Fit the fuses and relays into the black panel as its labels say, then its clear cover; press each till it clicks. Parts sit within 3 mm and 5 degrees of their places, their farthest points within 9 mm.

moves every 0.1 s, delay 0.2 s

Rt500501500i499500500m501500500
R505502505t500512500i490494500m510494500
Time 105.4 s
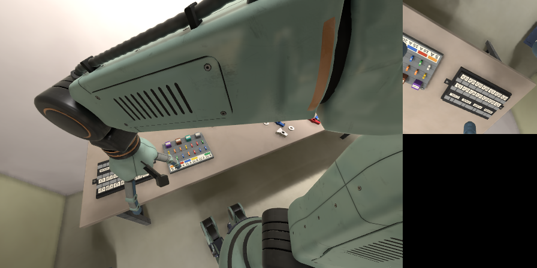C552 R466599286500600500409500459142t500418647i571541647m429541647e546513264

R514505512
R522509519t500510499i491495499m509495499
R528511524500501500500t500507499i491495499m509495499
R531512527t500506500i490494500m510494500
R532513528t500505500i490494500m510494500
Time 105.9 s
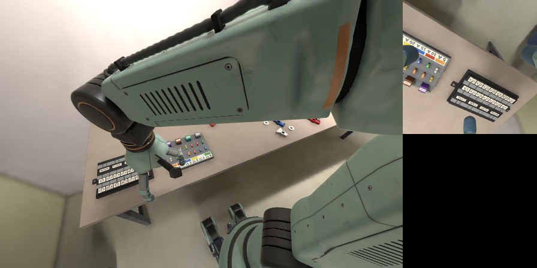C552 R474603293500600500409500460117t500433646i558533647m442533647e550512262

R531513527501501500500t500506500i489494500m511494500
R531512527t500507500i490494500m510494500
R531512527501501499500t500508500i490494500m510494500
R531512528500501499500t500509500i490494500m510494500
R531513528500501499500t500509500i490494500m510494500
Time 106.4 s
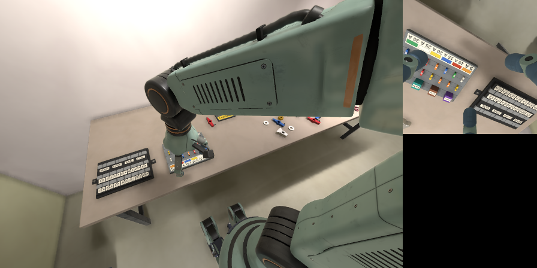C552 R491609308499600500408499461086t500443647i542524647m458524647e552512257

R531513528t500509500i490494500m510494500
R529512525501501500500t500511500i489494500m510494500
R525510521t500512500i489494500m511494500
R516506514501500499500t500512500i489494500m511494500
Rt500512500i489494500m511494500
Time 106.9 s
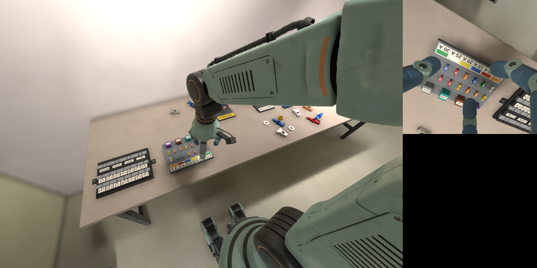C552 R507616322499600499407499462052t500459647i526515647m473515647e548512258

Rt500512500i495497500m505497500
R500500500t500512500i495497500m505497500
Rt500510500i498499499m502499499
Rt500510496i483490492m517490492
Rt500502500i499499500m501499500
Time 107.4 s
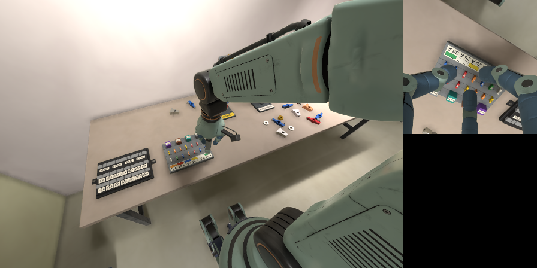C552 R508616323500600500407500462024t500478647i516510647m483510647e548512258

Rt500506498i494496497m506496497 B502503500
Rt500497502i507504503m493504503 B505508500
Rt500500501 B510516500
B514523500
B518528500
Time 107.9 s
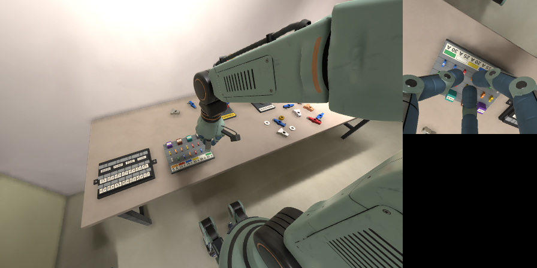C552 R508616323500600500407500462016t500482646i513507645m487507645e547512259

B519531500
B520533500
B520532500
B519529500
B516525500
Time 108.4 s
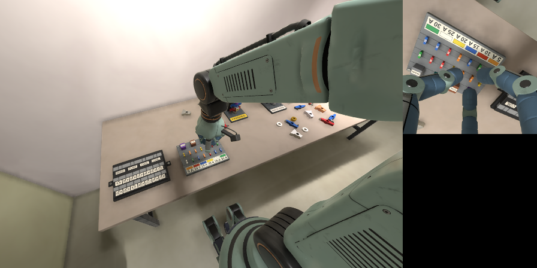C552 R509616323500600500407500462019t500482646i515509646m484509646e550512258

B512520500
B507513500
hold
hold
hold
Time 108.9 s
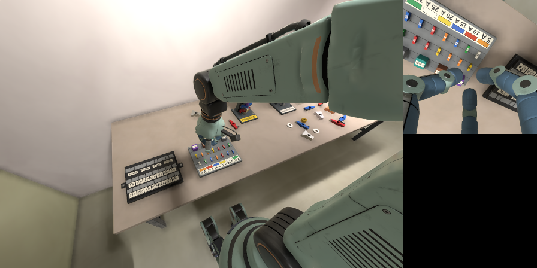C552 R509616323500600500407500462019t500482646i515509646m484509646e548512258

hold
hold
hold
hold
R506507505
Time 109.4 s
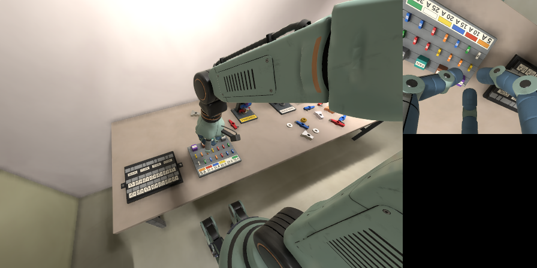C552 R508616323500600500407500462019t500482646i515509646m484509646e548512258

R513516511
R518527516
R519535517
R516542513
R511543509
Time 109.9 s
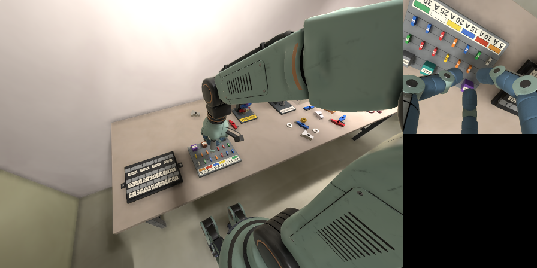C552 R516630330500600499407500462019t500482646i515509646m484509646e544513266

R505536504
R502526501
R500513500
R500504500
hold
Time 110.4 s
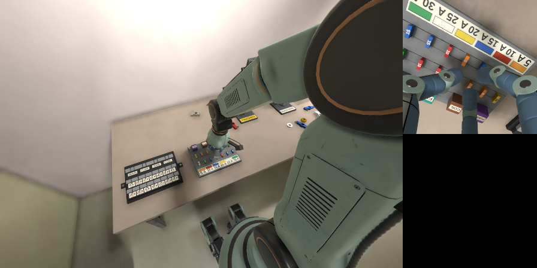C552 R518644331500600500407500462019t500482646i515509646m484509646e539516278

hold
R501508500
R502516501
R502522502
R503525501
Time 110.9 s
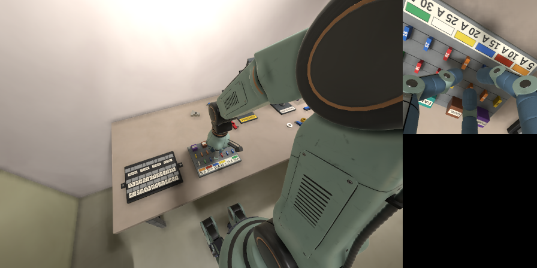C552 R518647332500600500407500462019t500482646i515509646m484509646e538517280

R502521501
R501515500
R500508500
hold
hold
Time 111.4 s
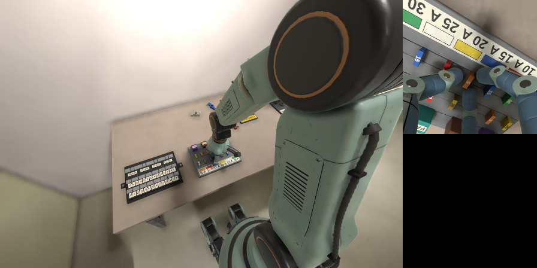C552 R519657332500600500407500462019t500482646i515509646m484509646e536521288

hold
Rt500504500i496498500m504498500
R499501500
Rt500504500i496498500m504498500
Rt500504500i496498500m504498500
Rt500504500i496498500m504498500
Rt500499500i501500500m502499500
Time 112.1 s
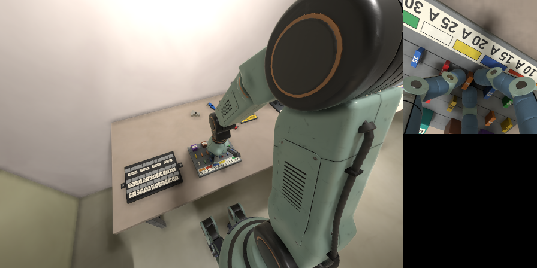C552 R519657332500600500407500462011t500487646i512507646m488507646e535521288

Rt500508495i489493493m510494493
Rt500517490i479487485m520488485
Rt500524485i473484478m525484479
R500499500i478485482
R500491500t500521487i477485481
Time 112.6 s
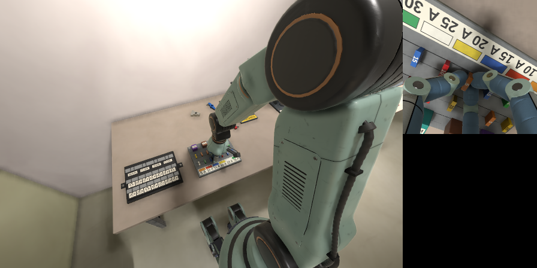C552 R519657332500600500407500462001t500489645i506505644m494505644e535521288

R498482499
R486475495
R472474491
R459481488501500499500
R452491486501500498500
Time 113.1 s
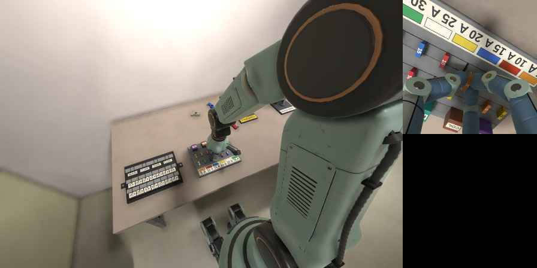C552 R513647330500600500407500462000t500490645i505505644m495505644e537518280

R450498485
R449500484500500499500
R449500484501500499500
R450501484
R449501484500500499500
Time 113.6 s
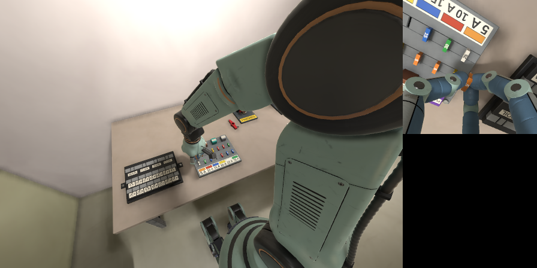C552 R489645323504600502408504462000t500490645i505505644m495505644e529520280

R450501485500500499500
R449501485501500499500
R450500484
R450500484501499500500
R450500485501499499500
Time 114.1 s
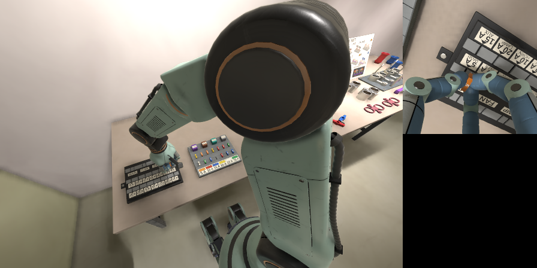C552 R462645314507600504408508462000t500490645i505505644m495505644e514526282

R450501485500500499500
R449501484
R452500485500500500500
R457501487
R472507491
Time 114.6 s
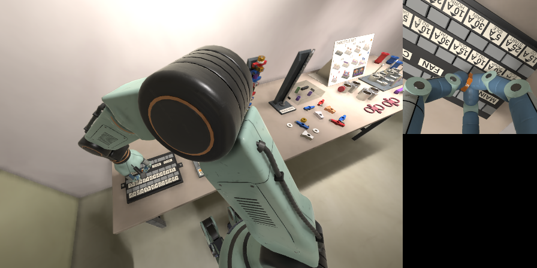C552 R435645306509599505408510462000t500490645i505505644m495505644e496536281

R488511496
R497508499
hold
hold
hold
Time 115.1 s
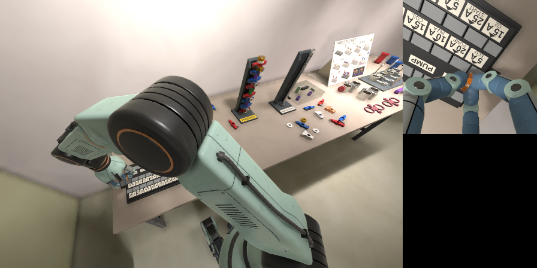C552 R424648303509599505408510462000t500490645i505505644m495505644e490541281

R499506501
R499511502
R500511502500501501500
R500509501
hold
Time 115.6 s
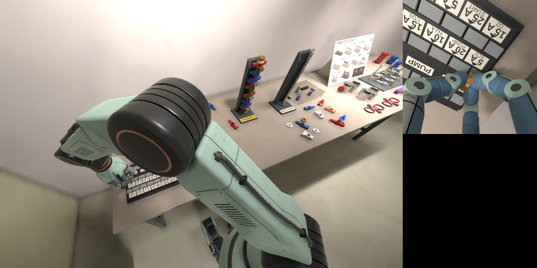C552 R424652303508600505408509462000t500490645i505505644m495505644e489542281

hold
hold
R500501500499501498500t500525483i474483475m526483476
R500503500497501496500t500528480i470481470m529481471
R500504501i470481469m530481470
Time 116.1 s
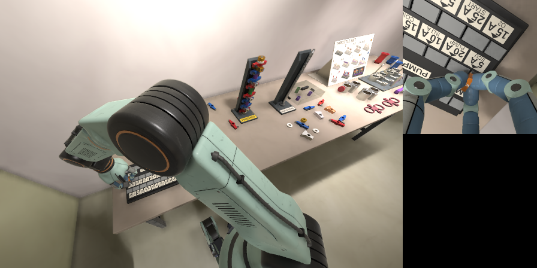C552 R424653303509600504408510463000t500490645i505504644m495505643e488543282

R500505501t500528480
R500505500
R500506500
R500508500
R500509500
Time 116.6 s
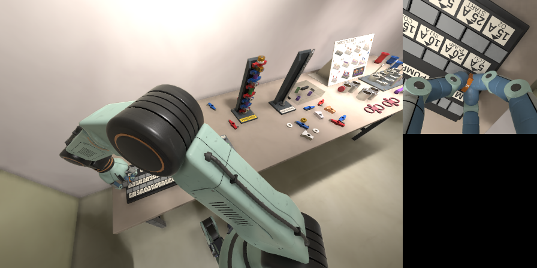C552 R424655303511599502408511463000t500490645i505504643m495505643e487545283

R500510500
R500512500t500528480i470481470
hold
hold
R500506500t500515491i483489487m517489487
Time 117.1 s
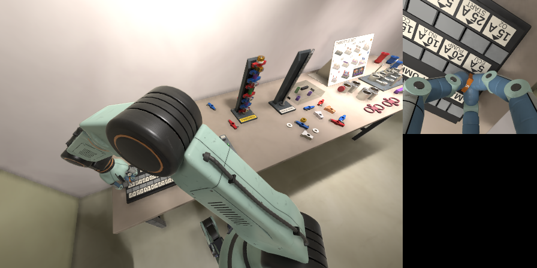C552 R423656304511599503408511463000t500490645i505504643m495505643e486546283

R500501500t500501500i499500500m501500500
R501500500t500498500i502501500m498501500
Rt500497500i503502500m497502500
R500500500t500490500i510505501m490505501
R500498500t500483500i515507502m485507502
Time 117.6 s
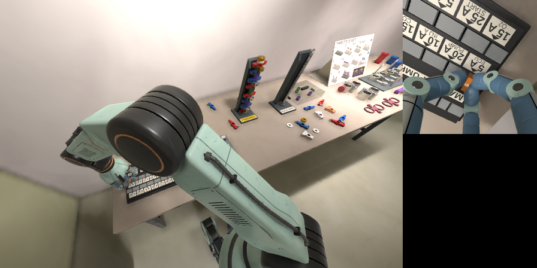C552 R424655303511599502408511463005t500487645i507506644m493506644e487545283

R501490500t500488501i515507503m483507503
R504483502t500503501i502500502m496500503
R518481508t500511498i490494497m510494497
R534484515500500501500t500521491i475485486m526485486
R544490519499500502500t500501500i498499499m503499499
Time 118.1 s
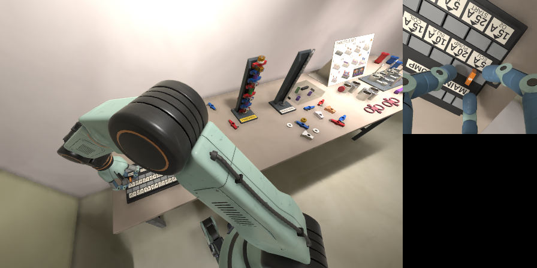C552 R428649305511599502408511463025t500480646i517510646m482510646e491541283

R548496520499500502500t500508497i491495495m509495495
R548499520500500502500t500493505i509506506m491506506
R549499521500500502500t500502499i496498499m504498499
R549499521500500502500t500494504i508505505m492505505
R549500521500500502500t500496502
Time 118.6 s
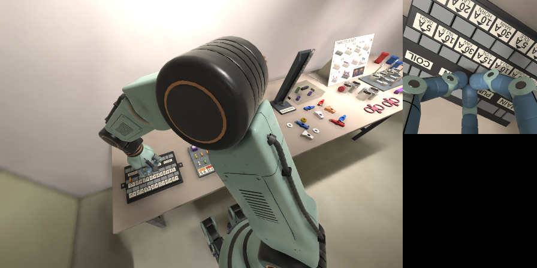C552 R453647316506600501407506463008t500486644i510506643m490506643e509529285

R549500520500500502500
R549500521500499502500
R549501521500499502500
R548503521500500502500
R543510518500500501500
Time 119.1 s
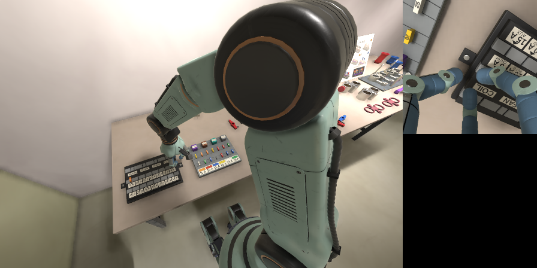C552 R479647327501600501407501462019t500482646i515509646m485509647e524523285

R536517515
R521521509
R507520503
R500513500500500500500
hold
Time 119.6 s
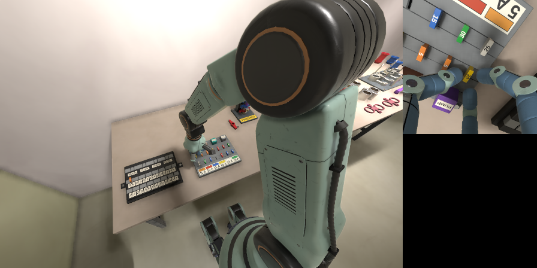C552 R494655333500600500407500462019t500482646i515509646m485509647e527524290

hold
hold
Rt500505500i496498500m504497500
R500501500
Rt500505500i496497500m505497500
Rt500505500i496497500m505497500
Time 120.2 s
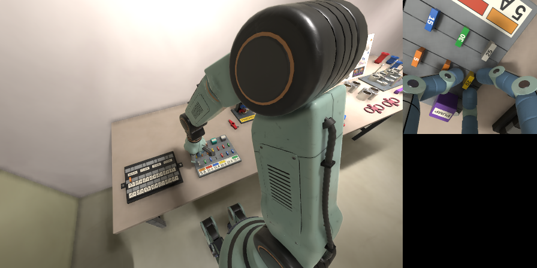C552 R494657333500600500407500462013t500486647i513508647m487507647e526525291

Rt500503500i496497500m505498500
Rt500504498i495497497m506497497
Rt500513492i484491489m516490488
Rt500521486i476485480m525485479
Rt500523485i476484479m525484478
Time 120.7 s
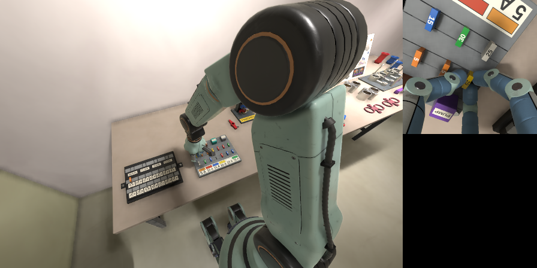C552 R494657333500600500407500462002t500489646i506505644m494505645e526525291

R500499500t500522486
R499490499m523485480
R497481498
R483477493501500499500
R468478486
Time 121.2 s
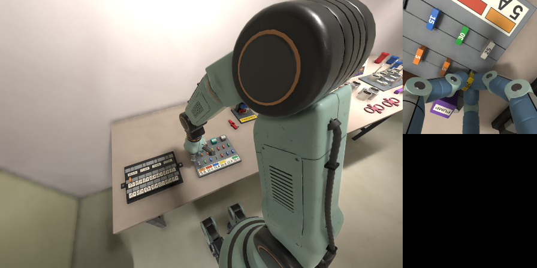C552 R493651333500600501407500462000t500490645i506505644m495505644e527523289

R456486481501500498500
R451494479501500498500
R449499479501500498500
R449500479500500498500
R449501478500500498500
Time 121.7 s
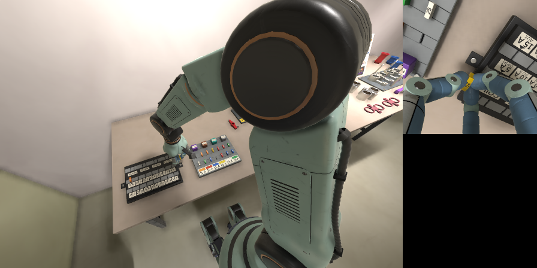C552 R471646323504600503407505462000t500490645i506505644m495505644e520524285

R449501478501500498500
R450500478501500499500
R450501478501500499500
R452505479501500499500
R456509481
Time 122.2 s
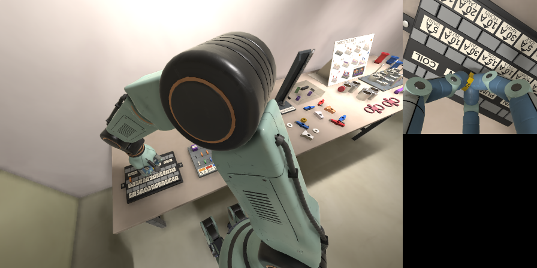C552 R444646312508600505408509463000t500490645i506505644m495505644e503532283

R472514488
R489517495
R499512500
R500504501
hold
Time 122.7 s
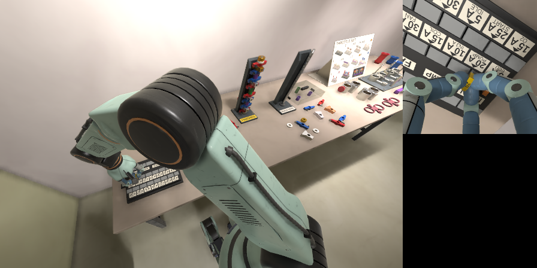C552 R431653306508600505408510463000t500490645i505505644m495505644e493539283

hold
R500501501498502499500t500525483i473483475m527482475
R500503501497504498500t500528480i470481471m530480470
R500504501t500529479i469481469m531480469
R500504501
R500505500
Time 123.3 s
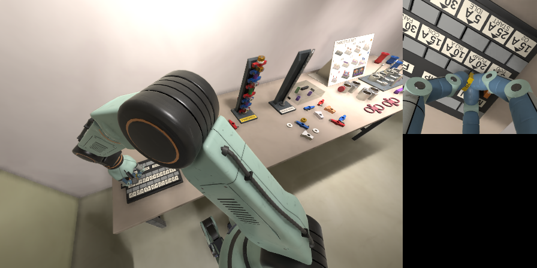C552 R431654306510599502407510466000t500490645i505505644m495505644e492541284

R500507500
R500508500
R500510500
R500512500i470481470
R501513499
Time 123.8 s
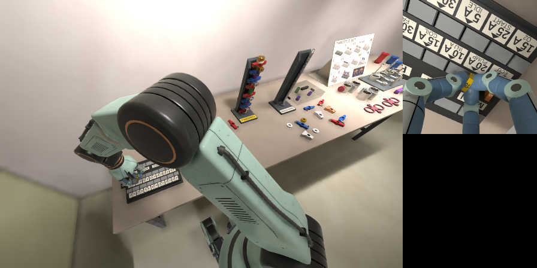C552 R431655307510599503407510466000t500490645i505505643m495505644e491542284

hold
hold
R500507499t500515491i483489487m518489487
R500502499t500501500i499500500m501500500
R500501499t500498500i501501500m499501500
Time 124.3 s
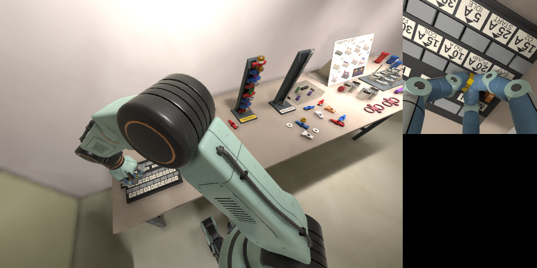C552 R431655307510599503407510466000t500490645i505505643m495505644e491542284

R501501500t500497500i503502500m497502500
R501500500t500490500i509505501m490505501
R500498500t500483500i514507502m485507502
R501491500t500487500i515506502m483507502
R504483501t500503501i502499502m496500502
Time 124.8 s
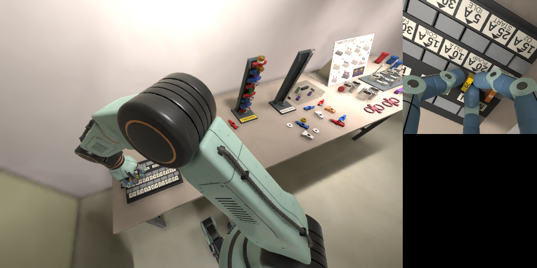C552 R431655306510599502407510466021t500478646i514510645m487510645e492541284

R519481505t500511498i490493497m510493497
R535484511t500502501i498499501m502498501
R546490514499500501500t500501500i499500500m501499500
R550496515499500502500t500511495i487493493m512493493
R551499515t500503501i500500501m501500501
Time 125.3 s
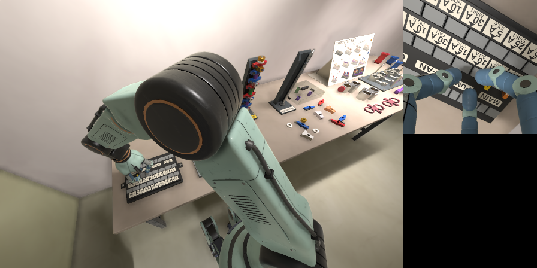C552 R447647311508600502407509465021t500480646i515509646m484509646e503532284

R551499515500499501500t500506498i492495496m509495496
R550499515500499501500t500495502i506503503m495503503
R551500516500499502500t500497502i505503503m495503503
R551500516
R551500515500500501500
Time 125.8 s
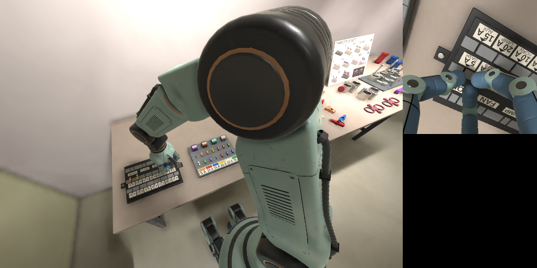C552 R472647319505600501407505464014t500483646i512507645m488507645e520523283

R550500515500499501500
R551499515500499501500
R551499515500499501500i501500500
R551500515500500501500
R551501516500500501500
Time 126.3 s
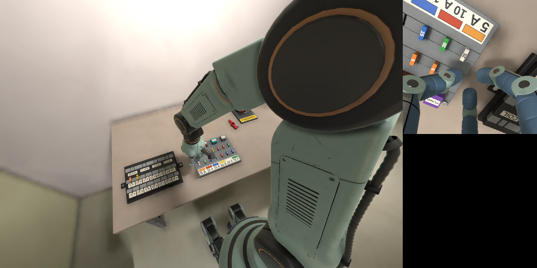C552 R499647327501600501407502463019t500482647i515509647m485509647e533519281

R549503515500499501500
R545510513
R537518512
R522522507
R508520503
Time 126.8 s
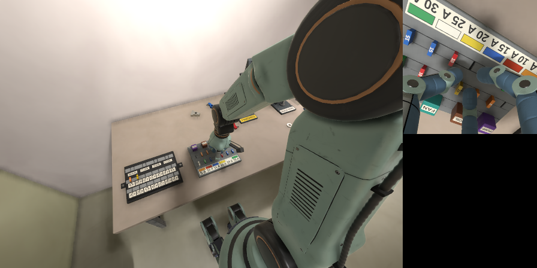C552 R524651334499600501408499462020t500482647i516509647m485509647e538519284

R501512500
hold
hold
hold
R499501501t500506500i495497500m505497500
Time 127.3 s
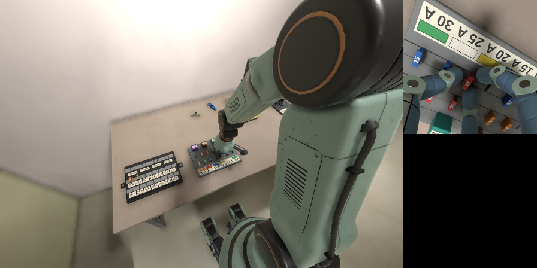C552 R526656335500600501408500462020t500482647i516509647m485509647e538521289

R499502501
Rt500506500i495497500m505497500
Rt500506500i495497500m505497500
Rt500505498i494497497m506497497
Rt500513492i483490489m517490489
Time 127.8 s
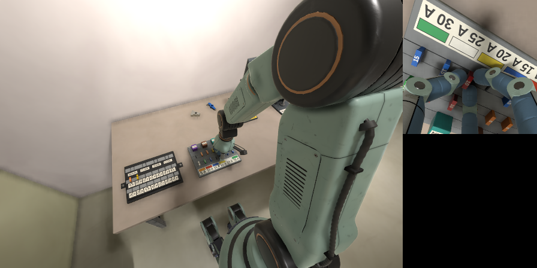C552 R526657335500600501408500462009t500488648i511506648m489506648e537521289

Rt500521486i475485480m526484479
Rt500524484i476484480m524483479
Ri476484479m525484479
R500498500m524484479
R499490500
R496481499
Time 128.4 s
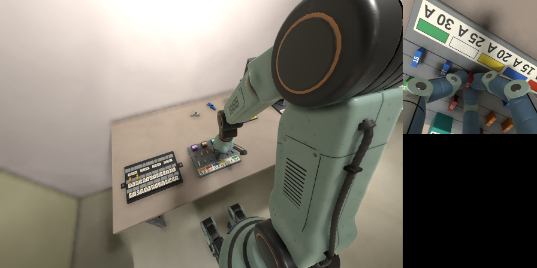C552 R526657335500600501408500462000t500490646i505505644m495505645e538521289

R482477495
R466478490500500499500
R454485488501500498500
R448494487501500498500
R445499486501500498500
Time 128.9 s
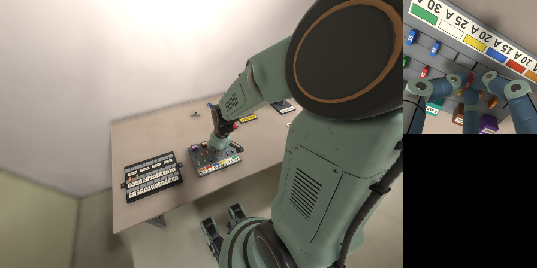C552 R516647332501600501407502462000t500490646i505505644m495505645e537518280

R445500485501500498500
R447501485500500498500
R446501486500500499500
R446501486501500499500
R446502485501500499500
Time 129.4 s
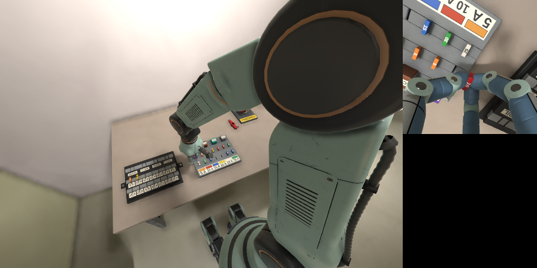C552 R487646325506600503408507462000t500490646i505505644m495505645e526521283

R448505486501500499500
R454509488
R470514493
R488517497
R498512499
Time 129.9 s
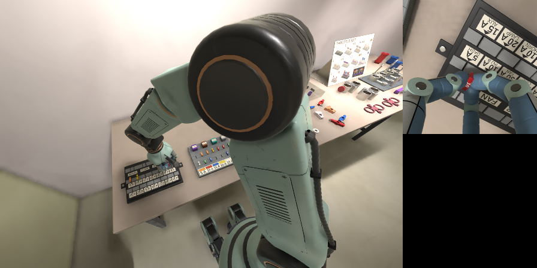C552 R460649318509599506408510462000t500490646i505505644m495505645e511528285

R501505500
hold
hold
R499501501499501499500t500526482i472482474m528482474
R499502502497501498500t500529479i469480469m531480469
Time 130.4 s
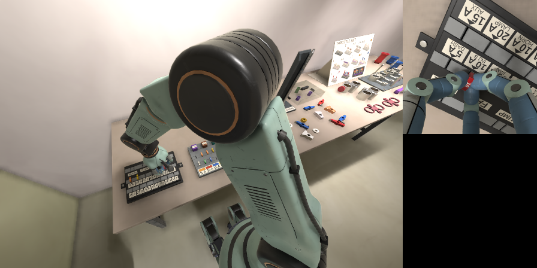C552 R459653317508600505408509462000t500490646i505505644m495505645e509530286

R499503502498501499500t500530478i469480468m532480467
R500504501
R500505500i469480468
R500507500
R500508500
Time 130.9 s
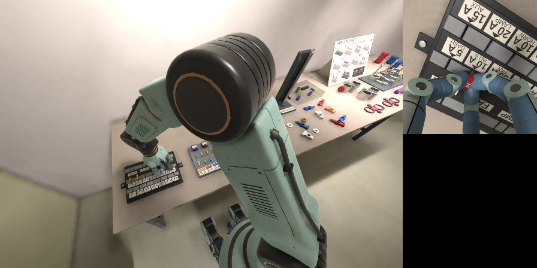C552 R459654318510599503407510463000t500491646i505505644m495505644e507531287

R500509500
R500511500
R500512500
hold
hold
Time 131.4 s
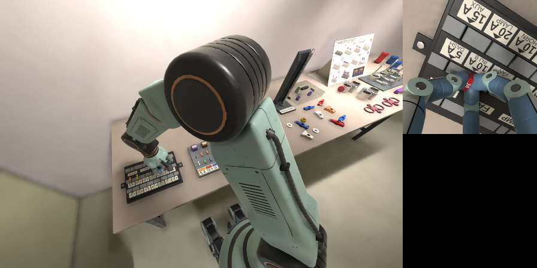C552 R458655318509600503407510464000t500491645i505505644m495505644e506532288

R500506500t500516491i482489487m518488487
R500501500t500501500i499500500m501500500
R500500500t500498500i501501500m498501500
R500500500t500497500i503502500m497502500
R500500500t500490499i509504500m490505500
R500497500t500482499i515507501m485507501
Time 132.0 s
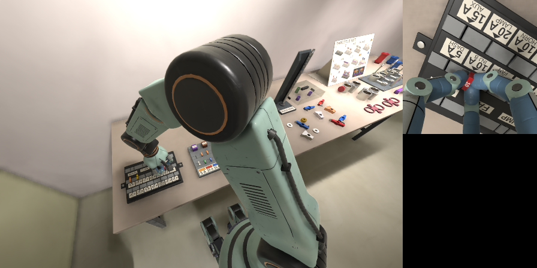C552 R459655318510599503407510463005t500487646i507507645m493507645e507532288

R501489500t500486500i514506502m484507502
R504481503t500493501
R518479512500504501500t500499501i505502501m495502501
R533481521500508501500
R543488527500511502500
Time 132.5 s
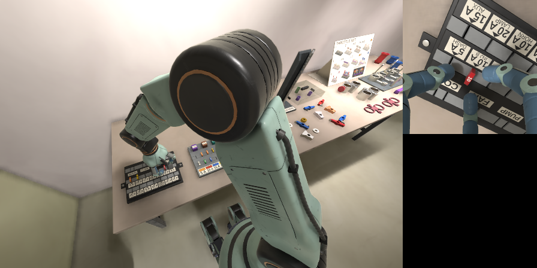C552 R462648320509600503407509466039t500471646i523513646m476514646e512528286

R547495530500513502500
R548499531500513502500
R548500531500513502500
R548499531500514503500
R547500529500514502500
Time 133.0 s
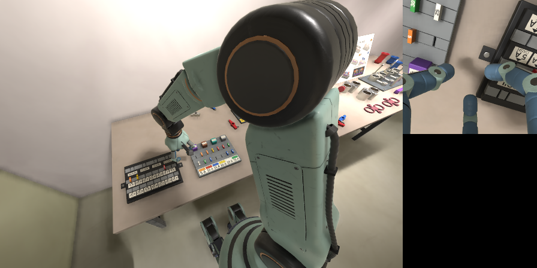C552 R487645336505600501401505488040t500472647i524514646m476514646e526524288

R547501530501513502500
R547502530501513502500
R545508529500510501500
R538515524500506500500
R523521515
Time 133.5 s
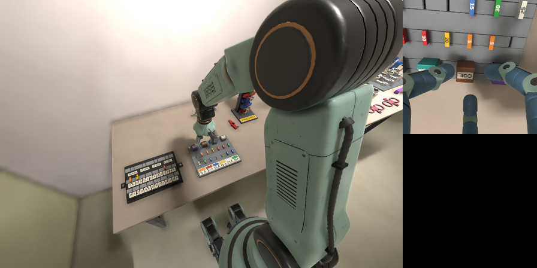C552 R509646351500600500401500510040t500472647i524514646m476514646e534524293

R507521505
R500513500501500500500
hold
R500500500
hold
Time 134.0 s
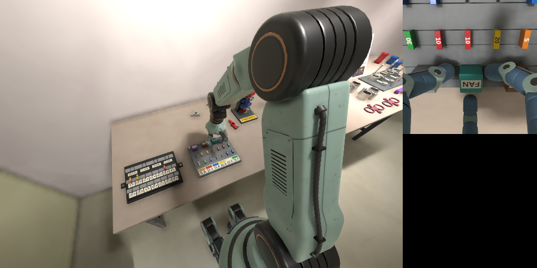C552 R517654356499600500401499514040t500472647i524514646m476514646e534528299

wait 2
R499501500t500505500i496498500m504497500
hold
R500500500t500505500i496498500
Rt500505500i496498500m504498500
Rt500505500i496497500m504498500
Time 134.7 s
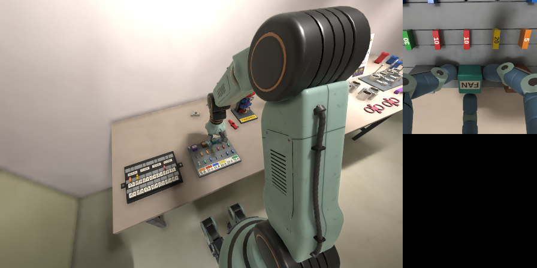C552 R517655356500600500401500514031t500476647i520512646m479512646e534528300

Rt500499500i501500500m504498500
Rm504497500
Rt500499499m504497500
Rm504497500
Rt500505498i494496497m505497497
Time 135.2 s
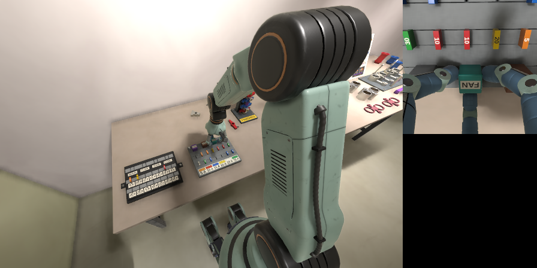C552 R517655356500600500401499514027t500476647i521512647m485509647e534528300

Rt500513495i484490492m514492491
Rt500517493i479488489m519489487
R500499500t500519491i477487487m521488486
R500491500t500521489i474485484m524486483
R498481499i475484484
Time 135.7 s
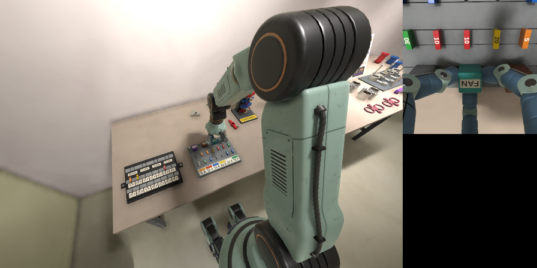C552 R517654356500600500401500514021t500480646i518511645m488507645e534528299

R487473495m523487484
R473471490
R461480485499500499500
R453491482t500522488i474483482m525486482
R450497481498500500500t500521489i475484483m524487483
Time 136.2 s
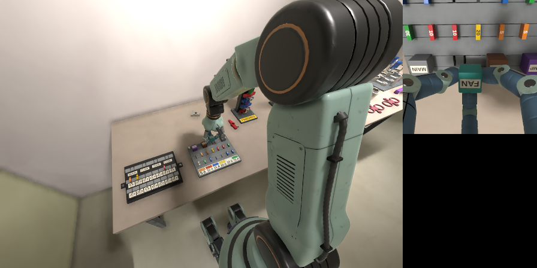C552 R509643353500600501401500514020t500480645i517511645m488507645e533523291

R450499481t500523487i472482481m526485481
R450501480t500526485i469480477m529484477
R449501480499500500500t500528483i466479473m531482474
R450500481498500500500
R450500481
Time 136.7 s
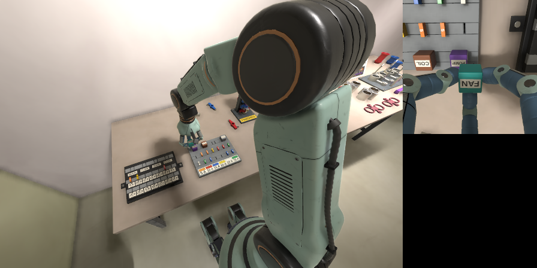C552 R483642342501600499401501514020t500480645i517511645m488507644e523525290

R449501481i467478473
R451502481499500501500
R454507482
R459513484
R475518490
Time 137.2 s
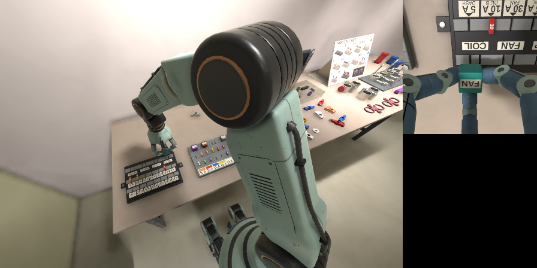C552 R453643331502600497401502514019t500480645i517511645m488506644e510531291

R491518496
R499512500t500526485i469479476m529484478
Rt500521489i476482483m522488485
Rt500520490i476483484m522488486
hold
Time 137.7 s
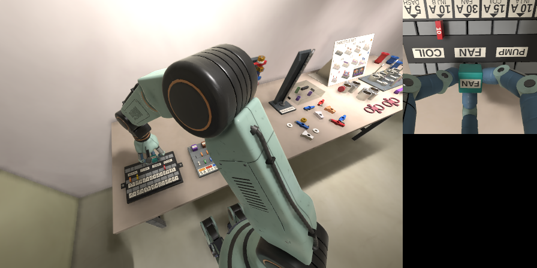C552 R447650328501600496401502514020t500480645i517511645m488507645e505536292

Rt500522488i474481481m524487483
R500500501499499499500t500524486i472480479m526486481
R499502501499498499500
R499504500
R500504500
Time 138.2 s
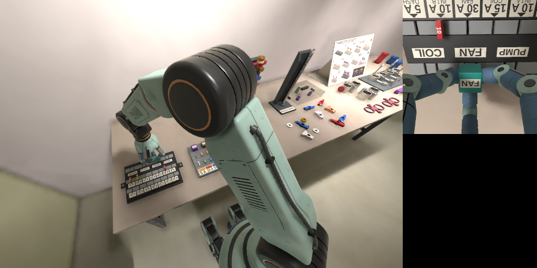C552 R446650328502600496401502513020t500480645i518511645m488507645e504537293

R501506500
R500509500
R500511500t500526485i469479476m527484479
R500514500t500529482i466477472m530482475
R501517500t500531480i462478468m534480467
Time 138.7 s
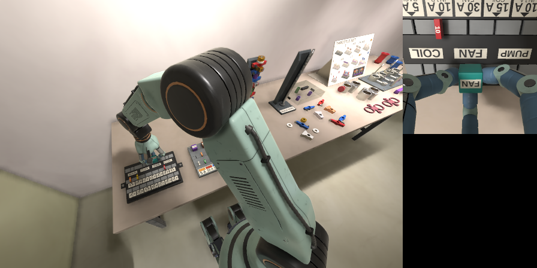C552 R446652329502600496401502512019t500481645i518511645m489507644e503538294

R501518500t500532479i461477466m536479465
R500515500m535479466
hold
hold
R500507499t500517492i478486487m520488487
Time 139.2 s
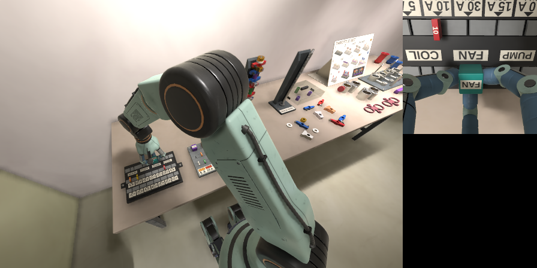C552 R446654329501600496401502512018t500481644i517511645m490506643e502538295

R500500499t500501500i499500500m500500501
R500499499t500498500i501501500m499501500
Rt500497500i503501500m497502500
R500500499t500490500i509504500m487508500
R501497500t500483501i514506501m480511501
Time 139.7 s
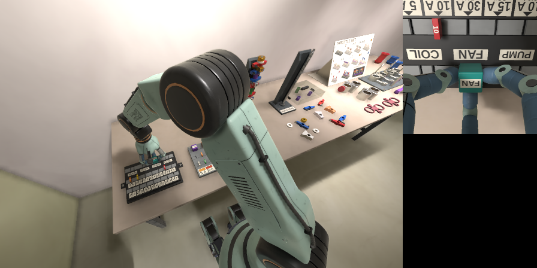C552 R446653328502600495401502512023t500478645i519513645m487508644e503538294

R502490501t500488501i510505501m484509502
R505484501t500505501i496497501m503498502
R516486503500498500500i491494500m508495501
R529490506500496500500t500511500i490494500m510494500
R535495508500495500500t500511500i490494500m505497500
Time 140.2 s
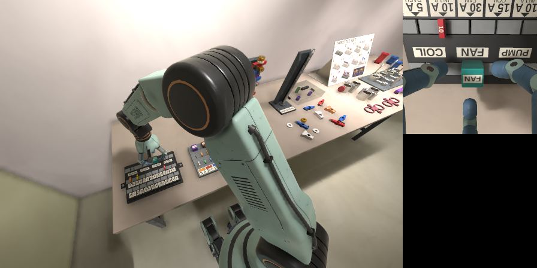C552 R450648329502600496401502511041t500471647i525515647m476514647e507535292

R535497508501493500500t500505500i496498500m504497500
R535499507501492500500t500505500i496498500m504497500
R535500507501492500500t500507497i491495496m510494496
R535500508500492500500t500502500i498499500m502499500
R535500508500492500500t500506498i491495496m509495496
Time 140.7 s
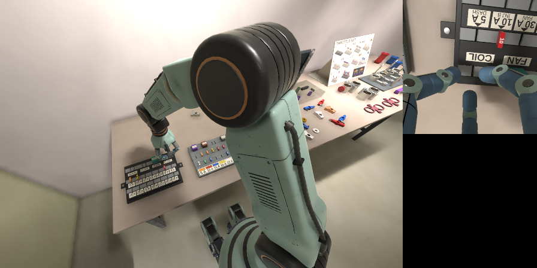C552 R467647333501600497400501500022t500481646i517510646m483509647e517528291

R536500507501492500500t500498502i503502502m497502502
R535500507501492500500
R534499507501492500500
R535500508501492500500i502501501
R536500508501492500500t500499500
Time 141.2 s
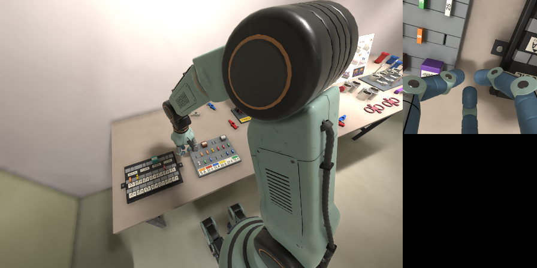C552 R486647337501600498401500485017t500483647i514509646m486508646e526524289

R536500508501492500500
R534500507501492500500
R535501507501492500500
R535502508501493500500
R535504507501493499500
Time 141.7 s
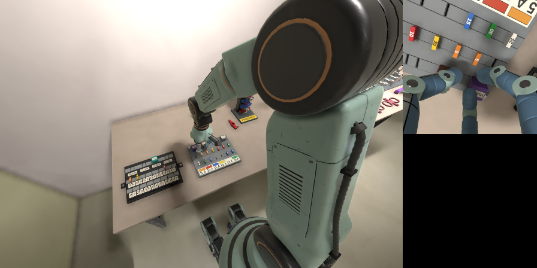C552 R505647341500600500405500470020t500482647i516509647m484509647e533521288

R531511507
R526517506
R515520503500500500500
R505519501
R501513500
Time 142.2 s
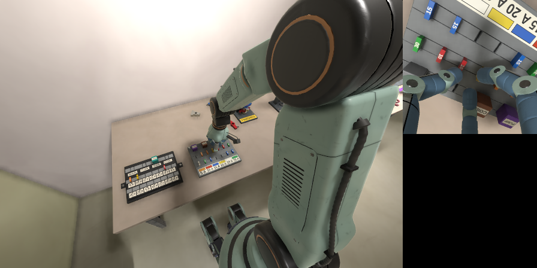C552 R521652345500600501407500463020t500482647i516509647m484509647e536523292

hold
hold
hold
hold
R500501500t500506500i495497500m505497500
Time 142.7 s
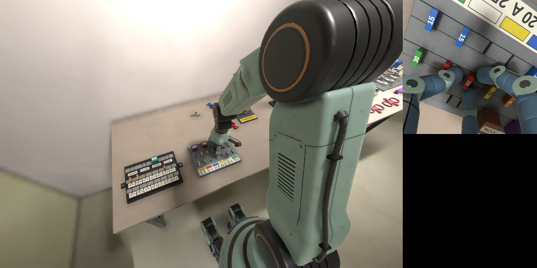C552 R522657345500600501407500462020t500482647i516509647m484509647e536524294

hold
R500501500t500506500i495497500m505497500
Rt500506500i495497500m505497500
Rt500502499i498499499m502499499
Rt500510494i487493492m512493492
Rt500518489i477487483m523487483
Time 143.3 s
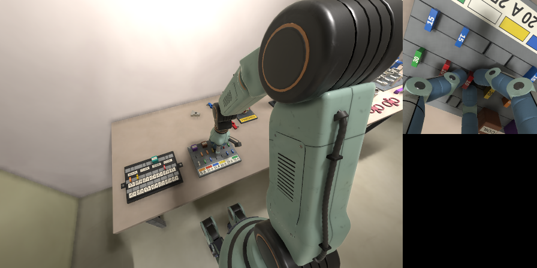C552 R522657345500600501407500462008t500488648i511507648m489506648e536524295

Rt500524484i474483478m527483477
Rt500522485m524484479
R499498499t500522486
R499490499
R497482499
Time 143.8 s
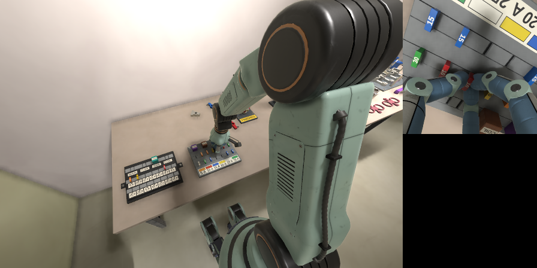C552 R522657345500600501407500462000t500490645i505505644m494505644e536524294

R484477493
R469476487500500499500
R458485482500500498500
R452494480
R450498480501500499500
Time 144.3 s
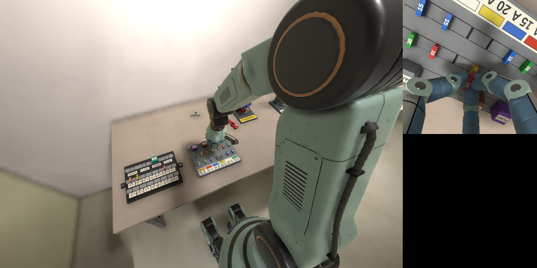C552 R513647341501600501407501463000t500490645i505505644m494505644e534520286

R450500479501500499500
R449501478501500499500
R449501478500500499500
R449500479500500499500
R449500479500500499500
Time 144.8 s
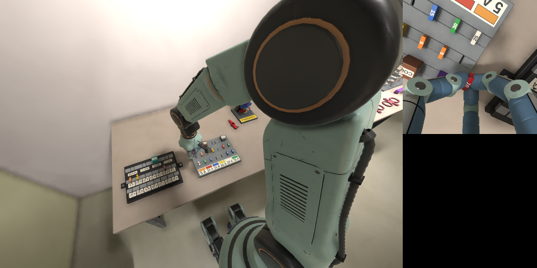C552 R483646328505600503407506463000t500490645i505505644m494505644e525522284

R450501479501500499500
R449501478501500499500
R450501478
R450501479500500499500
R452505480
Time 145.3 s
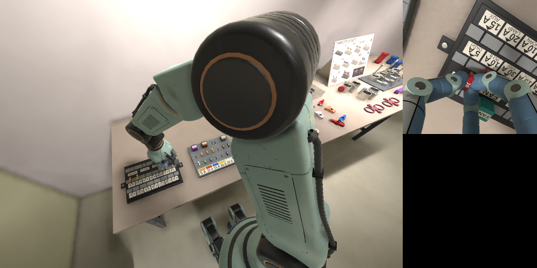C552 R458646318508600505408509463000t500490645i505505644m494505644e511528284

R458509482
R473515488
R489517496
R498512500
hold
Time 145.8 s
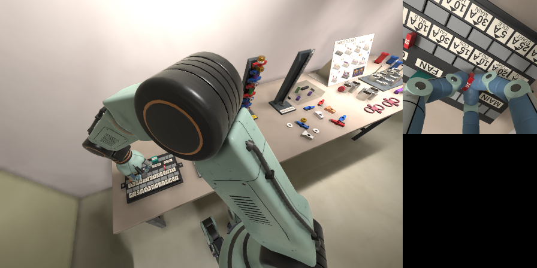C552 R438652309509599505408510463000t500490645i505505644m494505644e497536284

hold
hold
R500500501t500528480i471481471m530481471
R500501502499501499500t500529479i469480469m531480469
R500503501i469480468m531480468
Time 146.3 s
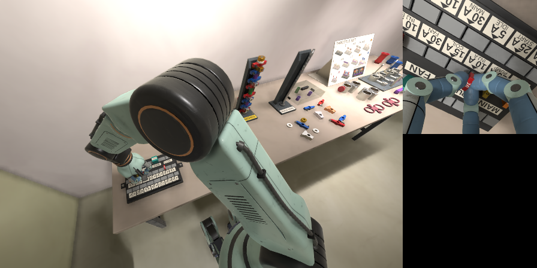C552 R438653309508600505408510463000t500491645i505505644m495505644e497537284

R500505500
R500505500
R500506500
R500508500t500529479
R500510500i470480469
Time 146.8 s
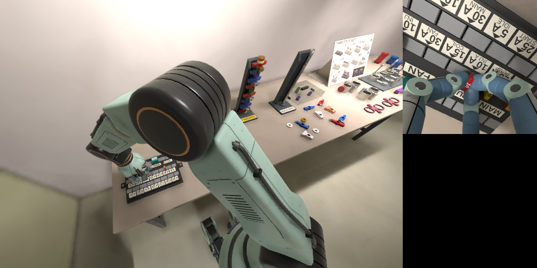C552 R438655310509599504407510463000t500491645i504505643m495505644e496538285

R501511500
R501512500
hold
R500512499
hold
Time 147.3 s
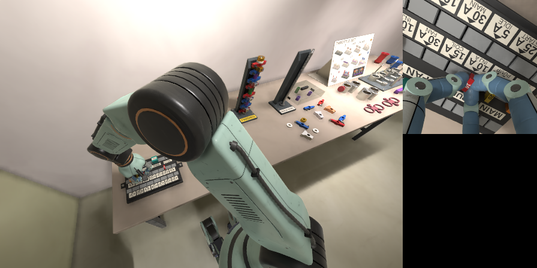C552 R437656310509599504407510464000t500491645i504505643m495505644e495539285

hold
R500506499t500516491i483489487m518489487
R500501499t500500499i499500500m501500500
R500499500t500498500i501501500m498501500
Rt500497500i503502500m497502500
R501499500t500490500i510505501m491505501
R501497500t500483500i515507501m486507501
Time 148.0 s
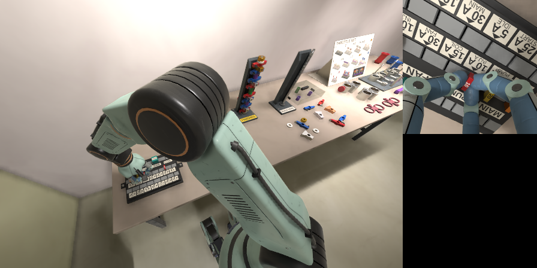C552 R438655309509599504408510463006t500487646i507507644m492507644e496538285

R501489500t500487501i514506502m486506502
R505482501t500503501i502499502m498499502
R522481506t500511498i490493497m510493497
R540485512499500501500t500503500i498498500m503498500
R549491516t500505498i494496497m507496497
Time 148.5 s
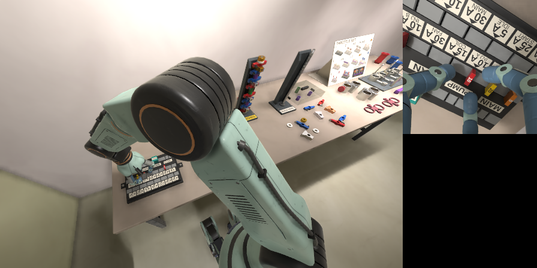C552 R442649311509599504408510463023t500480646i516510646m483510646e501534284

R552496517499500501500t500515493i483490490m517490490
R554499517500500501500t500502499i498498499m502498499
R554500516500500501500t500507497i490494495m510494495
R554500516499500501500t500493505i509506506m491506506
R554500517499500501500
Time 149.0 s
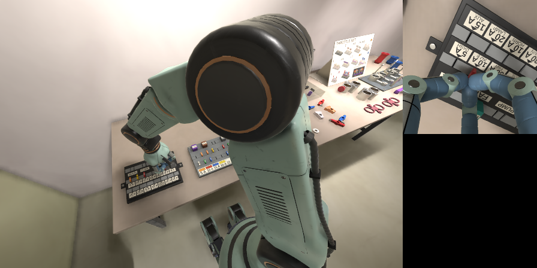C552 R470647319506600503407506463003t500488643i507503641m493503642e519524284

R553500517500500501500
R553500516500500501500
R554500516t500499500
R554499517500499501500
R553499517
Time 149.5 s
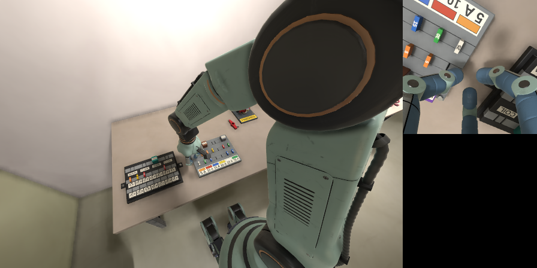C552 R496647327503600501407503463019t500483647i515509647m485509647e532519282

R554500516500500501500
R554501517
R553503517499500500500
R549510515
R541518513
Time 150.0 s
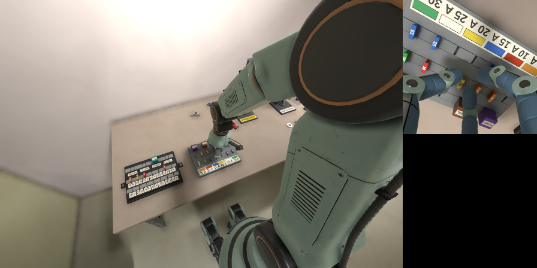C552 R525647336500600501407500463019t500482647i515509647m485509647e540518282

R525523508
R508522503
R500513500
hold
hold
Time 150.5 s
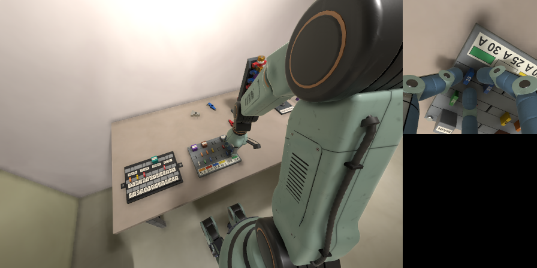C552 R540656341500600500407500462019t500482647i515509647m485509647e542522292

hold
R500502500t500505500i495497500m505497500
R500503500
Rt500505500i495497500m505497500
Rt500505500i495497500m505497500
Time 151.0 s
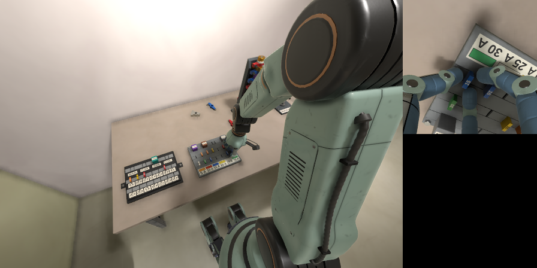C552 R540657341500600500407500462012t500486647i512507647m488507647e542522292

Rt500501500i495497500m501500500
Rt500505497i492496495m508496495
Rt500514492i482490487m519489487
Rt500523486i475485479m526484479
Rt500523485i475484478m525484478
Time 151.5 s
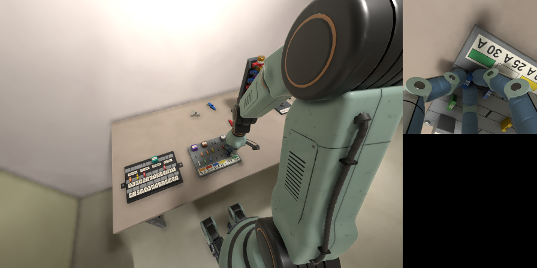C552 R540657341500600500407500462002t500489646i506505645m494505645e542522292

R500499500m524485479
R500491500t500522486i476485479
R498482500
R485476496
R470476491
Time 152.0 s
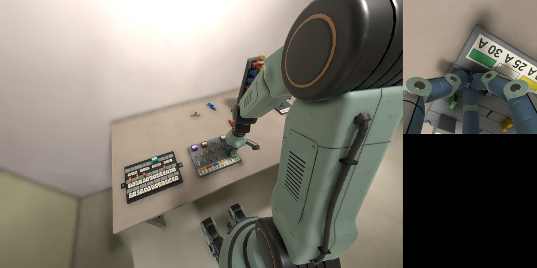C553 R540655341500600500407500462000t500490645i505505644m495505644e542521289

R458484487501500499500
R452493485
R450498485500500499500
R449499485500500499500
R449500485501500499500
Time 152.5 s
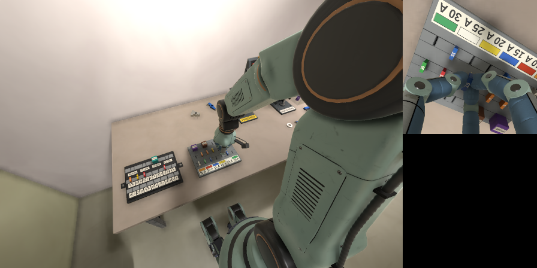C552 R520646335502600501407502463000t500490645i505505644m495505644e538518281

R449501484
R449501484500500500500
R448501485500500499500
R448501485501500499500
R449501484
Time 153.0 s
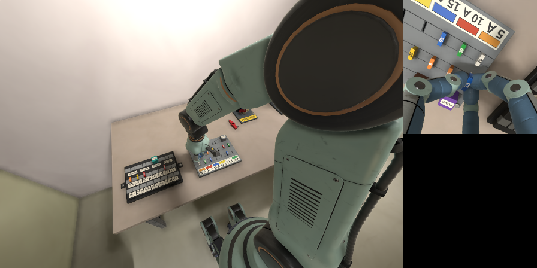C552 R493646326505600503407506463000t500490645i505505644m495505644e529520282

R449500484500500499500
R450500485
R449501485501500500500
R450502485501500500500
R453505485
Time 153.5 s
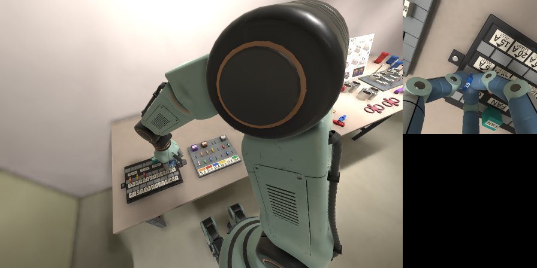C552 R463646317508600505408509463000t500490645i505505644m495505644e514526283

R458510487
R474515492
R491517497
R499511500
hold
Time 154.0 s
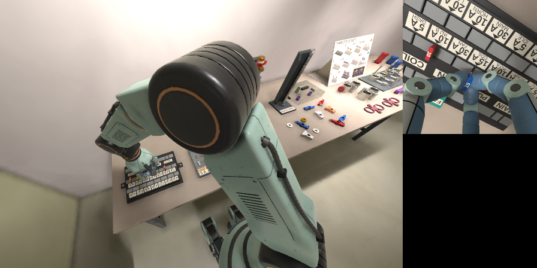C552 R445652312508600505408510463000t500490645i505505644m495505644e502533284

hold
hold
R500502501498500498500t500527481i470481471m530481471
R499504501496501497500t500529479i469480468m531480468
R499505501497501498500i468480468
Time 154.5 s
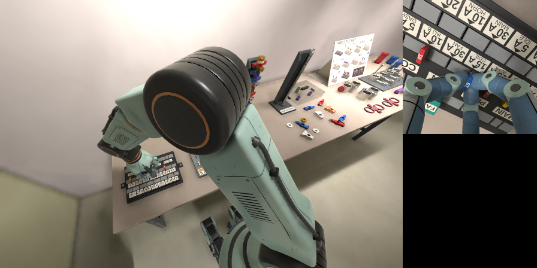C552 R445653312509600504408510463000t500490645i505505644m495505644e501534285

R500504500m531480468
R500505500
R500507500
R500508500
R500509500
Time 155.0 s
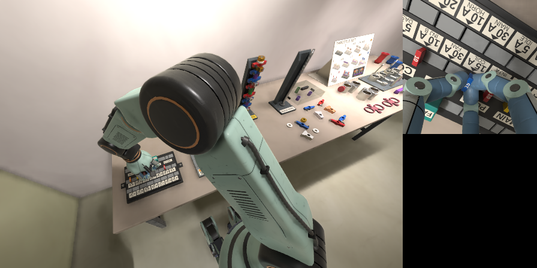C552 R445655312511599501408511463000t500490645i505504644m495504644e499536286

R501510500
R500512500
R500513500
hold
hold
R501507500t500516491i482489487m518489487
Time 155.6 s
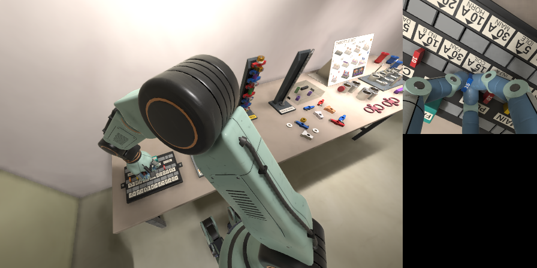C552 R444656312510599502408510463000t500490645i505504644m495504644e498537287

R501502500t500501500i499500500m501500500
R500500500t500498500i502501500m499501500
Rt500497500i503502500m497502500
R501500500t500490499i510505500m490505500
R501498501t500483500i515508502m485508502
R501489501t500487500i515507502m484507502
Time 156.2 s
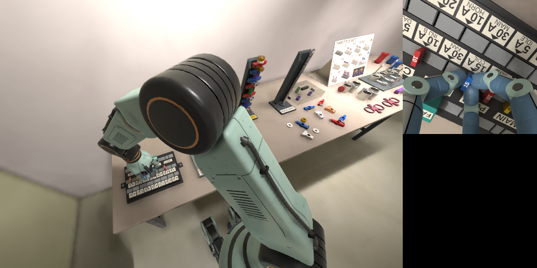C552 R445655312511599501408511463006t500486646i508506644m493506644e499536286

R504481503500501500500t500494501m490504502
R517478512500505501500m495502501
R532480523500510502500
R542488529500514503500
R545496532501515503500
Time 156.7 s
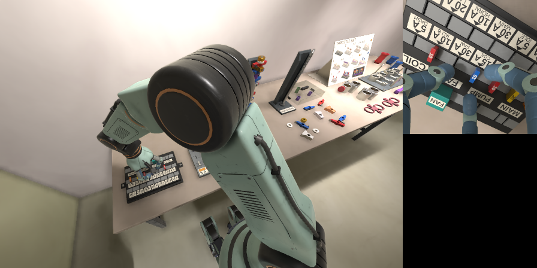C552 R450647316510600501406510468039t500472646i524514646m476514646e508531286

R547499533501516503500
R547499533501516503500
R547500533501516503500
R546502532501515503500
R543508530501512502500
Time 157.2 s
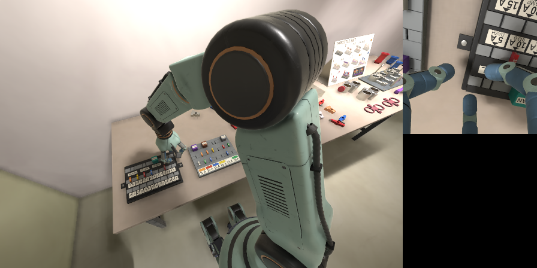C552 R474645333503600500400503497040t500472647i524514646m476514646e522525289

R538515527501509501500
R522520516
R508521506
R501513500
hold
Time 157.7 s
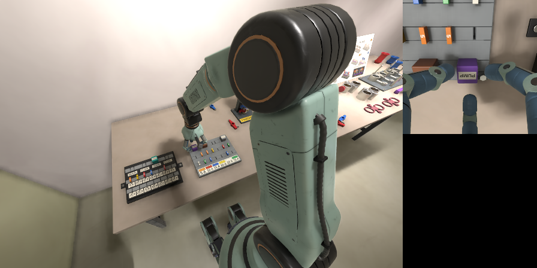C552 R492653346500600500401500513040t500472647i524514646m476514646e525528295

hold
hold
R499501500
Rt500505500i497498500m504498500
hold
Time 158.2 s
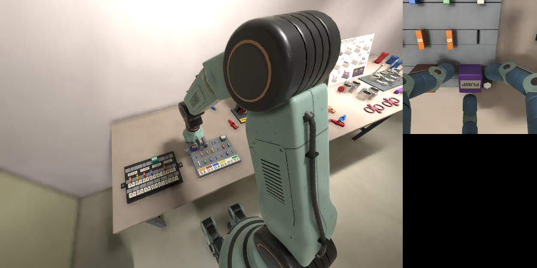C552 R492654346500600501401500513040t500472647i524514646m476514646e525528296

Rt500505500i497498500m504498500
Rt500505500i497498500m504497500
Rt500505500i497498500m504497500
Rt500499500i499500500m504497500
Rt500499499i501500500m504498500
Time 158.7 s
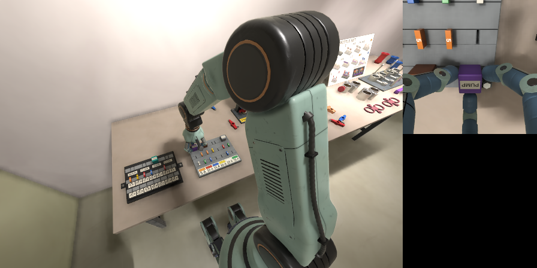C552 R492654346500600501401500513029t500478647i521512646m481511647e525528296

Rm504498500
Rm502499500
Rt500510496i488493495m511494494
Rt500516493i480489490m518490488
Rt500516493i480489489m519489488
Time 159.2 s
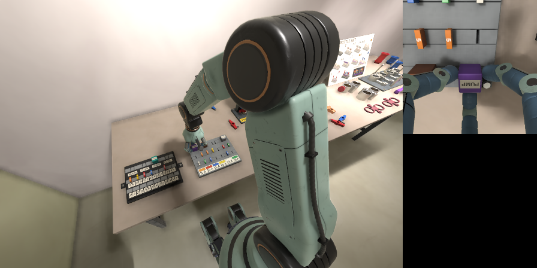C552 R492654346500600501401500513027t500477646i521512646m485508647e525528296

R500498500t500518492i477487487m521488486
R500491500t500521489i474485483m524486483
R498482499i475485484
R487474495t500520490i475484484
R475472490499500500500m523487484
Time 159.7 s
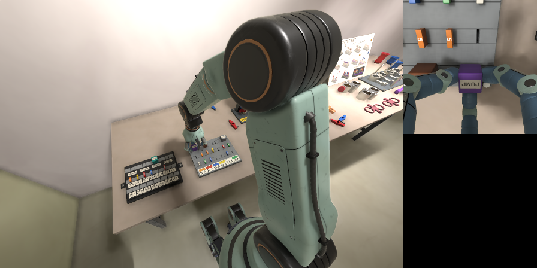C552 R492652346500600501401500513021t500480645i518511646m487507645e526527294

R462479485
R455490483498500500500t500522489i473483482m525486482
R451497482t500520490i475484484m523487484
R450500482498500500500t500523487i472482480m526485480
R451500481t500521489i473483482m525486482
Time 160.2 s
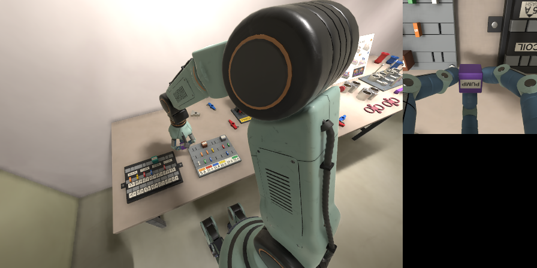C552 R472642338501600499401501513021t500480645i518511646m488507645e520526290

R452500481499500500500t500524487i470481479m528484479
R451501481499500500500t500523487i471482479m526485480
R451503481t500520490i475484484m522487485
R454507482499500500500t500523488i472482480m526485481
R461512485t500526485i469480476m529483477
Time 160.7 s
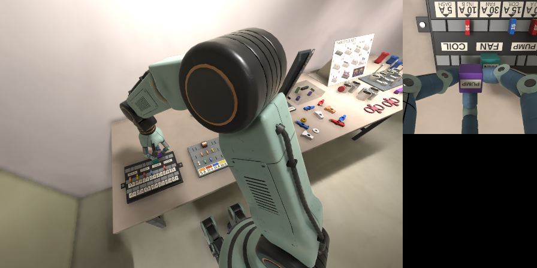C552 R445642327502600497401502513020t500480645i518511646m488507645e506533290

R476517491499500501500t500528483i466478473m531482474
R491518497
R499512500t500526485i468480476m529483477
Rt500520490i475483483m522487485
hold
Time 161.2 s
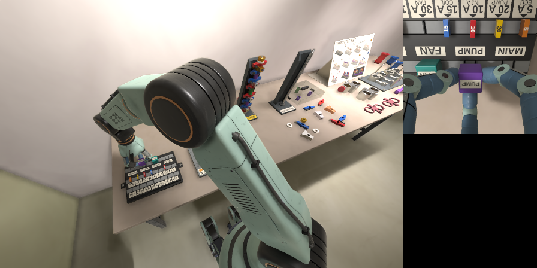C552 R434650323502600496401502513020t500481645i518511645m488507645e498540291

hold
R500501500t500523487i472481479m525486481
R500502501t500524487i471481479m526485481
R500504501t500524486m526485480
R500505500
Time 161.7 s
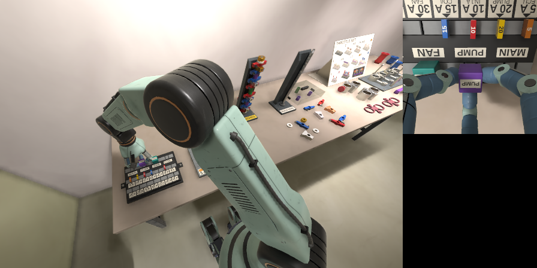C552 R434650323501600496401502513020t500480645i518511645m488507645e498540291

R500506500
R500508500t500527484i467479474m530483476
R500511500t500530481i464477469m533481472
R500514500t500533478i461475464m535479467
R500516499t500532479i461477466m536479465
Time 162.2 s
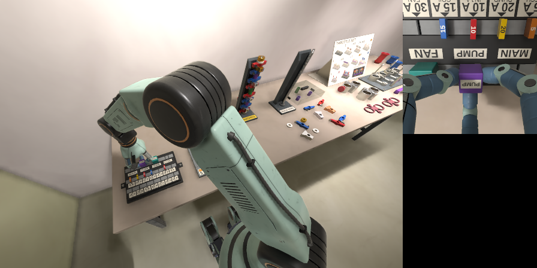C552 R434652324501600496401501513019t500481645i518511645m489507644e496542292

R500517499
hold
R500515499
hold
hold
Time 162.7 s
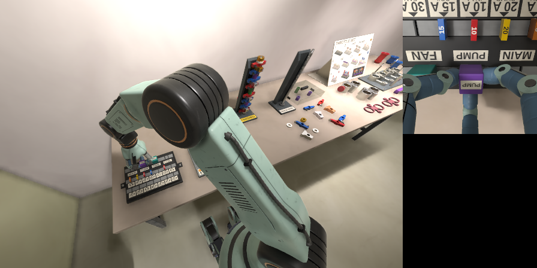C552 R433654324501600496401501513019t500482644i518511645m489507644e496542293

R500507499t500517491i478486487m520488486
R500501499t500499500i499500500m501500500
R500500499t500498500i501501500m499501500
Rt500497500i503502500m497502500
R500500499t500490501i509504501m487508501
R500497499t500483501i514506501m481511501
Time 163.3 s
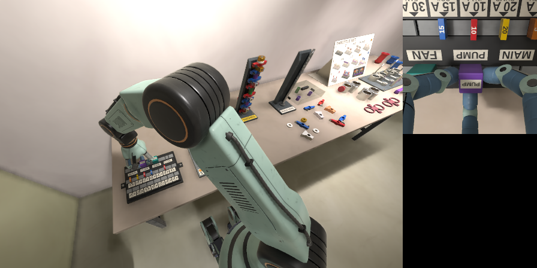C552 R434653323501600496401502513025t500478645i520513645m487508644e496542292

R501490500t500488501i510504501m484509502
R505484501t500506501i495497501m504497502
R517486504500498500500t500510501i490494501m508495501
R528491506500496500500t500511500i490494500m510494500
R534495507500495500500t500508500i493496500
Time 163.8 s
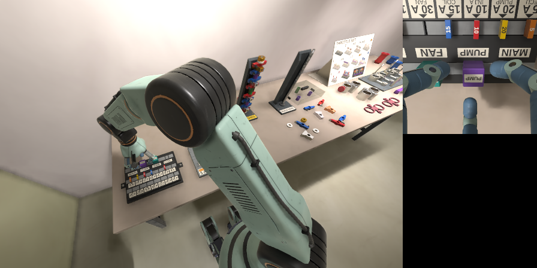C552 R439648324501600496401502511037t500473647i523514647m478513647e500538291

R534497508500493500500i495497500m505497500
R535499508501492500500t500505500i495497500m504497500
R535500507501492500500t500508497i489494495m511494495
R535500507501492500500t500501499i498499499m502499499
R534500508501492500500t500499501m499500501
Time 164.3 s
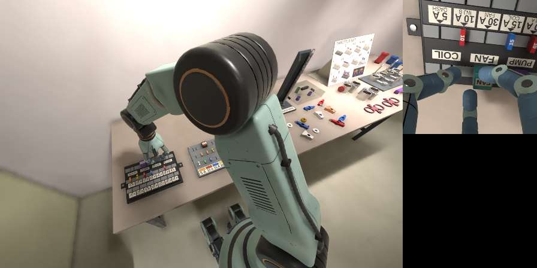C552 R458647328501600497400501498014t500484645i513507645m488507645e511531290

R534500507500492500500
R534500507500492500500i502501501m498501501
R535500507501492500500
R535500507501492500500
R534499507501492499500
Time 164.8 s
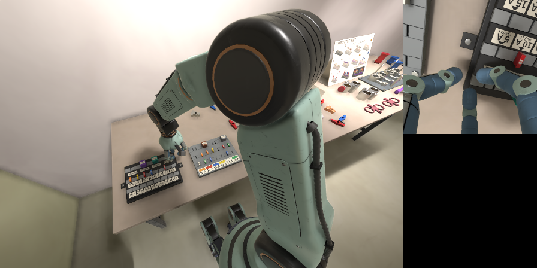C552 R477647332500600499402500482020t500481647i515509646m484509647e521525289

R535500507501492499500
R535500507501492500500
R534501508501492500500
R534502508501492500500
R534504507501493500500
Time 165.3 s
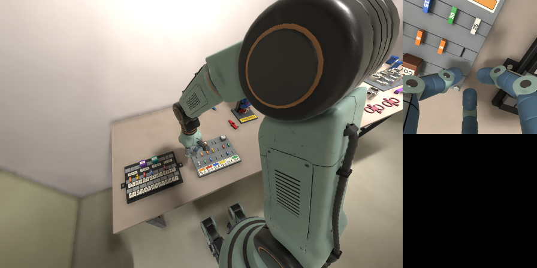C552 R493647336500600500405500469020t500481647i515509646m484509647e529522287

R531510506500496499500
R526517506
R515521504
R504519501
R500511499
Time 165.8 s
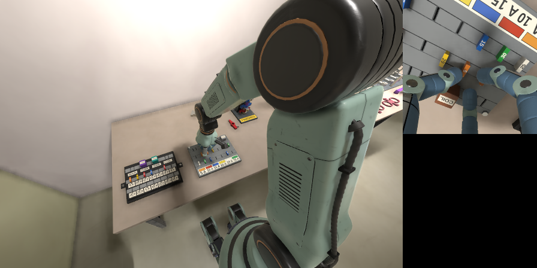C552 R508654339500600500407500463020t500481647i515509646m484509647e532523291

hold
R500500500
hold
Rt500506499i496498500m504498500
R500501500
R500502500t500505500i496498500m504498500
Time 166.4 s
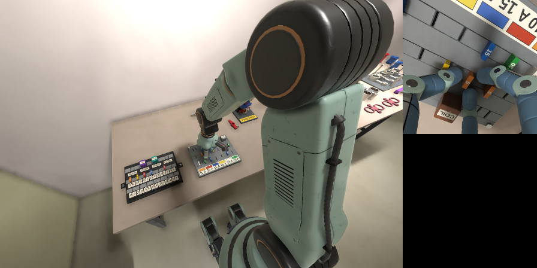C552 R508656339500600500407500463020t500482647i515509646m484509647e531524292

R500502500t500504500i496497500m504497500
Rt500504500i496497500m504497500
Rt500501499i499499499m501499499
Rt500509494i488493492m512493492
Rt500518489i478487484m522487484
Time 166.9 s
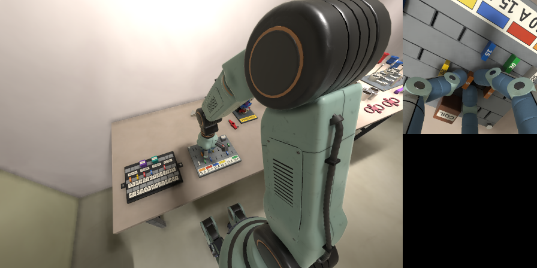C552 R508657339500600500407500463009t500488647i511507647m489506647e531524293

Rt500523485i474484479m526484478
Rt500522486m523485480
R500498500t500521487
R500490500m522485481
R497481499
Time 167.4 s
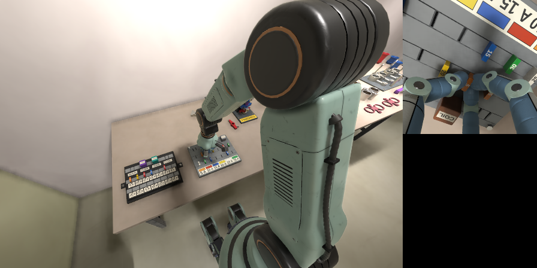C552 R508657339500600500407500463000t500490645i505505644m495505644e531524293

R482476492501500499500
R466477485501500498500
R455485480501500497500
R450494478501500497500
R449500477501499497500
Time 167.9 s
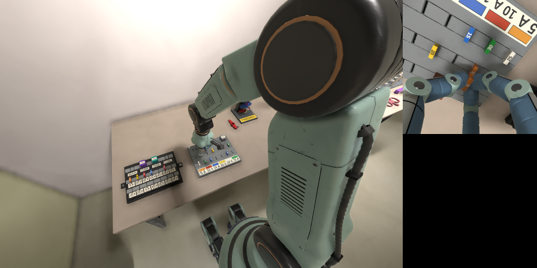C552 R495646334503600502407504463000t500490645i505505644m495505644e530521285

R448501477501499498500
R450504477501500498500
R454508479
R470514487500500500500
R488518495500500500500
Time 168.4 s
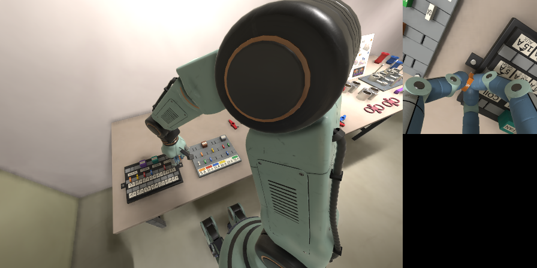C552 R471647322508600505408509462000t500490645i505505644m495505644e517525285

R498512499
R500505500
hold
hold
R500501501499501500500t500524484i474483476m526483476
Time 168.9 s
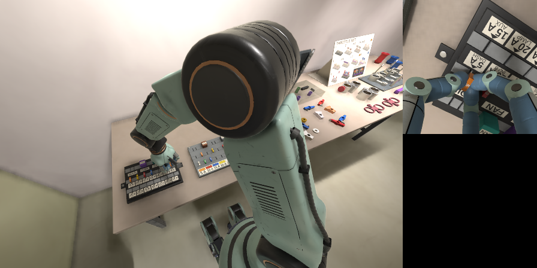C552 R466653320509600505408510462000t500490645i505505644m495505644e512528287

R500503502t500528480i471481471m529481471
R500504502i470481470m530481470
R500504501499500500500t500528480
R500505500
R500506500
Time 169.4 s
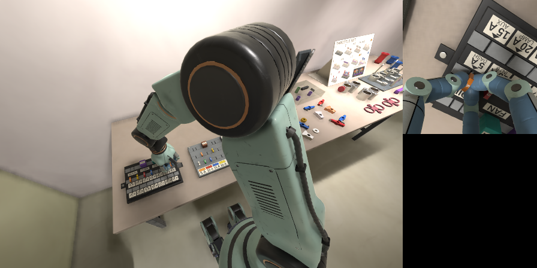C552 R466654321509600503408509463000t500491645i505505643m495505643e512529288

R500507500
R500509500
R500510499
R500511499
hold
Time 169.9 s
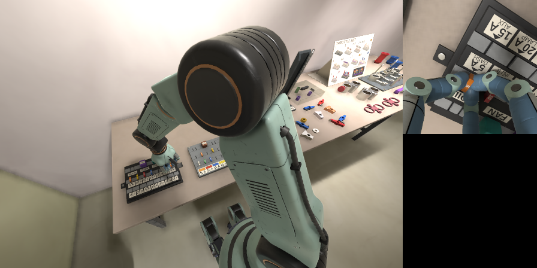C552 R465656321509600503408509463000t500491644i505505643m495505643e510530289

hold
R500506499t500515491i483489487m517489487
R500501499t500501500i499500500m501500500
R500500500t500498500i502501500m498501500
R501500500500500500500t500497500i503502500m497502500
R501499500t500490500i510505501m490505501
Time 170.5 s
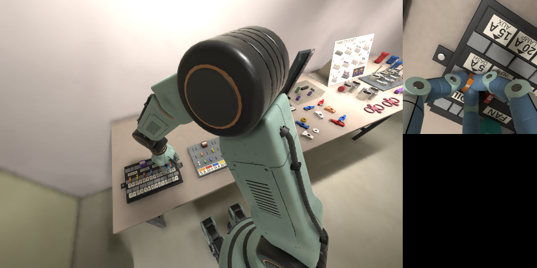C552 R466655320509600503408509463003t500489645i506506644m494506644e511530288

R500497500t500483500i515507502m486506502
R500491500t500487501i514506502m486506502
R502484502500501500500i509504502
R513479510500505501500t500499501m495502501
R525479519500510502500i502501501
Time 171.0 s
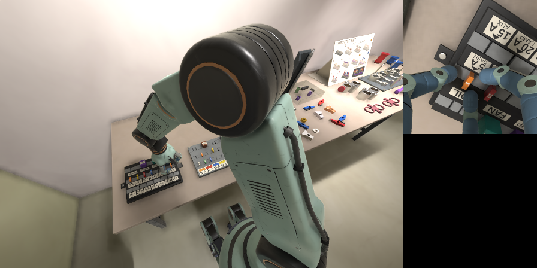C552 R466652321509600503407509463036t500472646i522513646m478513646e513528287

R535486526500514503500i502500500
R539493530500516503500
R540498531500516502500
R540500531500516502500
R541501531500516503500
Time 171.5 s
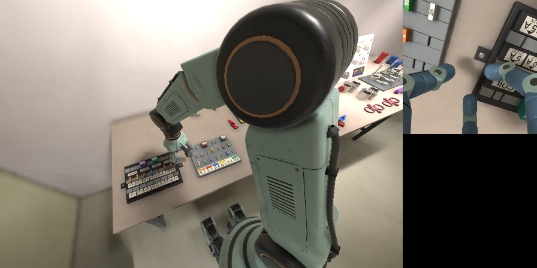C552 R482645333504600501401505485039t500472646i524514646m476514646e525524287

R541503531500516503500
R536510527500512502500
R529518522500508501500
R516520513501504500500
R505518504
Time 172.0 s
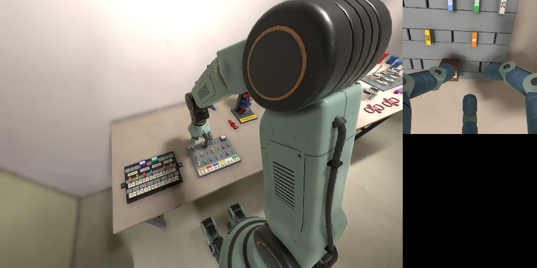C552 R503649350499600500401499512039t500472646i524514646m476514646e530526294

R500511500
hold
R500500500
hold
hold
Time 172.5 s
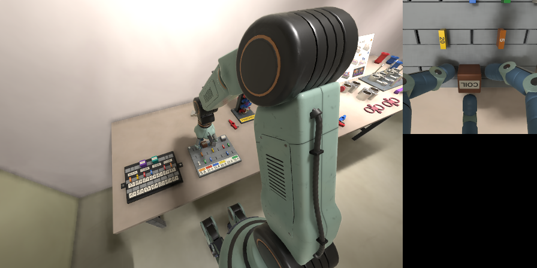C552 R505654351500600501401500513039t500472646i524514646m476514646e529528297

hold
R501500500t500505500i496498500m504498500
hold
Rt500505500i496498500m504498500
Rt500505500i496498500m504498500
Rt500505500i496497500m504498500
Rt500499500i501500500m504498500
Rm504497500
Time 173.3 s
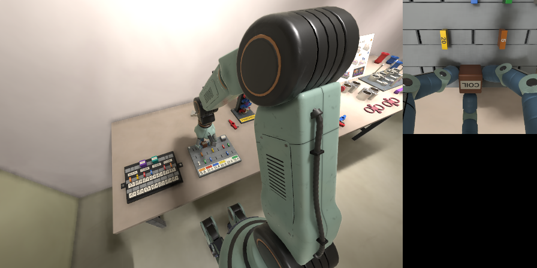C552 R505654351500600501401500513029t500478647i520512647m481511646e530528297

Ri501500499m504497500
Rm504497500
Rt500506498i492496497m506496497
Rt500514494i483490492m515491490
R500500499t500517492i479488489m519489487
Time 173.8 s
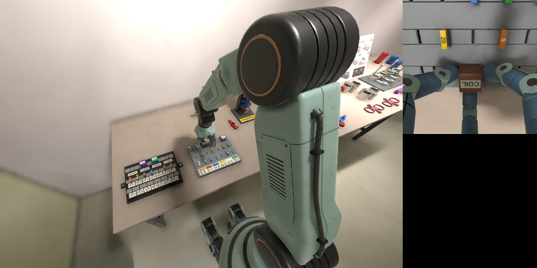C552 R505654351500600501401500513025t500478647i520512646m486508647e530528297

R500498499t500519491i477486487m521488486
R500491500t500521489i474485483m524487483
R498483499
R488475496
R477472491499501499500i475484484m523487484
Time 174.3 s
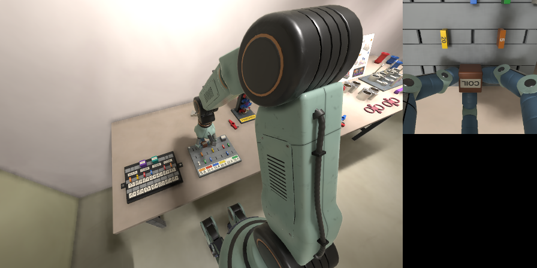C552 R505652351500600501401500513021t500480646i518511646m488507645e530526295

R464479487498500499500
R456489484498500500500
R452496482498500500500t500523487i472482480m526485480
R451499482t500526485i469480477m529484477
R452501482498500500500t500528483i466479473m532482473
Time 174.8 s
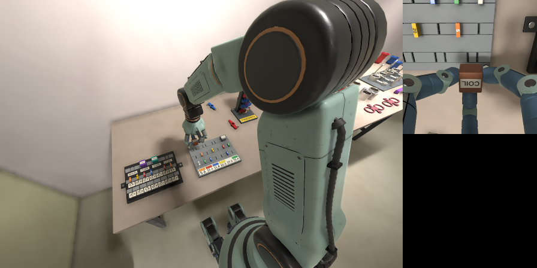C552 R488642344501600499401501514020t500480646i518511645m488507645e526525290

R452503482t500526485i468480476m529484477
R456508484t500521489i474483482m524487483
R462513486i475483483m523487484
R477517491t500523487i472481480m525486481
R492517497t500522488i473482481m524486482
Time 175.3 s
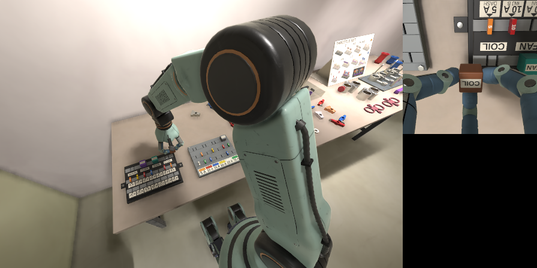C552 R461645334502600497401502514020t500481645i518511645m488507645e514530292

R500511500499500500500t500520490i475483483m522488485
hold
hold
hold
R500501501t500524487i471481480m525486482
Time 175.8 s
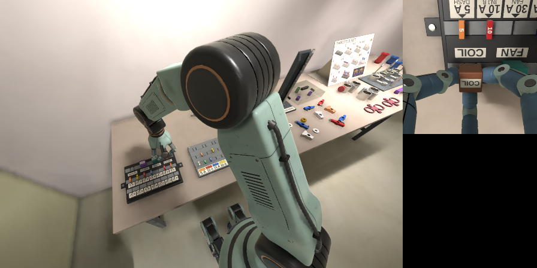C552 R459650333502600496401502514020t500480646i518511645m488507645e511533294

R499503502499499501500i471481479m526486481
R499504501t500524486i470481478
R500505500
R500507500
R500509500t500526485i469479476m528484479
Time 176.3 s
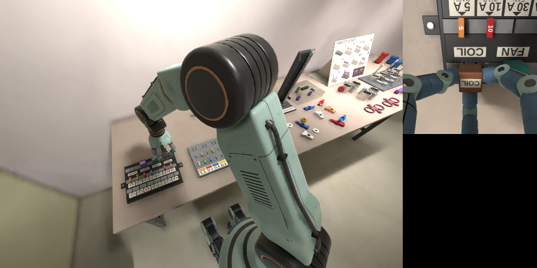C552 R459651334501600495401501513020t500481645i518511645m488507645e510534294

R500511500t500529482i465478471m531482474
R500515500500500499500t500531479i462476466m534481470
R500518500t500533478i461477466m535479465
R499517500
R500516500t500532479m535480466
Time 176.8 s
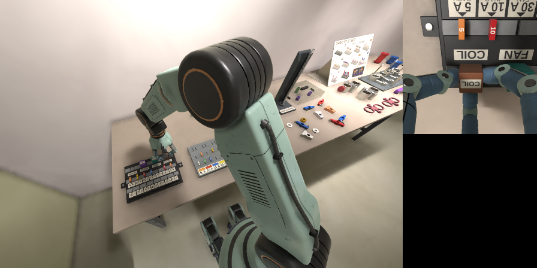C552 R459654334501600495401502513019t500481644i518511644m489506643e509535296

hold
hold
R500507499t500525486i469481478m527484478
R500501499t500509496i488492494m510494494
R500500499t500499500i501500500m499500500
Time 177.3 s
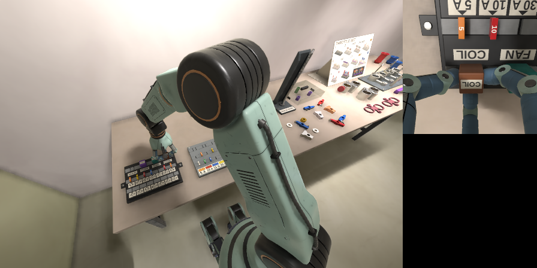C552 R459654334501600495401502513018t500482644i517512645m490506643e509535296

Rt500497500i502501500m498501500
R500500499t500496500i503502500m497502500
R500498499t500485501i512506501m482510502
R501490499t500483501i515507501m478512502
R504483501t500499501i506502501m491505502
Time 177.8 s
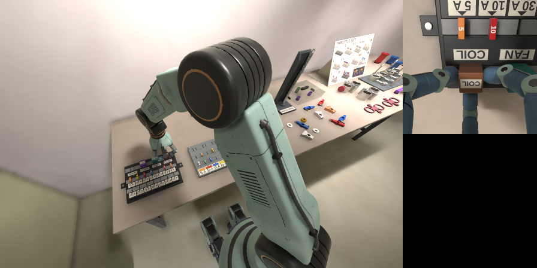C552 R459653334501600495401502513032t500474645i522515645m484510644e510535295

R519482507i497497500m501499501
R534486514i493496501
R545490518501500500500
R548496518
R549499518501500500500i499499500
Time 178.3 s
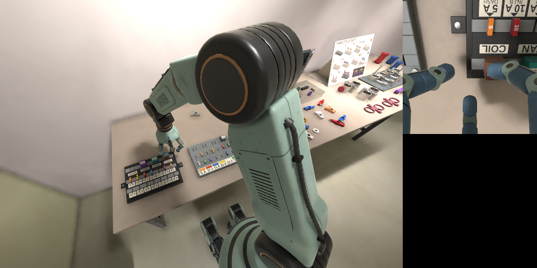C552 R474645340501600496401501513040t500472646i525515647m476514646e518529293

R549500519502500500500
R550500519502501500500
R549500518
R549500519501500500500
R549500519502500500500
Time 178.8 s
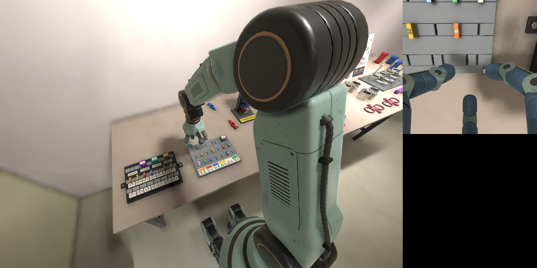C552 R501645350500600498401500513040t500472646i524514647m476514646e529525293

R549501519
R548503518
R544510517501500499500
R537516514
R521520508
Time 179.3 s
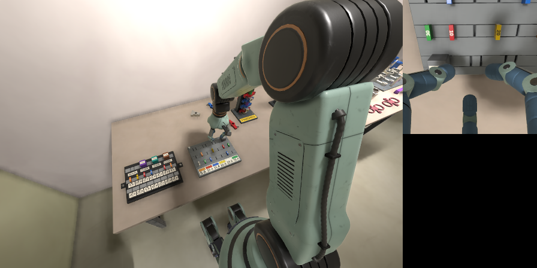C552 R526648360499600500401499513040t500472646i524514647m476514646e537525297

R507519503
R501512500
hold
hold
hold
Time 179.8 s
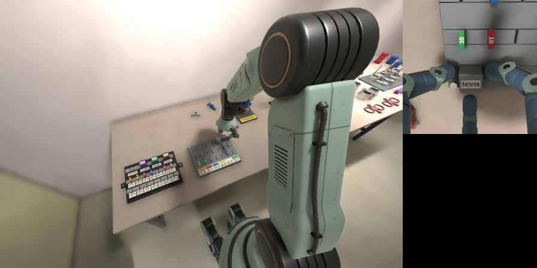C552 R530654361500600500401500513040t500472646i524514647m476514646e538529302

R499500500
Rt500504501i495497500m503498501
hold
Rt500505500i495497500m504498500
Rt500506500i495497500m505497500
Rt500504500i497498500m505497500
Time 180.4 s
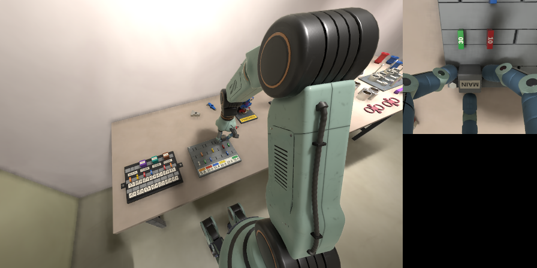C552 R530654361500600500401500513031t500477647i520512647m479512647e538529302

Rt500500499i499499499m505497500
R500501500t500500499i500499499m505497500
Rm505497500
Rt500507497i492495496m507496496
Rt500518491i477487487m519489487
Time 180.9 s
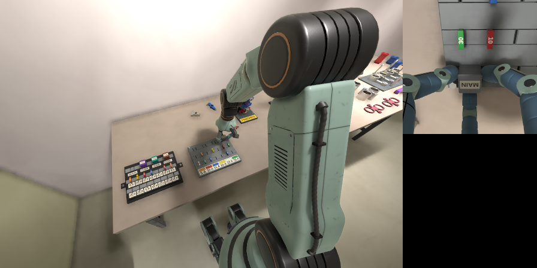C552 R530654361500600500401500513026t500477647i520511647m485508647e538529302

R500499500t500524488i470483481m526485480
R500490500i472484482m525486482
R497480499m524487483
R485473494i474483482
R470471488
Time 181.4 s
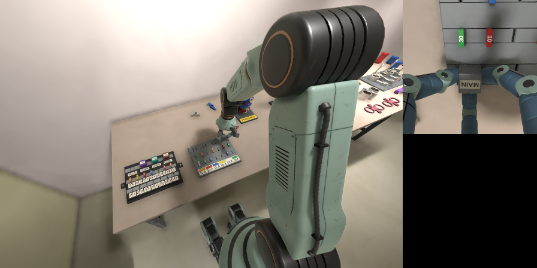C552 R528649360500600500401500514021t500480646i517511646m487507645e538527299

R458480484
R451491481t500523488i472481480m526486481
R449498480499500500500t500526486i469480477m529484478
R448499480t500523488i472481481m526486482
R448500480499500500500t500525486i469479477m529484478
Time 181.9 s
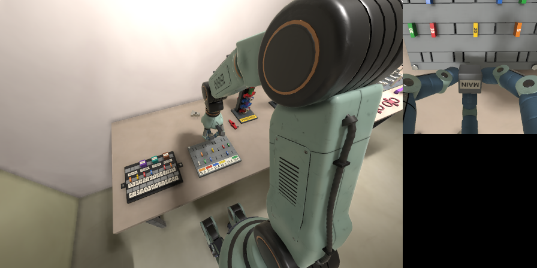C552 R507642352501600500401501514021t500480646i517511646m487507645e533523291

R448501479t500528484i466478473m531482475
R448501479498500501500t500529483i465477471m533482473
R448500480
R449500480t500529482m532482473
R448501479499500500500
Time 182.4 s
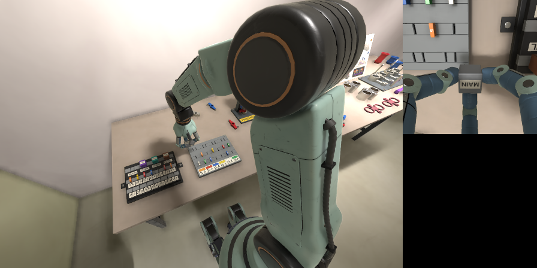C552 R479642341501600499401501514020t500480646i517511646m488507645e523525290

R448500480
R448500480
R448500480499500501500
R449501480
R449501480
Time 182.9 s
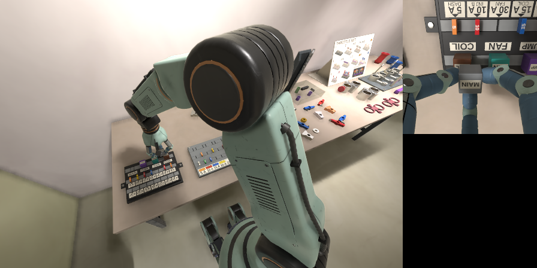C552 R448642328502600497401502514020t500480645i517511646m488507645e510532290

R450502480499500500500
R451506481t500527485i467477474m530483477
R456512483t500528484i467477472m531483475
R472517489t500529482i465476470m532482473
R490519496
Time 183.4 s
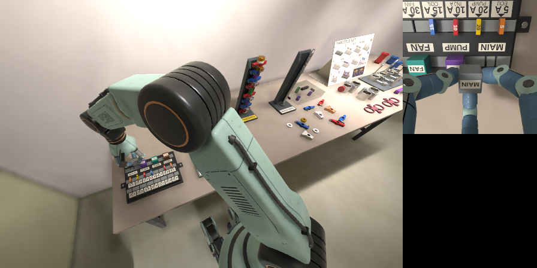C552 R423646318502600497401503514020t500480645i517511646m488507645e493543289

R499512500t500527485i467477474m530483477
Rt500525486i470478476m528485479
R501500500500500501500
hold
hold
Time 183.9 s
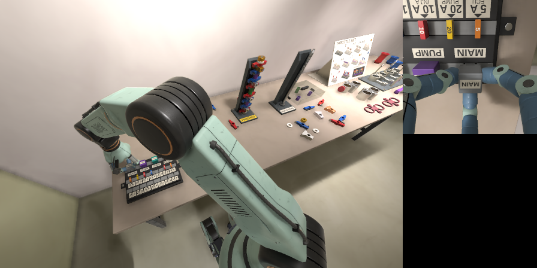C552 R422650318502600496401502514020t500480645i517511646m488507645e490546289

R499501501t501527484i467477473m530483476
R499502501t501529482i465476470m532482473
R500504500
R500505500i465475469
R500506500
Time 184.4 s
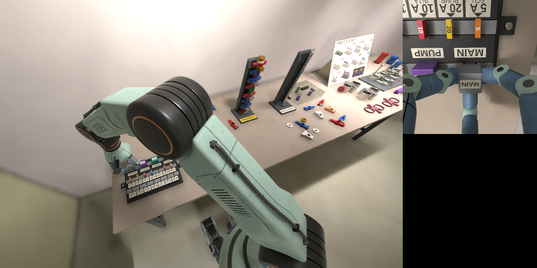C552 R422651318501600496401502514020t500480645i517511646m488507645e490546290

R500509500t501532479i462474464m535480468
R500512500t501534478i460473462m536479466
R500514500t501534478m535480467
R500517500i459476464m536479466
R500518500
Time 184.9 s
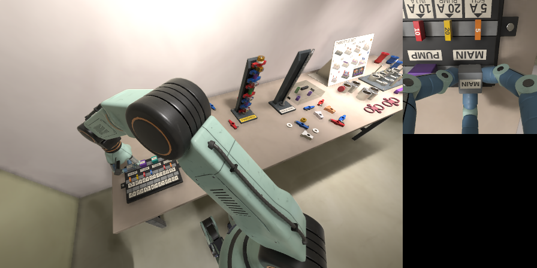C552 R421653318501600497401501514019t500480645i518510646m489507644e489547290

R500516500
R500516500
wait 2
R500508499500500499500t500518491i476486486m521488486
R500501499t500499500i499499500m500500501
R500500499t500498500i501500500m499501500
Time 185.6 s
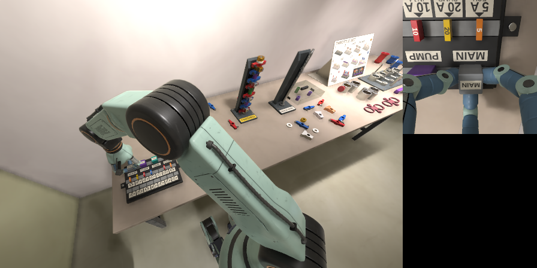C552 R421654318501600496401501514019t500481645i517511645m489507644e488548291

Rt500497500i503501500m497502500
R500500499t500490500i508504500m488507500
R500498499t500483501i514507500m481511501
R502490500t500488501i511506500m484509501
R506484501t500506501i495496501m503497502
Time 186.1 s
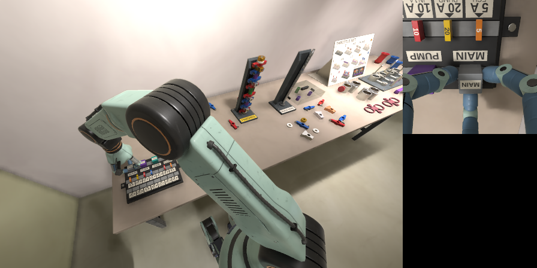C552 R421653318501600496401502514036t500472646i523514646m481512645e489547290

R519486503500498500500i491494500m508495501
R533490504500497500500t500512500i490494500m509494500
R541495505500495500500t500504499i497499499m502499499
R543498505501492500500t500510496i487493494m513492494
R542499505501491500500t500505500i496498500m504498500
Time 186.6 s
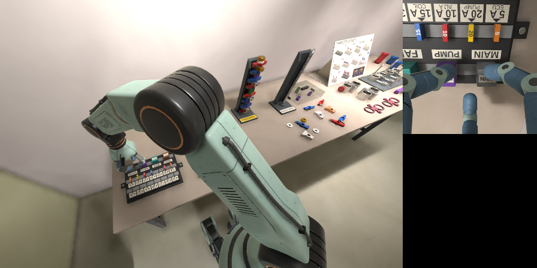C552 R432647319501600496401501510033t500476647i521512647m479512647e499538289

R542499505500492500500t500502501
R543500505500492500500t500500502i501500503m499501503
R543500505501492500500t500512495i485491492m515491492
R542500505501492500500t500501500i499499500m501499500
R542500505501491500500
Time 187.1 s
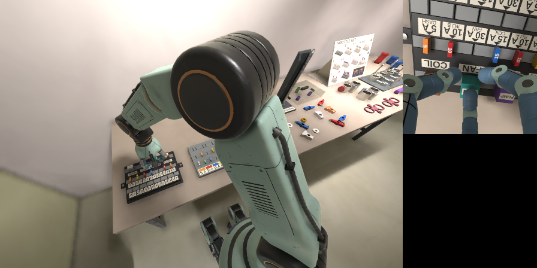C552 R457647322500600498400500493014t500484645i513508645m487508645e513528287

R542500506501491499500
R542500506500492499500t500498501
R543500505500492500500
R542499505501492500500
R542499505501492500500
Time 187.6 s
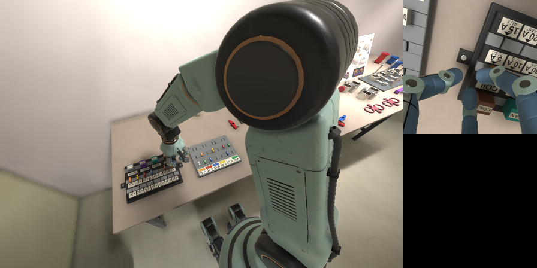C552 R480647325500600499403499477019t500482646i515509646m485509646e525522285

R542500505501492500500
R543502505501492499500
R542504505501493499500
R537510505
R531517504
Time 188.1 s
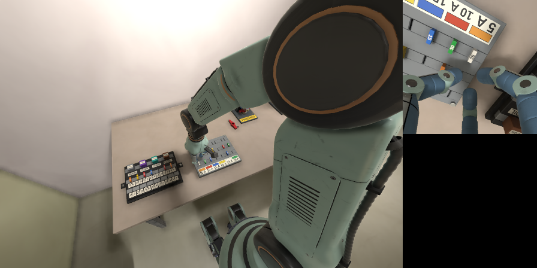C552 R503647328499600501407499463019t500482646i515509646m485509646e534518281

R519521503
R506520501
R500512500
hold
hold
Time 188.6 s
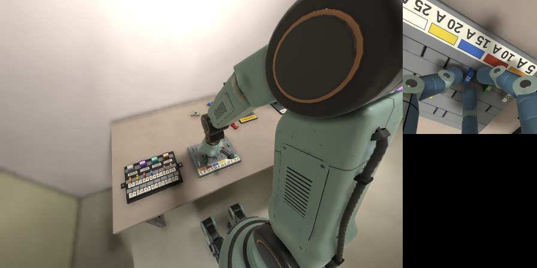C552 R512656329499600500407500463019t500482646i515509646m485509646e534521287

R501501500t500505500i496498500m503498500
R501502500
Rt500505500i496498500m504498500
Rt500505500i496498500m504498500
Rt500505500i496498500m504498500
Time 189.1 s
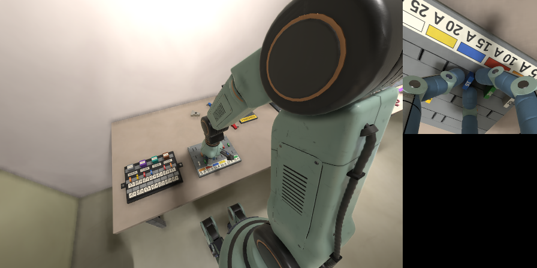C552 R512657329500600501407500463012t500486646i512507646m487507646e533521287

Rt500501500i499499500m501499500
R500501500t500509495i489493493m511493493
Rt500517489i479487484m521487484
Rt500523484i474483477m526483477
R500499500t500522485i477485480m522485480
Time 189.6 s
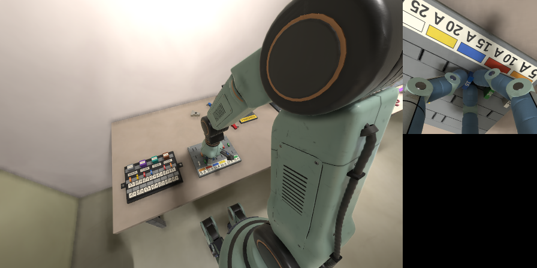C552 R512657329500600501407500463001t500490646i506505644m494505644e533521287

R500490500t500522486m522485481
R497481499
R484476493
R469478487500500499500
R457485482
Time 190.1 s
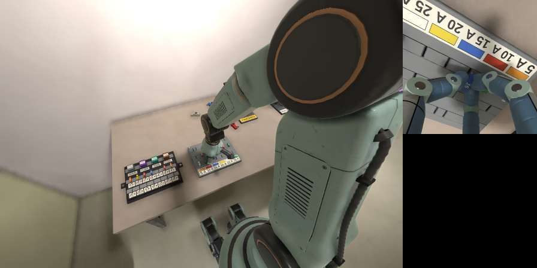C552 R511652329500600501407500463000t500490645i505505643m495505643e535519282

R451494479500499499500
R450499478501499498500
R449500478
R449501478500500499500
R450501479500500499500
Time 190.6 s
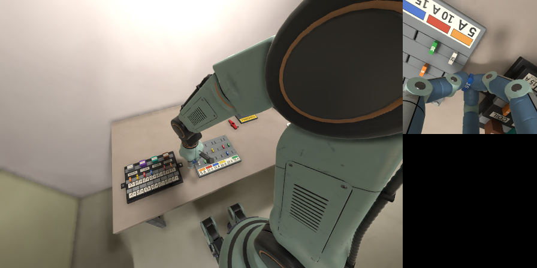C552 R484646317503600503408504462000t500490645i505505643m495505643e528519279

R449501478500500499500
R450500478501500499500
R450500479501500499500
R450501479500500499500
R449501479500500499500
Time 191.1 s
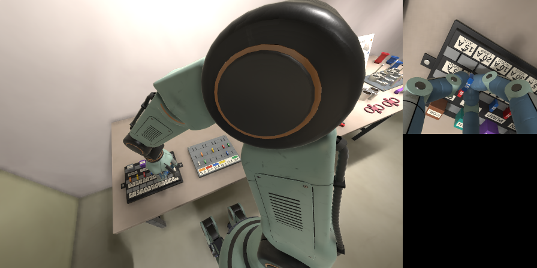C552 R460646307506600504408508462000t500490645i505505643m495505643e513525280

R450502478501500499500
R452505479
R458509482
R473514489
R489517495
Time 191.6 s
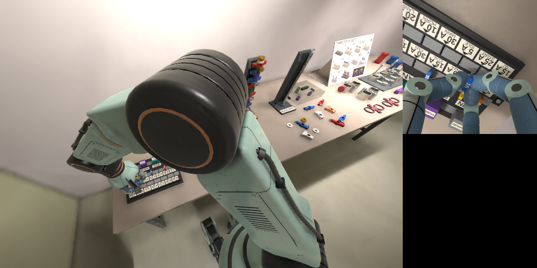C552 R433647295509599506408510462000t500490645i505505643m495505643e495535277

R498512499
hold
hold
hold
R500502501497500499500t500528481i471481473m528481473
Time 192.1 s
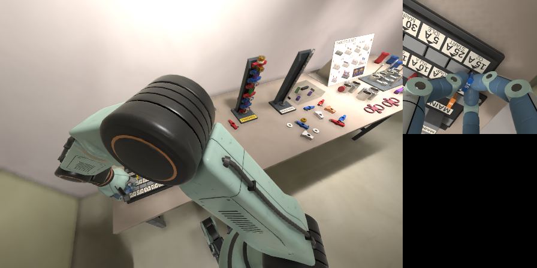C552 R428653293508599505408510462000t500490645i505505643m495505643e491538277

R500503501496500498500t500529479i470480470m530481471
R500504502497500498500m530481470
R501504501
R500505500
R500506500
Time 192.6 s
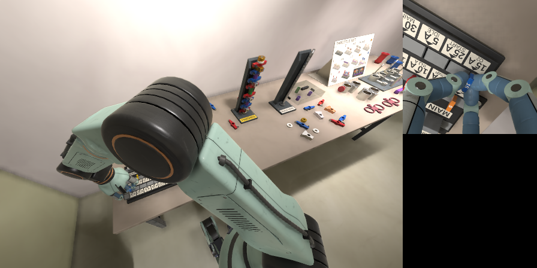C552 R428654294511599501408510462000t500491645i505505643m495505643e490540279

R500508500
R500510500m530481470
R501511499t500529479
R501512499
hold
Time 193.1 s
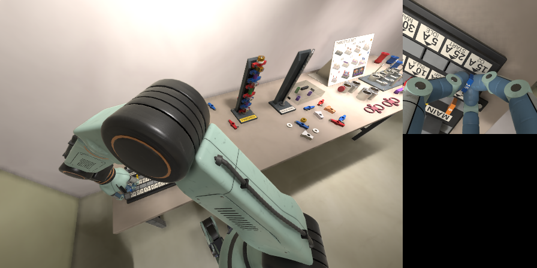C552 R428655294510599501408510462000t500491645i505505643m495505643e489541279

R500512499
hold
hold
R500506499t500525482i474482474m526483475
R500501499t500509493i490492490m510492491
R501500500t500489500i511504501m489504501
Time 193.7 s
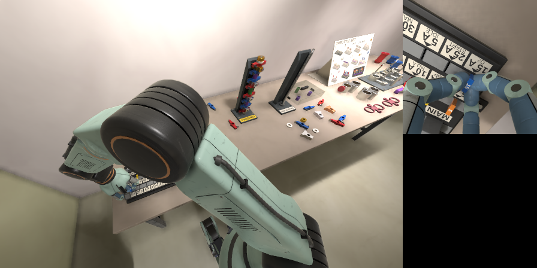C552 R428655294511599502408510462000t500491645i505505643m495505643e489541279

R501500500t500482502i519509504m481509504
Rt500481502
R500497500t500489502i513507503m486507504
R500491500t500498500i509505502m489506503
R504484501t500507500i499499501m500500502
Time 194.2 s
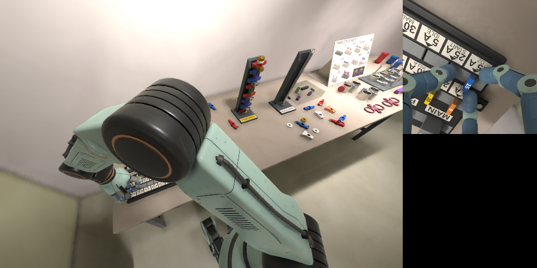C552 R429654294511599501408510462038t500470647i523513646m478513646e490540279

R518481508t500511500m504498500
R534484515500500501500t500502500i498499499m502499499
R544490519500500502500t500508496i487493494m513493494
R548496520500500502500t500504500i495497500m505497500
R549499521500500502500t500503501i498499501m502499501
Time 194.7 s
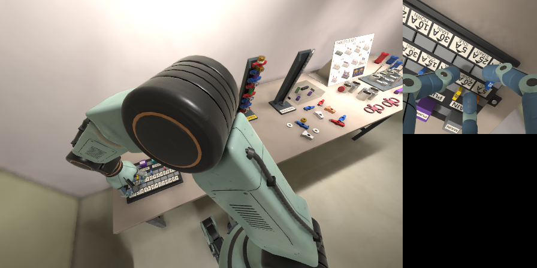C552 R444647300508600501408508462022t500481645i516510644m483510644e502531280

R549499521500500502500t500499502i502501502m499501502
R548499521500500502500t500512494i485491492m515491492
R548500521500501502500t500501500i500499500m501500500
R548500520500500502500t500507497i492495496m508495496
R549500521500500502500t500494503i507504504m493504504
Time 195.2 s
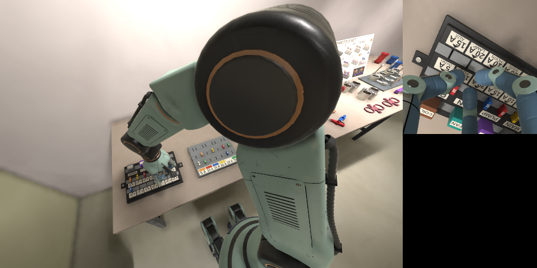C552 R467647310504600501408504462005t500488644i509505643m491505643e519523281

R550501521500500502500t500495502m495503503
R548503520
R543510519500500500500
R536518516500500500500
R521521509
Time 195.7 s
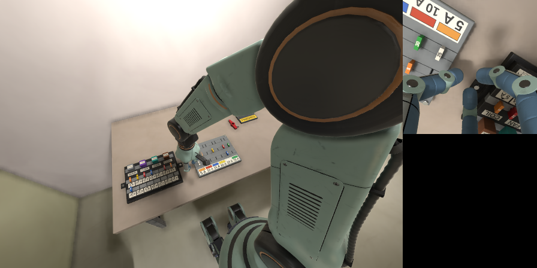C552 R493649321500600500408500462019t500482646i515509646m485509646e531519281

R507520503
R500512500
hold
hold
hold
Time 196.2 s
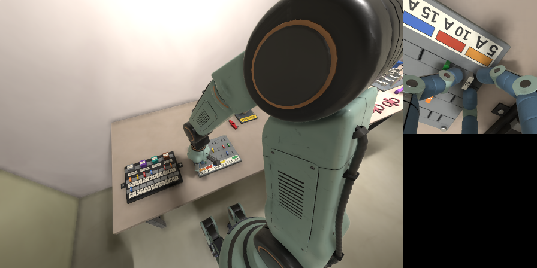C552 R498657323500600500408500462019t500482647i516509646m485509647e529522286

R500500501t500505500i496498500m504497500
R500501501
Rt500505500i496498500m505497500
Rt500505500i495498500m505498500
Rt500503500i496497500m503499500
Rt500501499i498499499m502499499
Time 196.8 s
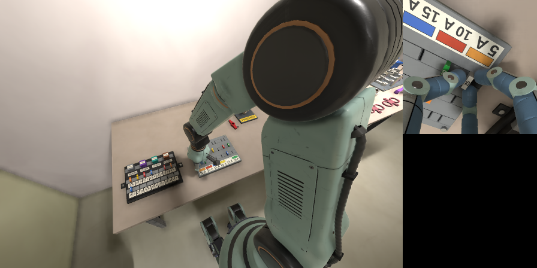C552 R498657324500600500407500462010t500487647i512507647m489506647e529522286

R500501500t500510494i488492492m513492491
Rt500519489i479487484m523486483
Rt500524485i474484478m527483477
R500498500i477485480m524485479
R500490500m524485480
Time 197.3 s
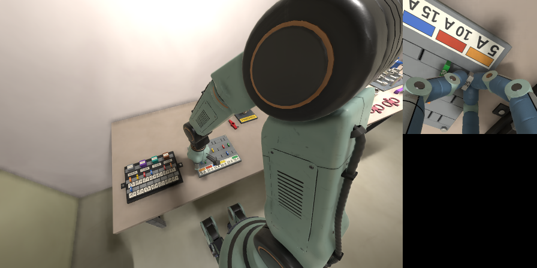C552 R498657324500600500407500462001t500489646i506505644m495505644e529522286

R497481498
R483477492
R467478486501500499500
R456486481501500498500
R451494479501500498500
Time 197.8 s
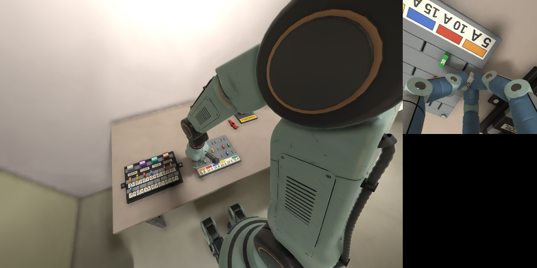C552 R491648321500600501407501462000t500490646i506505644m495505644e530519280

R450499478501500498500
R449500478501500498500
R449501477500500498500
R450501478500500499500
R450501478501500499500
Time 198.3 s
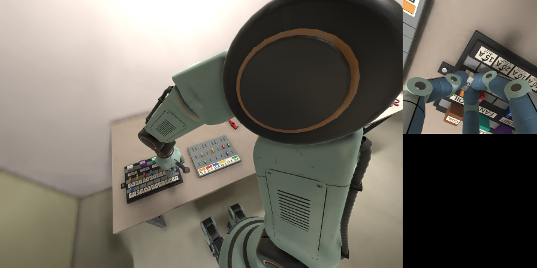C552 R467646310505600503408506462000t500490646i506505644m495505644e517523280

R450502478501500499500
R451505479501500499500
R456508481
R472514488
R489518495
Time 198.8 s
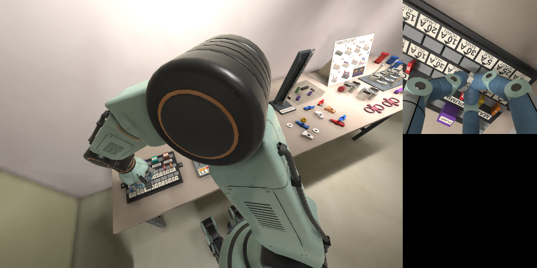C552 R440647298508599505408510463000t500490646i506505644m495505644e500532278

R499512499
hold
hold
hold
R500500502498501498500t500526482i473483475m527482475
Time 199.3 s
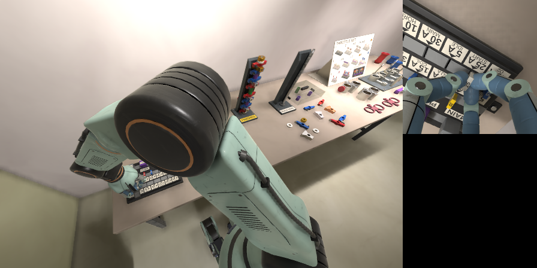C552 R435653296508600505408509463000t500490646i506505644m495505644e496535279

R499501503496502497500t500529479i470481470m530481470
R499502502497501498500t500529478i469481469m531480468
R500502500
R500502500
R500504500t500529479
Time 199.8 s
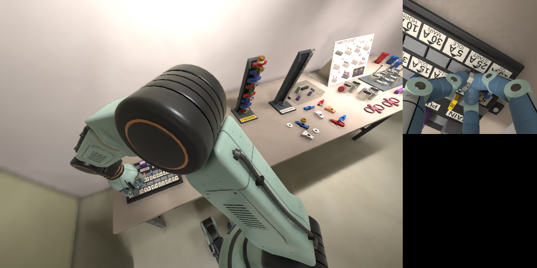C553 R435653296511599501407511464000t500490645i505505644m496505644e494537280

R500506500
R500506500
R500507500
R500510500
R501511500
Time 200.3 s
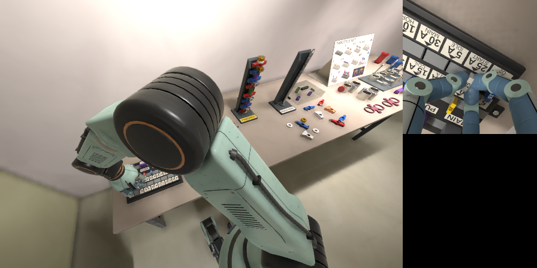C552 R435655297511599501407510464000t500490645i505505643m495505644e493538280

R501512500
hold
hold
R500506499t500516491i483489487m518488487
R500501499t500501500i499500500m501500500
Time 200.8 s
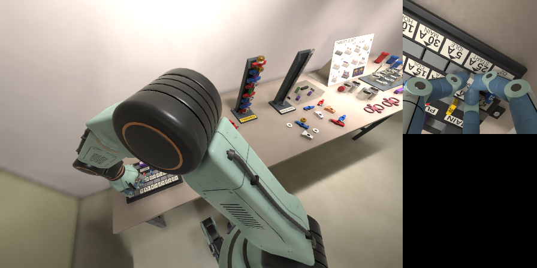C552 R435656297510599502407510464000t500491645i505505643m496505643e493538281

R501500500t500498500i502501500m498501500
Rt500497499i503502500m497502500
R501500500t500490500i509504501m490505501
R500498500t500482500i514507502m485507502
R501490500t500487501i516507502m482507502
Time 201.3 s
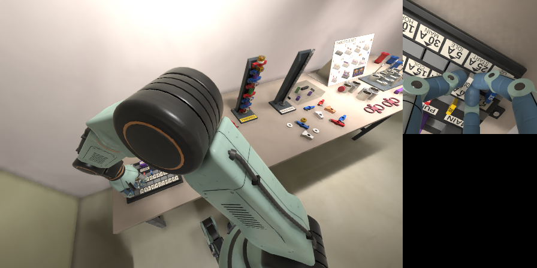C552 R435655297511599501407511464009t500485645i509508644m492508644e494538280

R504483502t500503501i503500502m495500502
R517481510500500501500t500512498i489493497m510493497
R532484520t500522491i473484486m527484486
R542490526500500502500t500502501i498499501m502499501
R545496527500500502500t500506498i494496497m505497497
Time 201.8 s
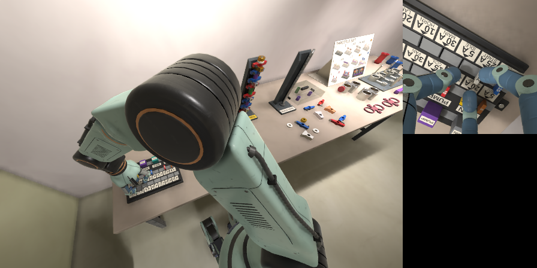C552 R443648301510600501407510464007t500486643i509505642m491505642e502532281

R546499527500500502500t500493504i509506505m491506505
R545500527500499502500
R546500527500499502500m493504504
R547500527500500502500
R546500527500500502500
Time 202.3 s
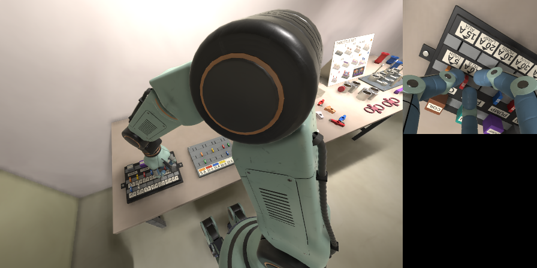C552 R470647317504600501407504463018t500482646i515508646m485508646e518524283

R546500527500500502500
R546500527500500502500
R545503527
R540510524500500500500
R534518520500500500500
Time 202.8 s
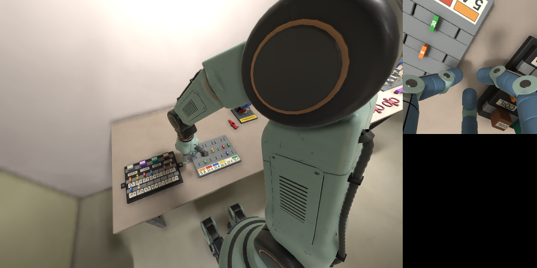C552 R492647331500600500407500463019t500482646i515509646m484509646e529521285

R520521512
R507520505
R500512501
R499505499
hold
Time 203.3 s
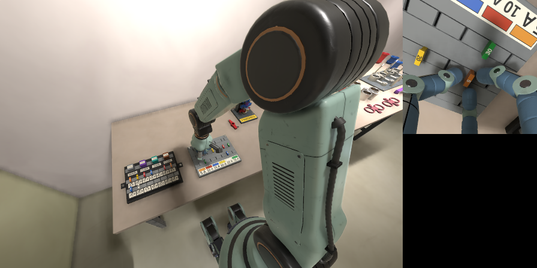C552 R501656336500600500407500463019t500482646i515509646m484509646e529524292

hold
R500500500t500505500i497498500m504498500
R500501500
Rt500505500i496498500m504498500
R500501500t500505500i496498500m504498500
Rt500505500i496498500m504498500
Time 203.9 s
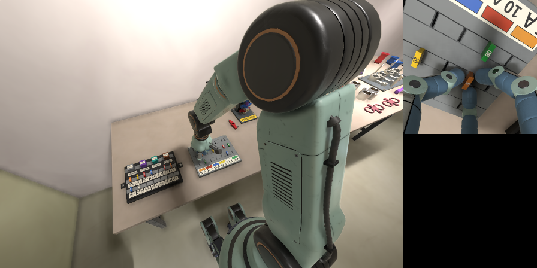C552 R501657336500600500407500463012t500486646i513507646m487507646e529525292

Rt500503498i496497497m505497497
R500501500t500512493i485490490m516490489
Rt500520487i476485481m524485481
Rt500523485i476485480m523485481
R500498500i477485481m522485481
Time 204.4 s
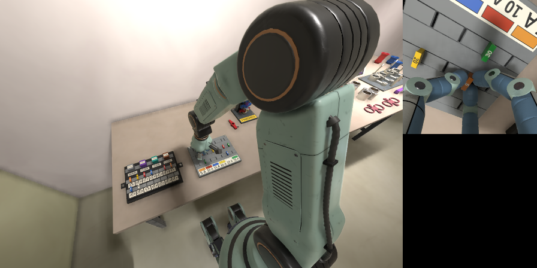C552 R501657336500600500407500463001t500489646i506505644m495505644e529525292

R500490500t500522486
R497481498
R484476490
R469478481501500499500
R458486474501499498500
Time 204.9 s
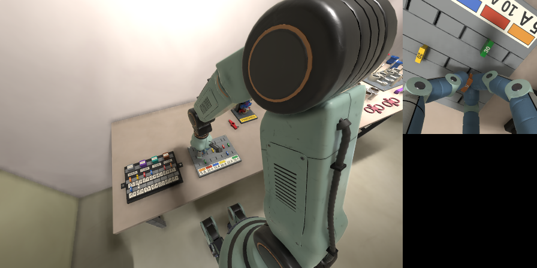C552 R500651335500600500407500463000t500490645i506505643m495505643e530522287

R454494471501500498500
R453499471501500498500
R453500471501500498500
R452500470501500498500
R452501470500500498500
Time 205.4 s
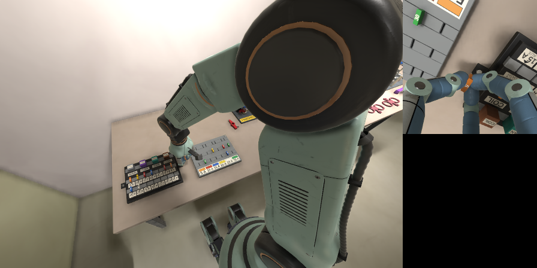C552 R475646319504600503407505462000t500490645i506505643m495505643e522522282

R453501470500500499500
R453502470501500499500
R455504471
R459508475500500500500
R474514484
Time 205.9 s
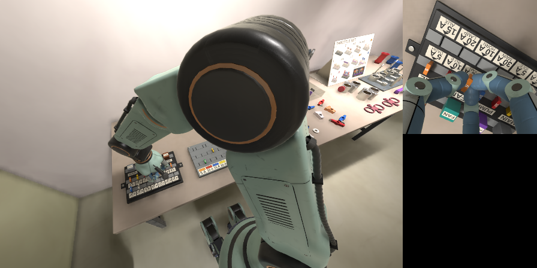C552 R449647303508600505408509463000t500490645i506505643m495505643e507528280

R489518493
R498512499
hold
hold
R500500500
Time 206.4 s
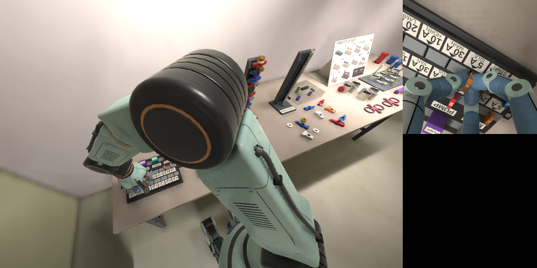C552 R442653299508600505408509463000t500490645i506505643m495505643e500533280

Rt500525483i474483476m526483476
R500502500499499498500t500528479i471481471m529481471
R499503500499499497500t500529479i470481470m529481470
R499504500m529481470
R500504500
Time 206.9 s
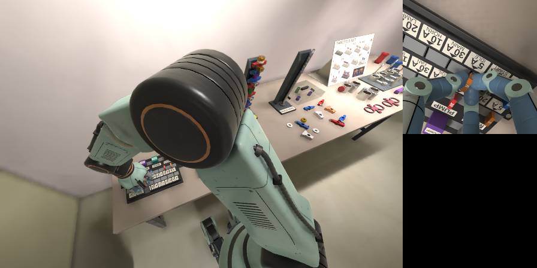C552 R442653299509599504408510462000t500490645i506505643m496505643e499534280

R501505500
R500506500
R500507500
R500509500m529481471
R500510500
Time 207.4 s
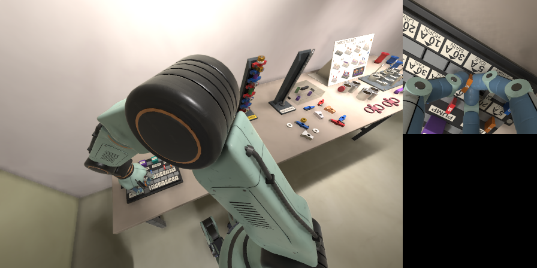C552 R442655299510599504408511462000t500490645i505504643m496505643e497535281

R500512500
hold
hold
R500506500t500515491i483489487m516489487
R500501500t500501500i499500500m501500500
R500500500t500498500i502501500m499501500
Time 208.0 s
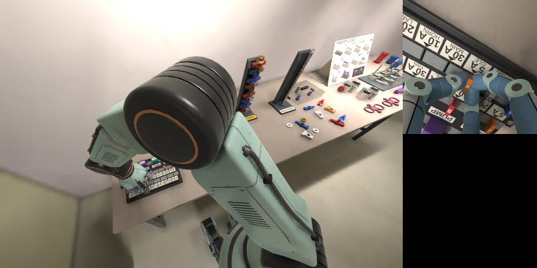C552 R442656299510599505408511462000t500491645i505505643m496505643e497535281

Rt500497500i503502500m497502500
R500500500t500490500i509505501m490505501
R500498500t500483500i514507502m485507502
R501490501t500487501i517508503m485506503
R505482502t500503501i504500503m497499503
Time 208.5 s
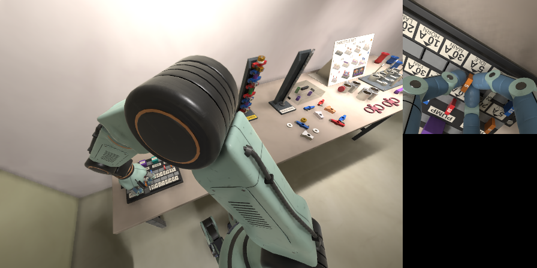C552 R442655299510599504408511462021t500478646i514510644m486510644e498534280

R521480509500500501500t500511498i490493497m509493497
R537484516499500502500t500521491i474484486m525485486
R547491520499500502500t500502500i498499499m502499499
R550496522499500502500t500508498i492495496m509495496
R550499522499500502500t500493505i508506506m491506506
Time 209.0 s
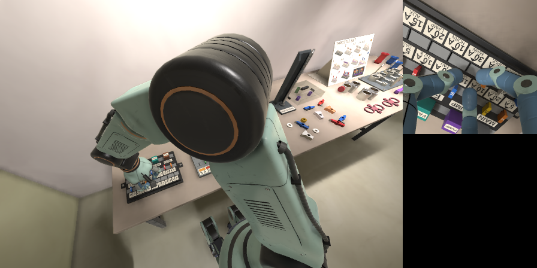C552 R456647305507600503408508462001t500489642i507503640m494503640e511526280

R552500523499500502500t500502499i496498499m504498499
R551500522499500502500t500493503i507505505m492505505
R550500522500500502500t500496502m494504503
R551500522500501502500i506504503
R550502522499501502500
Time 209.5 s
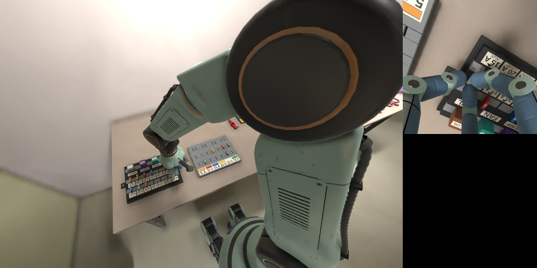C552 R481647316503600501408503462011t500485645i511506645m489506645e527520280

R547509520499500501500
R540517518
R523521510501500500500
R508521504
R500513500
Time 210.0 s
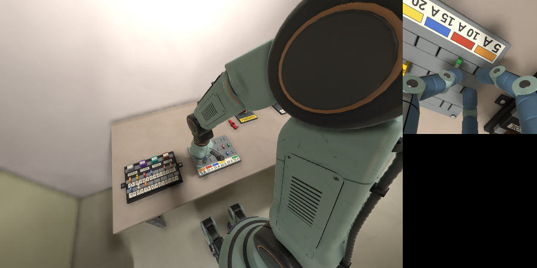C552 R505652326499600500407499462019t500482647i515509647m485509646e533520284

hold
hold
R500500500
Rt500505500i496497500m504498500
R500502500
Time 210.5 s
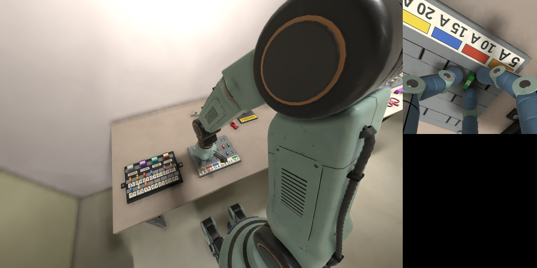C552 R505656327499600501407500462019t500482647i515509647m485509646e531521286

Rt500505500i495497500m504497500
R500501500t500505500i495497500m504497500
R500501500t500503500i495497500m504497500
Rt500505498i494497497m506497497
Rt500514492i483490488m516490489
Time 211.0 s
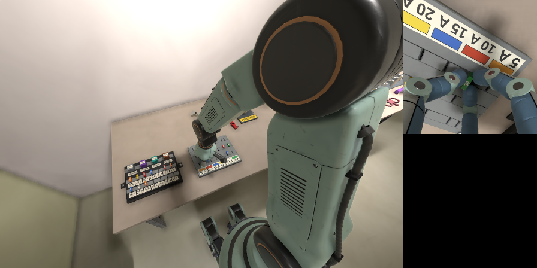C552 R505657327500600501407500462008t500488648i510506648m490506647e531521287

Rt500522486i474485479m524485480
Rt500524484i477484480m524484479
Rt500523485i476484479
R500499500
R499491500
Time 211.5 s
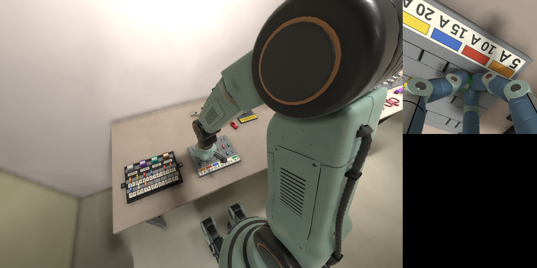C552 R505657326500600501407500462000t500490646i505505644m495505644e531521287

R497482499
R484476496500500499500
R468477493500500498500
R455485490501500498500
R449493489501500498500
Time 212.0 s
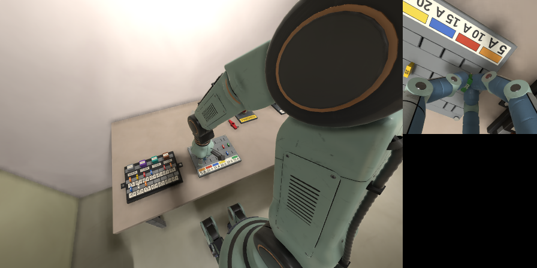C552 R498648325501600501407501462000t500490646i505505644m495505644e532519281

R447498488501500497500
R447501488501500497500
R447501488501500498500
R449502488501500499500
R451505489501500499500
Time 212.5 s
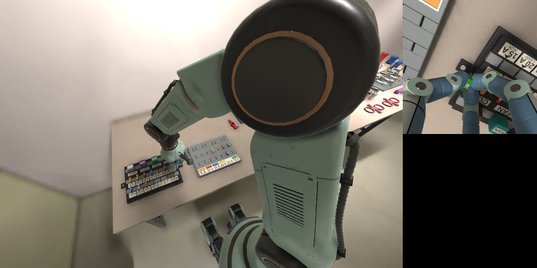C552 R468646318507600504408508462000t500490646i505505644m495505644e519524283

R455509490
R472514494500500500500
R489517498
R498512500
hold
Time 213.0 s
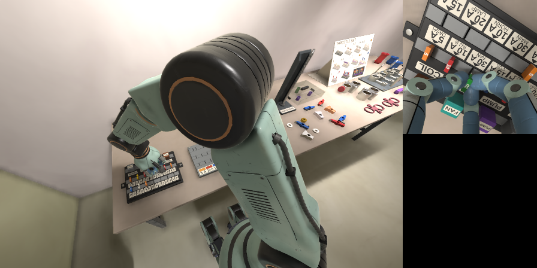C552 R452652314509599505408510462000t500490646i505505644m495505644e506531285

R501500500
hold
hold
hold
R500501500500500499500t500528480i470481471m529481472
R500503500501500499500t500530478i469480468m531480469
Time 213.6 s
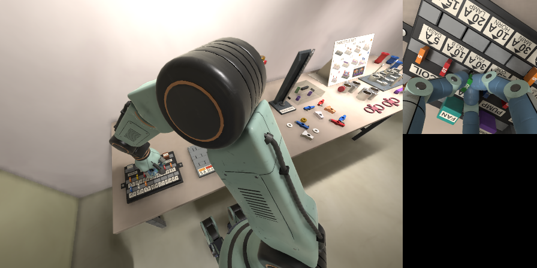C552 R452653314508600505408509462000t500490646i505505644m495505644e505532285

R500504500
R500505500i469480468
R500505500
R500506500
R500508500
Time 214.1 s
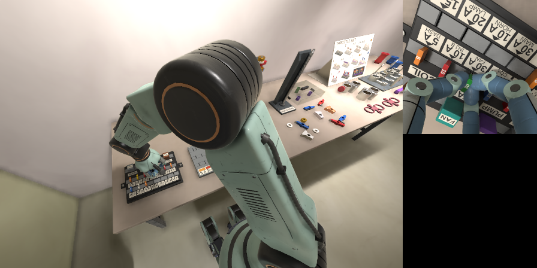C552 R452654315509599506408510463000t500491646i505505644m495505644e504533286

R500510500
R500511500
R500513500
hold
hold
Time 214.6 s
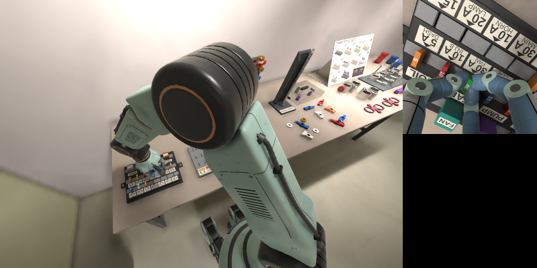C552 R451656315509599506408511463000t500491645i505505644m495505643e503533286

R500507500t500526482i472482473m527482474
R500502500t500509493i489491490m511492490
R500501500t500489500i511504501m489504501
R500500500t500482501i519509503m481509503
Rt500482502
R501497500t500489502i516509504m485508504
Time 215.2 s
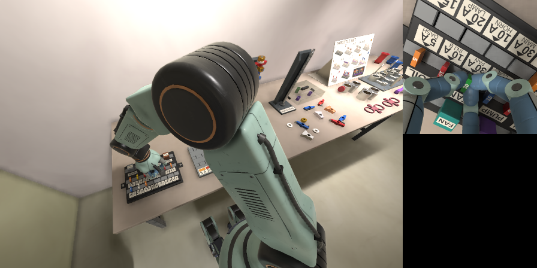C552 R452655314509599506408511463014t500481645i511507643m488507643e504533286

R502491500t500493501i513507502m489506502
R506484502t500501501i501500501m500500501
R520481509t500503501i493496500m506496500
R536484516499500501500t500502500i496498499m504498499
R545490519t500514495i483491492m518490492
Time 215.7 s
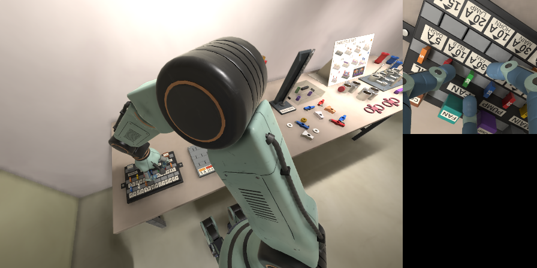C552 R456649316509599506408511463036t500475647i523513647m477513647e509529285

R550496521499500501500t500505500i496498500m505498500
R550499522499500501500
R551499522499500502500t500497501i503502502m497501502
R551499522t500513494i485491492m515491491
R550500521500500501500t500500501i501500500m500499500
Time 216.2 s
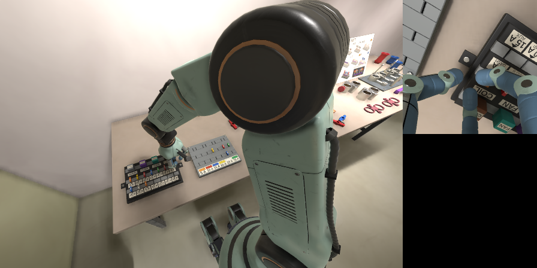C552 R482647327505600503408506462021t500481646i516509646m485509646e524523285

R550500521499500501500t500506498i492495496m508495496
R550500522499500502500t500494504i507504505m492505505
R550500522t500496502
R551500522500500501500
R551501521499500501500i503502501
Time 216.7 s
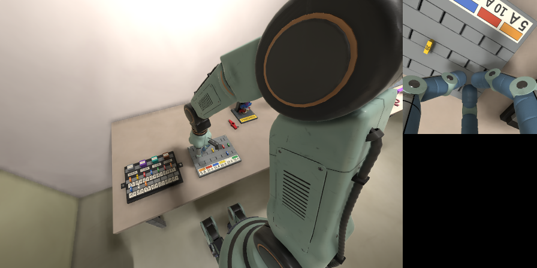C552 R509647339502600501407502462014t500484646i513507646m487507645e534520286

R549503521499500501500
R545510520
R538518516
R523522509
R507521503
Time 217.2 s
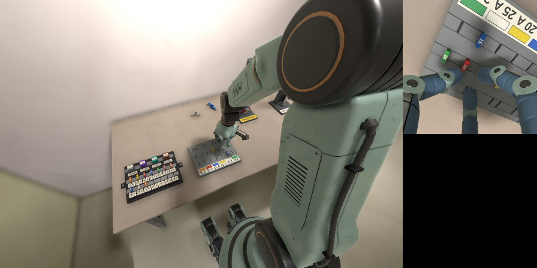C552 R534651349499600500407499462020t500482647i516509647m485509647e540523293

R500513500
hold
hold
hold
Rt500505500i495497500m504497500
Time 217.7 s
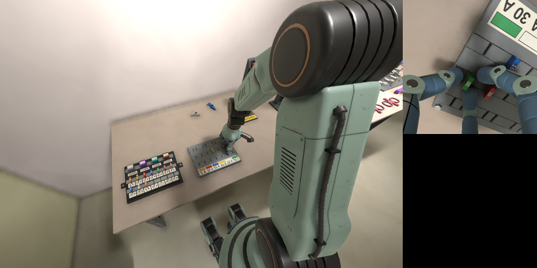C552 R536657350500600500407500462020t500482647i516509647m485509647e540525297

R499501500
Rt500505500i495497500m505497500
Rt500505500i495497500m505497500
Rt500501500i495497500m505497500
Rt500505497i494496496m507496496
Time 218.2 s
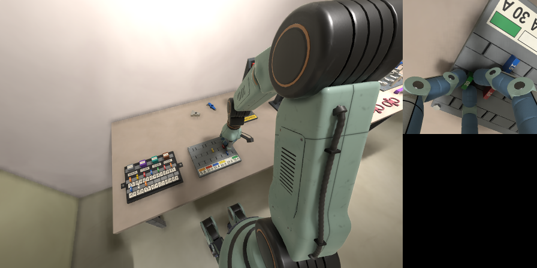C552 R536657350500600500407500462010t500487647i511506647m489506647e540525297

Rt500514491i483490487m518490487
Rt500523486i476485480m524485480
Rt500524485i477485481m524485479
R500499500t500523486i477485480
R500491500t500522486i477485480
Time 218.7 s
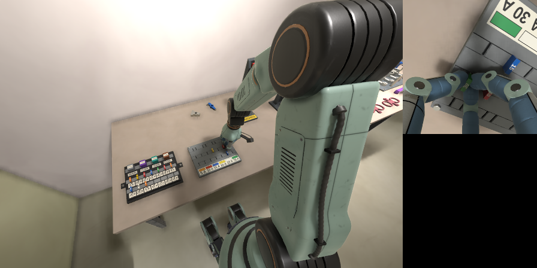C552 R536657350500600500407500462000t500490646i505504644m495505644e540525298

R497482499
R486477492
R472477485
R462484479500500499500
R456493475501500499500
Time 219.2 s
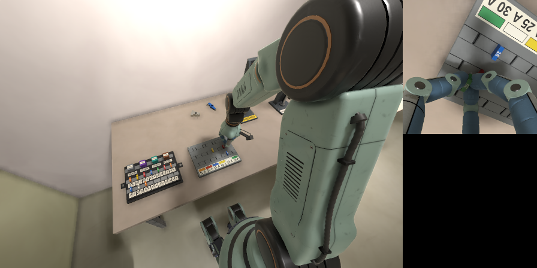C552 R527647346500600501407501462000t500490646i505504644m495505644e539521289

R454498474501500499500
R454500474500500499500
R453501475500500499500
R453501474500500499500
R453500474500500499500
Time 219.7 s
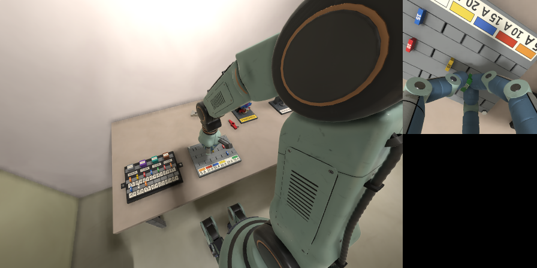C552 R505646333503600502407504462000t500490646i505504644m495505644e534519283

R453500474500500499500
R454501474501500499500
R454501474
R454500474500500500500
R454500474500500499500
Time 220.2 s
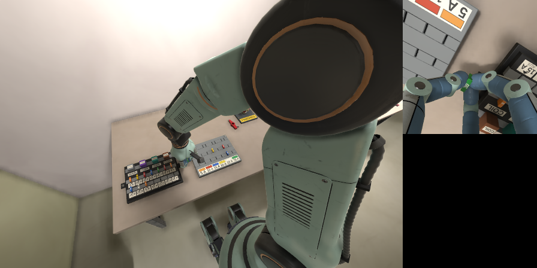C552 R478646318507600504408508462000t500490646i505504644m495505644e525521281

R453501474500500499500
R454502475
R457505476500500500500
R462509479
R476514487
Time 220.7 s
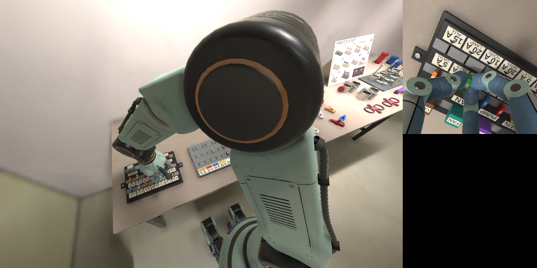C552 R456647305509599505408510462000t500490646i505504644m495505644e510526280

R491516495
R498511499
R500504500
hold
hold
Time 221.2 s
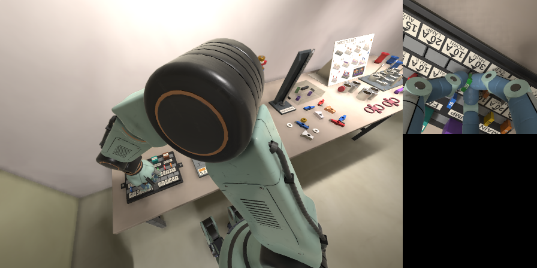C552 R449653301508600505408510462000t500490646i505504644m495505644e504530281

R500501501t500525483i473483475m527483475
R500502501t500529480i470481470m530481470
R500503500t500529479i469481469m531481469
R500504500
R500505500
R500506500
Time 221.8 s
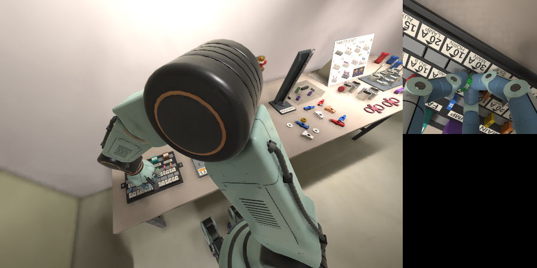C552 R449654302508600505408510462000t500490645i505505644m495505644e503531281

R500508500
R500509500
R500510500
R500512500500500499500
hold
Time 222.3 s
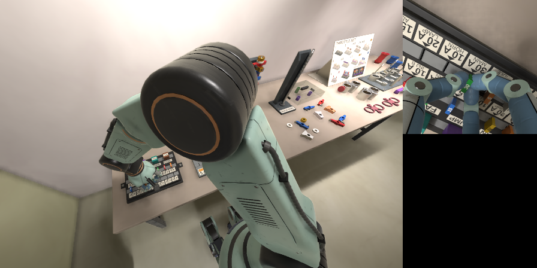C552 R449655302508600505408509463000t500491645i505505644m495505644e502532281

R500512500
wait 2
R500506500t500516491i482489487m517489487
R500501500t500500501i499500500m501500500
R500500500t500498500i502501500m498501500
Rt500497499i503502500m497502500
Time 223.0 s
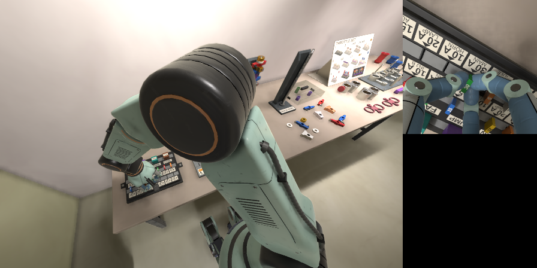C552 R449655302509599505408510463000t500490645i505505644m495505644e502532281

R500500500t500490499i510505500m490505500
R501497500t500482500i515507502m485507502
R501490500t500487501i515507502m485507502
R505482502t500502501i502499502m498499502
R519481511500500501500t500509501i498498501m502498501
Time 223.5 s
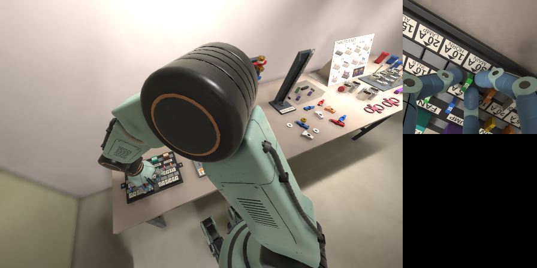C552 R449653302509599505408510462033t500472646i519512646m481512646e503531281

R535485520t500504500
R544491526499500501500t500501500
R546496527499500501500t500507497i491495496m509495496
R548499528499500501500t500503500i498499500m502499500
R548500527499500502500t500508497i490494495m510494495
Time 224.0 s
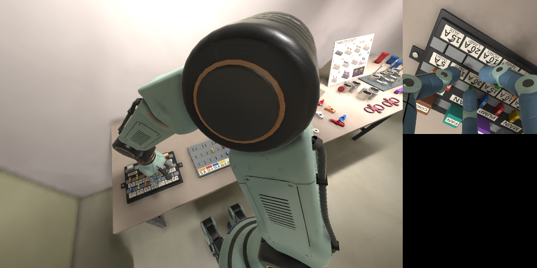C552 R465647311507600504408508462024t500479646i517510646m483510646e518523281

R549500527t500498501i502501501m498501501
R548500527500500501500i503502502m497502502
R548500527499500501500t500497502m495503503
R547500527499500501500t500499501
R548500528500500501500
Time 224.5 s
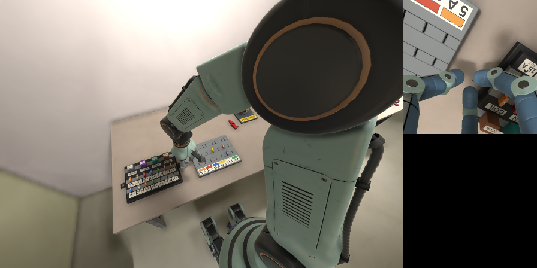C552 R490647325503600502408504462017t500482646i514508646m486508646e530520282

R548500527500500501500
R548500527499500501500
R546503527499500501500
R542511525
R537518521
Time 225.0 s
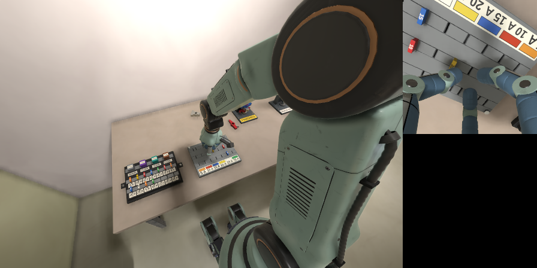C552 R516647340499600500407499462019t500482647i515509647m485509646e537520286

R522522512
R508521505
R500513501
hold
hold
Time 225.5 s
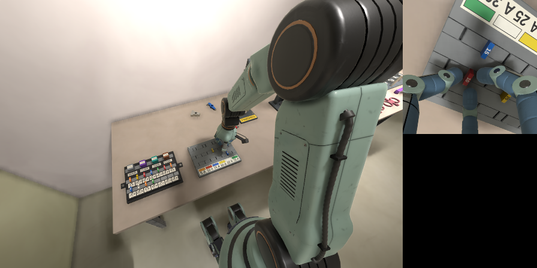C552 R529656347499600500407499462019t500482647i515509647m485509646e538525296

hold
R500501500t500505500i496497500m504497500
R500502500
Rt500505500i495497500m504497500
Rt500505500i495498500m505498500
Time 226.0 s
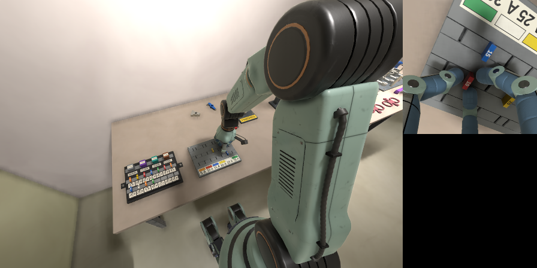C552 R529657348500600500407500462013t500486647i513507647m487507647e538525296

Rt500501500i495498500m502499500
Rt500505497i494496496m507496496
Rt500514492i483490488m517490488
Rt500521487i477486481m524485481
Rt500517491i485489489m515489489
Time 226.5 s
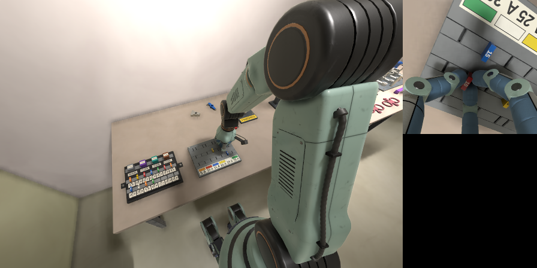C552 R529657347500600500407500462001t500489646i506505644m494505644e538525296

R500498500t500516491i484489488m516489488
R500491500
R498483499
R487477492
R474477485500500499500
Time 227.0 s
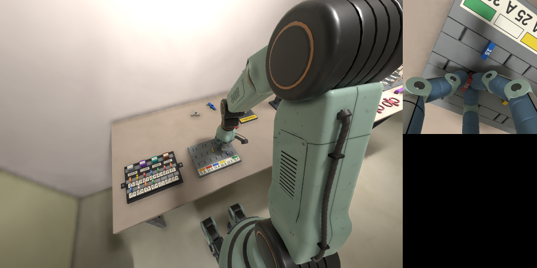C552 R529653347500600500407500462001t500489646i506505644m495505644e538523293

R464484479
R458493475501500499500t500518490i481488486m518488486
R456498474501500498500t500520488i479486483m521486483
R455500474t500522486i476485480m523485480
R455500474500500499500
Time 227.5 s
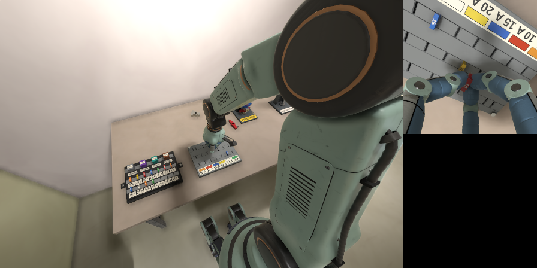C552 R507646335503600502408504462000t500490646i505505644m495505644e535519283

R456500474501500499500i477485480
R455500474501500499500
R455501474500500499500
R456501474500500499500
R455501473500500499500
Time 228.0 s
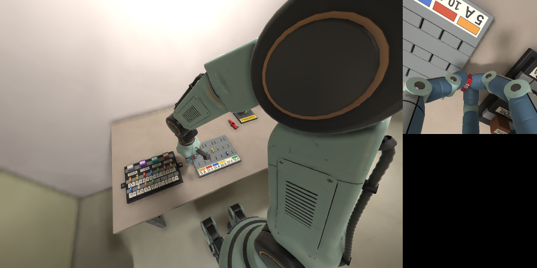C552 R486646322506600504408507462000t500490645i505505644m495505644e527520281

R456501474500500499500
R455502474501500499500
R458505476
R464509479
R478514487
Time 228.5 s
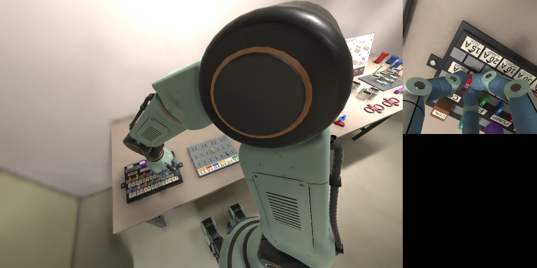C552 R460648307509599506408510462000t500490645i505505644m495505644e514525280

R492517495
R499511500
hold
hold
hold
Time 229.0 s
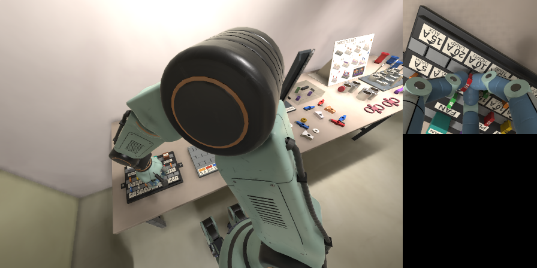C552 R456653305508600505408510462000t500490645i505505644m495505644e508528281

R500502500499500499500t500527481i471482472m529482472
R500504500499500498500t500529479i469481469m530481469
R499505500
R499504500m530481469
R500505500
R500506500
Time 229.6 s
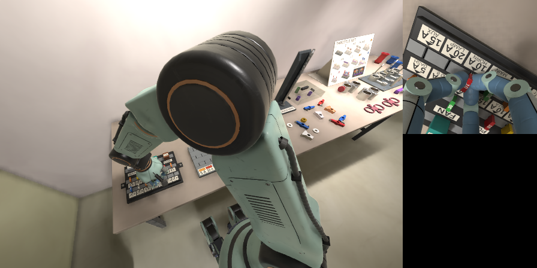C552 R456654305510599504408511462000t500490645i505504644m495504643e506529282

R500508500m530481470
R500510500
R500511500
R500512500
R500513500
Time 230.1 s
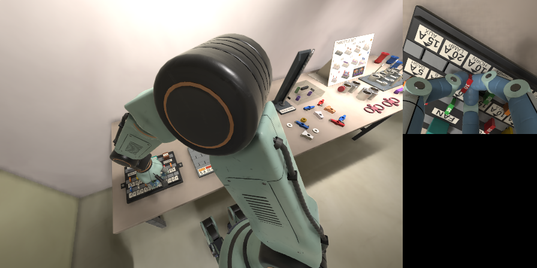C552 R456656305510599505408511462000t500490645i505504643m495504643e505530283

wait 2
R500507500t500525483i473483474m527483475
R500502500t500509493i489492490m510492491
R500501500t500489500i511505501m489505501
R500501500t500483502i519510504m481510504
R501499500t500482502i518509504
R501497500t500490502i516509504m484508504
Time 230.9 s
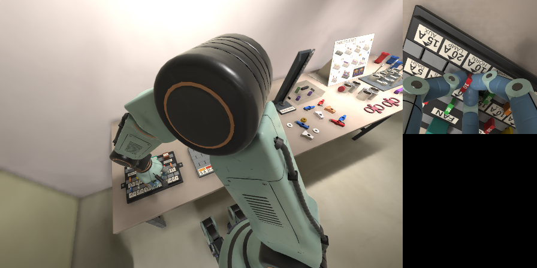C552 R456656304510599504408511462008t500485644i508506643m491506642e506530282

R501491501t500497501i513507503m488506503
R504483503t500506500i501500502m499500502
R519481512499500501500t500511500i492495500m506497500
R535484522t500505499i493496498m507496498
R545491528499500502500t500515494i480489490m520489490
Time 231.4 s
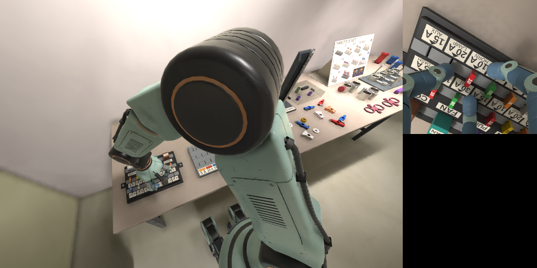C552 R458650306510599504408511462039t500474647i525514647m476514647e512526281

R547497529499500502500t500503499i497498499m503498499
R547499530499500502500t500512495i486492493m514492493
R548499530500500502500t500496503i505503504m495503504
R548500530500500502500t500504499i495497498m506497498
R548500530499500502500t500494503i507504504m493504504
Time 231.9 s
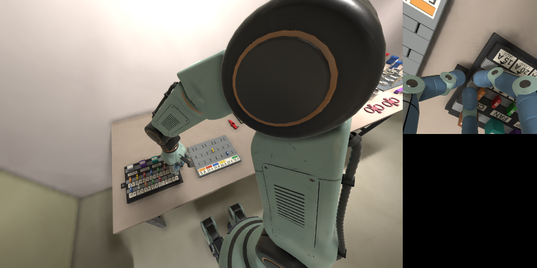C552 R482647321505600502408505462004t500489643i508505641m491505642e526521282

R547501530499500502500i505503503m495503503
R547503529500500502500t500495502
R543509527500500501500
R538516523
R522521514500500500500
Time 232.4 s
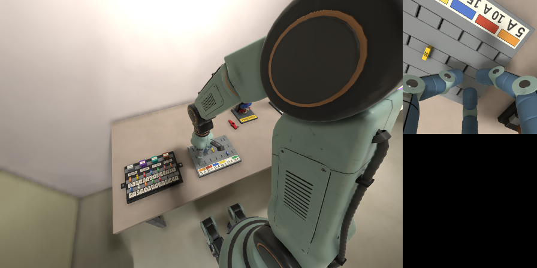C552 R507648337500600500408500462018t500483646i515509646m485509646e534521287

R507521505
R500514500
hold
R500501500
hold
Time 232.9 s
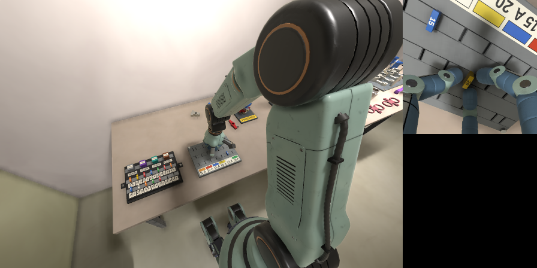C552 R515657342500600500408500462019t500482646i515509646m485509646e534524293

hold
hold
Rt500504500i497498500m504498500
R499501500
Rt500504500i496498500m504498500
Rt500504500i496498500m504498500
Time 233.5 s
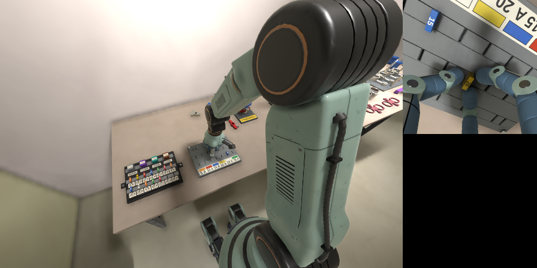C552 R515657342500600500408500462013t500486646i513507646m488507646e533524294

Rt500504500i496498500m504498500
Rt500499500i498499500m504497500
Rt500504498i495496497m505496497
Rt500514492i484490489m515490489
Rt500523487i476485481m523486481
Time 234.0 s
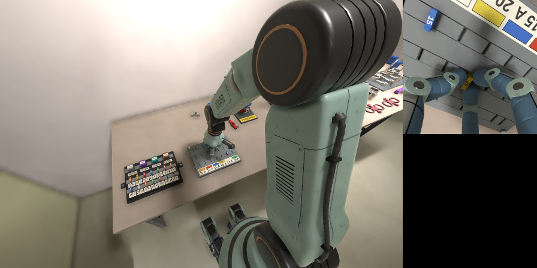C552 R515657342500600500408500462005t500487646i508505646m493505646e533524294

R500499500t500524485i477485481m523485480
R500491500t500522486i476485480m524485479
R498483499i477485480
R487478492m523485480
R475478484501500499500
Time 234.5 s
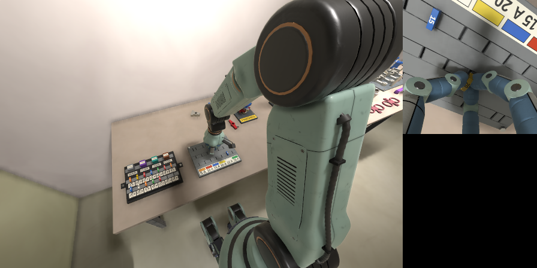C552 R514652341500600500407500462000t500490645i505505644m495505644e534523291

R465484476501500498500
R459493473501500498500
R457498472501500498500
R457500472501500498500
R457500472500500498500
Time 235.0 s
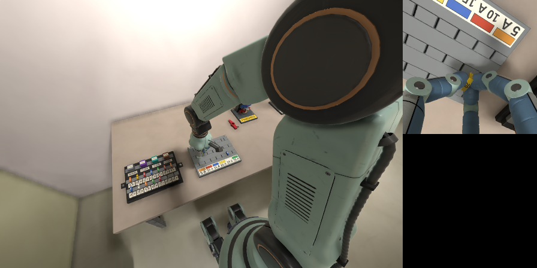C552 R494646328504600503408505462000t500490645i505505644m495505644e531520282

R457501471500500498500
R456501471501500499500
R457502472501500499500
R460505473
R465510477500500500500
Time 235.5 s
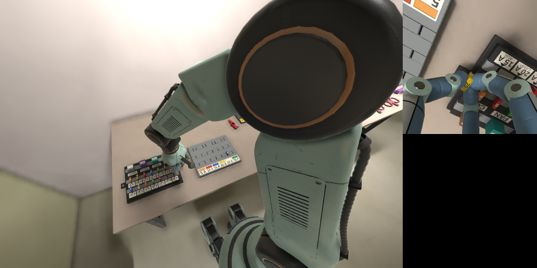C552 R471647313508600505408509462000t500490645i505505644m495505644e521522281

R478514485
R492516495
R499511500
hold
hold
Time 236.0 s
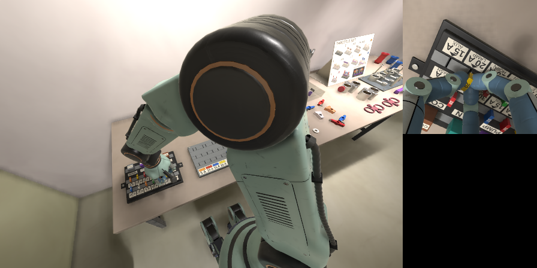C552 R463653307508600505408509462000t500490645i505505644m495505644e512526282

hold
hold
R500501500499500499500t500525483i473483475m527483475
R499502501498500498500t500528480i470481470m530481470
R499504501t500529479i469481469m531480468
R500505500
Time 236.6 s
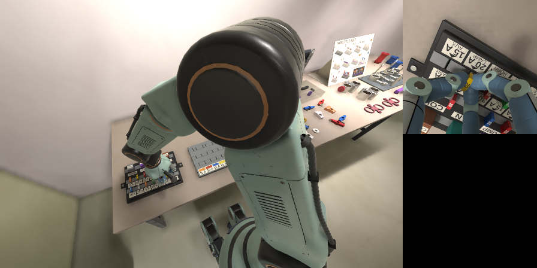C552 R463654308509600503408510462000t500490645i505505644m495505644e511527283

R500505500
R500506500
R500508500
R500509500
R500510500
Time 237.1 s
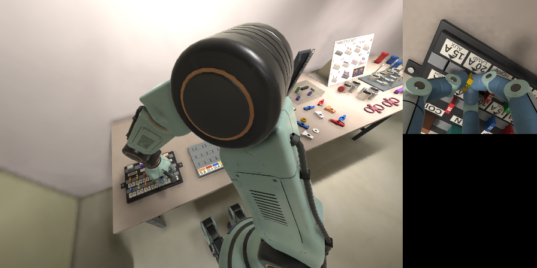C552 R463655308509600503408510462000t500490645i505505643m495504644e510528283

R500512500
hold
hold
R500506500t500515491i483489487m518489487
R500501500t500501500i499500500m501500500
R500500500t500498500i501501500m498501500
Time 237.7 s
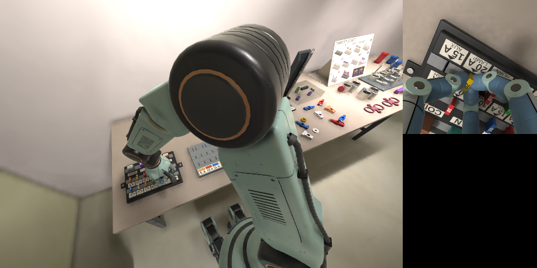C552 R462655308509600503408510462000t500490645i505505643m495504644e509528284

Rt500497500i503502500m497502500
R500500500t500490500i510505501m490505501
R500498500t500483500i515507502m485507502
R501490500t500487500i516507502m483508502
R504483501t500503501i503500502m496501502
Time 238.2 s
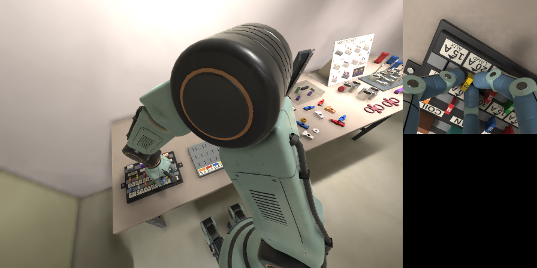C552 R463655308509600503408510462021t500478646i514510645m486509645e510528283

R518481508t500511498i490493497m510493497
R534485515500500501500t500521491i474485486m527484486
R545491519499500502500t500502500i499499500m501499500
R549496521499501502500t500507498i492496496m507496496
R548498521500500502500t500493505i509506506m491506506
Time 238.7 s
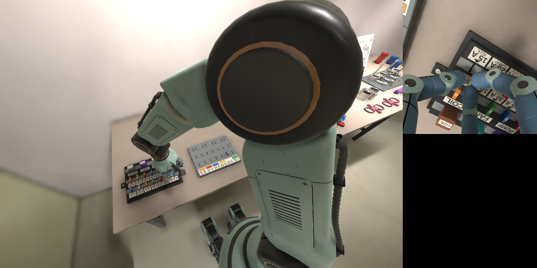C552 R476647313507600503408508462001t500489641i507503640m493503641e522522281

R548499521500500501500t500501500i496498499m504498499
R549500520499500501500t500494503i508505504m493505504
R549500521499500502500m495503503
R549500521i506504503
R549500521500500501500
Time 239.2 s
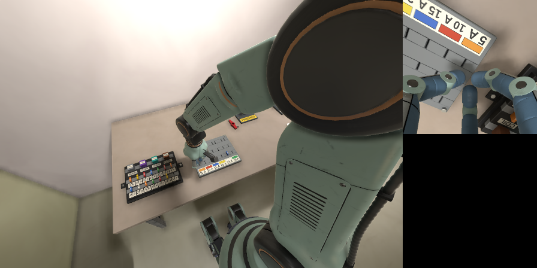C552 R505647326502600501407502462017t500483646i514508645m486508646e534518279

R549501521500500502500
R549503521
R543511519500500500500
R536519516
R521521509
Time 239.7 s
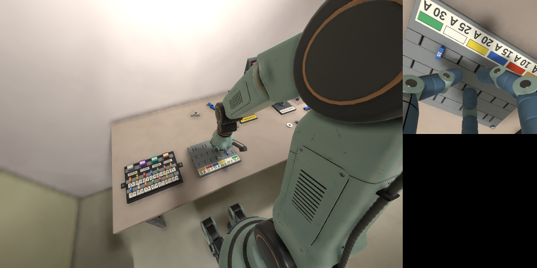C552 R529650336499600500407499462019t500482646i515509646m485509647e540518283

R507520503
R500512500
hold
R500500500500500500500
hold
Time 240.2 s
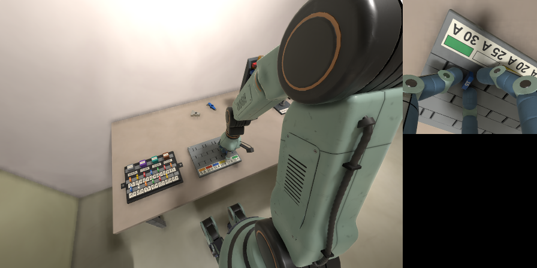C552 R533657338500600500407500462019t500482646i515509646m485509647e540522290

hold
R500501501t500504500i496498500m504497500
R500502501
Rt500504500i496497500m505497500
Rt500504500i496497500m505498500
Rt500504500i496497500m505498500
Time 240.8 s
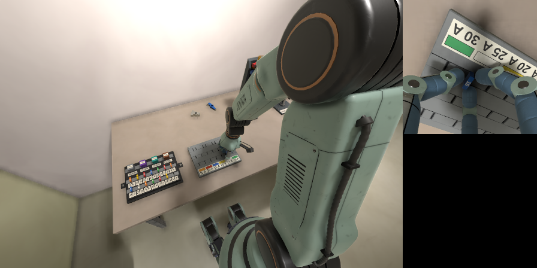C552 R533657338500600500407500462012t500485646i512507647m488506647e540522291

Rt500499500i495497500m501500500
Rt500508496i490494494m511493493
Rt500518490i480488485m522487484
Rt500524485i474484476m528484476
R500499500i476485478m525485478
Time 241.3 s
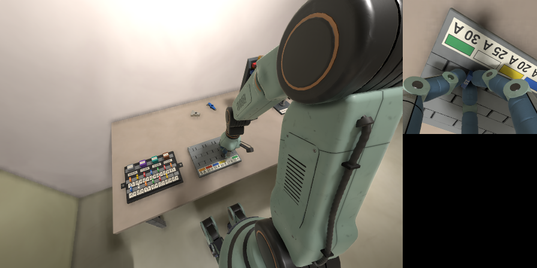C552 R533657338500600500407500462003t500487646i506505646m493505645e540522291

R500490500t500523486i476485479m525485479
R497481498
R483477492t500522486
R467477486501500499500t500517491i482488486m519488486
R457485482501500498500i482489486
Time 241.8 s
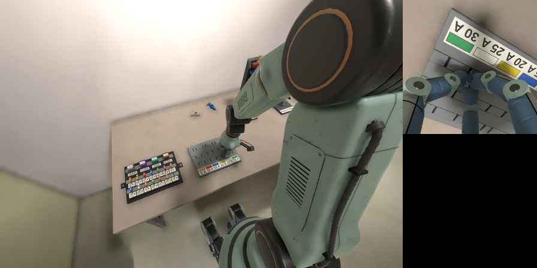C552 R530650336500600500407500462000t500489645i505504644m495504644e540519284

R452494479501500498500
R449499478501500498500t500519489i480487484m522486483
R449500477500500498500t500522487i477486481m524485480
R448501477500500498500t500523485i476485479m525484478
R448501478501500499500
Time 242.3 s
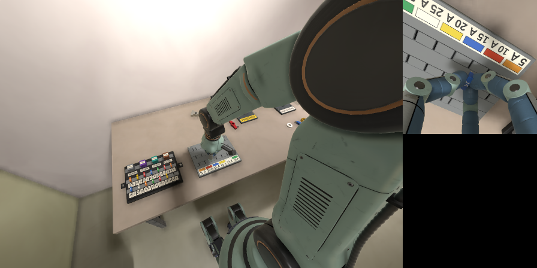C552 R507646327504600503408505462000t500489646i505504644m495504645e535517278

R448501477501500499500t500522486
R449502477501500499500
R452505479500500499500
R456509481
R472514488
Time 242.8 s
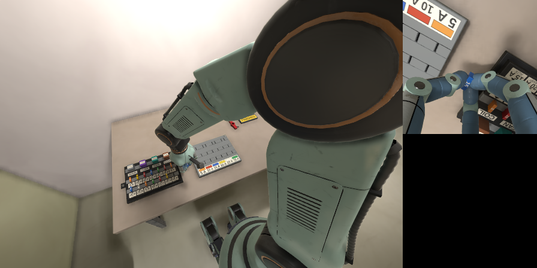C552 R478647314508600505408510462000t500489646i505504644m495504645e523521280

R488518495
R498512499t500520488i479486483m523486482
Rt500516491i484489488m518489487
hold
hold
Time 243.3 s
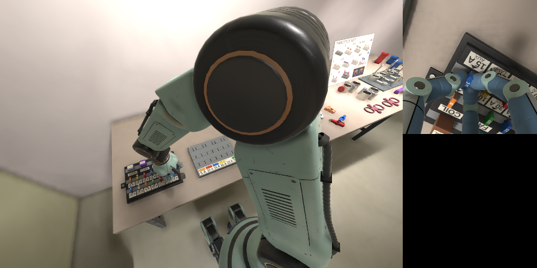C552 R470653310508600504408509462000t500489646i505504645m495504645e516525282

R499501502499500499500t500520487i478486481m523485481
R498502502498500498500t500522486i477485480m524485479
R499502502498500498500
R500502501
R500503500
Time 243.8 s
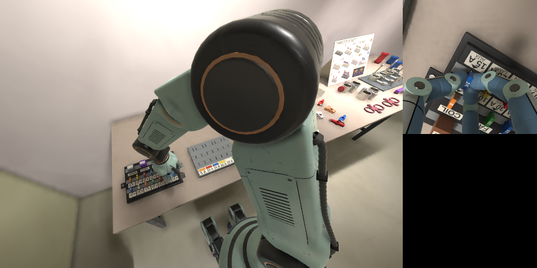C552 R470653311510599502408510462000t500489646i505504644m495504644e514526283

R500504500
R500505500
R500507500t500523485i475484478m526484478
R500508500t500526482i472483474m529482473
R500509500t500528480i470481470m531481469
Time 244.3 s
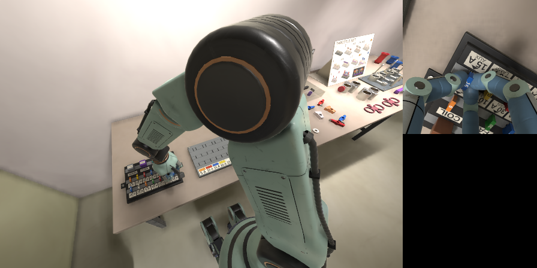C552 R469655311510599502408510462000t500490646i505504644m495504644e513527284

R501511499t500529479i469481468m532480467
R501513499
Rm532480468
hold
hold
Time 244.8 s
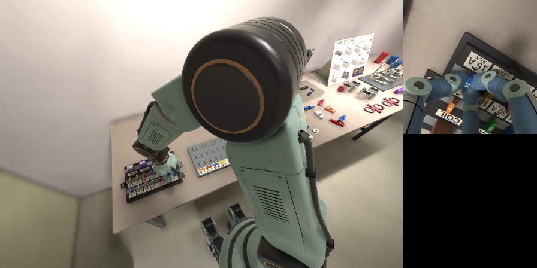C552 R469656311510599503408510462000t500490645i505504644m495504644e512527285

R500507499t500516491i482489487m518489487
R501502499t500501500i499500500m501500500
R501501500t500498500i502501500m499501500
R501501500t500497500i503502500m497502500
R500501500t500490500i510505501m490505501
R500498500t500483500i515508502m484508502
R501491500499500503500t500488500i517508502m482509502
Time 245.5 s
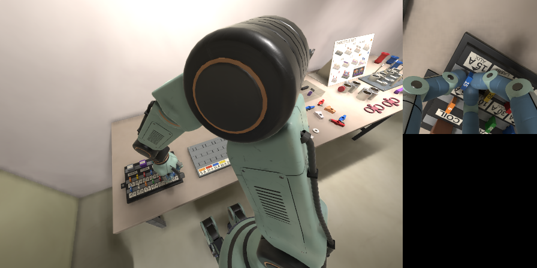C552 R470655311510599502408510462006t500485646i507506644m493506644e513527284

R502485500499500506500t500504500i501500502m498500502
R505486501499500507500t500504500i498499501m501499501
R507491502499500507500t500504500
R505496502499500504500t500504500i495497500m504497500
hold
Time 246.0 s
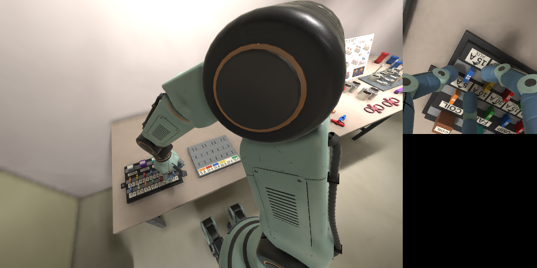C552 R471650311501600501407501462027t500477646i518511647m482511647e521522282

Rt500504501i496497500m504498500
Rt500504501i495497500m505498500
Rt500505500i495497500m505498500
Rt500506500i495497500m505497500
Rt500506500i495497500m505497500
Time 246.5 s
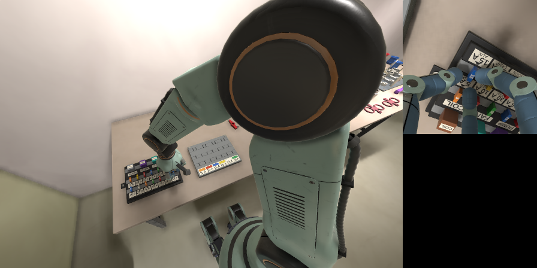C552 R472649311500600500408500462013t500484647i511507647m488507647e521522281

Rt500505500i495497500m505497500
Rt500506500i495497500m505497500
R500501500t500506499i496498499m505497499
R501507500t500503499i495497498m504498498
R502513500t500505497i493496496m507496496
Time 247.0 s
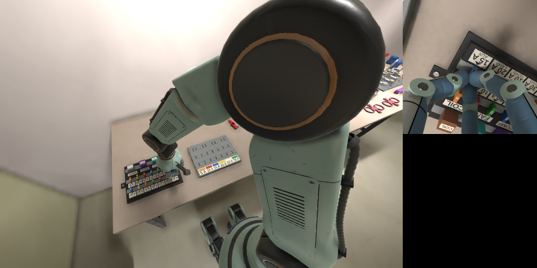C552 R471650311500600500408500462000t500492648i506504648m493504648e521522281

R501515500
R501516500
R501516500t500505498
R501513500m505498498
R502503500i495497498
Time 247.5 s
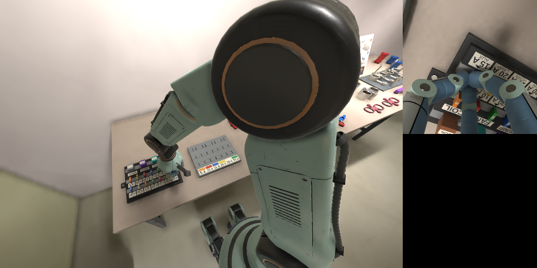C552 R471652312498600500408499462000t500492647i505502646m494502646e519523283

R498494499t500505497
R485493494
R476496490t500504498i495496497m505497497
R482504492
R493511497
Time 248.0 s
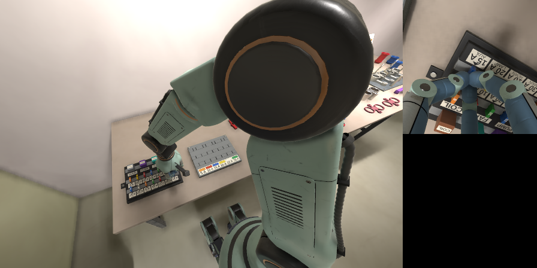C552 R468650310500600500408500462000t500492647i506503647m493503647e518523282

R500515500i495497497
R501518501
R502517500t500504498
R502514500m504498499
R502503500
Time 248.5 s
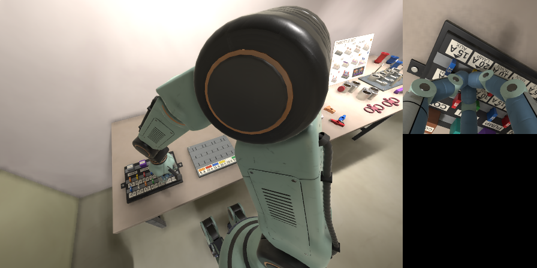C552 R464652309499600501408499462000t500491647i506501645m493502645e515525283

R499493499
R486492494
R477496490
R482504493
R493511498
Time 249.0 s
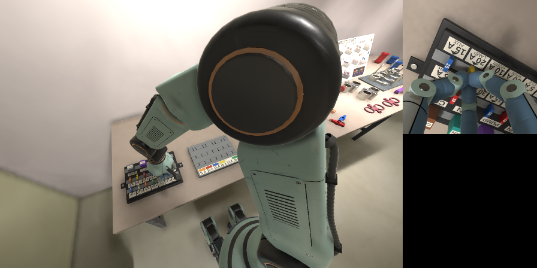C552 R461650307500600500408500462000t500491647i506503647m493503646e514525281

R500516500
R502520500t500504498i497499499m503499499
R502518500i497499499m503499499
R502515500
R502504500t500504497
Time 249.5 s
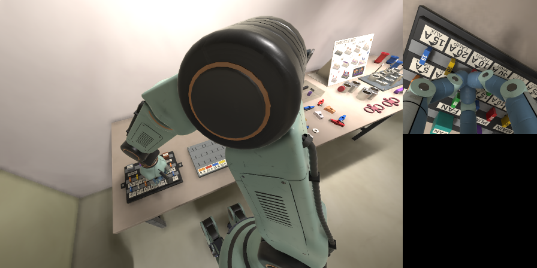C552 R457652306498600501408499462000t500490647i506501644m493501644e511526283

R499493499i497500500m503499500
R486492494
R477495490
R483504493t500501500i501501501m500500501
R494511498
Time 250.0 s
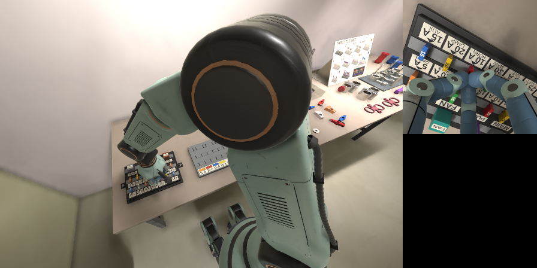C552 R453650304500600500408500462000t500491646i506502646m493502646e510527281

R500516500t500502500
R501519500
R502519500t500504499
R502515500t500502497i501502500m499501500
R502503500
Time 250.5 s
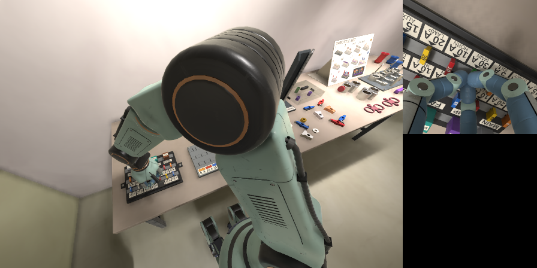C552 R449653303498600501408499462000t500490647i506501644m494501644e507528282

R499493498t500502498
R486490493
R477494490
R483504494t500505497i496498497m504497497
R495512498t500508496i493496495m507495495
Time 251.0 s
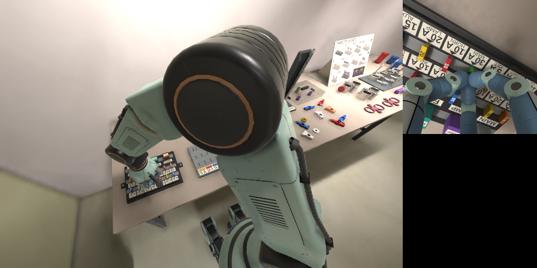C552 R446650301500600500408500462001t500490646i507503644m493502645e506529280

R500516500t500504498i497499498m503498498
R501518500t500501500i500501501m499500501
R501516500i501501502
R502512500
R502501500
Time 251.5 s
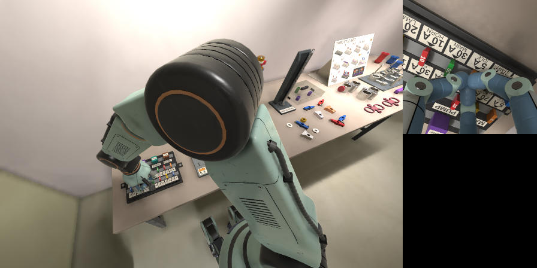C552 R443653300499600501408499462000t500490646i506501642m494500642e503531282

R502490500
R501490500
Ri499500500
Rm501499500
Ri499499500
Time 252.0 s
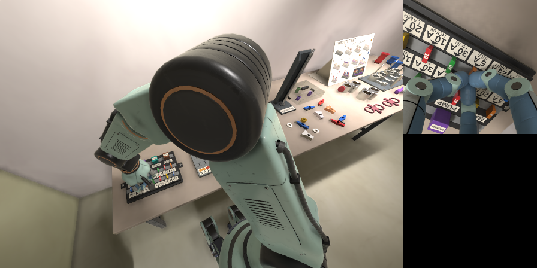C552 R444650300500600500408500462001t500490646i508503644m492502644e505529280

Rt500503499
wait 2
Rt500502499
R497500500i499499500m501498500
R486499495
R476499490
R482505492i498499499
R493511497i498498499m502498499
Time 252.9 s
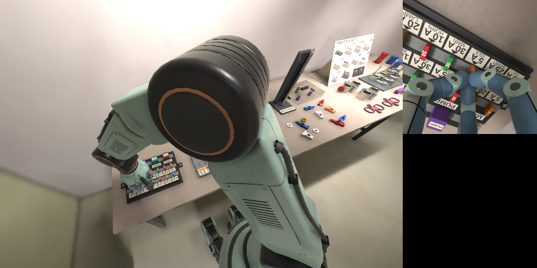C552 R440650298500600500407500462001t500490646i507503645m493502645e502531280

R500516500
R501519500
R502518500
R502515500m500500501
R503503500
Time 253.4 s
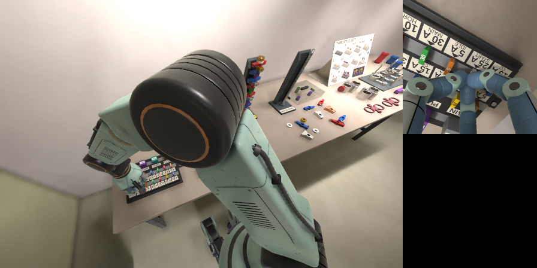C552 R435653297498600501407499462000t500489646i506500643m494500643e499533281

R500492499
R488490494
R477493490
R482504493
R493512497
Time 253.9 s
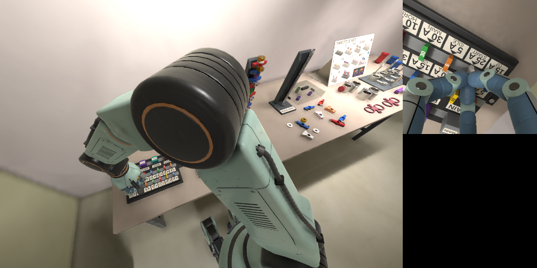C552 R431650295500600500408500462001t500490646i507502645m492501645e498534279

R499516500
R501520500
R501517500
R502515500i500501502
R503503500
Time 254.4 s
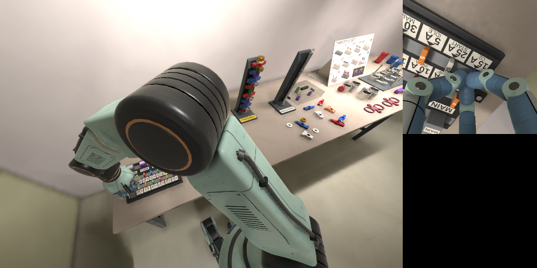C552 R428653294498600501407499462000t500489647i505500642m493499642e495536279

R501492503i501501502m500501502
R493490519
R487494534m501499500
R490504526i499499500
R496511510
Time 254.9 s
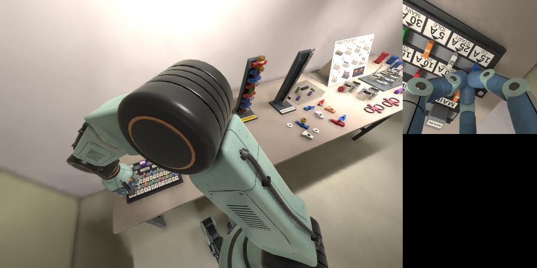C552 R426650301500600500407500462001t500489647i507501644m492501644e495537282

R500515501
R501518500
R502518500
R502515499
R502503499i501501502
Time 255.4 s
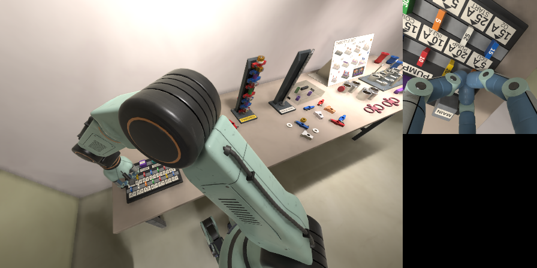C552 R424653304498600500408499462000t500489647i505500642m493499642e492540284

R504492500
R514490505
R524493509
R518503507
R506511503
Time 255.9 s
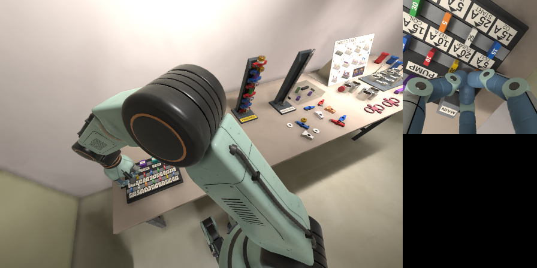C552 R430650306500600500407500462001t500489647i507501644m492500645e498536283

R500517500
R500518499m500499500
R501517499
R501514499m499501502
R501502499
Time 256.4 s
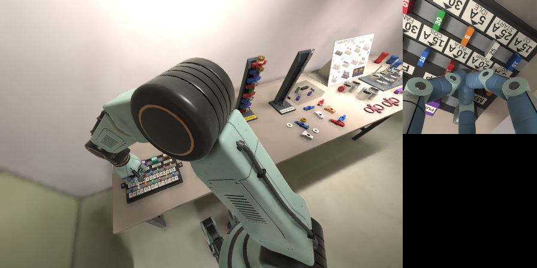C552 R432653307498600501407499462000t500488647i506499642m494498642e496537285

R503491500i502502503
R513489505
R523494509i500499500
R518503508
R506511503
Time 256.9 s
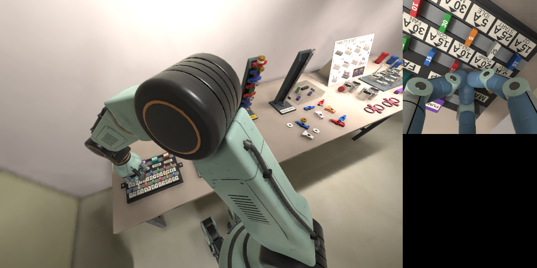C552 R436650308500600500408500462001t500489647i507501644m492500644e502533284

R500516500
R500518500
R501517500
R501514499
R501502499m499501503
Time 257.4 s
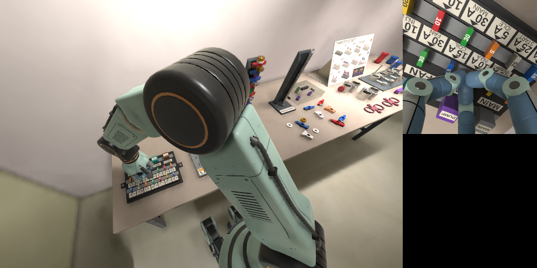C552 R439653310498600501407499462000t500488647i506498642m493498642e500534286

R501491499
R500490499
hold
hold
hold
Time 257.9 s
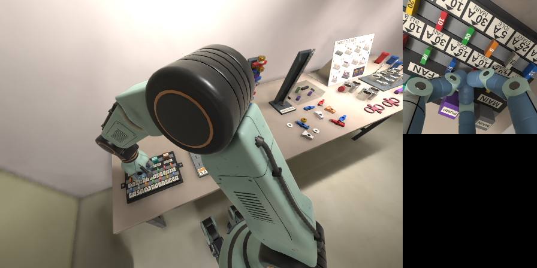C552 R440650309500600500408500462001t500489647i507500644m492499644e502533284

R512499505
R522499510
R518504508
R506511502
R500516500
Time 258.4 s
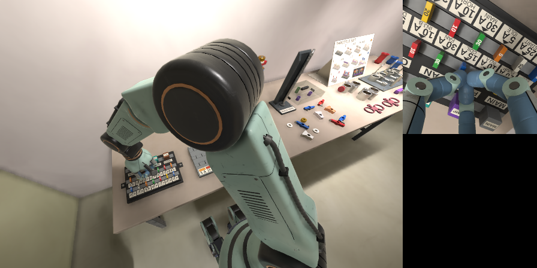C552 R445651312499600500408499462001t500489647i507500644m492499644e505531285

R500518500
R501517500
R501514499
R501503499
R503491500
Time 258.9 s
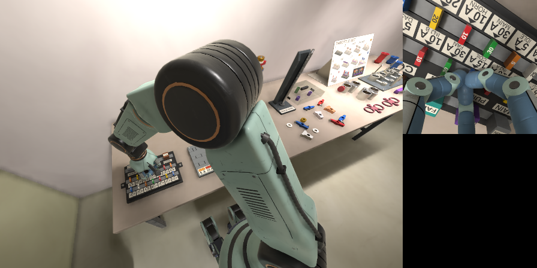C552 R445653313498600501408499462000t500488647i506499642m494498642e504532286

R514489505
R524493510
R519504507
R507511503
R500516500
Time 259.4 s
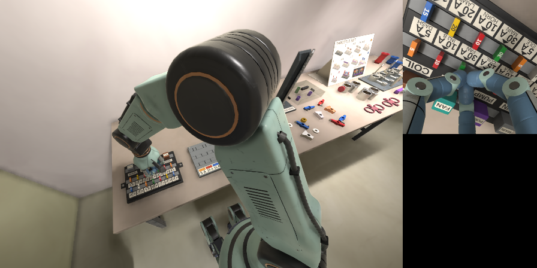C552 R452650315499600500407499462001t500489647i507500644m492499644e509529286

R500518500
R501517500
R501514500
R501502499
R503491500m498501503
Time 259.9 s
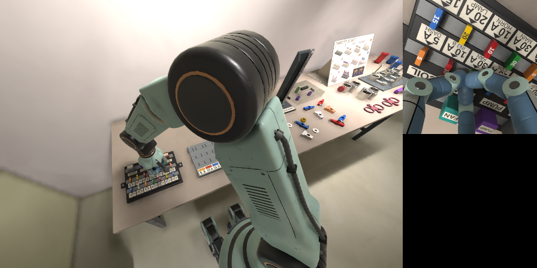C552 R452653316499600501408499462000t500488647i506499641m494498641e508530287

R514490505
R524494510
R518503508m500499500
R507510503
R500516500
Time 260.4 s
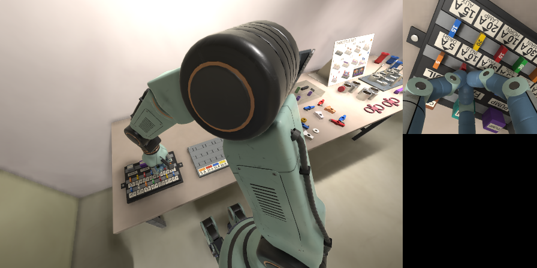C552 R459650318499600500407499462001t500489647i507500644m492499644e513528286

R500518500
R501517500
R501514499
R500502499i502501503
R503491500499500499500
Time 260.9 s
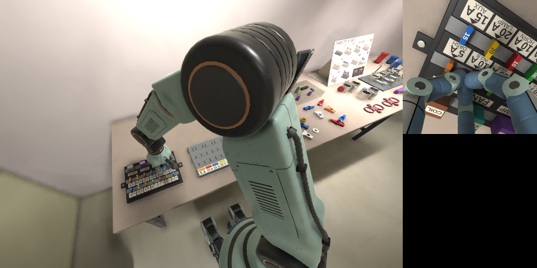C552 R459653319499600501407499462001t500488647i506498641m493497641e512529287

R514489505
R524493510
R518503508
R506511503
R500516500
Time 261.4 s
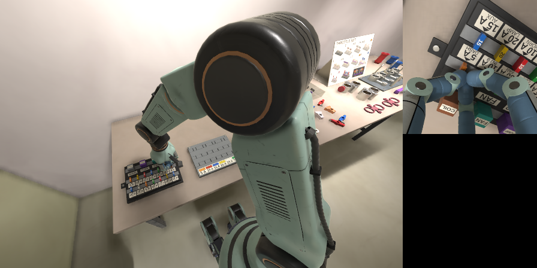C552 R467651321499600500407499462002t500489647i508500644m492499644e517526287

R500518499
R501517499
R501514499
R500502499
R500491499
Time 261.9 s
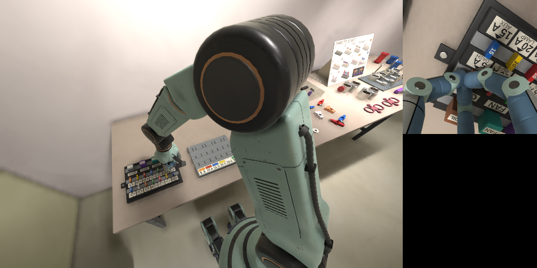C552 R466653321499600500408499462001t500488647i506497641m493497641e515527288

R500490499
hold
hold
hold
hold
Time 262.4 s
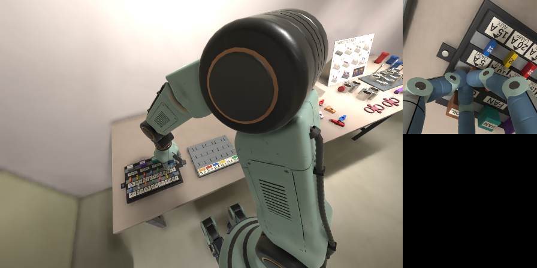C552 R467650321500600500407500462002t500489647i508500644m492499644e517526286

R500488500
R502475501500501500500i501499500m499498500
R510467504500505500500t500498499i506502501m494501501
R520466508500510500500t500488500i515507502m484507502
R530474513500514500500t500481500i520512502m478510502
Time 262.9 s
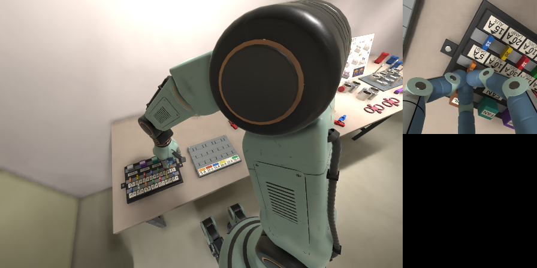C552 R469641322499600500406499465004t500488647i509500644m491499644e522522283

R538485516500517500500i515511501m484512501
R541494517500518499500i508508501m492509501
R542498518500517499500m498506501
R543500518500518499500m501503501
R543500517500518500500i500501500m501501500
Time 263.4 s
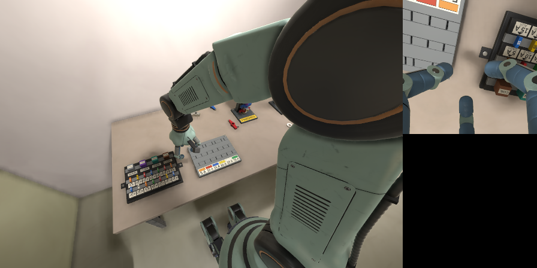C552 R489634330499600500400499495045t500469647i527513646m471512647e534518278

R543500517500518500500i499501500m501501500
R543500518500518499500t500501500m501501500
R543500518500518499500
R543500518500518499500
R543500517500518499500m501500500
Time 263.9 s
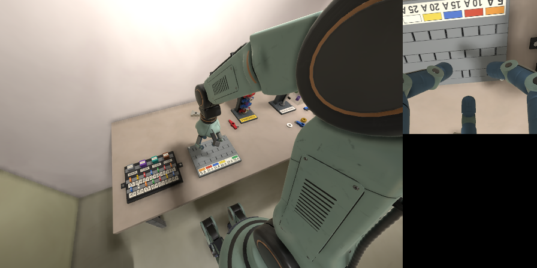C552 R514634340499600500405499532045t500470647i527514646m473514647e539516278

R542501517500517499500i499501500
R542501518500517499500
R543500518500518499500m501501500
R543500517501518499500
R543500517501518499500
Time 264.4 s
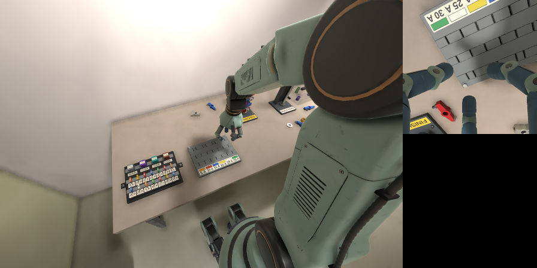C552 R535634349499600499419500559044t500470647i526515646m474515647e542518282

R542500517500518499500
R543500518500518499500
R543500518500518499500
R542500517500517499500
R536500514500515499500
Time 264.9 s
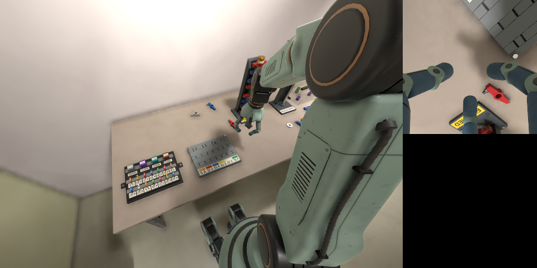C552 R558634359499600500443500582044t500470647i526515646m474515647e547520289

R527500511501511499500
R515500506501506500500
R505500502500502500500
hold
hold
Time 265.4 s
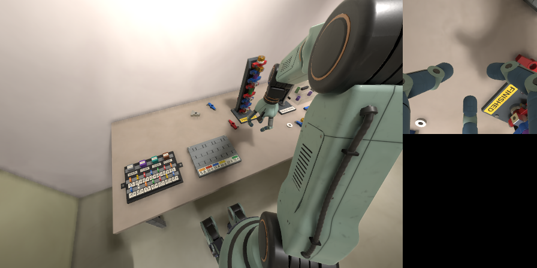C552 R570634364499600500458500591044t500470647i526515646m474515647e551523294

B500499500
R500500500 B500497500
B500495500
B500492500
B500489500
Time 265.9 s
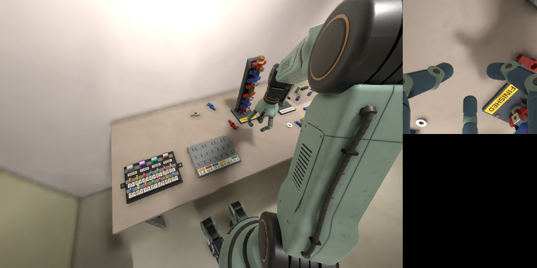C552 R570634364500600500458500591044t500470647i526515646m474515647e551523294

B500486500
B500484500
B500481500
B499479500
B499476500
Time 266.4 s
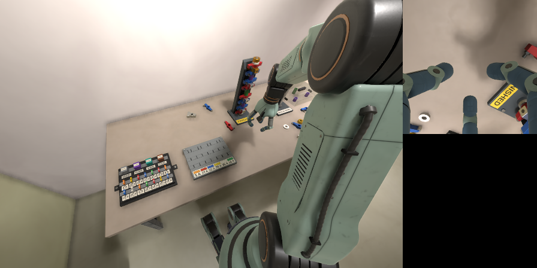C552 R570634364500600500458500591044t500470647i526515646m474515647e551523294

B500474500
B500472500
B500471500
B500469500
B500467500
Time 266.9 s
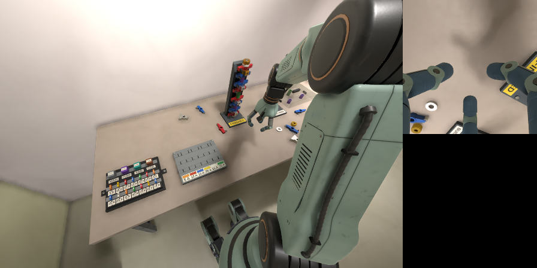C552 R570634364500600500458500591044t500470647i526515646m474515647e551523294

B500465500
B499463500
B499463499
B500462499
B500461500
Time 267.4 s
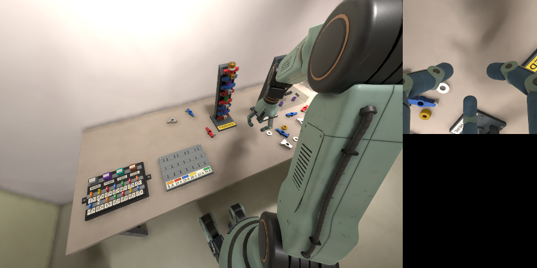C552 R570634364500600500458500591044t500470647i526515646m474515647e549523294

B500460500
B500461500
B499460500
B499460500
B500460500
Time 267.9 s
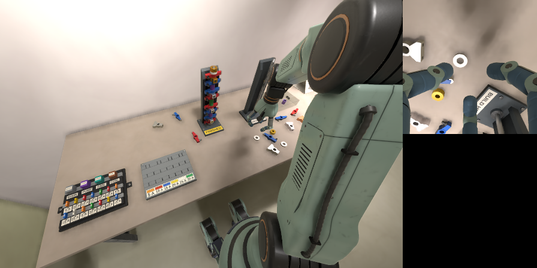C552 R570634364500600500458500591044t500470647i526515646m474515647e550523293

B500460500
B500461500
B500463500
B500463500
B499465500
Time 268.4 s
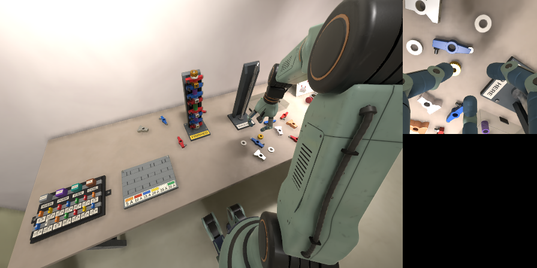C552 R570634364500600500458500591044t500470647i526515646m474515647e551523294

B499465500
B500467500
B500469500
B500471500
B500473500
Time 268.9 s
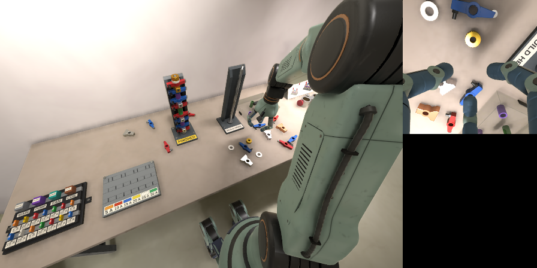C553 R570634364500600500458500591044t500470647i526515646m474515647e551523294

B500475500
B500477500
B499479500
B499482500
B500485500
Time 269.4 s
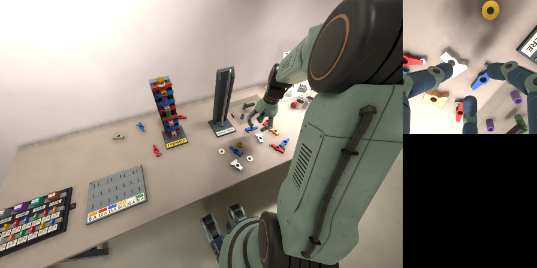C553 R570634364500600500458500591044t500470647i526515646m474515647e550523294

B500487499
B500489499
B500492500
B500495501
hold
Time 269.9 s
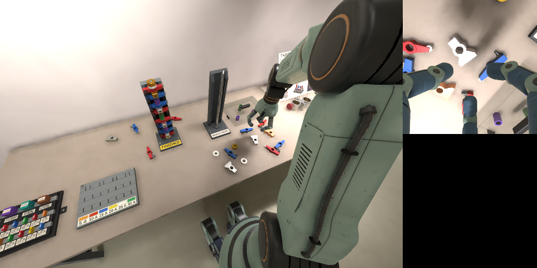C552 R570634364500600500458500591044t500470647i526515646m474515647e551523294

hold
hold
R499500511
R499500525
R499501538
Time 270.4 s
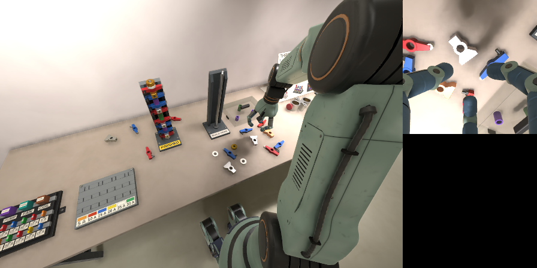C552 R570634366500600500458500591044t500470647i526515646m474515647e552523296

R499501545
R498500550
R498500551501501500500
R498501551
R498501552
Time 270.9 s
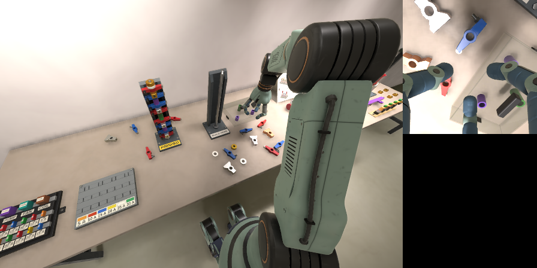C552 R569634389500600499458501591044t500470647i526515646m474515647e554536312

R498503550
R498505547
R499509536
R500512523
R500508511
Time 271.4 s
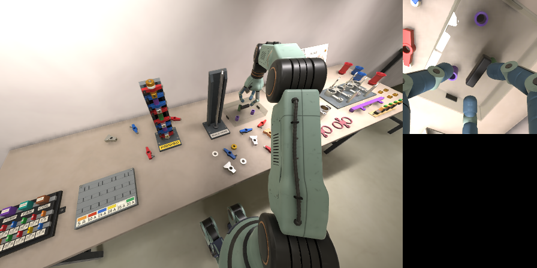C553 R568637415500600499459501591044t500470647i526515646m474515647e557558330

hold
hold
hold
R499512503500501500500
R498524505
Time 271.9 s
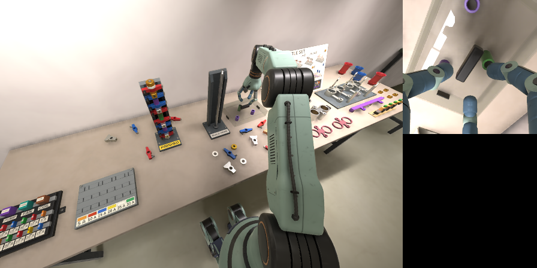C552 R568638417500600500459500591044t500470647i526515646m474515647e557562332

R498527504
R499521501
R500512500
hold
R500500500
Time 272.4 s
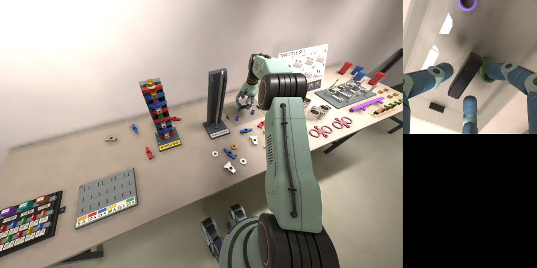C552 R567649419500600500460500591044t500470647i526515646m474515647e557567335

hold
Rt500505500i496497500m505497500
hold
Rt500505500i496497500m505497500
Rt500505500i496498500m505497500
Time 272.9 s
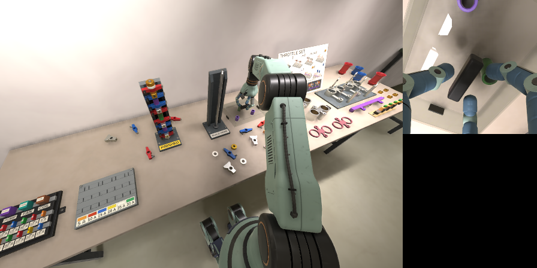C552 R567649419500600500460500591037t500474647i523513647m477514647e557567335

Rt500505500i496498500m505497500
Rt500505500i496498500m505497500
Rt500501500i496498500m505497500
Ri496498500m505497499
Ri496498500m506496499
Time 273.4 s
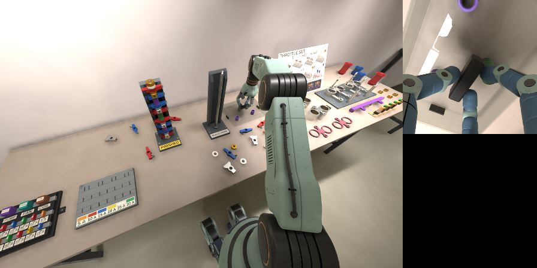C552 R567649419500600500460500591024t500479647i517510647m484510647e557567335

Ri496497500
Ri496497500m505496500
Ri495497500m505496500
Rt500500499i499500499m506496499
Ri500500499m507495498
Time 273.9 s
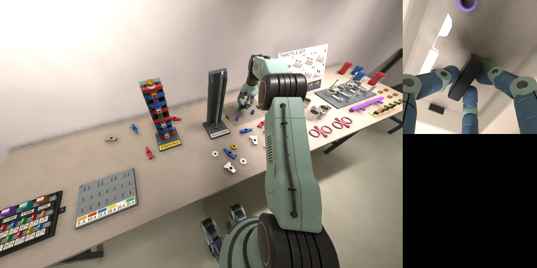C552 R567649419500600500460500591017t500477647i512507647m489507648e557567335

Rt500503499i498498499m504497498
Rt500515494i484490491m517490488
Rt500526487i471483479m529483475
Rt500533480i467480469m534478465
R500498500i470481471m531479468
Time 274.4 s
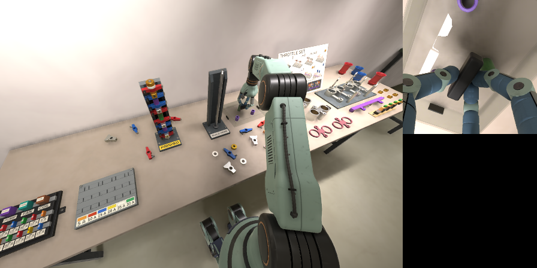C552 R567649418500600500460500591008t500479646i507505644m496505645e557567335

R500489500m530479469
R500478500t500531481i470481470
R501465499m529478469
R502457495
R508462481
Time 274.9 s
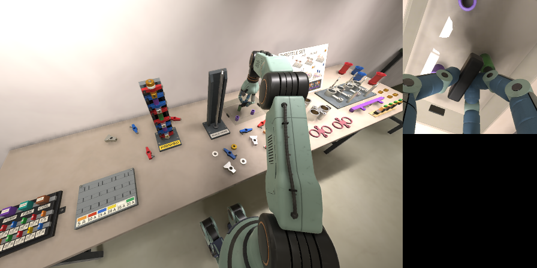C552 R568641418500600500460500591007t500480646i506505644m496505645e557564333

R515476465
R520488456
R520495453
R520498452
R518499452
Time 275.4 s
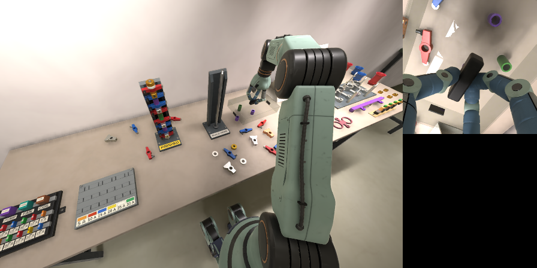C552 R576629398500600501460499591007t500480646i506505644m496505645e558542319

R512499450i470481471m529477470
R502499450
R489499451
R478499455
R467499462499501500500
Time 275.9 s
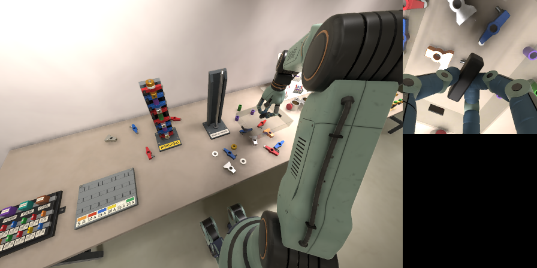C552 R577629371500600501460499591007t500480646i506505644m496505645e555526300

R461499468
R456499473m528477471
R453499476
R453499479499501501500
R452499479
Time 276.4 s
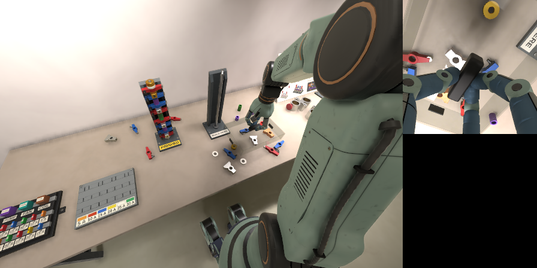C552 R558629356500600501460500592007t500480646i506505644m496505645e547518285

R451499479
R452499480
R452499480499501501500t500531480m527476471
R452499480
R452500480
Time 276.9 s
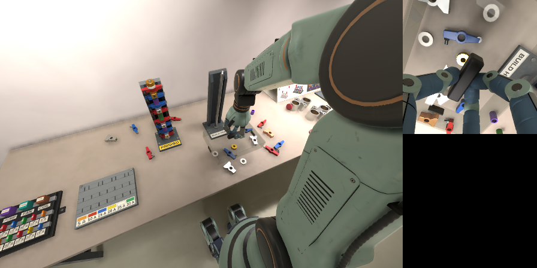C552 R529629344500600500462500592007t500480646i506505644m496505645e542515275

R451499479
R450499479500501501500
R451499480
R451499480
R453499480m526475472
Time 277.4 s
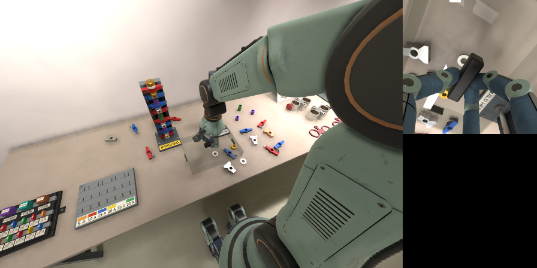C552 R506629333500600500463500593007t500480646i506505644m496505645e540515272

R459500483
R468500488
R483499494
R494499498i470481470
hold
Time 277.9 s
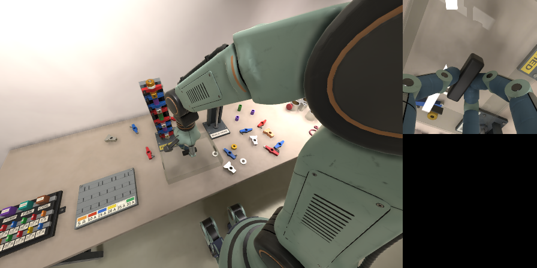C552 R488629325500600500463500593007t500480646i506505644m496505645e536516274

hold
hold
Rm525475473 B500502500
B500505500
B500510500
B500514500
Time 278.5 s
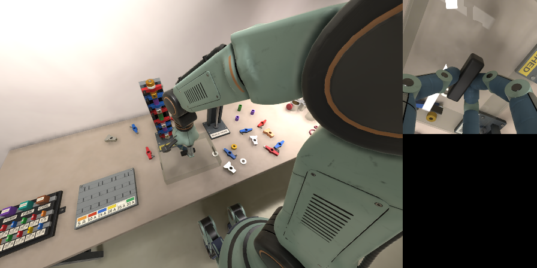C553 R487629325499600500463500593007t500480646i506505644m495505645e536516274

B500518500
B500521500
B500525500
B501528500
Ri470480469m525475474 B501530500
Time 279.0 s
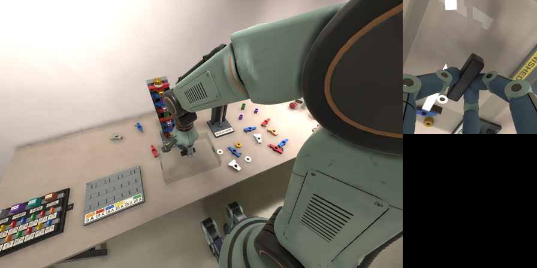C553 R487629325499600500463500593007t500480646i506505644m495505645e536516274

B500533500
B500535500
B500536500
B501537500
B501538499
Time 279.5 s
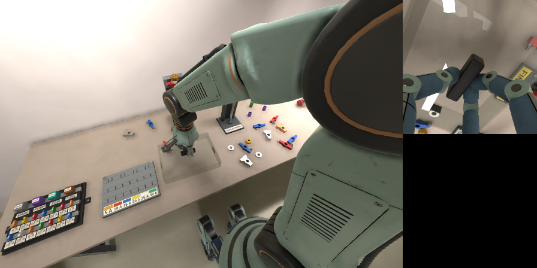C552 R487629325499600500463500593007t500480646i505505644m495505646e536516274

B500538499
Rm524475474 B500538500
B500538500
B500537500
B501535500
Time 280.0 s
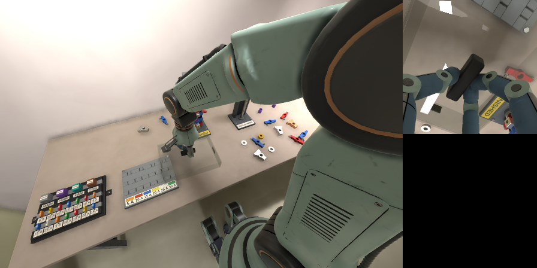C552 R487629325499600500463500593007t500479646i505505644m495504646e534516273

B501533500
B500530500
B500528500
B500525500
Rm524475475 B500522500
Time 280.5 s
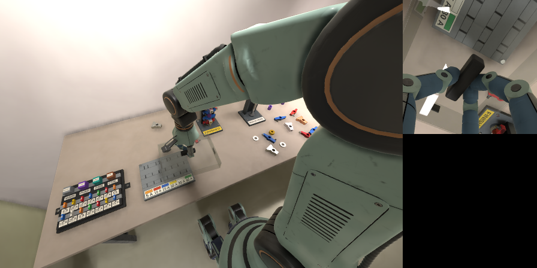C552 R487629325499600500463500593007t500479646i505505644m494504646e535516273

B500518500
B500515500
B500511500
B500507500
hold
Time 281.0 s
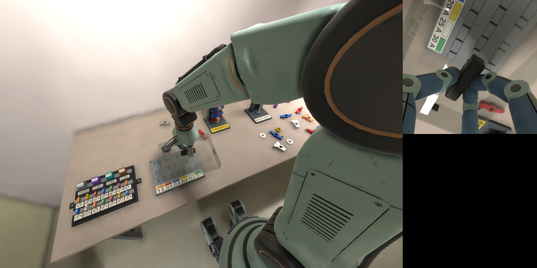C552 R487629325499600500463500593007t500479646i504505644m494504646e536516274

hold
hold
hold
hold
R490499496t500532480i473479470
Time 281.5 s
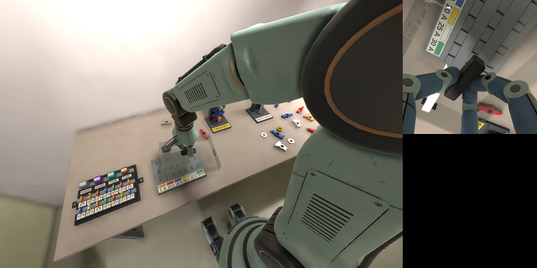C552 R487629325499600500463500593007t500479646i503505643m493504646e536516274

R478499493
R465500488
R456500485
R451499483
R448499482
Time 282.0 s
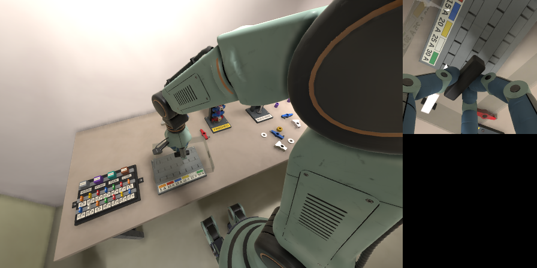C552 R476629321499600500463500593007t500479646i503505643m493503646e531518276

R449500482500499500500
R448500482
R449500482499499501500
R449499482
R449499483i474478470m525477475
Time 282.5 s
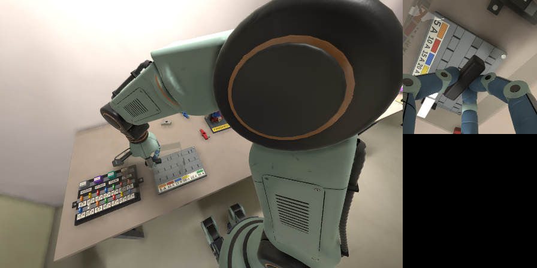C552 R446629311500600500462500592007t500479646i503505643m493503646e515524279

R449500483
R449500482500499501500
R449500482
R450503483
R454506484
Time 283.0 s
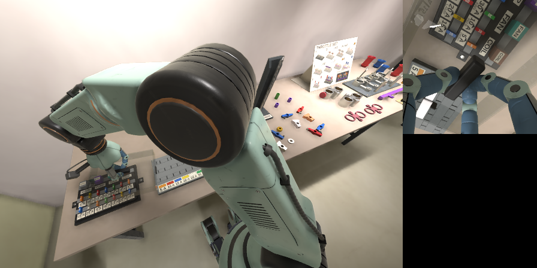C552 R421628302500600500461500592007t500479646i503505643m493503646e496535279

R467510488
R480513493
R491508497
hold
hold
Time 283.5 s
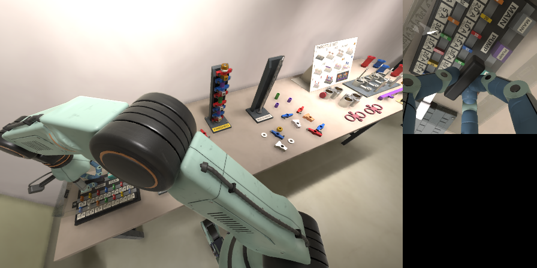C552 R402633296500600500461500592007t500479646i503505643m493503646e484546277

Ri475477470m525477476
R500500500
hold
R500500500500498499500
R499500500501495498500
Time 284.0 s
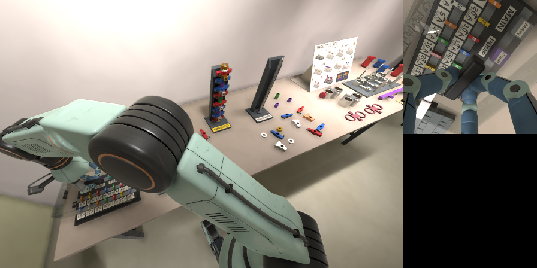C552 R402634295499600500461500592007t500479646i503505643m493503646e484546277

R498501500501493497500
R498502499501492496500
R499504499501493497500
R500507500
R500510500t499533480i476477471m525478477
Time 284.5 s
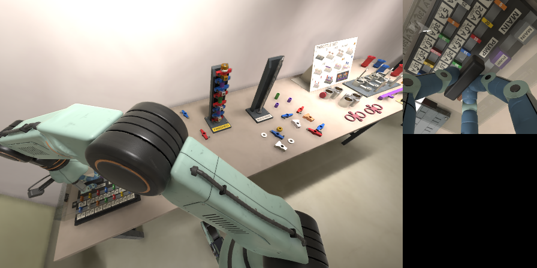C552 R401634295504600501451501587007t500479646i503505643m493503646e481549277

R500512500
R500512500
R500509500
R500506500
hold
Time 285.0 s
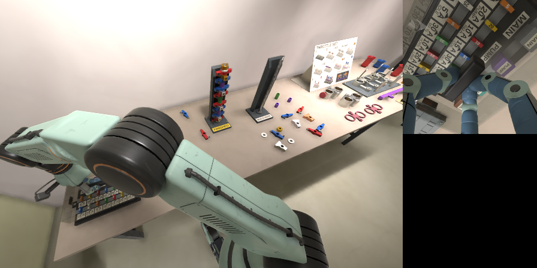C552 R401641295504600502450500586007t500479646i504505643m493504646e479551277

hold
hold
R500501500
R500503500500501499500
R501506500t499533480i477476471
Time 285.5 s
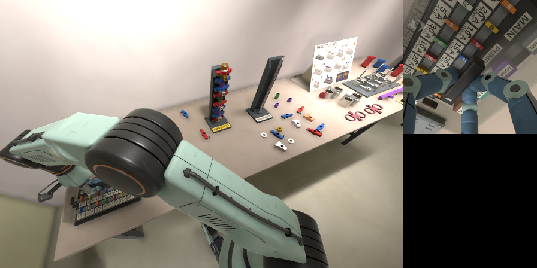C552 R401642295504600502450500586007t500479646i504505643m493504646e479552277

R500507500
R500508500
R500509500
R500510500t499533479
R500510500
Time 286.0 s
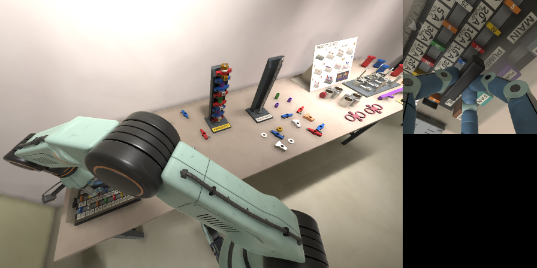C552 R401646295505600502450501587007t500479646i503505643m493503646e478553277

R500514500t499533479i478476472
R500516500t500531481i473482473m534481466
R500515500
R500515500
Rt500531482
hold
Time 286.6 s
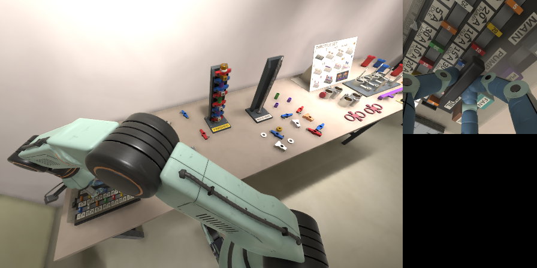C552 R401647296505600502450501587007t500479645i503505643m494504646e477554278

hold
R499509500
R500504500
R500500501
R500497501
hold
R500497500
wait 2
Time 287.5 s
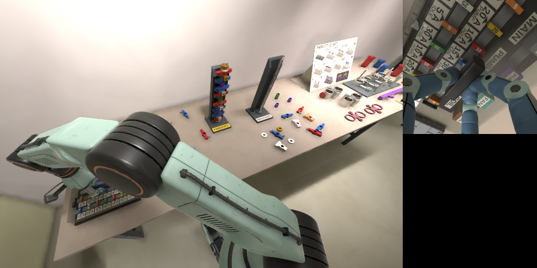C552 R402646295505600502450501587007t500479646i503505643m494504646e478553277

R500499501t500517492i485489488m519489486
R500500501t500501500i499500500m501500500
Rt500498500i502501500m498501500
R500501500t500497500i503502500m497502500
R500501500t500490500i514507501m487507500
R500498500t500477500i524512503m477513500
R500491500t500482500i523511502m479512500
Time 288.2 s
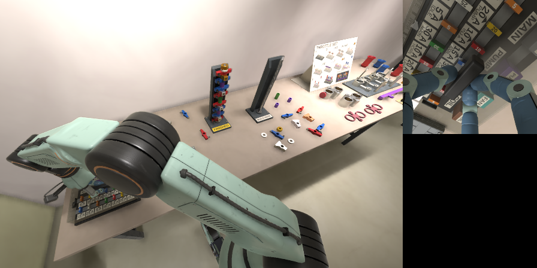C552 R401646296505600502450501587019t500473646i508508644m489507646e478554278

R500482499t500494500i516507502
R501469497t500505500
R502459495
R505457487i502500500
R508460480
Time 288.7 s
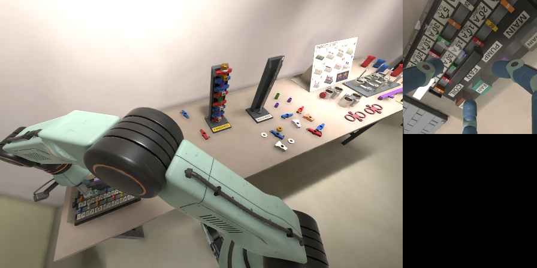C552 R402634295505600502450501587059t500461647i532519647m468519646e481549276

R508468481
R506477485
R503489492
R501498497
hold
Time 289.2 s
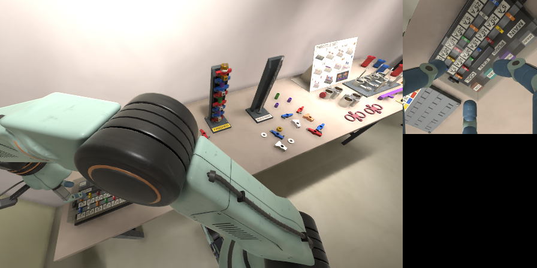C552 R405619286505600502450501587059t500462647i533519647m468519646e486541272

R500500500
hold
hold
hold
hold
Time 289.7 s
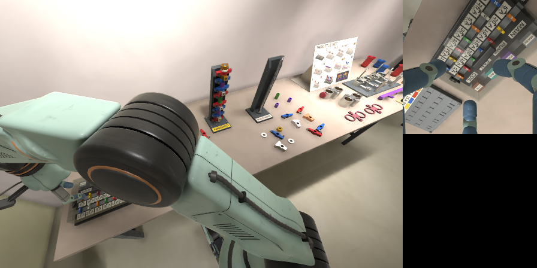C552 R405619286505600502450501587059t500462647i533519647m468519646e486541272

hold
hold
hold
hold
hold
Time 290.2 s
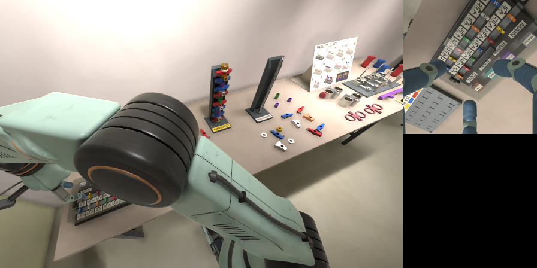C552 R405619286505600502450501587059t500462647i533519647m468519646e486541272

done
